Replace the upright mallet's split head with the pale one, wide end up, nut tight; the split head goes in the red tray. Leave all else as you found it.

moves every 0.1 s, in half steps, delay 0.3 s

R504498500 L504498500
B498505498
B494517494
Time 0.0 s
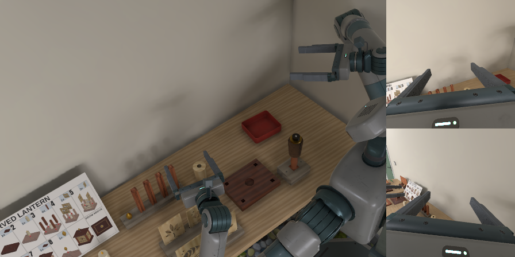C547 R550734527408518535535500594128e612745584 L453775466464514592593501536128e468839363

L502498496 B488532489
B485540486
B486538486
B491526491
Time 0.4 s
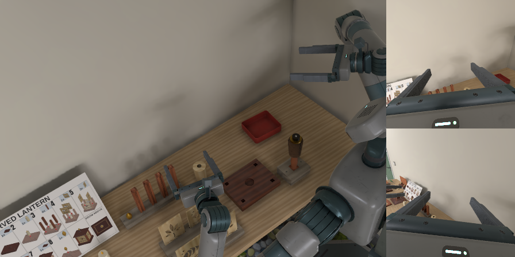C547 R550734524409518536537501593128e611744578 L452775464465515593594502535128e464839360

B495512495
B496507491
B492514479
B486526465
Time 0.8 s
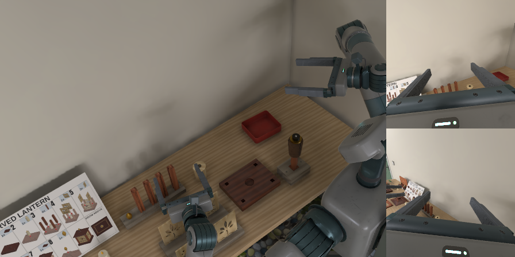C547 R544734510410519539539499592128e610745567 L445776454468514594595501532128e456839352

B480538454
B475547445
B473554437
B471558430
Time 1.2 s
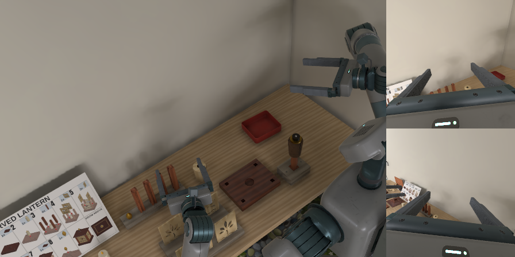C547 R551734508413518546547500588128e619744555 L446775460477515596597501523128e446839356

B471561425
B470562424
B470561425
B471559429
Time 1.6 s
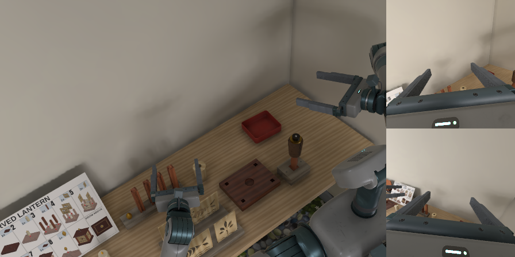C547 R556734493423519560561500579128e629744534 L445775464493515599600501507128e431839360

B473554434
B476548441
B479540451
B484531462
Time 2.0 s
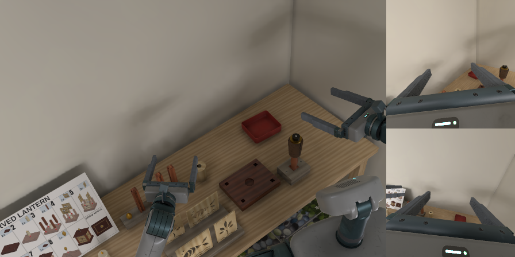C547 R559734473439518577578500562128e642745492 L445775471516514598599501483128e405839376

B489521474
B494510486
hold
hold
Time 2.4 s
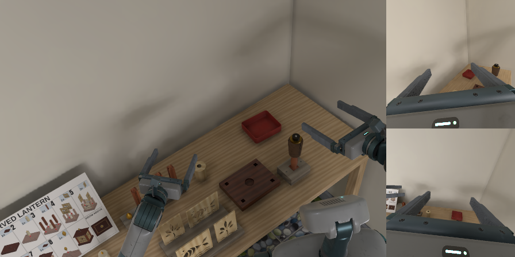C547 R559734464448519583585500553128e644745475 L445775474527514595596501472128e396839383

hold
R498498495
hold
hold
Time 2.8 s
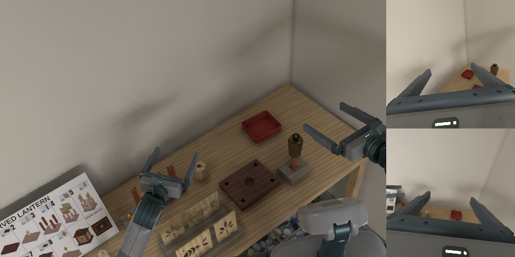C547 R561734464449519584585500552128e644745471 L447775475528515595596501471128e394839385

hold
hold
R508510515498498499460e530522499 L521496506495504504460
R509522531496494495460e560542497 L540494514491508509460
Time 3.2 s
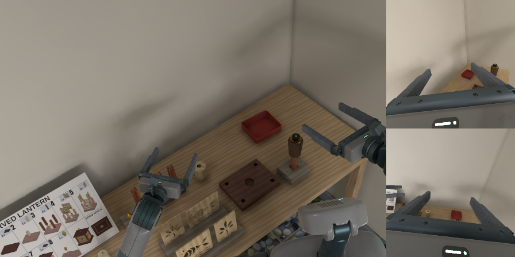C547 R560734463449519584585500552128e644744471 L446775475528515595596501471128e394839385

R514538552492492494460e591560488 L562492525486512513460
R518546561491490491487e607566480 L575490529485514517460
R518550561491490491500e603564474 L577492530484514519460
R516548553491490491500e582562481 L566496525485512517482
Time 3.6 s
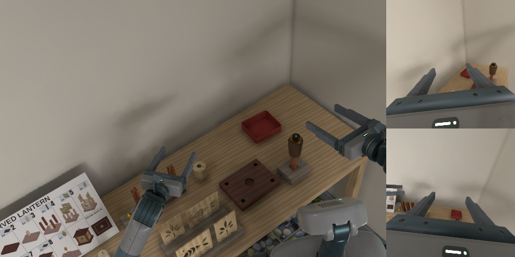C547 R560737467448521582584499554088e651749470 L450775477531519593595503468088e391831385

R512544542492492494500e556560491 L553498520486510513500e484402519
R509542536492492494500 L545500518487508512500e500452558
R508540533494492495500 L545500518490510511500e516484591
R509540536494494495500 L546498519489510512500e526502616
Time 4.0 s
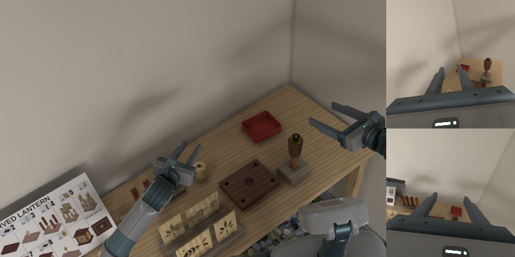C547 R563744477445528579582498558085e664758467 L461774482535530589592509461041e386810385

R512554542492492494500 L562500525486512515500e543504650
R516572553489490490500 L580500532481516520500e559486674
R517594563487486486500e536612500 L599504539477520524500e573460679
R519614568483484485500e538624497 L612510544474522529500e581440671
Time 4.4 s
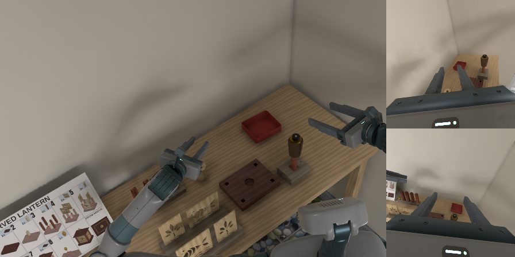C547 R564750482443532576579498561085e668765467 L467775485537537585589511457041e387808395

R518626565483482485500 L618514547472524533500
R517632560483482485500 L618520547472524533500
R515634555483482485500 L618522547470524532500
R515638550483484485500 L616528546470524532500e601428614
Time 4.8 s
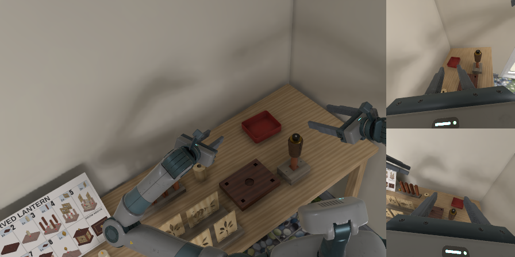C547 R566765492440542569575497567085e673779467 L481776491540552576583516446041e397804422

R514640548483484485500 L614532545470524532500e599424597
R514642548483484485500 L611538543470524532500e595424582
R511636544483484485500 L609542542471524530500e594422570
R512626542485484486500 L608546544471524530500e601430567
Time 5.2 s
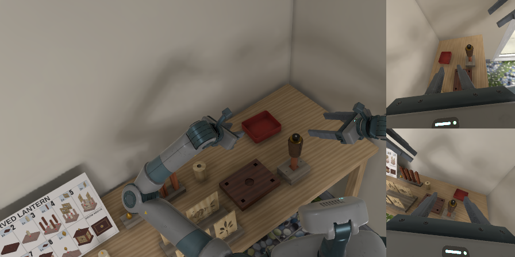C547 R568789502438554557567498574085e680800463 L502781500538572558570520431041e416790448

R510608534488486487500 L605548545471524530500e604426560
R509586527489490490500 L603552544471524530500e617440562
R506562519493494492500 L602556543471526530500e626442557
R503536511496496495500 L600560542471526530500e634452555
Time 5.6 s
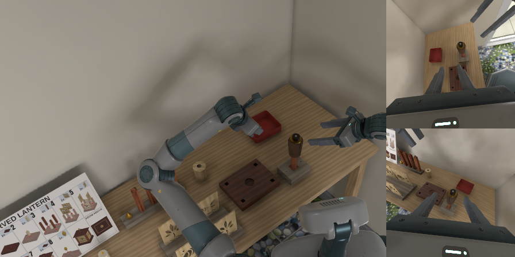C547 R570810509438563547560499580085e682810460 L519788507530586541556518419041e432778459

R501516503 L600564542471524530500e645462551
L598566541471524530500e654460545
L595566539474524529500e660470539
L587564536475522528500e657470526
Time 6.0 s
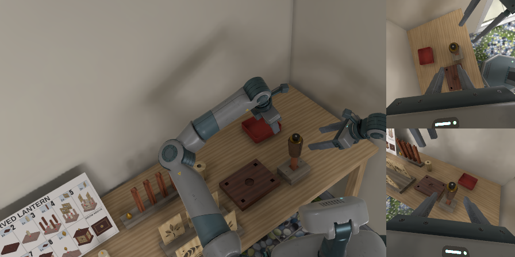C547 R571818512439567542557500582085e682813459 L535798514519596522542512410041e452769468

L574556531479518523500e646480518
L559546525484514519500e624490512
L540532518489530512500
L522516509495564506500
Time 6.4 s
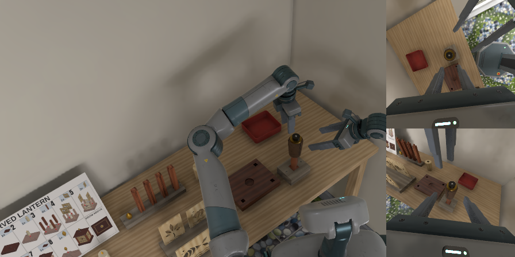C547 R572818512439567542557500582085e683813459 L550808520505600505529503404041e477764473

L507508504498598504500
L500500500500620500500e513496500
L499498497500630500500
L499498497500634500500
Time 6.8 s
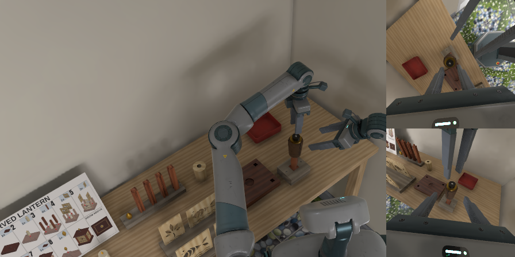C547 R571818512439567542557500582085e682813459 L555812523500600500502500400041e488764474

L499498497500636500500
L499500497500636500500
L499498497500636500500
L499498497500634500500e505492498
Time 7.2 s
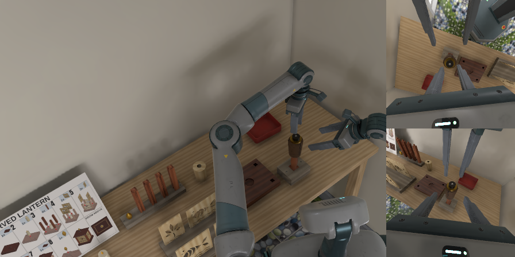C547 R571818512439567542557500582085e682813459 L555812523500600500444500417041e488763474

L497498496500634500500
L497498496500634500500
L497498496498636499500
L496498498498636499500
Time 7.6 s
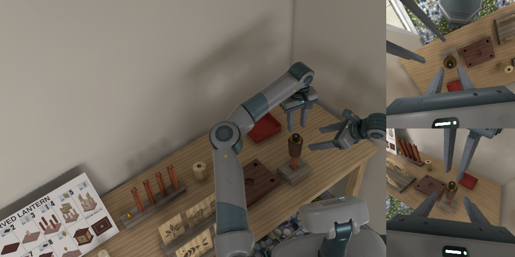C547 R571818512439567542557500582085e682813459 L555812523500600500401500484041e488764474

L498498499500618500500
L499498497500578500500
hold
L497498496500516500500
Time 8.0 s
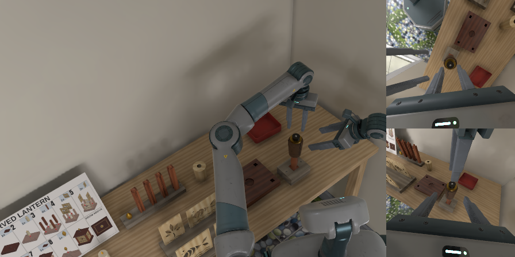C547 R571818512439567542557500582085e682813459 L555812523500600500415500553041e488765474

hold
hold
hold
hold
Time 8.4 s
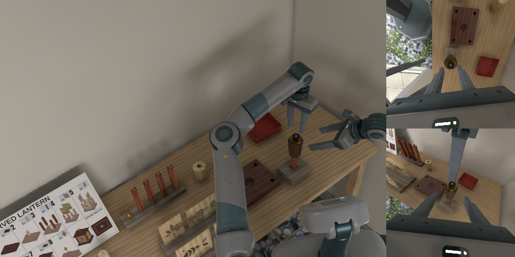C547 R571818512439567542557500582085e682813459 L555812523500600500426500567041e488765474

hold
hold
hold
hold
R496496495 L498496495
L496496494
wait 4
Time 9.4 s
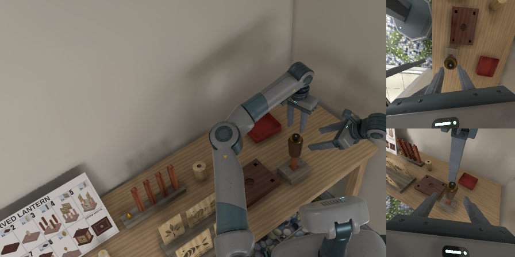C547 R571818511439567542557500582085e682813459 L555812523500600500427500568041e488765474

L498520499
L500542500e498518504
L500564500e494534508
L500572500
L500566500
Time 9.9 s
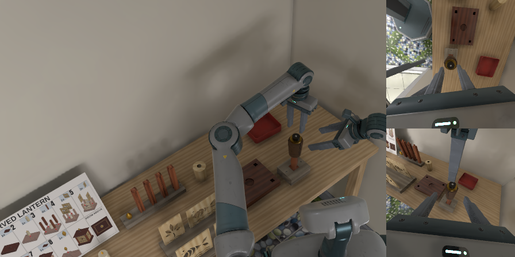C547 R571818511439567542557500582085e682813459 L555815523500600500426500568041e487766474

L499556497
L499542497
L499530497
hold
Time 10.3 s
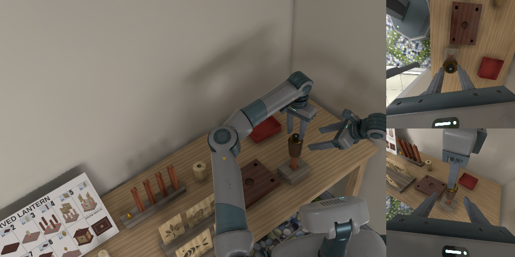C547 R571818512439567542557500582085e682813459 L555825523500600500426500568041e486772476

hold
hold
hold
L499498497500500500460
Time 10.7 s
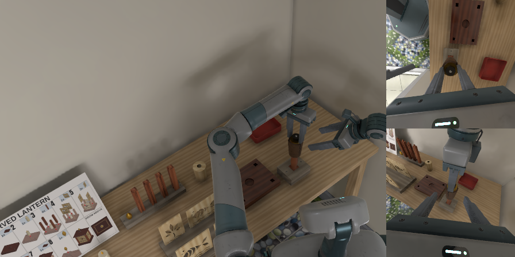C547 R571818511439567542557500582085e682813459 L555828523500600500426500568041e485774476

L499494497500492500500
L498492499500454500500
L496492498500410500500
R497496496 L496492498502376501500
L497492496502358501500
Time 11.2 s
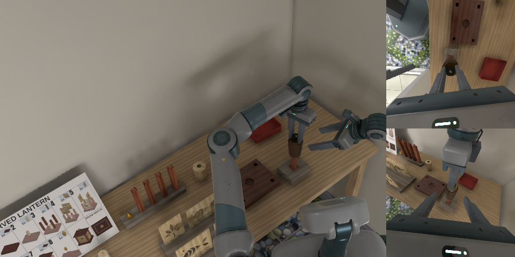C547 R571818511439567542557500582085e682813459 L555828523500600500426500567029e485774476

L497492496502352501500
L497492496502350501500
L496494498502350501500
L496494498502350501500
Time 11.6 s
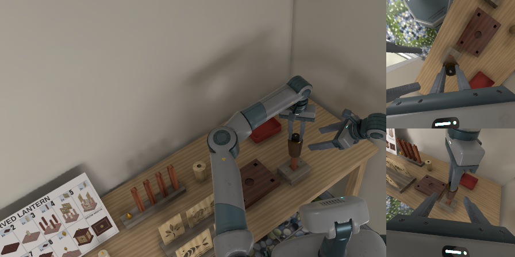C547 R571818512439567542557500582085e682813459 L555828523500600499402500519029e485773476

L496494498501350503500e509482496
L496494498501350503500
L497494496499350502500
L497494496499348502500
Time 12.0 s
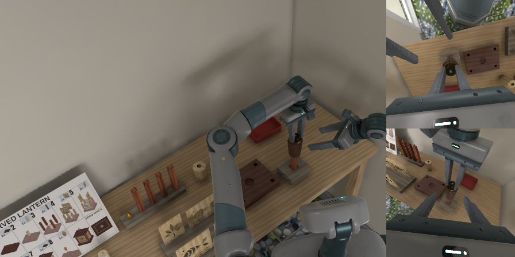C547 R571818511439567542557500582085e682813459 L555828523501600500425501434029e485770475

L497494496500348500500
L497494496500348500500
L497494496499350502500
L497494496499350502500
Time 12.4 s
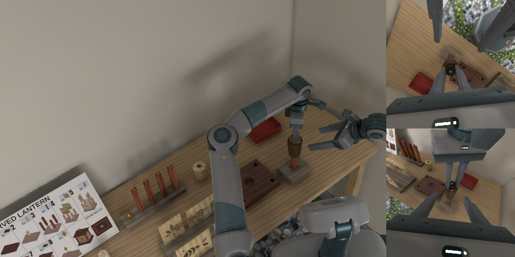C547 R571818511439567542557500582085e682813459 L555828523501600500496500400029e485768475

L497494496499350502500e513476493
L497494496501350503500
L497494496502350501500
L497494496502350501500
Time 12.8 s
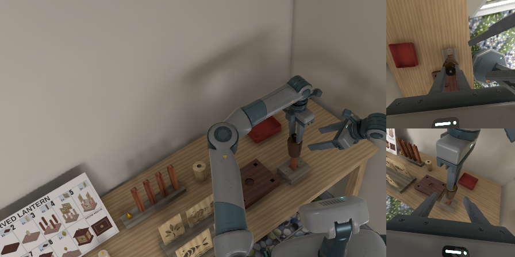C547 R571818511439567542557500582085e682813459 L555828524501600500569500428029e485765474

L497494496500350500500
L496494498500350500500
L497494496499350502500
L497494496499350502500
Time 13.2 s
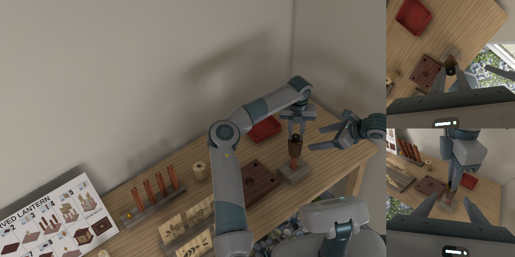C547 R571818511439567542557500582085e682813459 L555828523501600500600499500029e486761473

L497494496501348503500
L497494496499348502500
L496494495499348502500
L495494497499356502500
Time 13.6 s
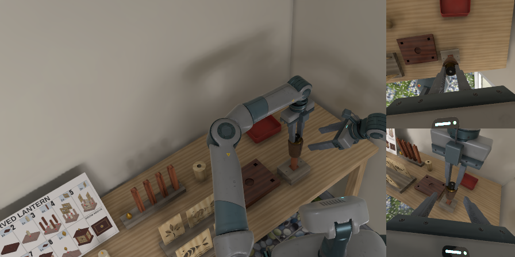C547 R571818512439567542557500582085e682813459 L555828523501600500569499573029e487757471

L496494495499394502500
L497494496
hold
hold
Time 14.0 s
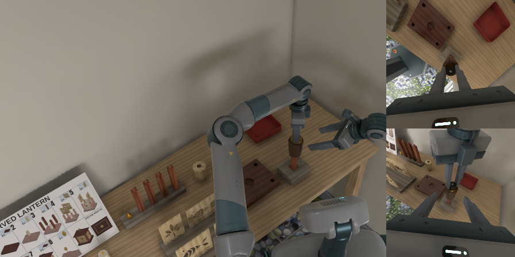C547 R571818511439567542557500582085e682813459 L555828523501600500496500600029e488753470

hold
hold
L497494496500544500510
L497494496500590500500
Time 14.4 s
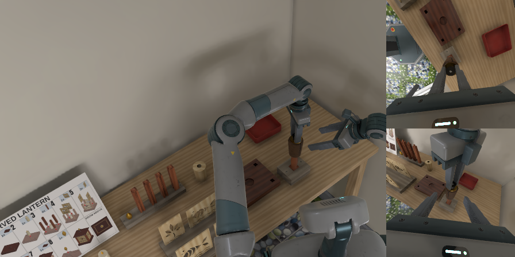C547 R571818511439567542557500582085e682813459 L555828524500600500478500598029e488752470

L497496496500628500500
L497500496499644502500e502528510
L498500499500648500500
L498498499500650500500
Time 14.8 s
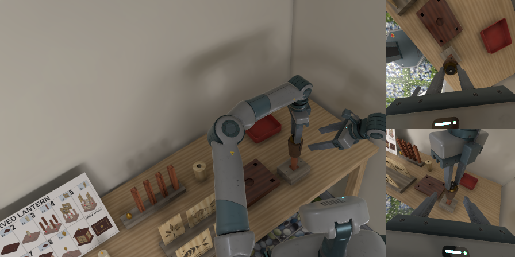C547 R571818511439567542557500582085e682813459 L555827523500600500504500600039e488754470

L499498497500652500500
L497498496500652500500
L497498496500652500500
L497500496500650500500
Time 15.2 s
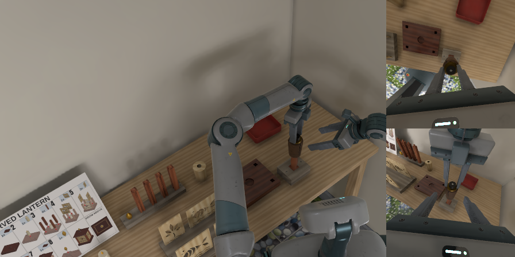C547 R571818511439567542557500582085e682813459 L555827523500600500574500567039e487758472

L498498499500650500500
L497498496500650500500
L498498499500652500500
L499498497500652500500
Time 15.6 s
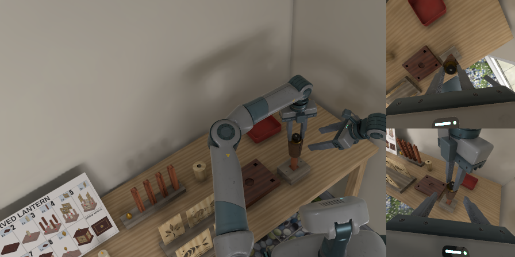C547 R571818511439567542557500582085e682813459 L555827523500600500600500502039e486761473

L499498497500652500500
L499498497500650500500
L497498496500650500500
L497498496500650500500
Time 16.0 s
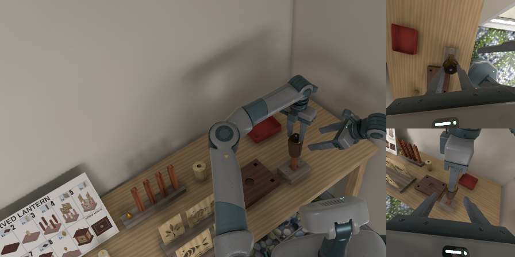C547 R571818511439567542557500582085e682813459 L555827523499600500570500428039e486765474

L496498498500652500500
L499498497498652499500
L499498497499652502500e508510502
L499498497500652500500
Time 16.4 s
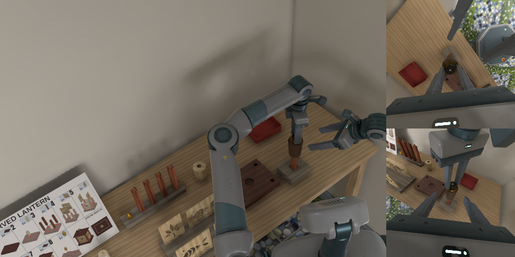C547 R571818511439567542557500582085e682813459 L555827523500600500486500401039e485769475

L499498497500650500500
L497498496500650500500
L496498498500650500500
L496498498500644500500
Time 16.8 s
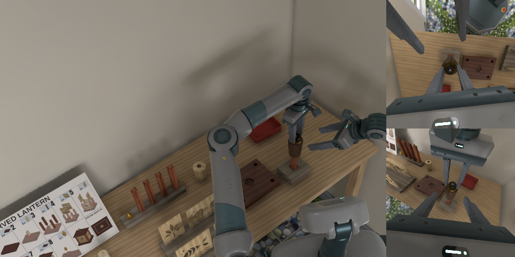C547 R571818511439567542557500582085e682813459 L555827523500600500418500443039e485770475

L498498499500606500500
L499498497500562500500
hold
hold
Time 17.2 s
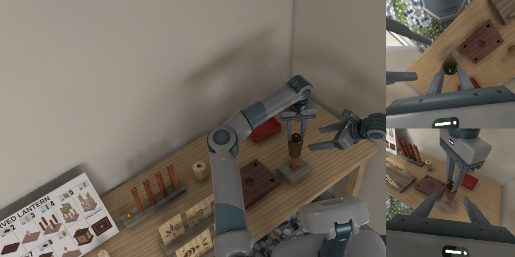C547 R571818511439567542557500582085e682813459 L555827523500600500402500518039e485772476

hold
hold
L497498496500454500461
L497498496501408503500
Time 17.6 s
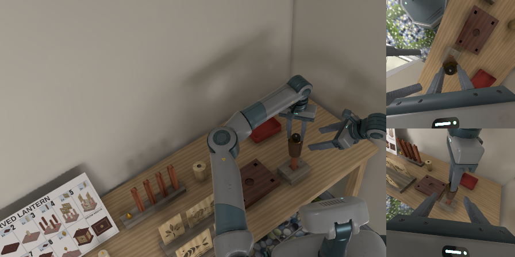C547 R571818511439567542557500582085e682813459 L555827523500600500407500536039e485772476

L497498496501370503500
L496498498502354501500
L496498498502348501500
L495498497502346501500
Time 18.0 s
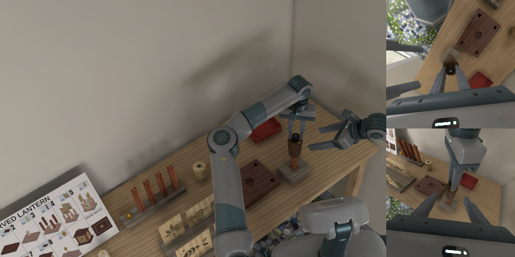C547 R571818511439567542557500582085e682813459 L555827523500600500402500519029e485772476

L496498498502346501500
L496498498500346500500
L496498498500346500500e508484497
L497498496500346500500
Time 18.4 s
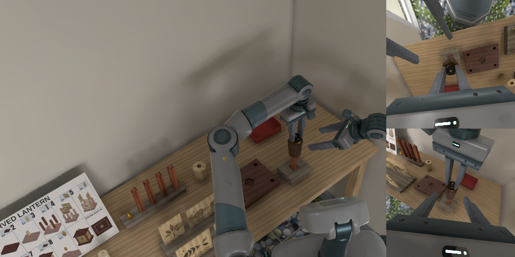C547 R571818511439567542557500582085e682813459 L555827523500600500424500435029e485770475

L497498496502346501500
L497498496502346501500
L496498498502346501500
L496498498502346501500
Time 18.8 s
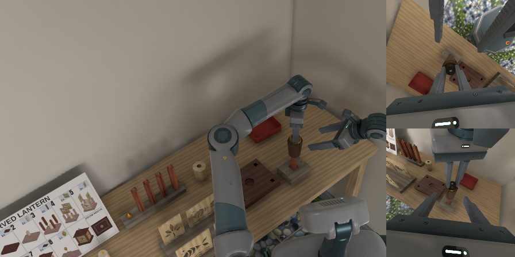C547 R571818511439567542557500582085e682813459 L555827523500600500497500400029e485767474

L496498498502346501500
L496498498502346501500e512478495
L496498498502346501500
L497498496501346503500
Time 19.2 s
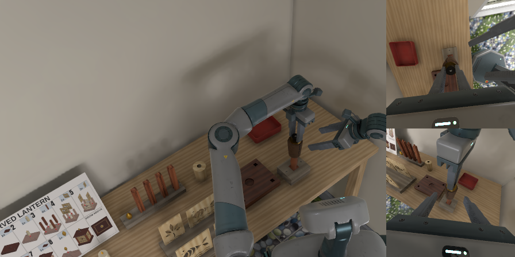C547 R571818511439567542557500582085e682813459 L555827523500600500572500430029e486765474

L497498496501346503500
L497498496501346503500
L496498498501346503500
L496498498501346503500
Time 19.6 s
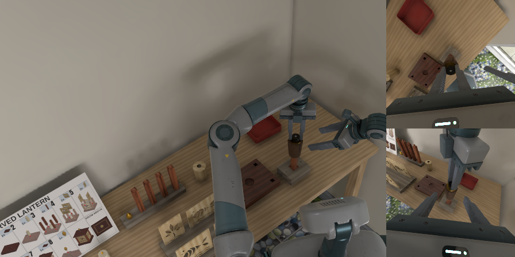C547 R571818511439567542557500582085e682813459 L555827523501600500600499506029e486761473

L496498498501346503500
L497498496499346502500
L497498496499346502500e522470489
L497498496500354500500
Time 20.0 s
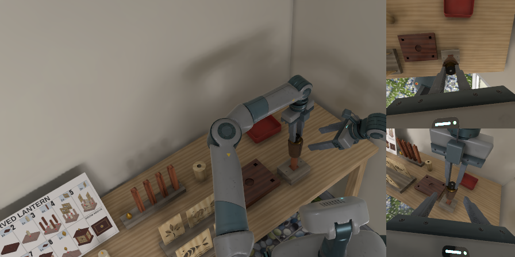C547 R571818511439567542557500582085e682813459 L555827523500600500563500577029e487757471

L497498496499392502500
L497498496499436502500
hold
hold
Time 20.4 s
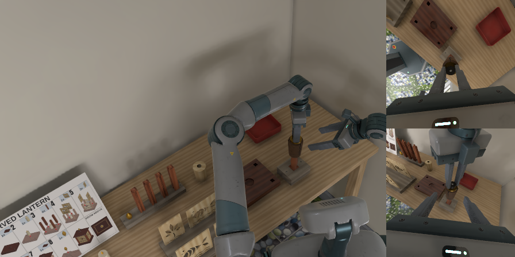C547 R571818511439567542557500582085e682813459 L555827523500600500496500600029e488753470

hold
hold
L497498496500546500510
L497498496500592500500
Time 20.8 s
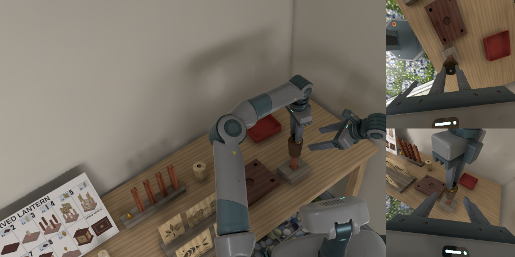C547 R571818511439567542557500582085e682813459 L555827523500600500469500595029e490751469

L497498496500632500500
L496498498500646500500
L499500497500652500500
L499498497500652500500
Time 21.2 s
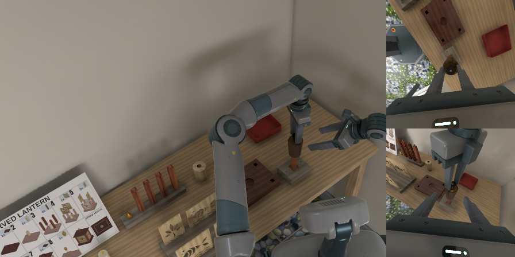C547 R571818511439567542557500582085e682813459 L555827523500600500486500599039e489752469

L499498497500654500500
L496498498500652500500
L496498498500654500500
L496500498500654500500
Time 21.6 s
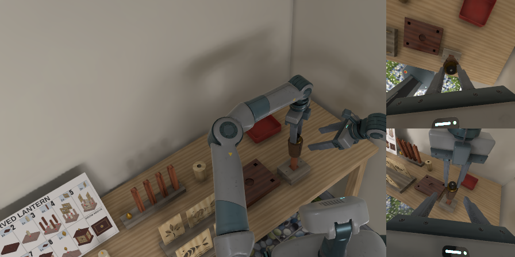C547 R571818511439567542557500582085e682813459 L555827523500600500569500572039e487758472

L499498497500654500500
L499500497499652502500
L499498497499652502500
L499498497500654500500
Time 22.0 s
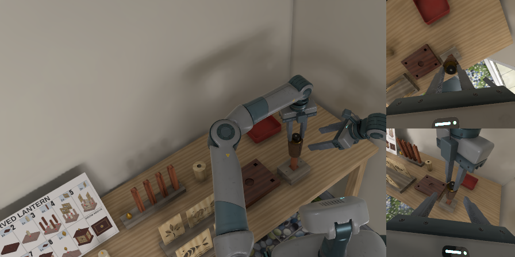C547 R571818511439567542557500582085e682813459 L555827523500600500600500498039e486762473

L497498496498654499500
L497498496498654499500
L496498498498654499500
L499498497500654500500
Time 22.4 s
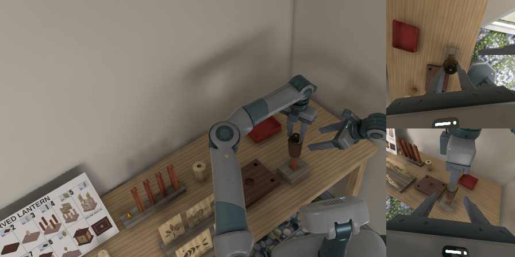C547 R571818511439567542557500582085e682813459 L555827523499600500566501425039e486766474

L498500499500654500500
L499498497500652500500
L497498496499652502500
L497498496499652502500e507512504
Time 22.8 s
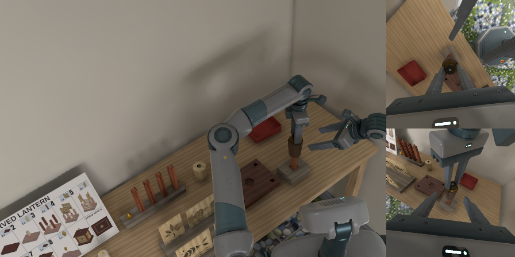C547 R571818511439567542557500582085e682813459 L555827523500600500489500401039e485769475

L497500496499654502500
L499498497500654500500
L499498497498654499500
L499498497498646499500
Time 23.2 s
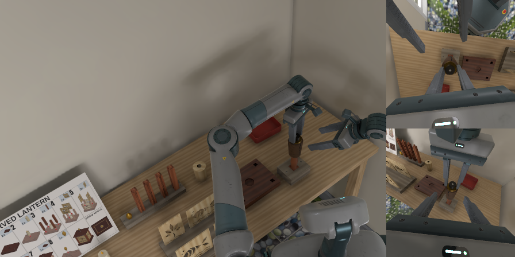C547 R571818511439567542557500582085e682813459 L555827523499600500420500440039e485771475

L497500496499608502500
hold
L497498496500526500500
hold
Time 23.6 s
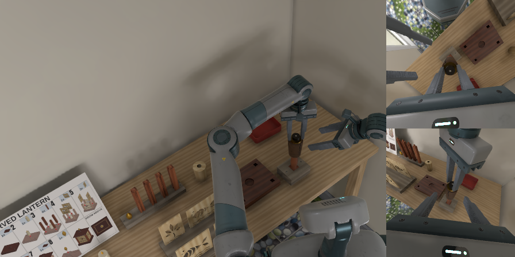C547 R571818511439567542557500582085e682813459 L555827523500600500401500517039e485773476

hold
L498498499
hold
hold
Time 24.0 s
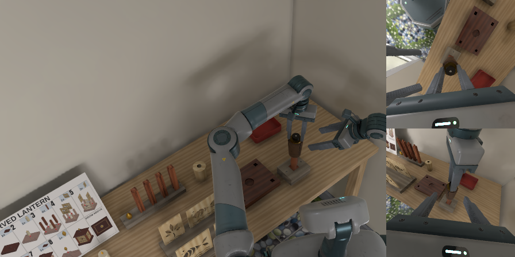C547 R571818511439567542557500582085e682813459 L555827523500600500406500535039e485773476

L499498497502454501461
L497498496503408499500
L497498496503368499500
L496498498501354498500
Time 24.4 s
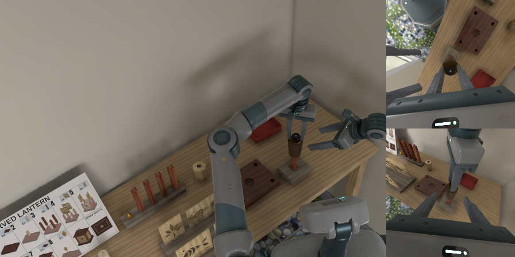C547 R571818511439567542557500582085e682813459 L555827523500600500406500534037e486773476

L496498498500348500500e506484496
L496498498500346500500
L496498498502346501500
L496498498502346501500
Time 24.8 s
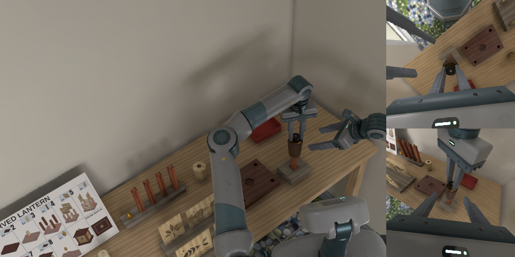C547 R571818511439567542557500582085e682813459 L555827523500600500405500469030e485771475

L496498498502346501500
L496498498500346500500
L497498496500346500500
L499498497500346500500
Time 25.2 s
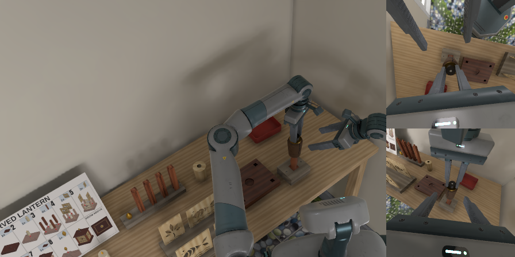C547 R571818511439567542557500582085e682813459 L555827523500600500449500414030e485769475

L499498497502346501500
L497498496502346501500
L497498496502346501500
L496498498502346501500
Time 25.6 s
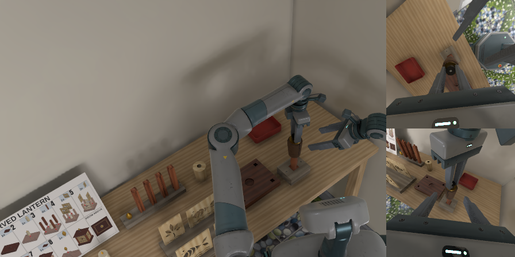C547 R571818511439567542557500582085e682813459 L555827523500600500539500408030e486766474

L496498498502346501500
L496498498502346501500e511472492
L496498498502346501500
L496498498502346501500
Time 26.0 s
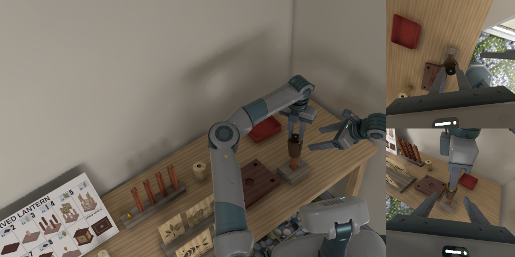C547 R571818511439567542557500582085e682813459 L555827523500600500590500457030e486764474

L497498496502346501500
L497498496501346503500
L497498496499346502500
L497498496500346500500
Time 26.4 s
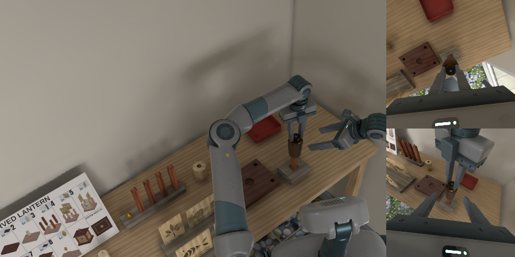C547 R571818511439567542557500582085e682813459 L555827523501600500588499547030e486759472

L497498496500346500500
L497498496500354500500
L497498496500392500500
hold
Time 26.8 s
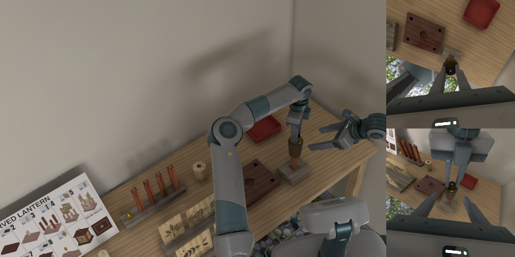C547 R571818511439567542557500582085e682813459 L555827523500600501525499597030e487754470

L498498499500474500500
hold
hold
hold
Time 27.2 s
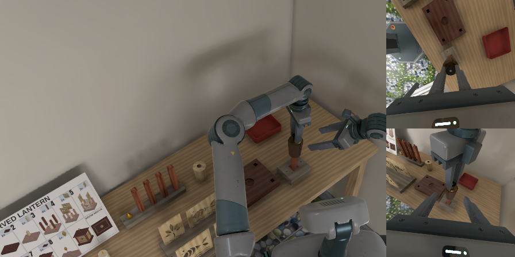C547 R571818511439567542557500582085e682813459 L555827523500600500470500595030e489752469

L497498496500546500510
L497498496500592500500
L497498496500630500500
L499498497500646500500
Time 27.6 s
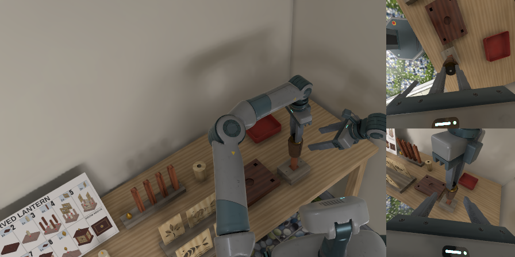C547 R571818511439567542557500582085e682813459 L555827523500600500469500595031e489752469

L499498497500652500500
L498496499500654500500
L496498498500654500500
L496496498500654500500
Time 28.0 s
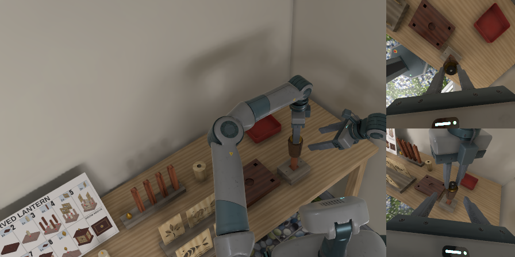C547 R571818511439567542557500582085e682813459 L555827523500600500533500594040e487756471

L497498496500654500500
L499498497500654500500
L499498497500654500500
L499498497500652500500
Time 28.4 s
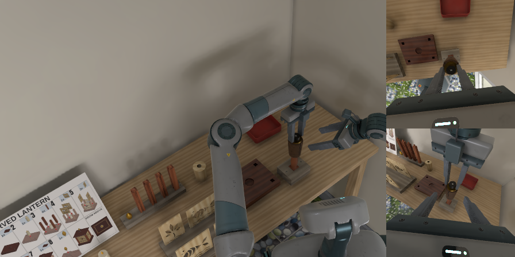C547 R571818511439567542557500582085e682813459 L555827523500600500592500539040e486761473

L499498497500652500500
L496498498500654500500
L497498496500654500500
L496498498500654500500
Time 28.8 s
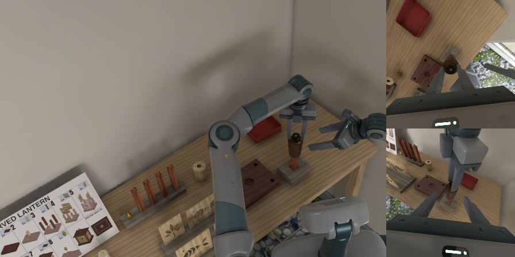C547 R571818511439567542557500582085e682813459 L555827523500600500591500458040e486764474

L499498497500654500500
L499498497500654500500e506516505
L499498497500654500500
L497496496499654502500
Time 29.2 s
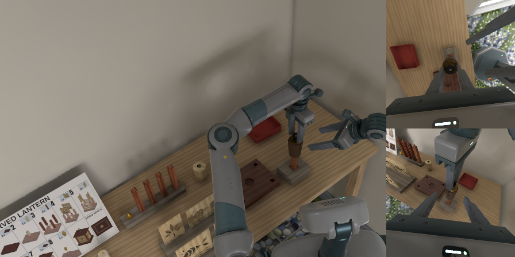C547 R571818511439567542557500582085e682813459 L555827523500600500531500405040e485768475

L497498496499654502500
L499498497500654500500
L499498497500654500500
L496498498500654500500
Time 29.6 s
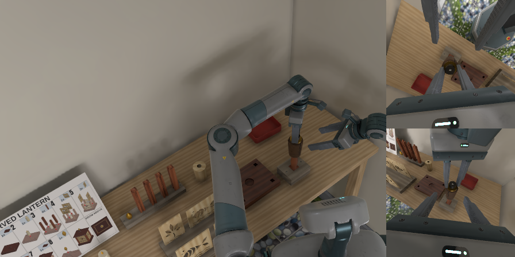C547 R571818511439567542557500582085e682813459 L555827523500600500460500408040e485769475

L496496498500654500500
L497498496499646502500
L499498497500608500500
hold
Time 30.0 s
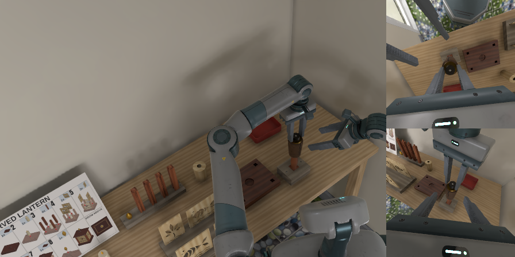C547 R571818511439567542557500582085e682813459 L555827523500600500402500478040e485772476

L499498497500526500500
hold
hold
hold
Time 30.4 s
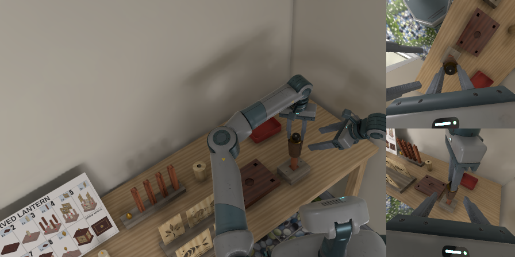C547 R571818511439567542557500582085e682813459 L555827523500600500406500533040e485773476

L496498498500454500460
L496498498500408500500
L496498498502368501500
L496498498502354501500
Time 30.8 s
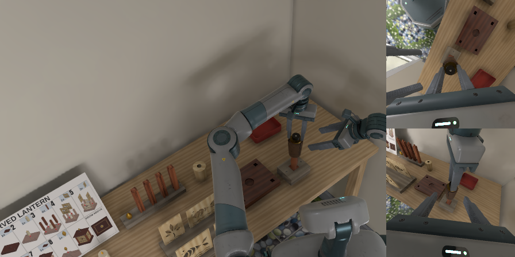C547 R571818511439567542557500582085e682813459 L555827523500600500406500535040e486773476

L496498498502348501500e505482496
L496498498503346499500
L497498496502346501500
L497498496500346500500
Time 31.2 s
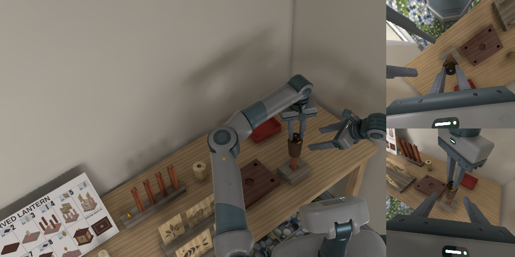C547 R571818511439567542557500582085e682813459 L555827523500600500405500470030e486771475

L497498496500346500500
L497498496501346498500
L497498496501346498500
L496498498502346501500
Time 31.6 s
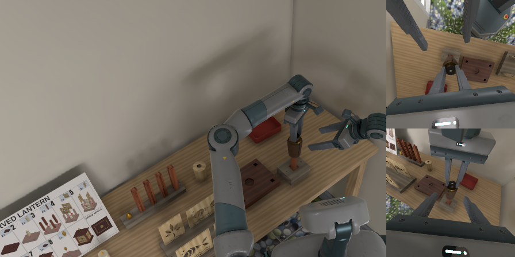C547 R571818511439567542557500582085e682813459 L555826523500600500458500409030e485768475

L498498499502346501500
L498498499502346501500
L499498497502346501500
L496498498502346501500
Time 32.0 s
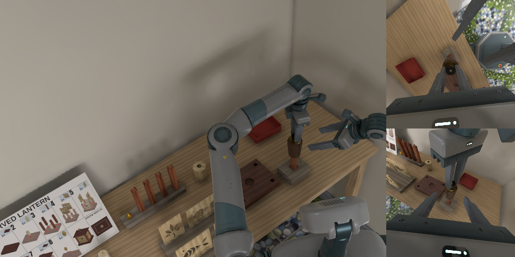C547 R571818511439567542557500582085e682813459 L555826523500600500538500408030e486766474

L496498498502346501500
L496498498502346501500
L496498498502346501500e511472492
L497498496502346501500
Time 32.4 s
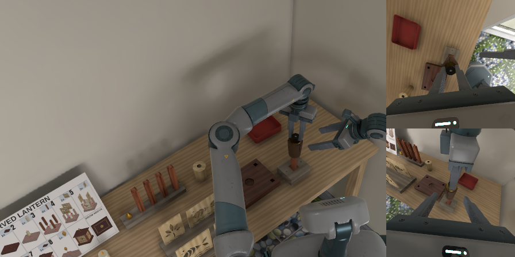C547 R571818511439567542557500582085e682813459 L555826523500600500594500466030e486763473

L497498496501346503500
L497498496501346503500
L497498496499346502500
L497498496500346500500
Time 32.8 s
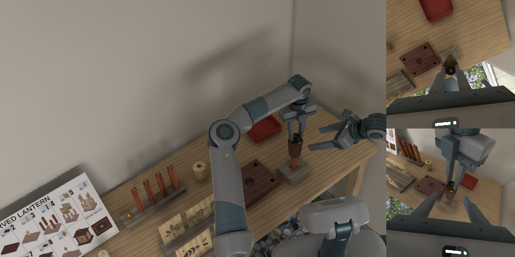C547 R571818511439567542557500582085e682813459 L555826523501600500589499546030e486759472

L497498496500346500500
L497498496500354500500
L496498498500392500500
L496498498500436500500
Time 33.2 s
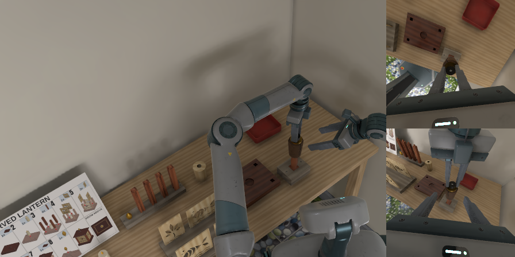C547 R571818511439567542557500582085e682813459 L555826523500600501526499597030e488754470

hold
hold
hold
hold
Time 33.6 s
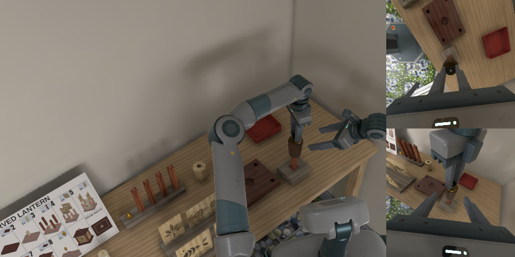C547 R571818511439567542557500582085e682813459 L555826523500600500470500595030e489752469

L499498497500544500510
L499498497500588500509
L499498497500626500500
L496500498500640500500
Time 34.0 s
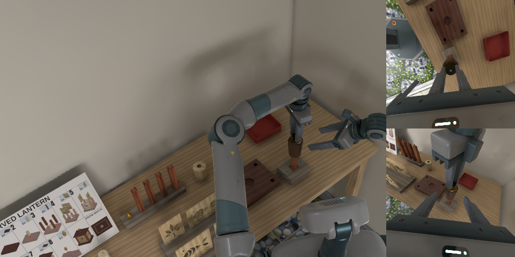C547 R571818511439567542557500582085e682813459 L555826523500600500469500595031e488752469

L496498498500644500500
L496498498502646501500
L497498496502646501500
L499498497500648500500
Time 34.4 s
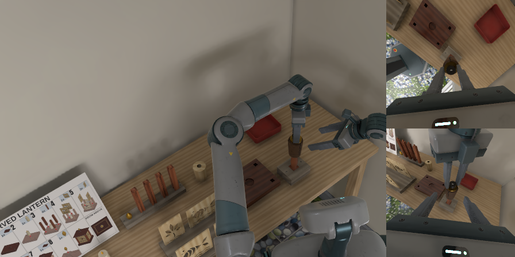C547 R571818511439567542557500582085e682813459 L555826523500600500531500595039e487756471

L499500497499648502500
L499500497499648502500
L499498497500646500500
L497498496500646500500
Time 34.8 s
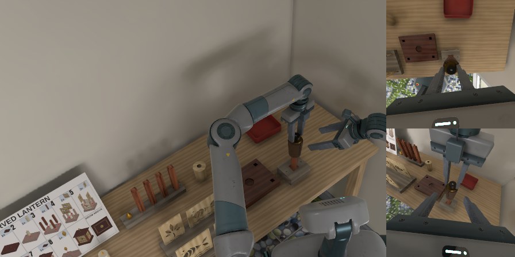C547 R571818511439567542557500582085e682813459 L555826523500600500589500545039e486760473

L497498496500646500500
L496498498500648500500
L499498497500648500500
L498498499500648500500
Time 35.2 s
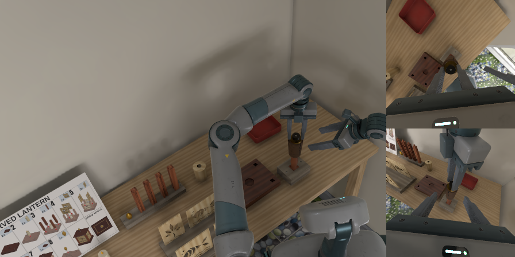C547 R571818511439567542557500582085e682813459 L555826523500600500595500468039e486764474

L499498497500646500500
L497500496499646502500
L497500496499646502500
L497498496499648502500
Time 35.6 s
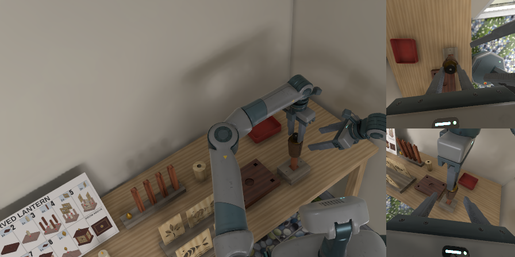C547 R571818511439567542557500582085e682813459 L555826523500600501543501410039e485767474

L499498497500648500500e505508503
L499498497500648500500
L499498497500646500500
L499498497499646502500
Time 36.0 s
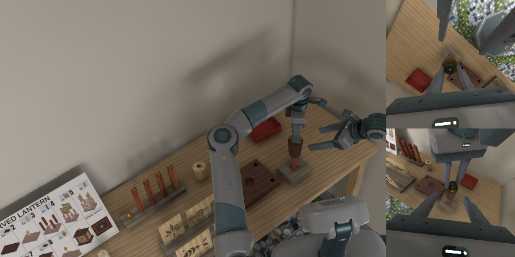C547 R571818511439567542557500582085e682813459 L555827523499600501466500406039e485769475

L497498496499646502500
L497500496499646502500
L496498498500648500500
L498498499500640500500
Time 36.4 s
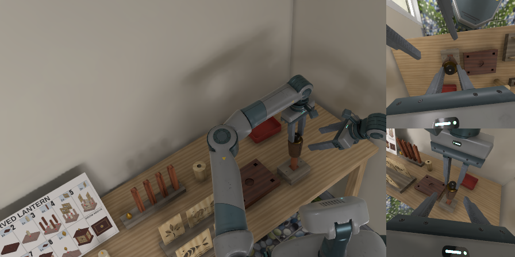C547 R571818511439567542557500582085e682813459 L555827523500600501409500458039e485771475

L498498499500604500500
hold
hold
hold
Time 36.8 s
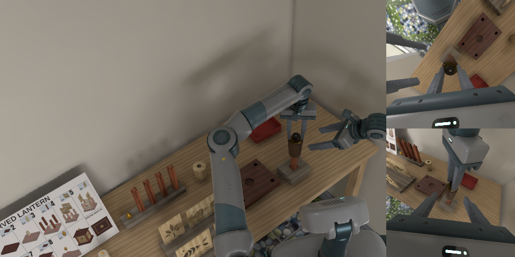C547 R571818511439567542557500582085e682813459 L555827523500600501406500533039e485772476

L497498496500502500500
hold
hold
L497498496500454500461
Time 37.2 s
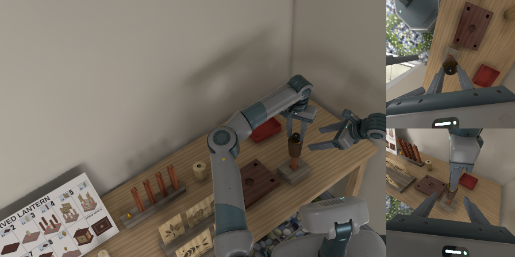C547 R571818511439567542557500582085e682813459 L555827523500600501413500549039e485773476

L499498497500408500500
L499498497500368500500
L499498497500354500500
L496498498500348500500
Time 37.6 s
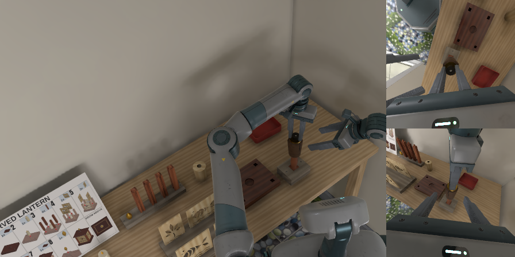C547 R571818511439567542557500582085e682813459 L555827523500600500406500533029e485772476

L496498498500346500500
L496498498500346500500
L496498498500346500500
L496498498502346501500
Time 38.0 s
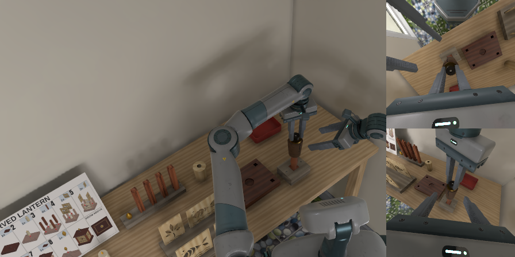C547 R571818511439567542557500582085e682813459 L555827523500600500410500456029e486771475

L497498496502346501500
L497498496502346501500e505480496
L497498496500346500500
L496498498500346500500
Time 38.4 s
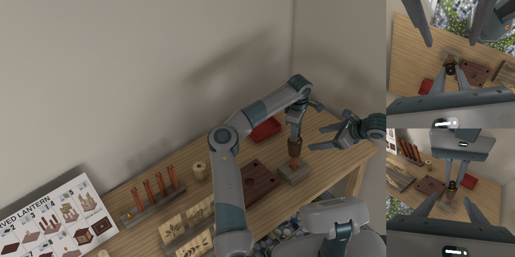C547 R571818511439567542557500582085e682813459 L555827523500600500462500407029e485770475

L496498498499346502500
L496498498499346502500
L497498496501346503500
L497498496501346503500
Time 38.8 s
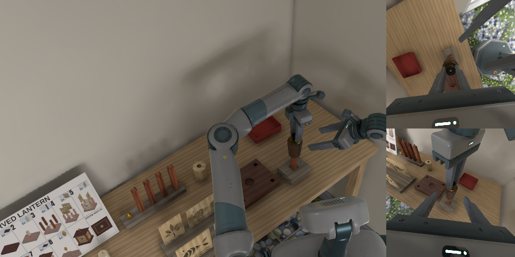C547 R571818511439567542557500582085e682813459 L555826523501600500552499414029e485766474

L497498496501346503500
L497498496501346503500
L496498495499346502500
L499498497500346500500
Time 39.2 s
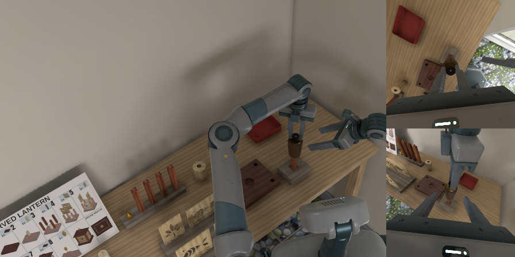C547 R571818511439567542557500582085e682813459 L555826523501600500598499480029e486763473

L498498499500346500500e512472490
L497498496500346500500
L497498496500346500500
L497498496500346500500
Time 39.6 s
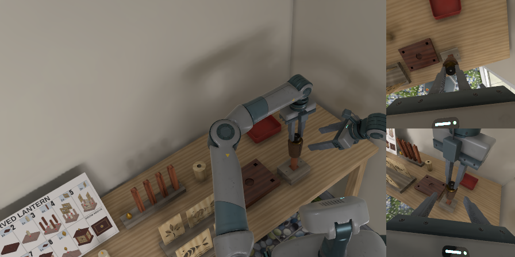C547 R571818511439567542557500582085e682813459 L555826523500600500581500559029e486760472

L496498498500354500500
L496498498500392500500
hold
L499498497500474500500
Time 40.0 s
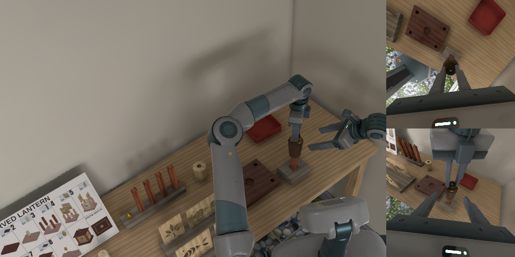C547 R571818511439567542557500582085e682813459 L555826523500600500511500599029e488754470

hold
hold
hold
L497498496500500500526
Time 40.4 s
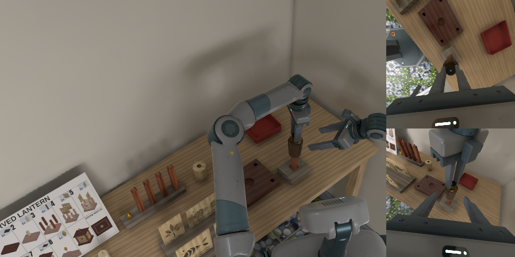C547 R571818511439567542557500582085e682813459 L555826523500600500484500599029e488753470

hold
hold
hold
hold
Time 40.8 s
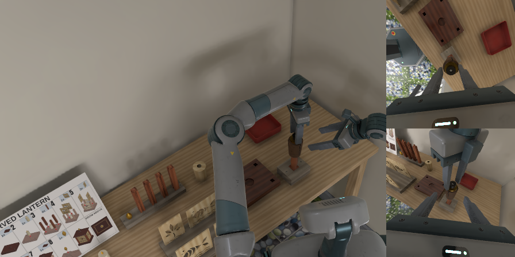C547 R571818511439567542557500582085e682813459 L555826523500600500484500599055e488753470

L499506497
L499516497
L499520497
L497518496
L497510496
L497504496
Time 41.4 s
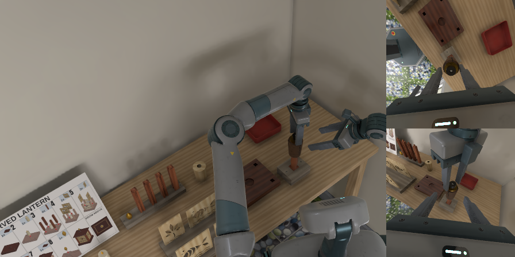C547 R571818511439567542557500582085e682813459 L555828523500600500484500599055e488754470

hold
hold
L498498499500500500460
L498498499500500500460
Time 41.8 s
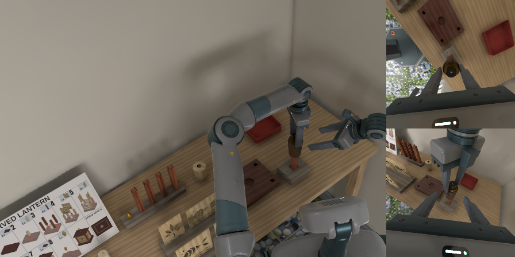C547 R571818511439567542557500582085e682813459 L555830523500600500484500599055e488754470

L497498496500500500460
L497498496500500500490
L497498496500500500490
L499498497500500500490
hold
L499494497
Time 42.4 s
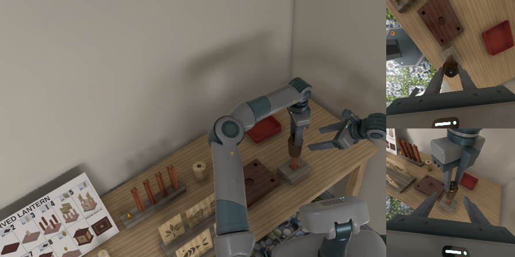C547 R571818511439567542557500582085e682813459 L555830523500600500484500599045e488754470

L499488497502500501500
L496480498
L497474496
L497478496
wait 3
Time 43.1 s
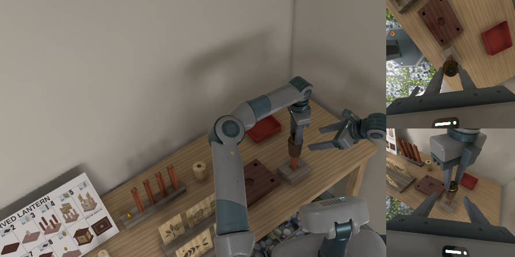C547 R571818511439567542557500582085e682813459 L555827523500600500484500599045e488753470

hold
L499482497
L497466496
L493448492
R496500498 L486440484500502500500
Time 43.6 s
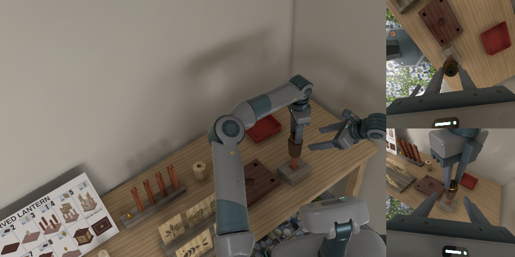C547 R571818511439567542557500582085e682813459 L555827523500600500484500599045e489753470

R487512504 L466444465500506500500
R474528516 L447454446500512500500
R457548527 L429466428500516500500
R443562536 L420472419498516499500
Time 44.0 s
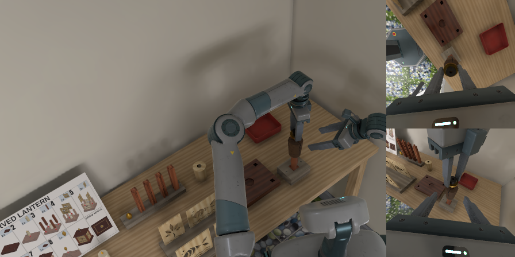C547 R571818511439567542557500582085e682813459 L555821523499600500484499599045e488750468

R434576545 L417476415498516499500
R431584548 L418476414498518499500
R433580547 L419476412497518501500
R440572539 L417476411499518502500
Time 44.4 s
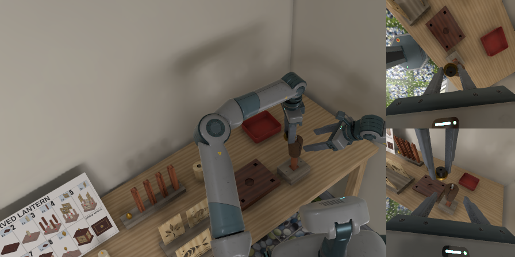C547 R565825516439567542557500582085e676819463 L544814512500600501492499600045e471742463

R453554530e458532517 L417476411499518502500
R464542522e469522513 L417476413500518500500
R474528516 L418476414498518499500
R480522512 L421476417497516501500
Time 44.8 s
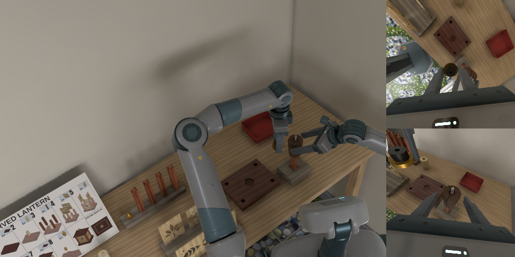C547 R555838524439567542557501582085e667827466 L532811499500600501502499600045e455739456

R485514508 L428478425497514501500
L438482432497514501500
L448484444499512502500
L458488454500510500500
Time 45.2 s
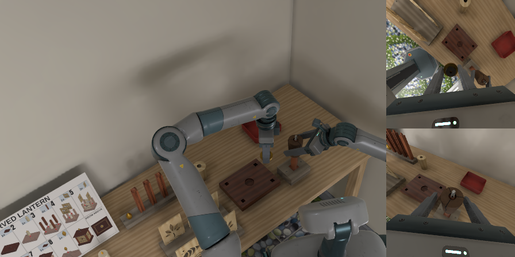C547 R551843526439567542557500582085e665828468 L521808488500600501510499600045e444738449

R501498498 L472490470
hold
hold
hold
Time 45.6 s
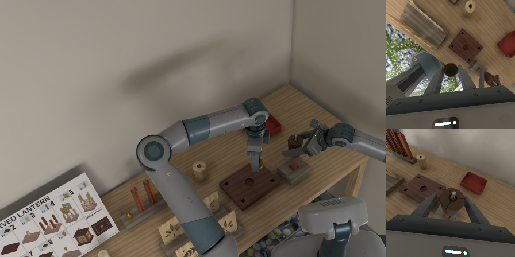C547 R550844527439567542557500582085e664829468 L511806478500600501517499599045e433738441

hold
hold
hold
hold
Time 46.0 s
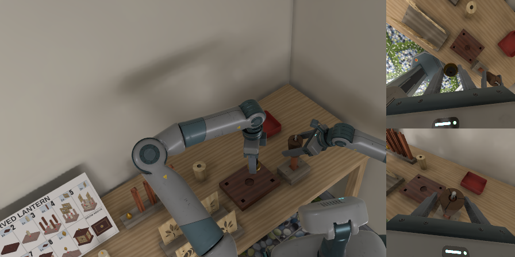C547 R550844527439567542557500582085e664829468 L510805477500600501518500598045e432738441

L502498496
R502498496 L504498497
hold
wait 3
R501498498500500500460
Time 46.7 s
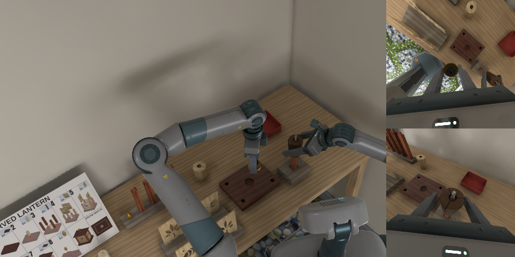C547 R550844527439567542557500582085e664829468 L510805477500600501518499598045e433738441

R501498498500500500460
R501498498500500500460
R499498497500500500490
R499498497500500500490
R499498497500500500490
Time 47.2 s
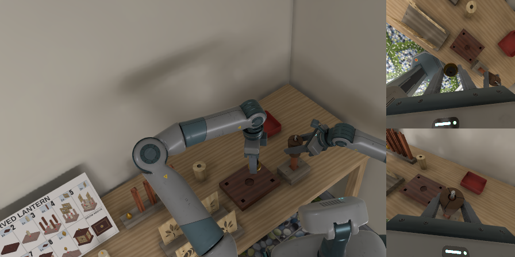C547 R550844527439567542557500582057e664829468 L510805477500600501518499598045e433738441

R499482497
R499454497
R498426499
R499408497
R499402497
R499400497
R499400497
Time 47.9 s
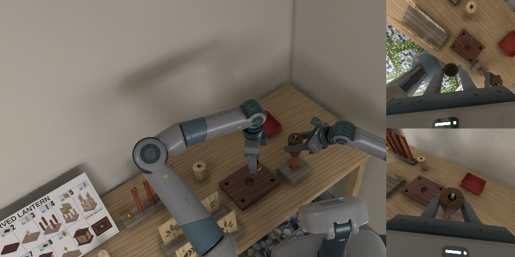C547 R550837527439567542557500582057e663825470 L510805477500600500518500598045e433738441

R499400497503500499500
R499402502
R495402509
R486426536500504500500
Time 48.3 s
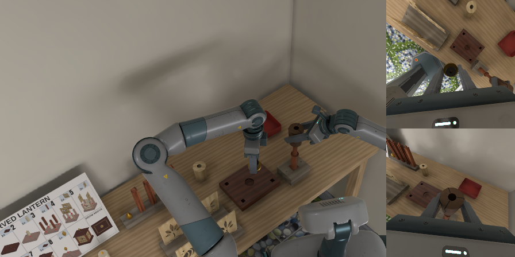C547 R550823527439567542557500582057e661816474 L510805477500600501518500598045e433738441

R474464570
R462506602500506500500
R455534623502508501500
R454548629502508501500
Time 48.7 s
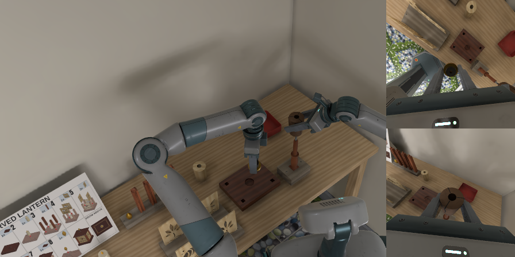C547 R549809530440567543558500582057e656808478 L510805476500600501518499598045e433738441

R454556629502508501500
R456564626502508501500
R458574622503508499500
R459586616503508499500
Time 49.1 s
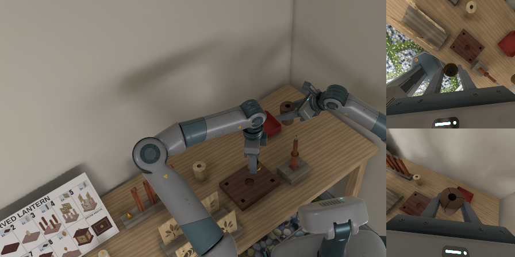C547 R542814549441567544560500580057e645810482 L510805477500600501518500598045e433738441

R462596611503508499500
R464606601
R468612594502506501500
R473616585502506501500
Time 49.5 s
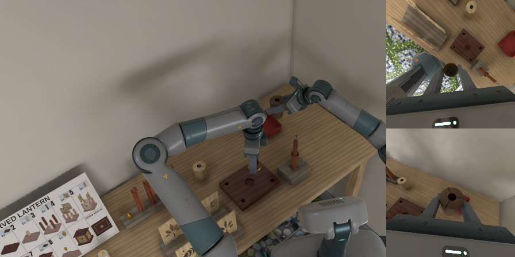C547 R536823566442567546563500578057e635812485 L510805477500600501518499598045e433738441

R474616577
R478608565503506499500
R481592555
R487568538
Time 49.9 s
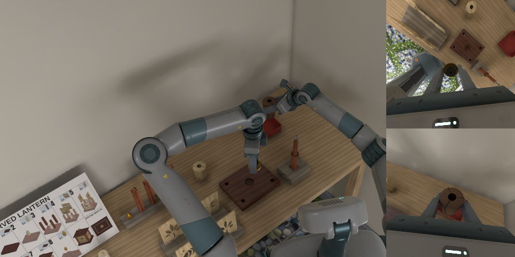C547 R530843583443567548565501576057e619818486 L510805477500600501518499598045e433738441

R494538521
R498516508
hold
hold
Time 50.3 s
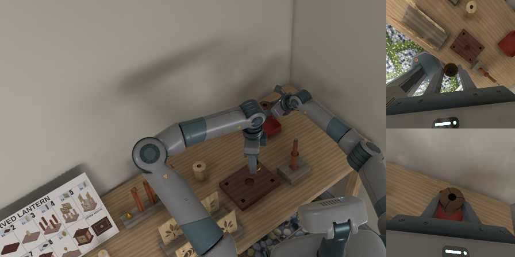C547 R527856591444567549566500575057e610820486 L510805477500600501518499598045e433738441

hold
hold
hold
hold
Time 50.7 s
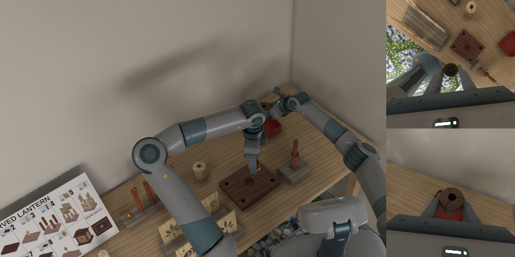C547 R526858593445567550567500575057e608820486 L510805477500600500518499598045e433738441

R505496496
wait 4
R500516496
R500538496
R498562495
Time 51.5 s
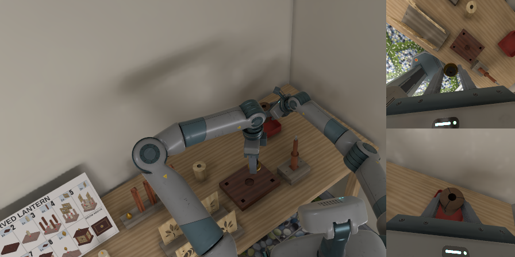C547 R527858593445567550567500575057e608820486 L510805477500600501518499598045e433738441

R500572496
R500570496
R502560496
R500542496
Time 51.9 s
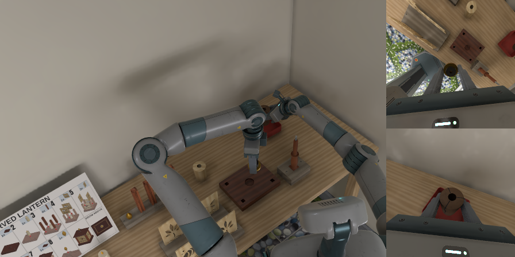C547 R527866593445567550567500575057e607824485 L510805477500600501518499598045e433738441

R503530495
R503516495
hold
R502500496
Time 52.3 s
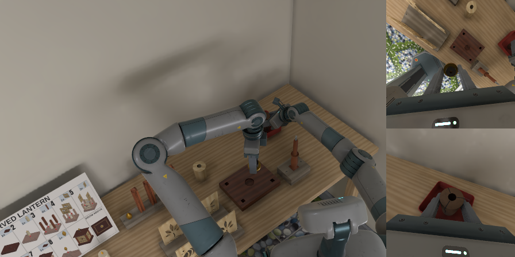C547 R526875592445567550567500575057e605828484 L510805477500600501518499598045e433738441

hold
hold
R502500496500500500519
hold
hold
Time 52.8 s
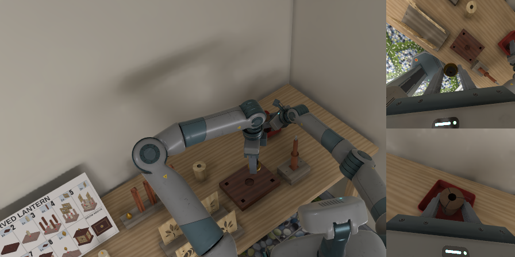C547 R527876592445567550567500575057e605828484 L510805476500600501518499598045e433738441

hold
R502492496
R507476490
R515456483
R526430475
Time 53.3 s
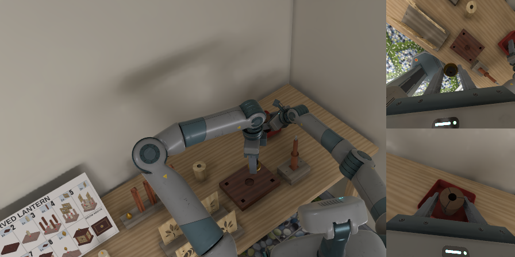C547 R526876592445567550567500575076e605828484 L510805477500600500518500598045e433738441

R532410467
R529390456499498502500
R515380445499496502500
R481388432499490502500
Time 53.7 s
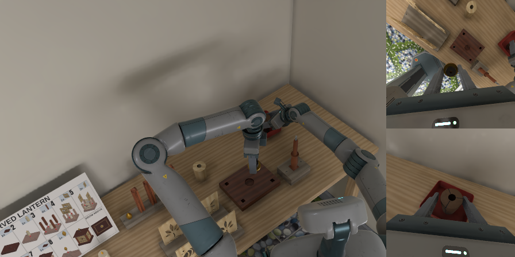C547 R529870590445567550567500574076e613827484 L510805477500600500518499598045e433738441

R448402422498486499500
R416424414498482499500
R400444411498480499500
R391464406500478500500
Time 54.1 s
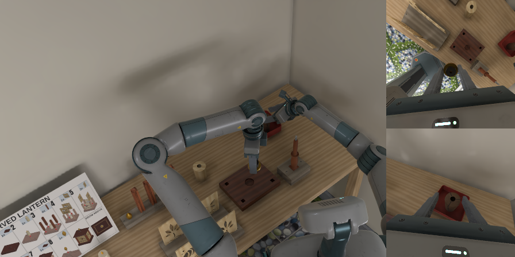C547 R530853582443566549565500576076e622822485 L510805476500600500518500598045e433738441

R387476404500478500500
R386486402500478500500
R387492400500478500500
R385498399500478500500
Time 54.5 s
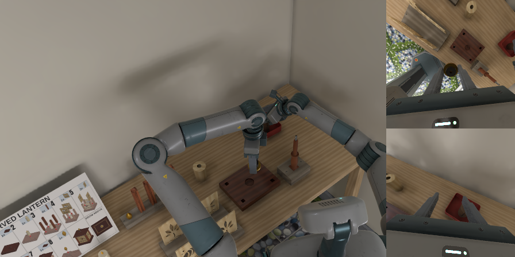C547 R514844569439567542557500582076e617820486 L510805477500600500518500598045e433738441

R387506400500478500500
R387512400499478502500
R389518401499478502500e429524489
R393526403499478502500
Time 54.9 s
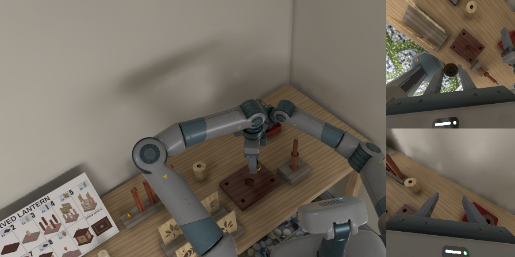C547 R499843556435567536548500588076e611821486 L510805477500600500518500598045e433738441

R395532406500480500500
R409538415500482500500
R421538426500484500500
R440534442502488501500
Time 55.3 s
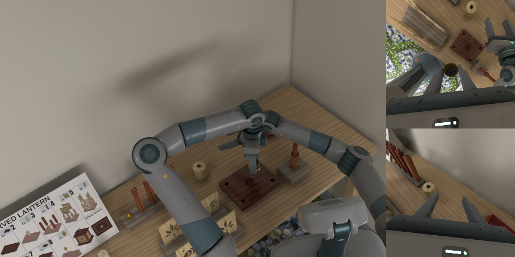C547 R479847539431567527536500593076e598824484 L510805477500600501518499598045e433737441

R456530455500490500500
R468524466
R475518474499496502500
R485512481
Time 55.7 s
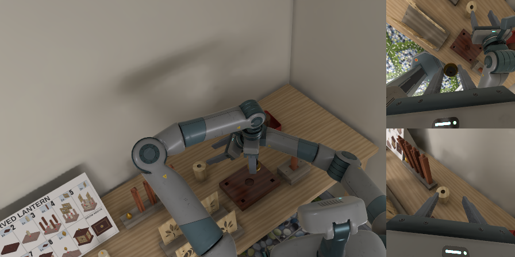C547 R466853528429567521528500596076e590828482 L510805476500600501518499598045e433737441

R492506489
R500502496500498500500
hold
hold
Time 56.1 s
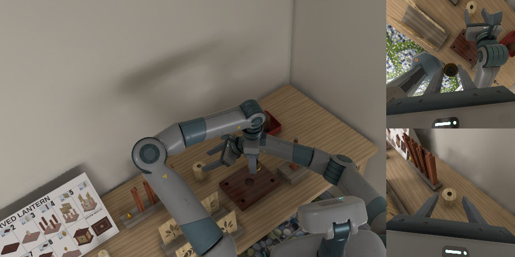C547 R462856524428567519526500597076e588830481 L510805476500600501518499598045e433737441

hold
hold
hold
hold
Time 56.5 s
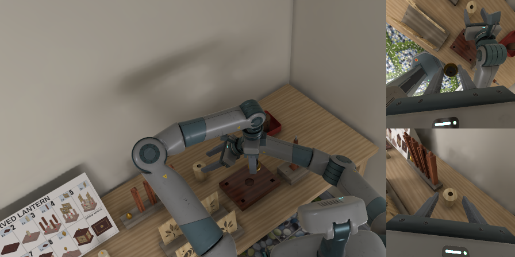C547 R462856524428567519525500597076e588829481 L510805477500600501518499598045e433737441

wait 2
R493514501
R483532503
R469556504
R460570509502502501500
R453572509
R454568510
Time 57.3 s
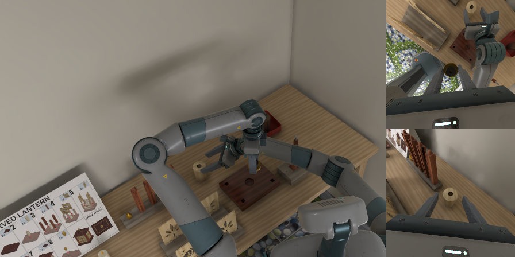C547 R460861525428567518525500597076e586831480 L510805476500600501518499598045e433737441

R460556509
R470542507
R477530506
R483524503
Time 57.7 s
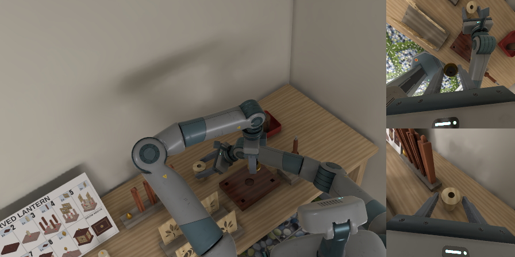C547 R452872526428567519526500597076e577834476 L510805477500600501518499598045e433737441

hold
hold
R499500497
R501498498
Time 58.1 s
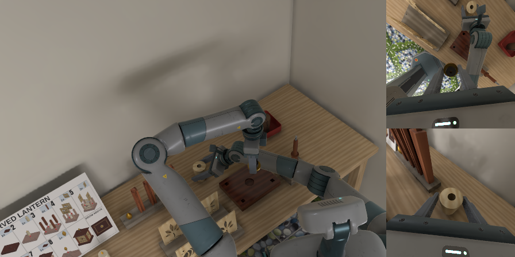C547 R449877527428567519526500597076e573835474 L510805477500600501518499598045e433737441

hold
hold
R503496499500500500460
R504496497500500500460
R504496497500500500460
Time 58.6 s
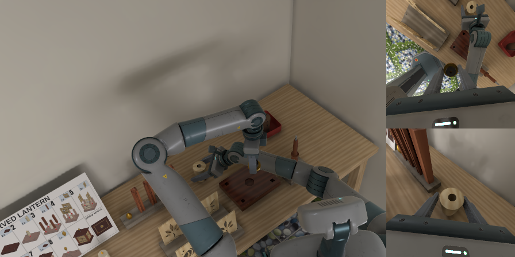C547 R449877527428567519526500597076e572835474 L510805477500600501518499598045e433737441

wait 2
R501498498500500500460
R501498498500500500490
R501498498500500500490
R501498498500500500490
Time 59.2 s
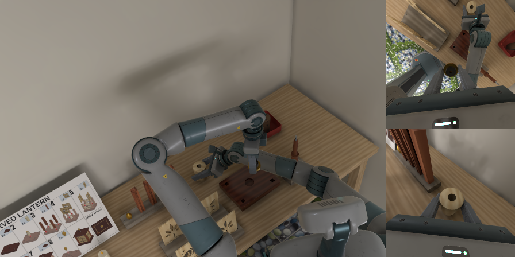C547 R449877527428567519526500597057e572835474 L510805476500600501518499598045e433737441

hold
R502494496
R504476497
R505452498
R514418498
R530396499
R555384503500504500500
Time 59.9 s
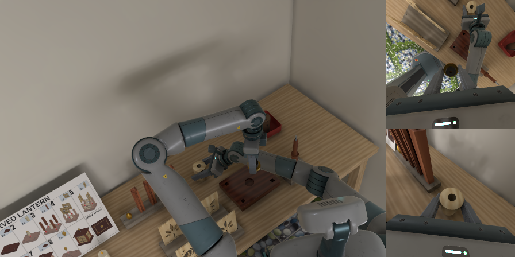C547 R449875527428567519526500597057e572834474 L510806477500600500518500598045e433737441

R580386507500508500500
R603396510500510500500
R619406509500512500500e604482530
R626414508500512500500
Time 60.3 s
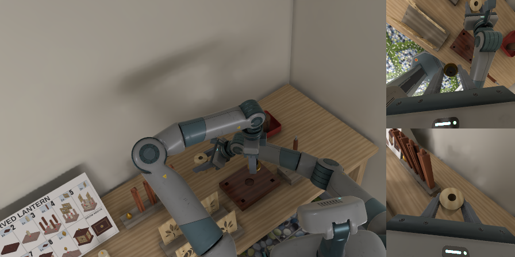C547 R455859528429567521528500596057e580827479 L510805476500600501518499598045e433737441

R630414505500512500500
R629412503500512500500
R628410500500512500500
R626410499500512500500
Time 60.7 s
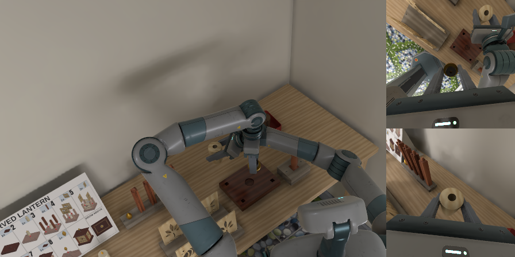C547 R473845530430567526534500594057e597825484 L510805477500600501518499598045e433737441

R625410496498512499500
R625408496498512499500
R626412495498512499500
R632416493500512500500
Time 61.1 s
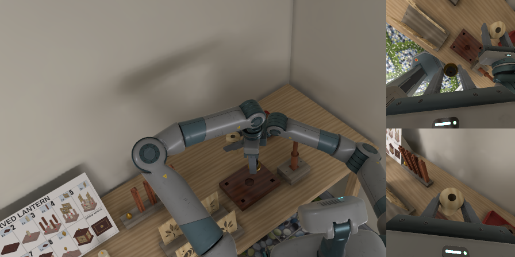C547 R493832530432567531541499591057e613820486 L510805477500600500518499598045e433737441

R636424493500512500500
R641436491500512500500
R644448490500514500500
R642464489500514500500
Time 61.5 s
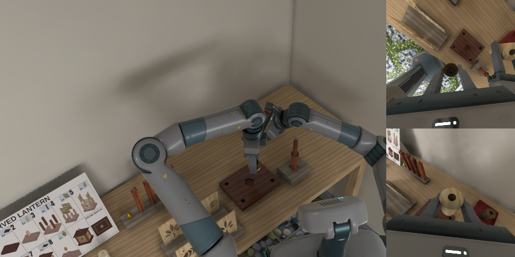C547 R513819530434567535547500588057e629813486 L510805477500600500518499598045e433737441

R635476490500512500500
R617490490498510499500
R597496491498508499500
R573502493498506499500
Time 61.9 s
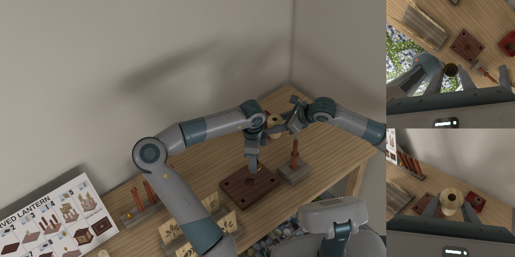C547 R535812528437567540553500585057e647811481 L510805477500600500518499598045e433737441

R555502494500506500500
R534502495
hold
hold
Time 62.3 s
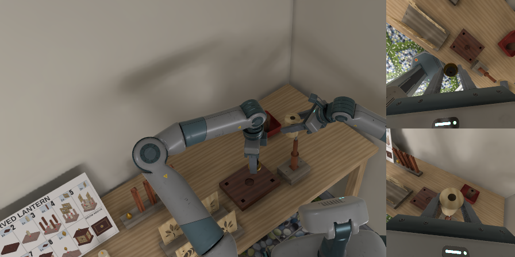C547 R547812527438567542556500583057e656811477 L510805477500600501518499598045e433737441

hold
hold
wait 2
R497496496
hold
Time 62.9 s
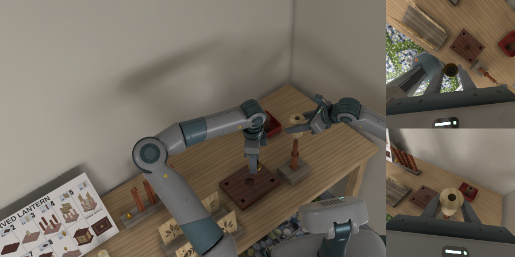C547 R550813527439567543557500582057e660812475 L510805477500600500518500598045e433737441

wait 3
R501508498
R500520500
R500532500
R501536498
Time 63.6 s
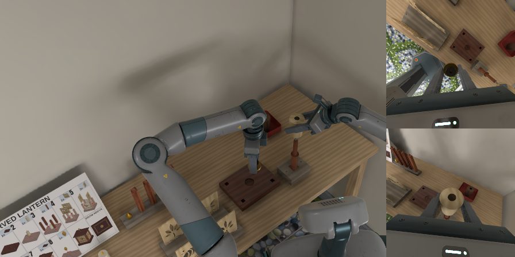C547 R550813527439567543557500582057e659812476 L510805477500600501518500598045e433737441

R501536498
R501534498
R501534498
R502538496
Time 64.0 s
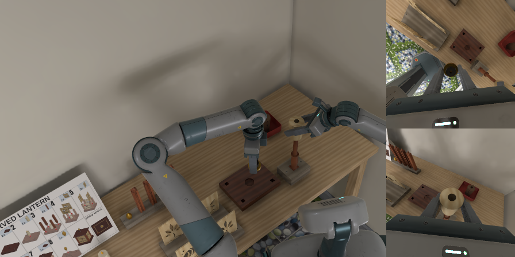C547 R550818527439567543557500582057e660816474 L510805477500600500518500598045e433737441

R501546498
R501556498
R499570497
R499576497
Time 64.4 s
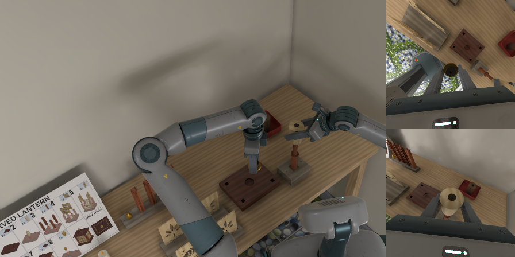C547 R550824528439567543557500582057e661819473 L510805477500600501518499598045e433737441

R500576496
R500570496
R500554496
R499540497
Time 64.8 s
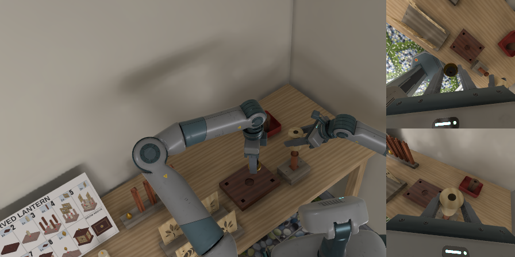C547 R550836528439567543557500582057e662827470 L510805477500600501518500598045e433737441

R499524497
hold
hold
hold
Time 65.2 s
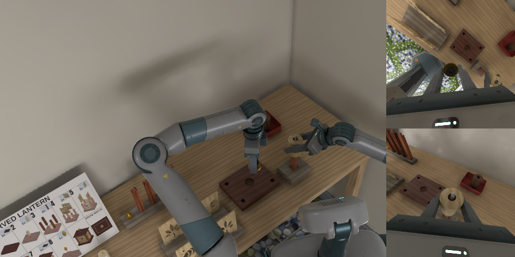C547 R550843527439567543557500582057e663831468 L510805477500600501518500598045e433737441

hold
R501504498498500499528
hold
hold
hold
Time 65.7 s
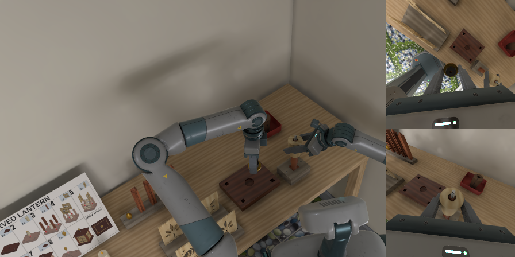C547 R550844527439566543557500582057e663831467 L510805476500600501518499598045e433737441

R506490492
R519476485
R537454472
R554434460
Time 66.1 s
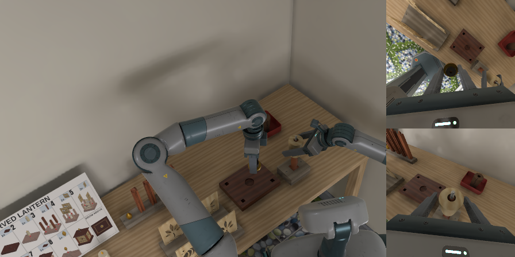C547 R550845527439567542557500582085e663831467 L510805477500600500518500598045e433737441

R568416450 L507500504
R579406442e571438471 L522504514500498500500
R583402439 L540510527500496500500
R583402439 L558516541500494500500
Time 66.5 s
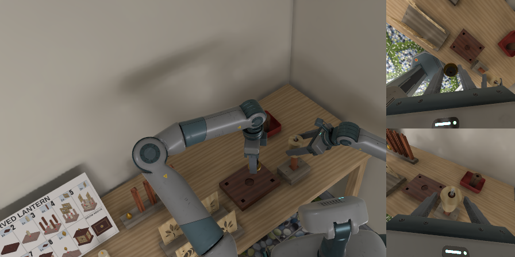C547 R556838523439567542557500582085e670827465 L510805477500600500518500598045e433737441

R576410442 L572520552500492500500
R564422450 L584524561500490500500
R546444463 L593526565500490500500
R527466478 L596528567502490501500
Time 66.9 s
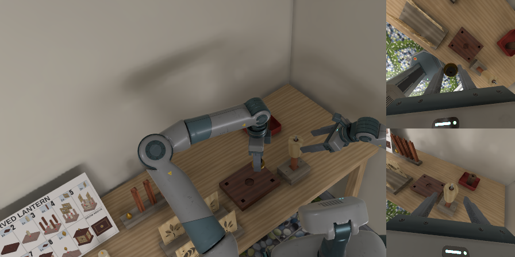C547 R568823514439567543557500582085e681817459 L517807481500600500516500599045e441738447

L597528570503490499500
L597528570503490499500
L594528570501490498500
L595528569501490498500
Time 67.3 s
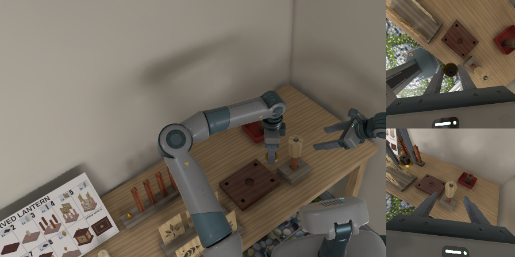C547 R576815509439567542557500582085e686812456 L531812491499600499511501599045e456740457

L593528568501490498500
L589524563503490499500
L579522556503490499500
L568518548503492499500
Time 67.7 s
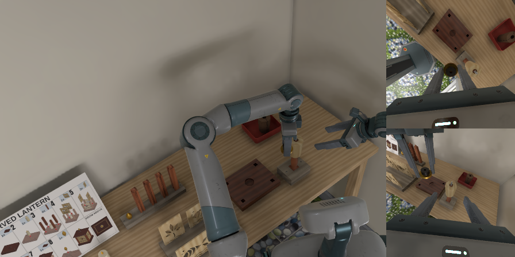C547 R576814509439567542557500582085e686812456 L546817503500600499505501600045e473744464

L554514539
L541510530500496500500
L528506521
hold
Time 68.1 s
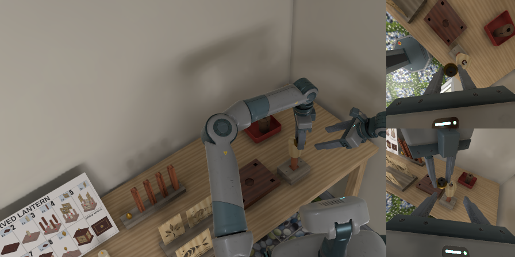C547 R576814509439567542557500582085e686812456 L559820512500600499500501600045e487749468

L505500503503498499500
L501498498
hold
hold
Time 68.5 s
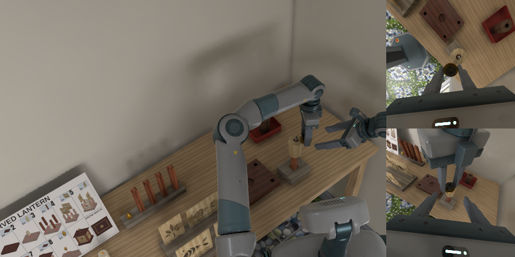C547 R576814509439567542557500582085e686812456 L564822516499600499499501600045e492750469

hold
hold
hold
hold
hold
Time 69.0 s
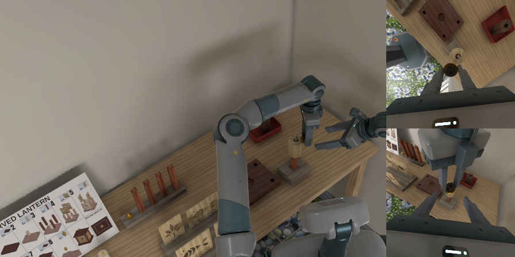C547 R576814509439567542557501582085e686812456 L564822516500600500498500600045e492750469

hold
L496496498
R496496498
hold
hold
R497498496
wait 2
L485496508
L471496521
L459498533
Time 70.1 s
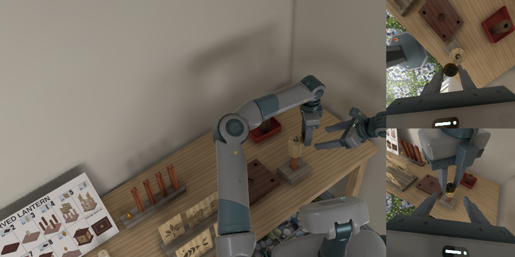C547 R576814509439567542557501582085e686812456 L564822516500600500498500600045e492750469

L454498537
L461500532500500500500
L470502523
L483502511
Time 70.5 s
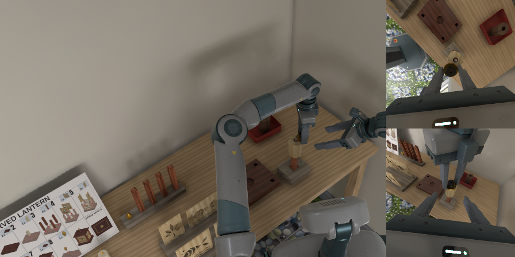C547 R576814509439567542557500582085e686812456 L559822520500600500498500600045e490751469

L491504504
L496504500
L496506498
L497508496
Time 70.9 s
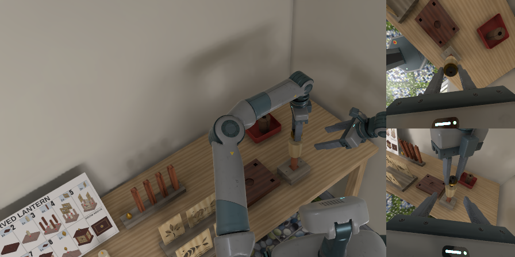C547 R576814509439567542557501582085e686812456 L555823523500600500498500600045e489753470

L497510496
L497508496
hold
L499500497
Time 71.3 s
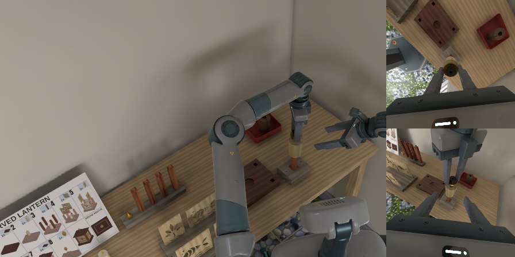C547 R576814509439567542557501582085e686812456 L555824523500600500498500600045e488753470

hold
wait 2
L498498495
L498502495
L497506496
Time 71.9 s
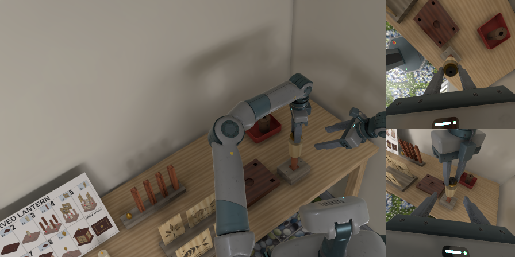C547 R576814509439567542557501582085e686812456 L555825523500600500498500600045e488754470

L497510496
L498514499
L499518497
L497518496
L497514496
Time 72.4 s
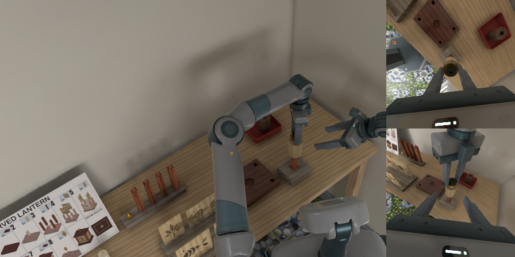C547 R576814509439567542557501582085e686812456 L555827523500600500498500600045e488755470

hold
hold
hold
hold
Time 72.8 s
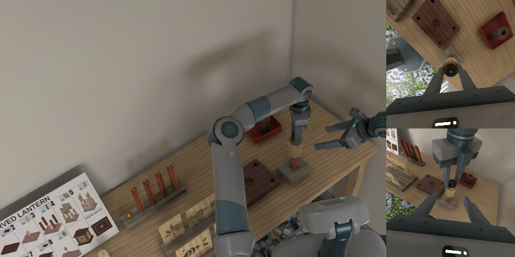C547 R576814509439567542557501582085e686812456 L555830523500600500498500600045e488756471

L499498497500500500510
L499498497500500500508
L499498497500498500500
L497492496500486500500
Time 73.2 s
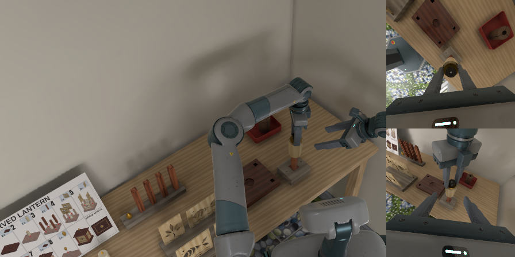C547 R576814509439567542557500582085e686812456 L555830523500600500498500600055e488756471

L496486498500470500500
L496478498500458500500
L496476498500456500500
L499482497500466500500
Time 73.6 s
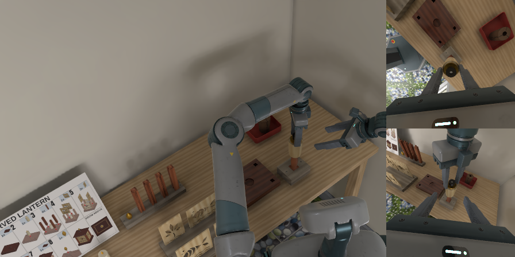C547 R576814509439567542557501582085e686812456 L555829523500600500492500600053e488755471

hold
hold
hold
hold
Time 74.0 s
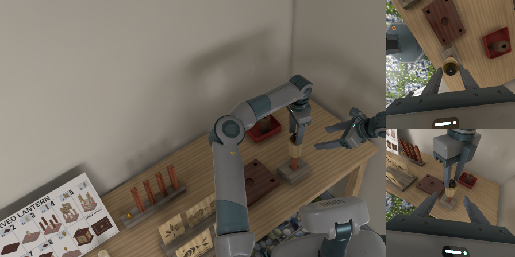C547 R576814509439567542557500582085e686812456 L555827523500600500473500596053e489753470

hold
L497496496501500498460
L497496496501500498460
L496496498500500500462
L498498499500500500500
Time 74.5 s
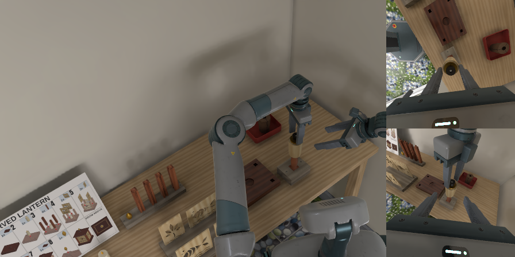C547 R576814509439567542557501582085e686812456 L555827523499600500472500596052e489753470

L498498499500524500500
L499498497501568498500
L499498497501610498500
L499498497501636498500
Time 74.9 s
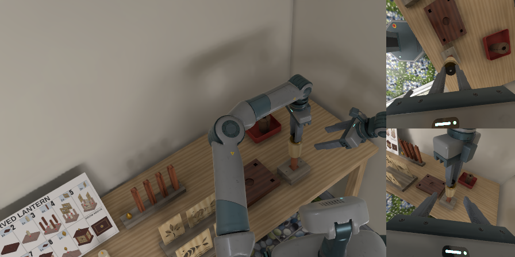C547 R576814509439567542557501582085e686812456 L555827523500600499472500596030e489753470

L499498497501646498500
L499498497501650498500
L497498496501650498500
L497498496500650500500
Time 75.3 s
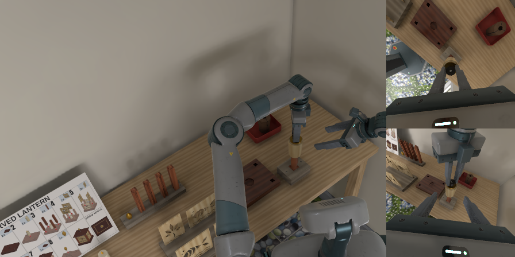C547 R576814509439567542557500582085e686812456 L555827524500600500527500596030e487757471

L497498496500650500500
L497498496500652500500
L497498496500652500500
L497498496500652500500e504522509
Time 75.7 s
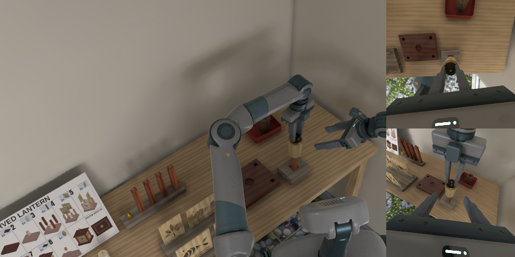C547 R576814509439567542557501582085e686812456 L555827524500600501583500556030e486760472

L497498496499652502500
L497498496499652502500
L497498496499652502500
L499498497500652500500
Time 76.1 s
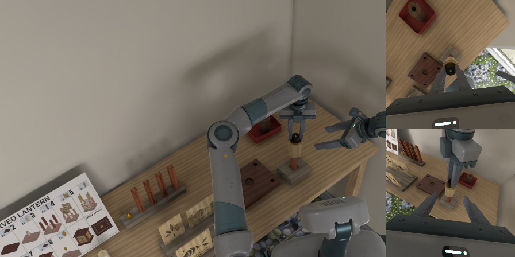C547 R576814509439567542557501582085e686812456 L555827524501600501595500468030e485764474

L497498496500652500500
L497498496500652500500
L497498496500650500500
L497498496499650502500
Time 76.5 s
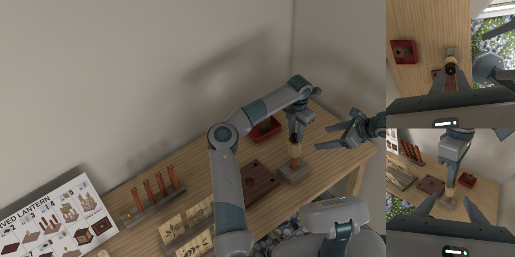C547 R576814509439567542557501582085e686812456 L555827524501600500551500414030e485766474

L497498496499650502500
L497498496499652502500
L497498496499652502500
L497498496499652502500
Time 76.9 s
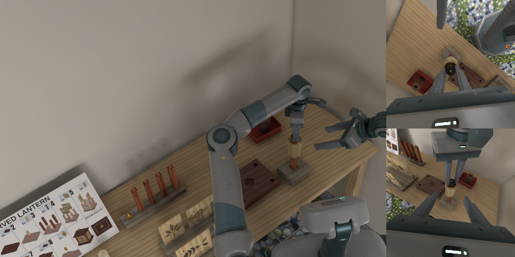C547 R576814509439567542557501582085e686812456 L555827523501600501472501404030e485769475

L497498496499652502500
L497498496501652503500
L497498496502652501500
L497498496502652501500
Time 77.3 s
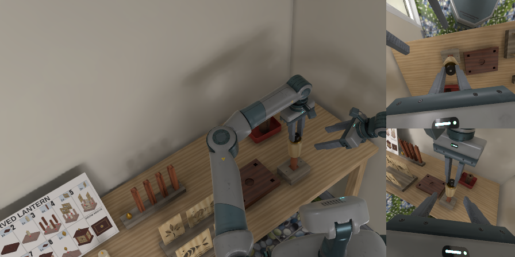C547 R576814509439567542557501582085e686812456 L555827524501600500407501464030e485772476

L496498498502626501500
L496498498499584502500
hold
hold
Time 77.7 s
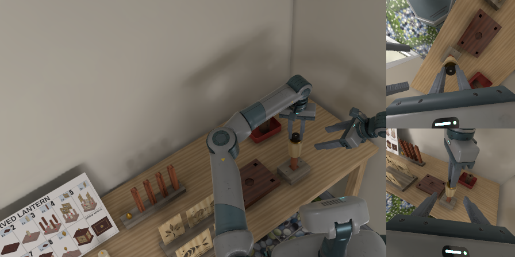C547 R576814509439567542557500582085e686812456 L555827523501600500410501543030e485774476

L499498497
hold
L499498497502500501500
hold
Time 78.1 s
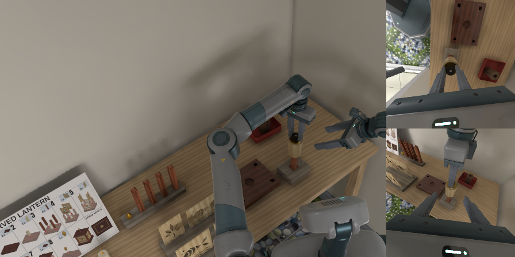C547 R576814509439567542557501582085e686812456 L555827523501600500424501565030e485774476

hold
hold
L496498498500456500510
L496498498500410500509
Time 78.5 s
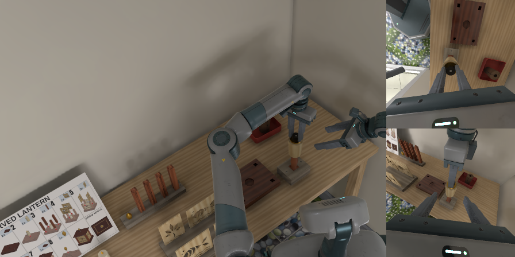C547 R576814509439567542557500582085e686812456 L555827523500600500424500565030e485774476

L496498498500372500500e504488497
L499496497500356500500
L499496497500352500500
L497498496500350500500
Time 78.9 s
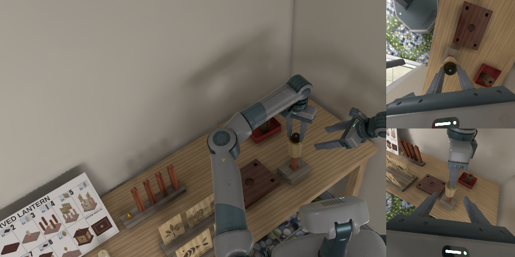C547 R576814509439567542557501582085e686812456 L555827524500600500406500535039e485774476

L499498497501350498500
L497498496501350498500
L497498496501350498500
L497498496500350500500
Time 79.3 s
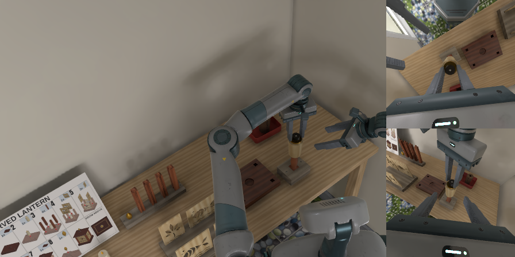C547 R576814509439567542557501582085e686812456 L555827523500600500410500457039e485771475

L499498497500350500500
L499498497500350500500
L499498497501350498500
L497498496501350498500
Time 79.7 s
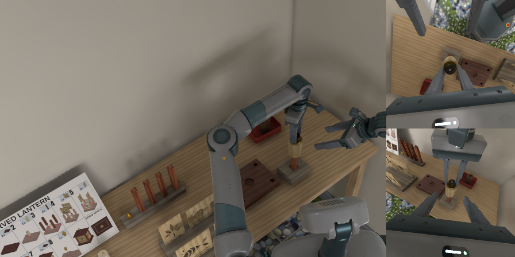C547 R576814509439567542557500582085e686812456 L555827523500600500468500405039e485769475

L496498498501348498500e504484497
L497498496498348499500
L499498497500350500500
L499498497500350500500
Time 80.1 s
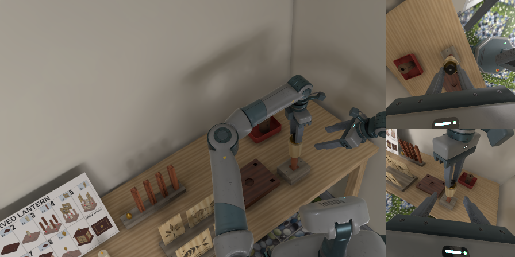C547 R576814509439567542557500582085e686812456 L555827523500600500547500412039e485767474

L499496497500350500500
L498496499501350498500
L497498496501350498500e507478495
L496498498500350500500
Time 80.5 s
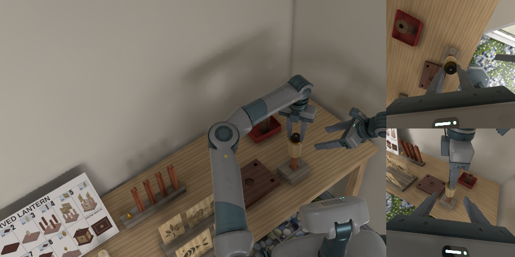C547 R576814509439567542557501582085e686812456 L555827523500600500596500473039e486764474

L497498496500350500500
L499498497500350500500
L499498497500350500500
L499498497500356500500
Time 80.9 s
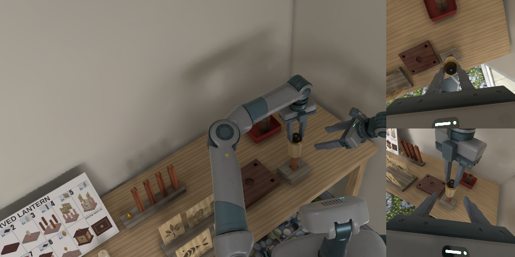C547 R576814509439567542557500582085e686812456 L555827523500600500586500551039e486760472

L496498498500394500500
L496498498500438500500
hold
hold
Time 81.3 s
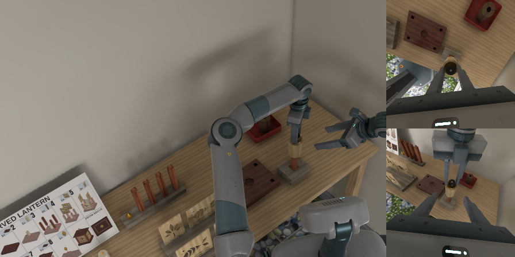C547 R576814509439567542557500582085e686812456 L555827523500600500533500594039e487757472

hold
hold
L499498497501546498461
L499498497501592498500
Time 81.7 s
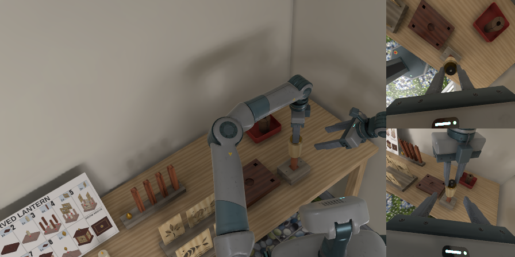C547 R576814509439567542557500582085e686812456 L555827524500600500515500599039e487756471

L497498496500630500500
L497498496500646500500
L497498496500650500500
L497498496500652500500
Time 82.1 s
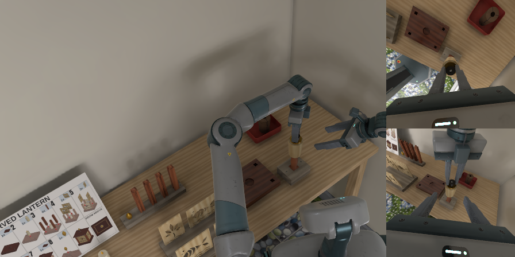C547 R576814509439567542557500582085e686812456 L555827524500600500549500587030e487758472

L497498496500654500500
L497498496500654500500
L497498496500654500500
L497498496499654502500
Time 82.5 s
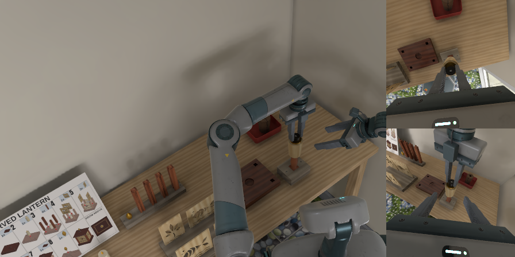C547 R576814509439567542557501582085e686812456 L555827524501600500597499524030e485762473

L497498496499652502500
L497498496501652503500
L497498496500652500500
L497498496500654500500
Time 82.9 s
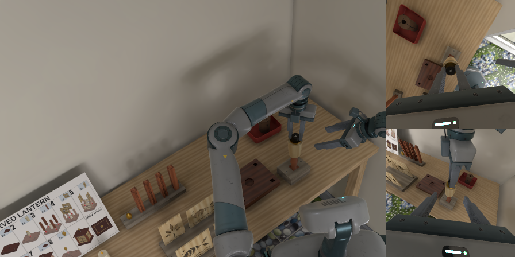C547 R576814509439567542557500582085e686812456 L555827524501600500583500445030e485766474

L497498496500654500500
L497498496500654500500e507512504
L499498497500654500500
L497498496500654500500
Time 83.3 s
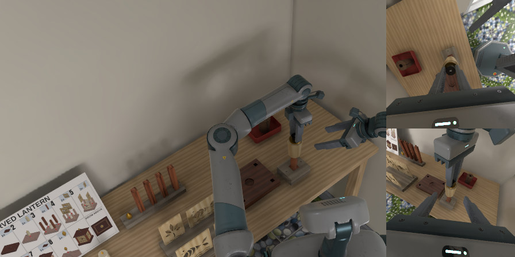C547 R576814509439567542557500582085e686812456 L555827523501600500516500401030e485769475

L497498496502654501500
L497498496502654501500
L497498496501652503500
L499498497499652502500
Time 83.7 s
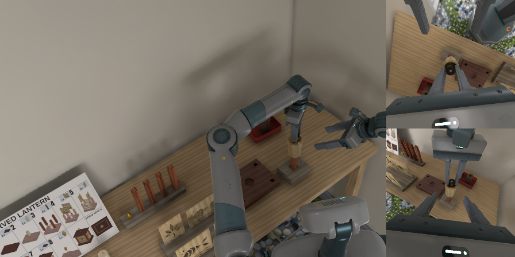C547 R576814509439567542557501582085e686812456 L555827523501600500438501422030e485770475

L499498497499652502500
L497498496499654502500
L497498496502654501500
L497498496502646501500
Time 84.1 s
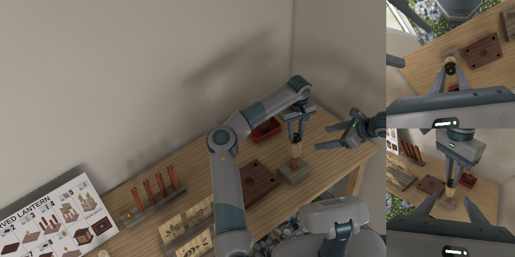C547 R576814509439567542557501582085e686812456 L555827523501600500400501492030e485772476

L496498498502608501500
hold
hold
hold
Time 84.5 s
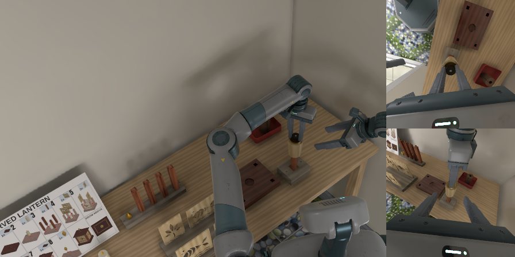C547 R576814509439567542557500582085e686812456 L555827523501600500423501564030e485774476

hold
L497498496500502500500
hold
hold
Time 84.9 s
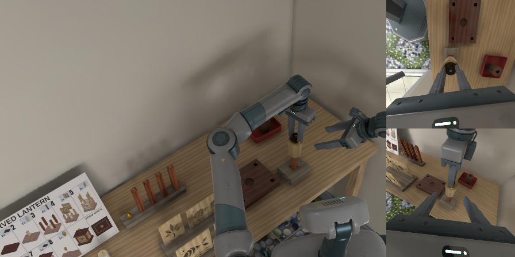C547 R576814509439567542557500582085e686812456 L555827523501600500431501572030e485774476

hold
L499498497500454500510
L499498497500408500509
L499498497500370500500
L499498497500354500500
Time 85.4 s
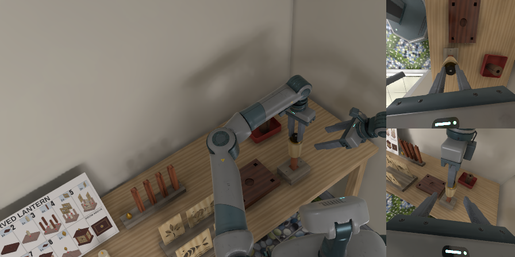C547 R576814509439567542557501582085e686812456 L555827523501600500429501570040e485774476

L497498496500350500500
L497498496498348499500
L496498498498346499500
L498498499498346499500e506486496
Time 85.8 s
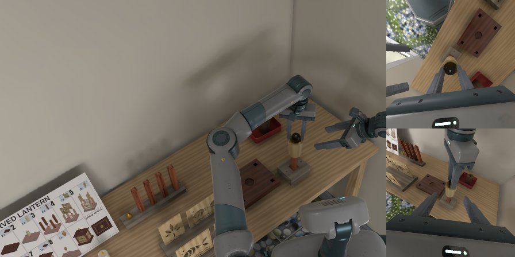C547 R576814509439567542557501582085e686812456 L555827523500600501400500505039e485773476

L498498499500346500500
L499498497500348500500
L497496496500348500500
L497498496501346498500
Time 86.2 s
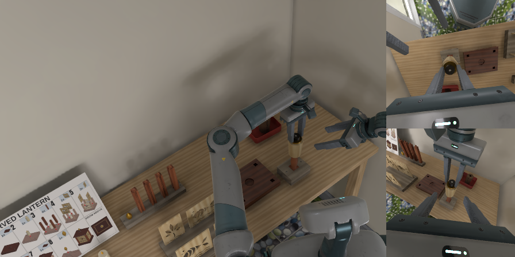C547 R576814509439567542557500582085e686812456 L555827523500600500429500430039e485771475

L497498496501346498500
L499498497500346500500
L499498497500348500500
L499498497500348500500
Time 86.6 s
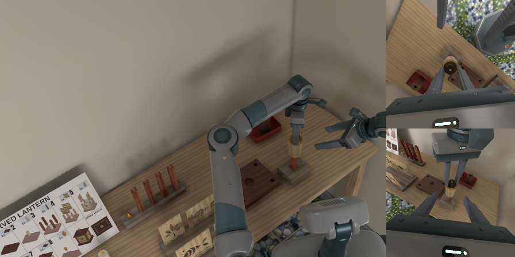C547 R576814509439567542557501582085e686812456 L555827523500600500503500400039e485768475

L499498497500348500500
L497498496500346500500
L497498496501346498500
L496496498500346500500e505478494
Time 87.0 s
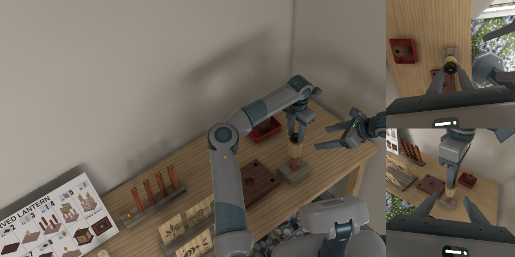C547 R576814509439567542557501582085e686812456 L555827523500600500575500434039e485766474

L498498499500346500500
L499498497500348500500
L499498497500348500500
L497498496500348500500
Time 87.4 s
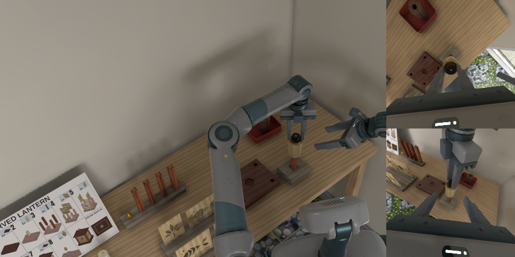C547 R576814509439567542557501582085e686812456 L555827523500600500599500511039e486763473

L497498496500346500500
L496498498500354500500
L497496496500392500500
hold
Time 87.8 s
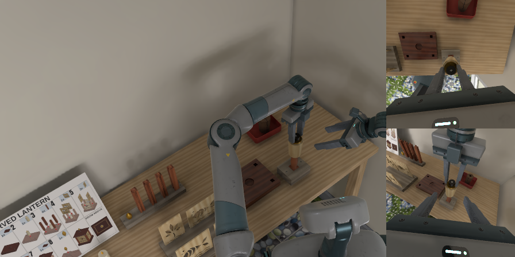C547 R576814509439567542557501582085e686812456 L555827523500600500559500581039e486759472

L499498497500474500500
hold
L498498499
hold
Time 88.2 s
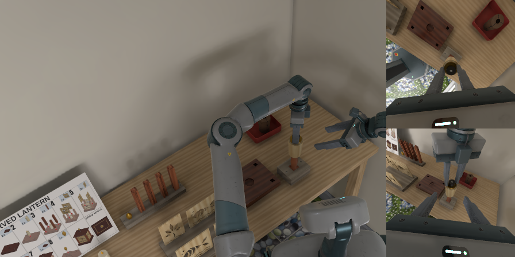C547 R576814509439567542557501582085e686812456 L555827523500600500518500598039e487757471

L496498498500508500461
L497498496500546500500
L497498496500590500500
L497498496502626501500
L497498496500644500500
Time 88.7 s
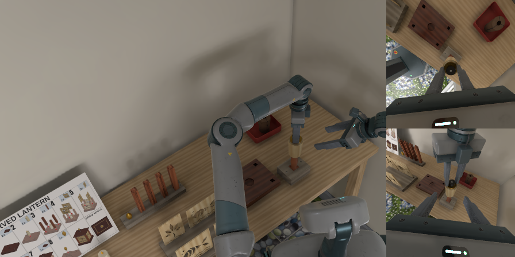C547 R576814509439567542557500582085e686812456 L555827524500600500518500598030e487757471

L497498496500650500500
L497498496500652500500
L497498496500654500500
L497498496500654500500
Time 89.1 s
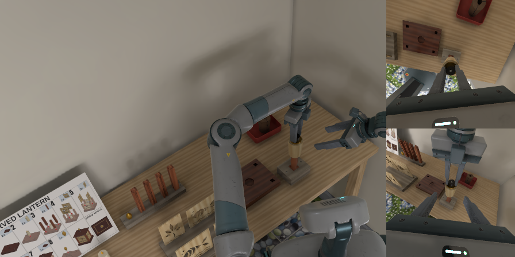C547 R576814509439567542557501582085e686812456 L555827523500600500573500568030e486761473

L497498496500654500500
L499498497499654502500
L497498496499654502500
L499498497500654500500
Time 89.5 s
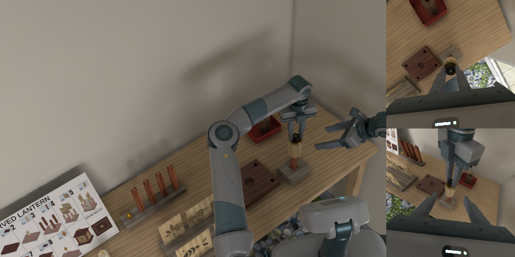C547 R576814509439567542557501582085e686812456 L555827524500600501600500493030e485764474

L497498496500652500500
L497498496500652500500
L497498496500652500500e505512503
L497498496499654502500
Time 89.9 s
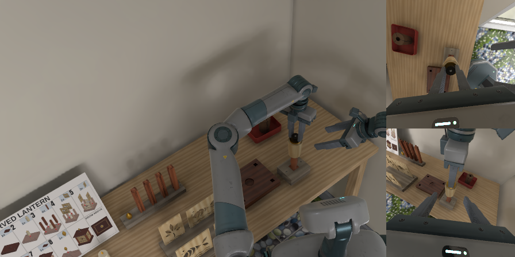C547 R576814509439567542557500582085e686812456 L555827524500600500570500428030e485767474

L497498496499654502500
L497498496499654502500
L497498496499654502500
L497498496499654502500
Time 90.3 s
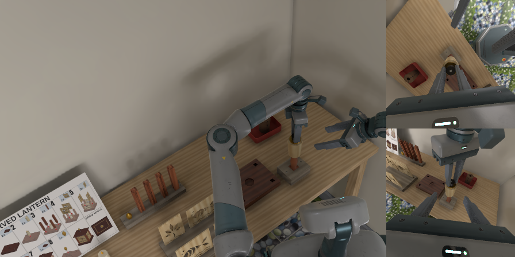C547 R576814509439567542557500582085e686812456 L555827523501600501485501401030e485769475

L497498496499654502500
L497498496499652502500
L497498496499652502500
L497498496501652503500
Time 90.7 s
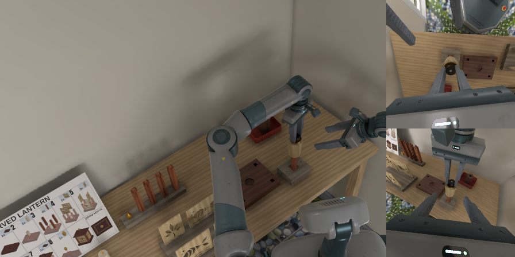C547 R576814509439567542557501582085e686812456 L555827523501600501417501444030e485772475

L497498496501654503500
L496498498502646501500
L496498498502608501500
L496498498500564500500
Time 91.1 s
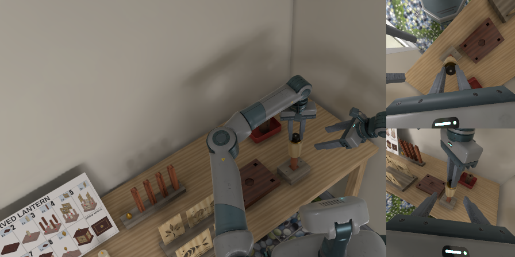C547 R576814509439567542557500582085e686812456 L555827523501600500403501523030e485774476

hold
hold
hold
hold
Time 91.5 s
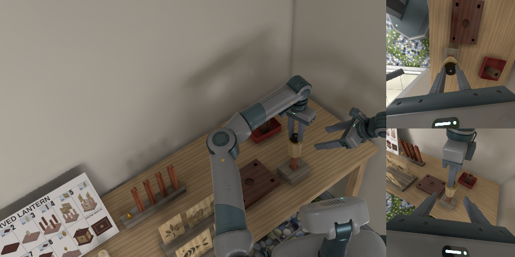C547 R576814509439567542557500582085e686812456 L555827523501600500429500570030e485775476

L499498497502454501510
L499498497500408500500
L499498497500368500500
L497496496500354500500
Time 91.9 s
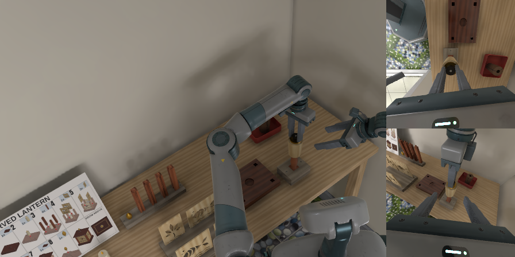C547 R576814509439567542557501582085e686812456 L555827523501600500432501573030e485775476

L497496496500348500500
L497498496500348500500
L499498497500348500500
L499498497501348498500e504486497
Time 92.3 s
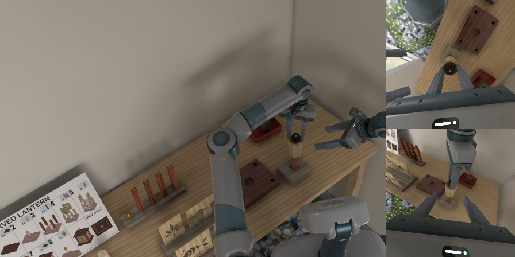C547 R576814509439567542557501582085e686812456 L555827524500600501401500515040e485773476

L499498497501346498500
L497498496501346498500
L497498496499346497500
L496498498501346498500
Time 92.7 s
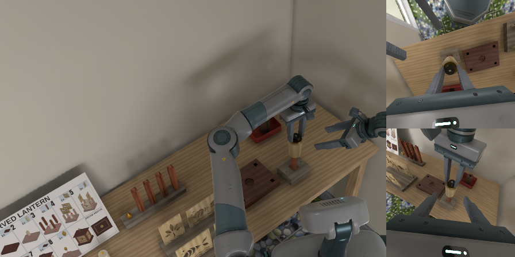C547 R576814509439567542557501582085e686812456 L555827523500600501422500438040e485771475

L498498499501346498500
L498496499501346498500
L499496497500348500500
L497496496501348498500
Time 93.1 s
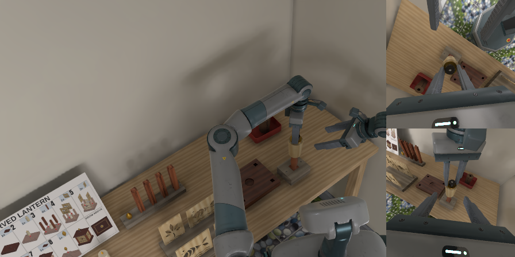C547 R576814509439567542557500582085e686812456 L555827523500600500483500401040e485769475

L499498497501348498500
L497498496501346498500e505480496
L497498496498346499500
L499496497498346499500
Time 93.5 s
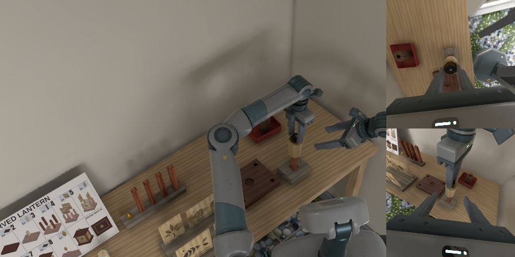C547 R576814509439567542557501582085e686812456 L555827523500600501568500427040e485766474

L499498497500346500500
L499498497500346500500
L499498497501348498500
L496496498501348498500
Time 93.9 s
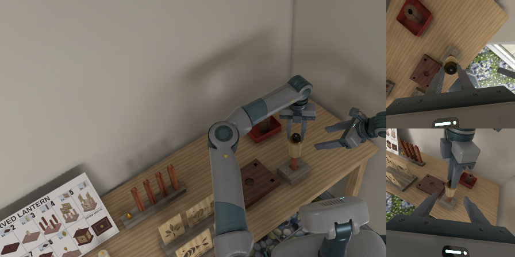C547 R576814509439567542557500582085e686812456 L555827523500600500600500501040e486763473

L496498498500348500500
L496498498500354500500
L499498497500392500500
L499498497500436500500
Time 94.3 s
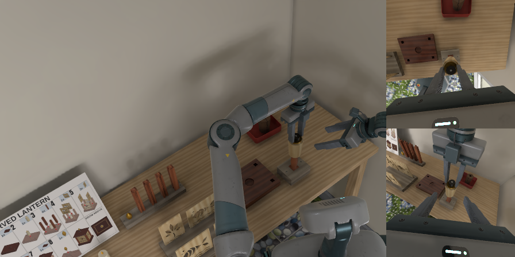C547 R576814509439567542557501582085e686812456 L555827523501600500567499574040e486760472

hold
hold
hold
hold
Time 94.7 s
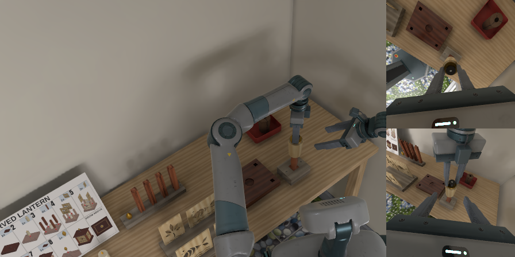C547 R576814509439567542557501582085e686812456 L555827523500600500517500599040e487757471

L497498496500546500460
L497498496500592500500
L497498496500632500500
L497498496500646500500
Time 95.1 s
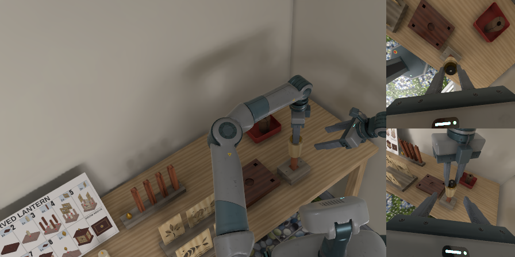C547 R576814509439567542557501582085e686812456 L555827524500600500515500599040e487757472

L497498496500652500500
L497498496500652500500
L497498496499654502500
L497498496499652502500
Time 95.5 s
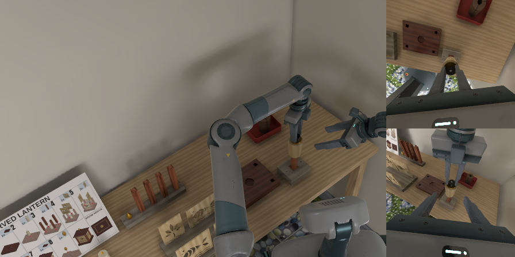C547 R576814509439567542557501582085e686812456 L555827524500600500573500569029e486761473

L497498496499654502500
L497498496499652502500
L497498496499654502500
L497498496499654502500e507516504
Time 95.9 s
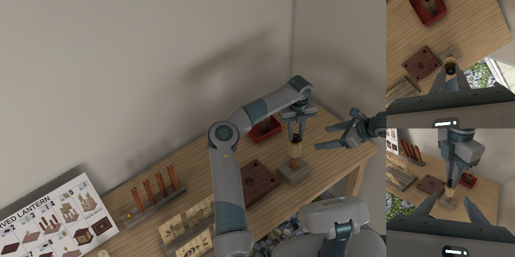C547 R576814509439567542557501582085e686812456 L555827524500600501600500493029e485765474

L497498496499654502500
L497498496499654502500
L497498496499652502500
L497498496499652502500
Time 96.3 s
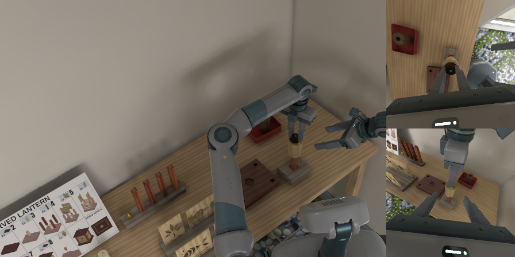C547 R576814509439567542557501582085e686812456 L555827524500600500563500422029e485767474

L497498496499652502500
L496498498499654502500
L497498496499654502500
L497498496499654502500
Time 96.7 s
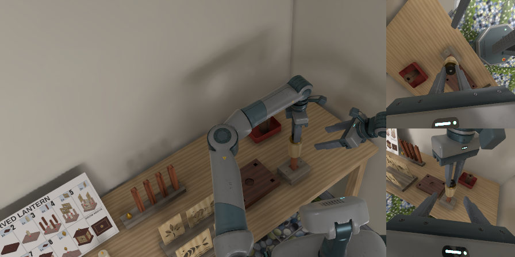C547 R576814509439567542557501582085e686812456 L555827523500600501485501401029e485770475

L497498496499654502500
L497498496499654502500
L495498497499654502500
L495498497499654502500
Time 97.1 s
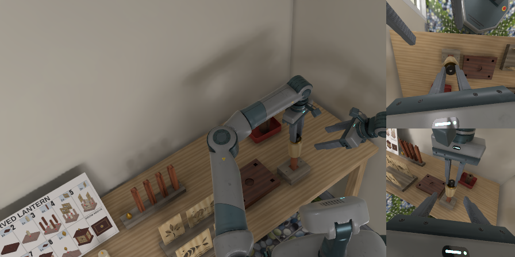C547 R576814509439567542557500582085e686812456 L555827523500600501417501444029e485772476

L496498498499652502500
L497498496501646503500
L497498496501608503500
hold
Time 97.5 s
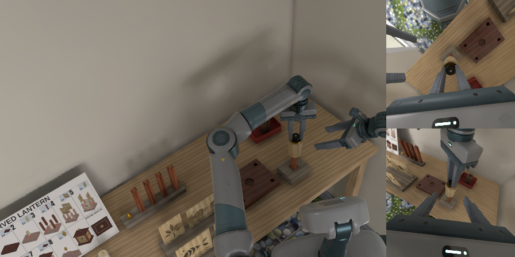C547 R576814509439567542557501582085e686812456 L555827524501600500403501523029e485774476

hold
hold
hold
hold
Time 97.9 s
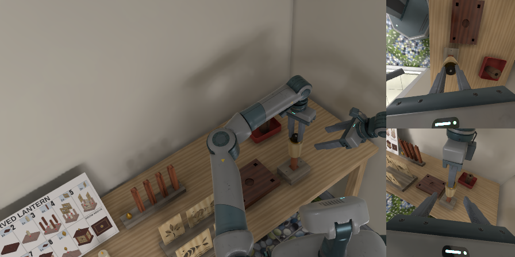C547 R576814509439567542557501582085e686812456 L555827523501600500430500571029e485775476

L496498498499454502510
L496498498499408502500
L497498496500370500500
L499498497502356501500
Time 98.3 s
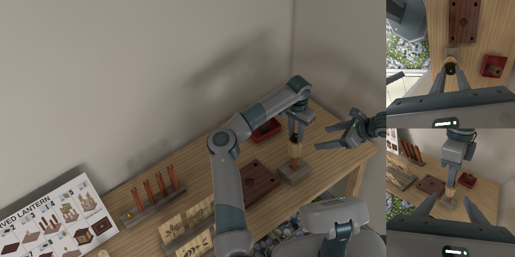C547 R576814509439567542557501582085e686812456 L555827523501600500431500572029e485775476

L499498497500350500500
L499498497500348500500e506484496
L499498497500348500500
L497498496500348500500
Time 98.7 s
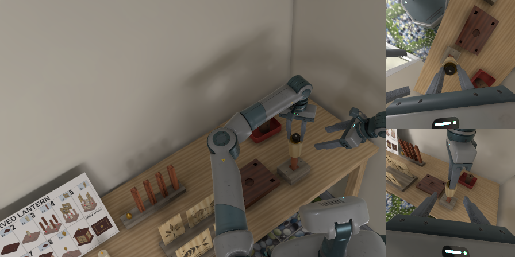C547 R576814509439567542557500582085e686812456 L555828523500600500401500515039e485774476

L497498496501346498500
L497496496501346498500
L496496498501346498500
L499498497500348500500
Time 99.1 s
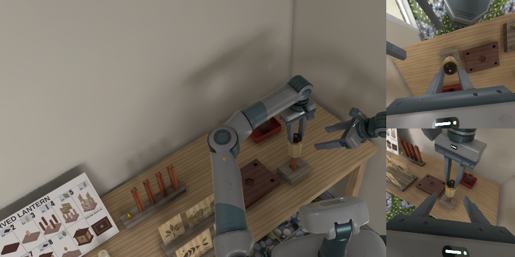C547 R576814509439567542557500582085e686812456 L555828523500600500422500438039e486771475

L499498497500348500500
L499498497500348500500
L497498496501346498500
L497498496501346498500
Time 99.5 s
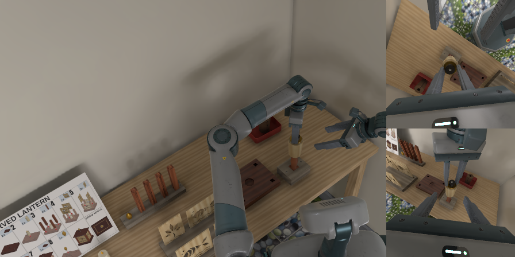C547 R576814509439567542557500582085e686812456 L555827523500600500493500400039e485769475

L496498498503346499500
L498498499500348500500
L499498497500348500500
L499498497500348500500
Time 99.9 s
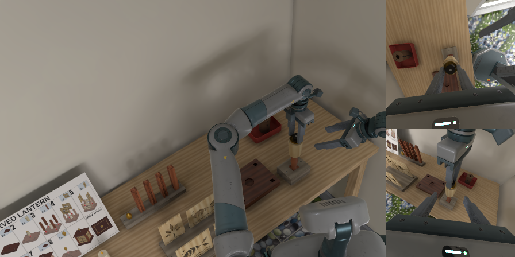C547 R576814509439567542557501582085e686812456 L555827523500600500561500420039e485767474

L499498497500348500500
L497498496500346500500
L497498496500346500500
L499496497500346500500e511474492
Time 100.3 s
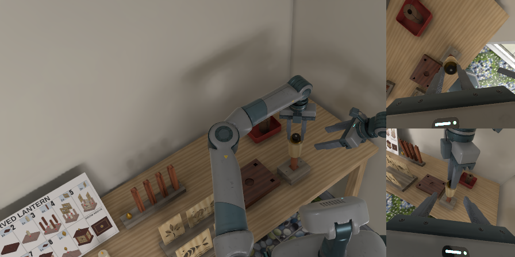C547 R576814509439567542557501582085e686812456 L555827524500600500600500501039e486764474

L499496497500348500500
L499498497500356500500
L496498498502394501500
L496498498502438501500
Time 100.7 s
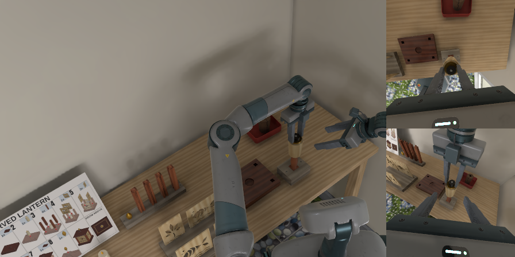C547 R576814509439567542557501582085e686812456 L555827523500600500567500574039e487760472

hold
hold
hold
hold
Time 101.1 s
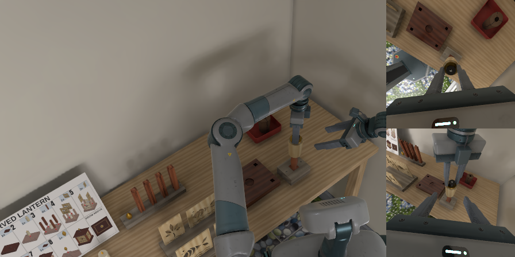C547 R576814509439567542557500582085e686812456 L555827523500600500518500598039e487757471

L497498496499544497461
L499498497499588497500
L497498496499624497500
L499500497500640500500
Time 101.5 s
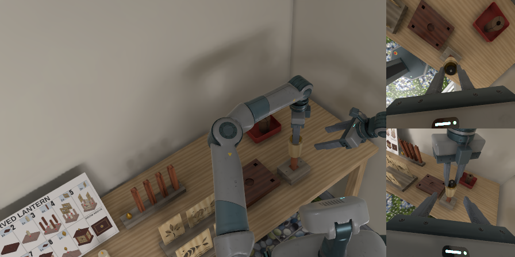C547 R576814509439567542557501582085e686812456 L555827523500600500517500599039e487757472

L499500497500644500500
L499500497500646500500
L497500496500648500500
L497500496500648500500
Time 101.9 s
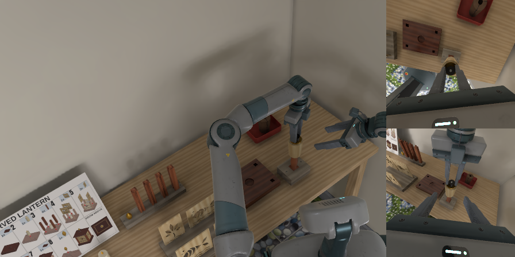C547 R576814509439567542557501582085e686812456 L555827524500600500572500570029e486761473

L497500496500648500500
L497500496500646500500
L497500496500646500500
L497500496500648500500
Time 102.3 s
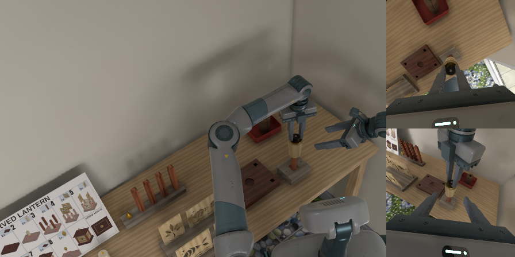C547 R576814509439567542557500582085e686812456 L555827524500600500600500508029e485764474

L497500496500648500500
L497500496499648502500
L497500496499646502500
L497500496499646502500
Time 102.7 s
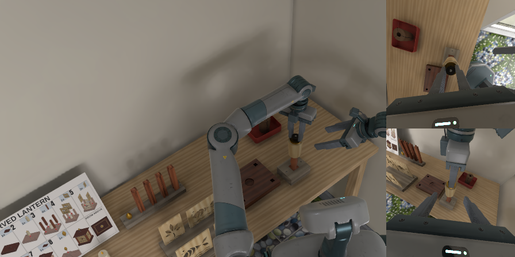C547 R576814509439567542557500582085e686812456 L555827524501600501576500435029e485767474

L497500496499648502500
L497500496500648500500
L497500496500648500500
L496500498500640500500
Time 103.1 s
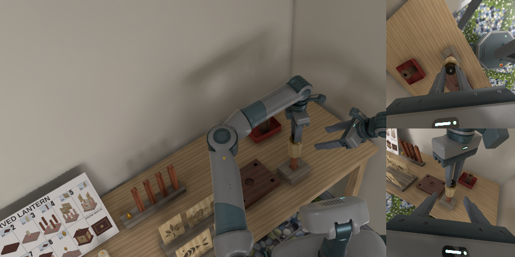C547 R576814509439567542557500582085e686812456 L555827523501600500507500400029e485770475

L496500498499604502500
hold
L497500496500528500500
L497500496500512500500
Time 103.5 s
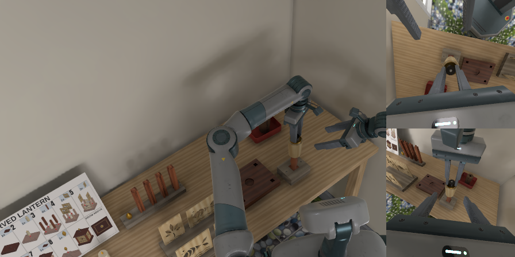C547 R576814509439567542557500582085e686812456 L555828523501600500428501430029e485772476

hold
hold
L497500496500534500500
L497500496500564500500
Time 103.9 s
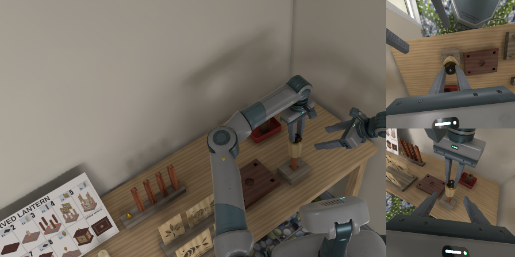C547 R576814509439567542557501582085e686812456 L555828524501600500417501444030e485773476

L497500496500590500500
L497498496500594500500
L497498496500572500500
hold
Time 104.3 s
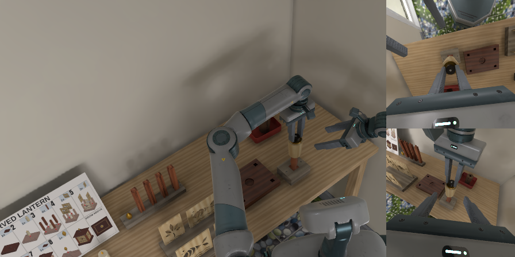C547 R576814509439567542557501582085e686812456 L555828524501600500408501460031e485773476

hold
hold
hold
hold
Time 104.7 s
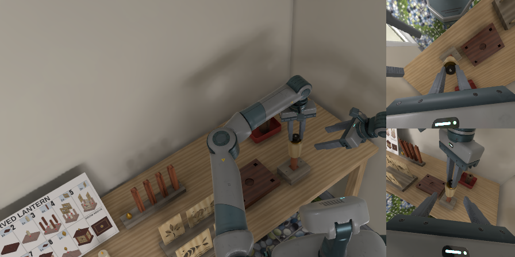C547 R576814509439567542557501582085e686812456 L555828524501600500400501494030e485774476

L497498496500504500540
hold
hold
hold
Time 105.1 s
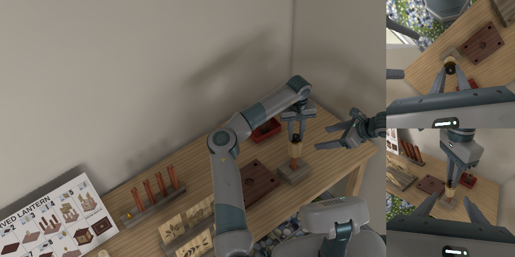C547 R576814509439567542557501582085e686812456 L555828523501600500400501495031e485774476

L499494497
L499476497
L497452496
L491422491
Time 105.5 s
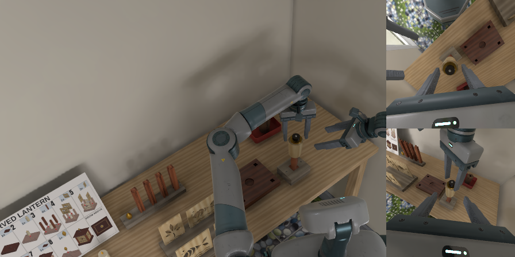C547 R576814509439567542557500582085e686812456 L555828523501600500400501497070e485774476

L481402479e495436484
L461402458e463422476
L441416439e431426472
L433436432
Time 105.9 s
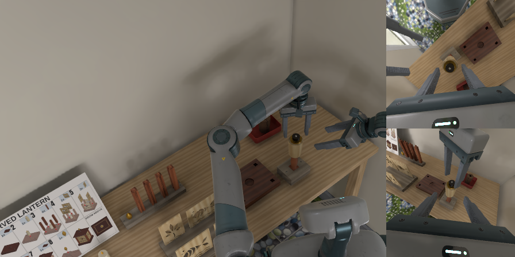C547 R576814509439567542557501582085e686812456 L554818523501600500400501497070e485768475

L438454437
L457472456
hold
L490494488499500502500
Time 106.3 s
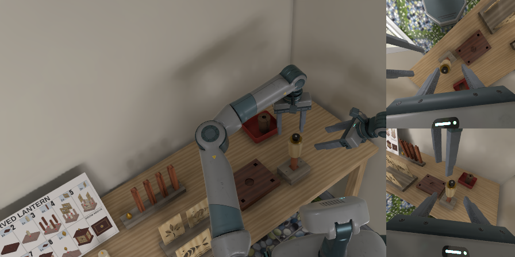C547 R576814509439567542557500582085e686812456 L546807514501600500400501497070e474758470

hold
hold
hold
hold
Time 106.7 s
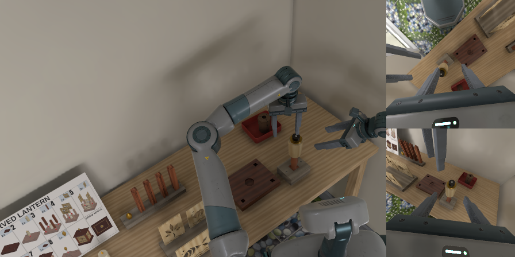C547 R576814509439567542557501582085e686812456 L543805511500600500400500497070e471757469

hold
hold
hold
hold
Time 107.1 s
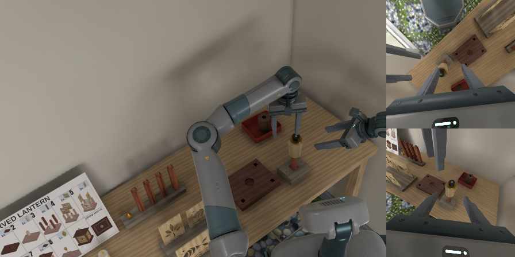C547 R576814509439567542557500582085e686812456 L543805511500600500400500497070e471757469

hold
hold
hold
hold
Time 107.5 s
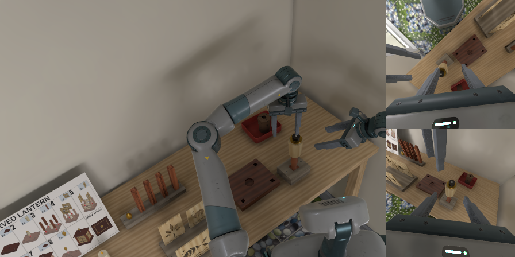C547 R576814509439567542557500582085e686812456 L543805511500600500400500497070e471757469

hold
hold
hold
hold
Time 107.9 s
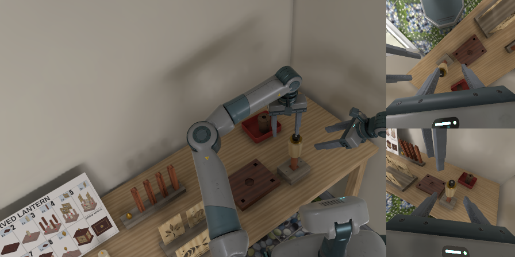C547 R576814509439567542557500582085e686812456 L543805511500600500400500497070e471757469

done
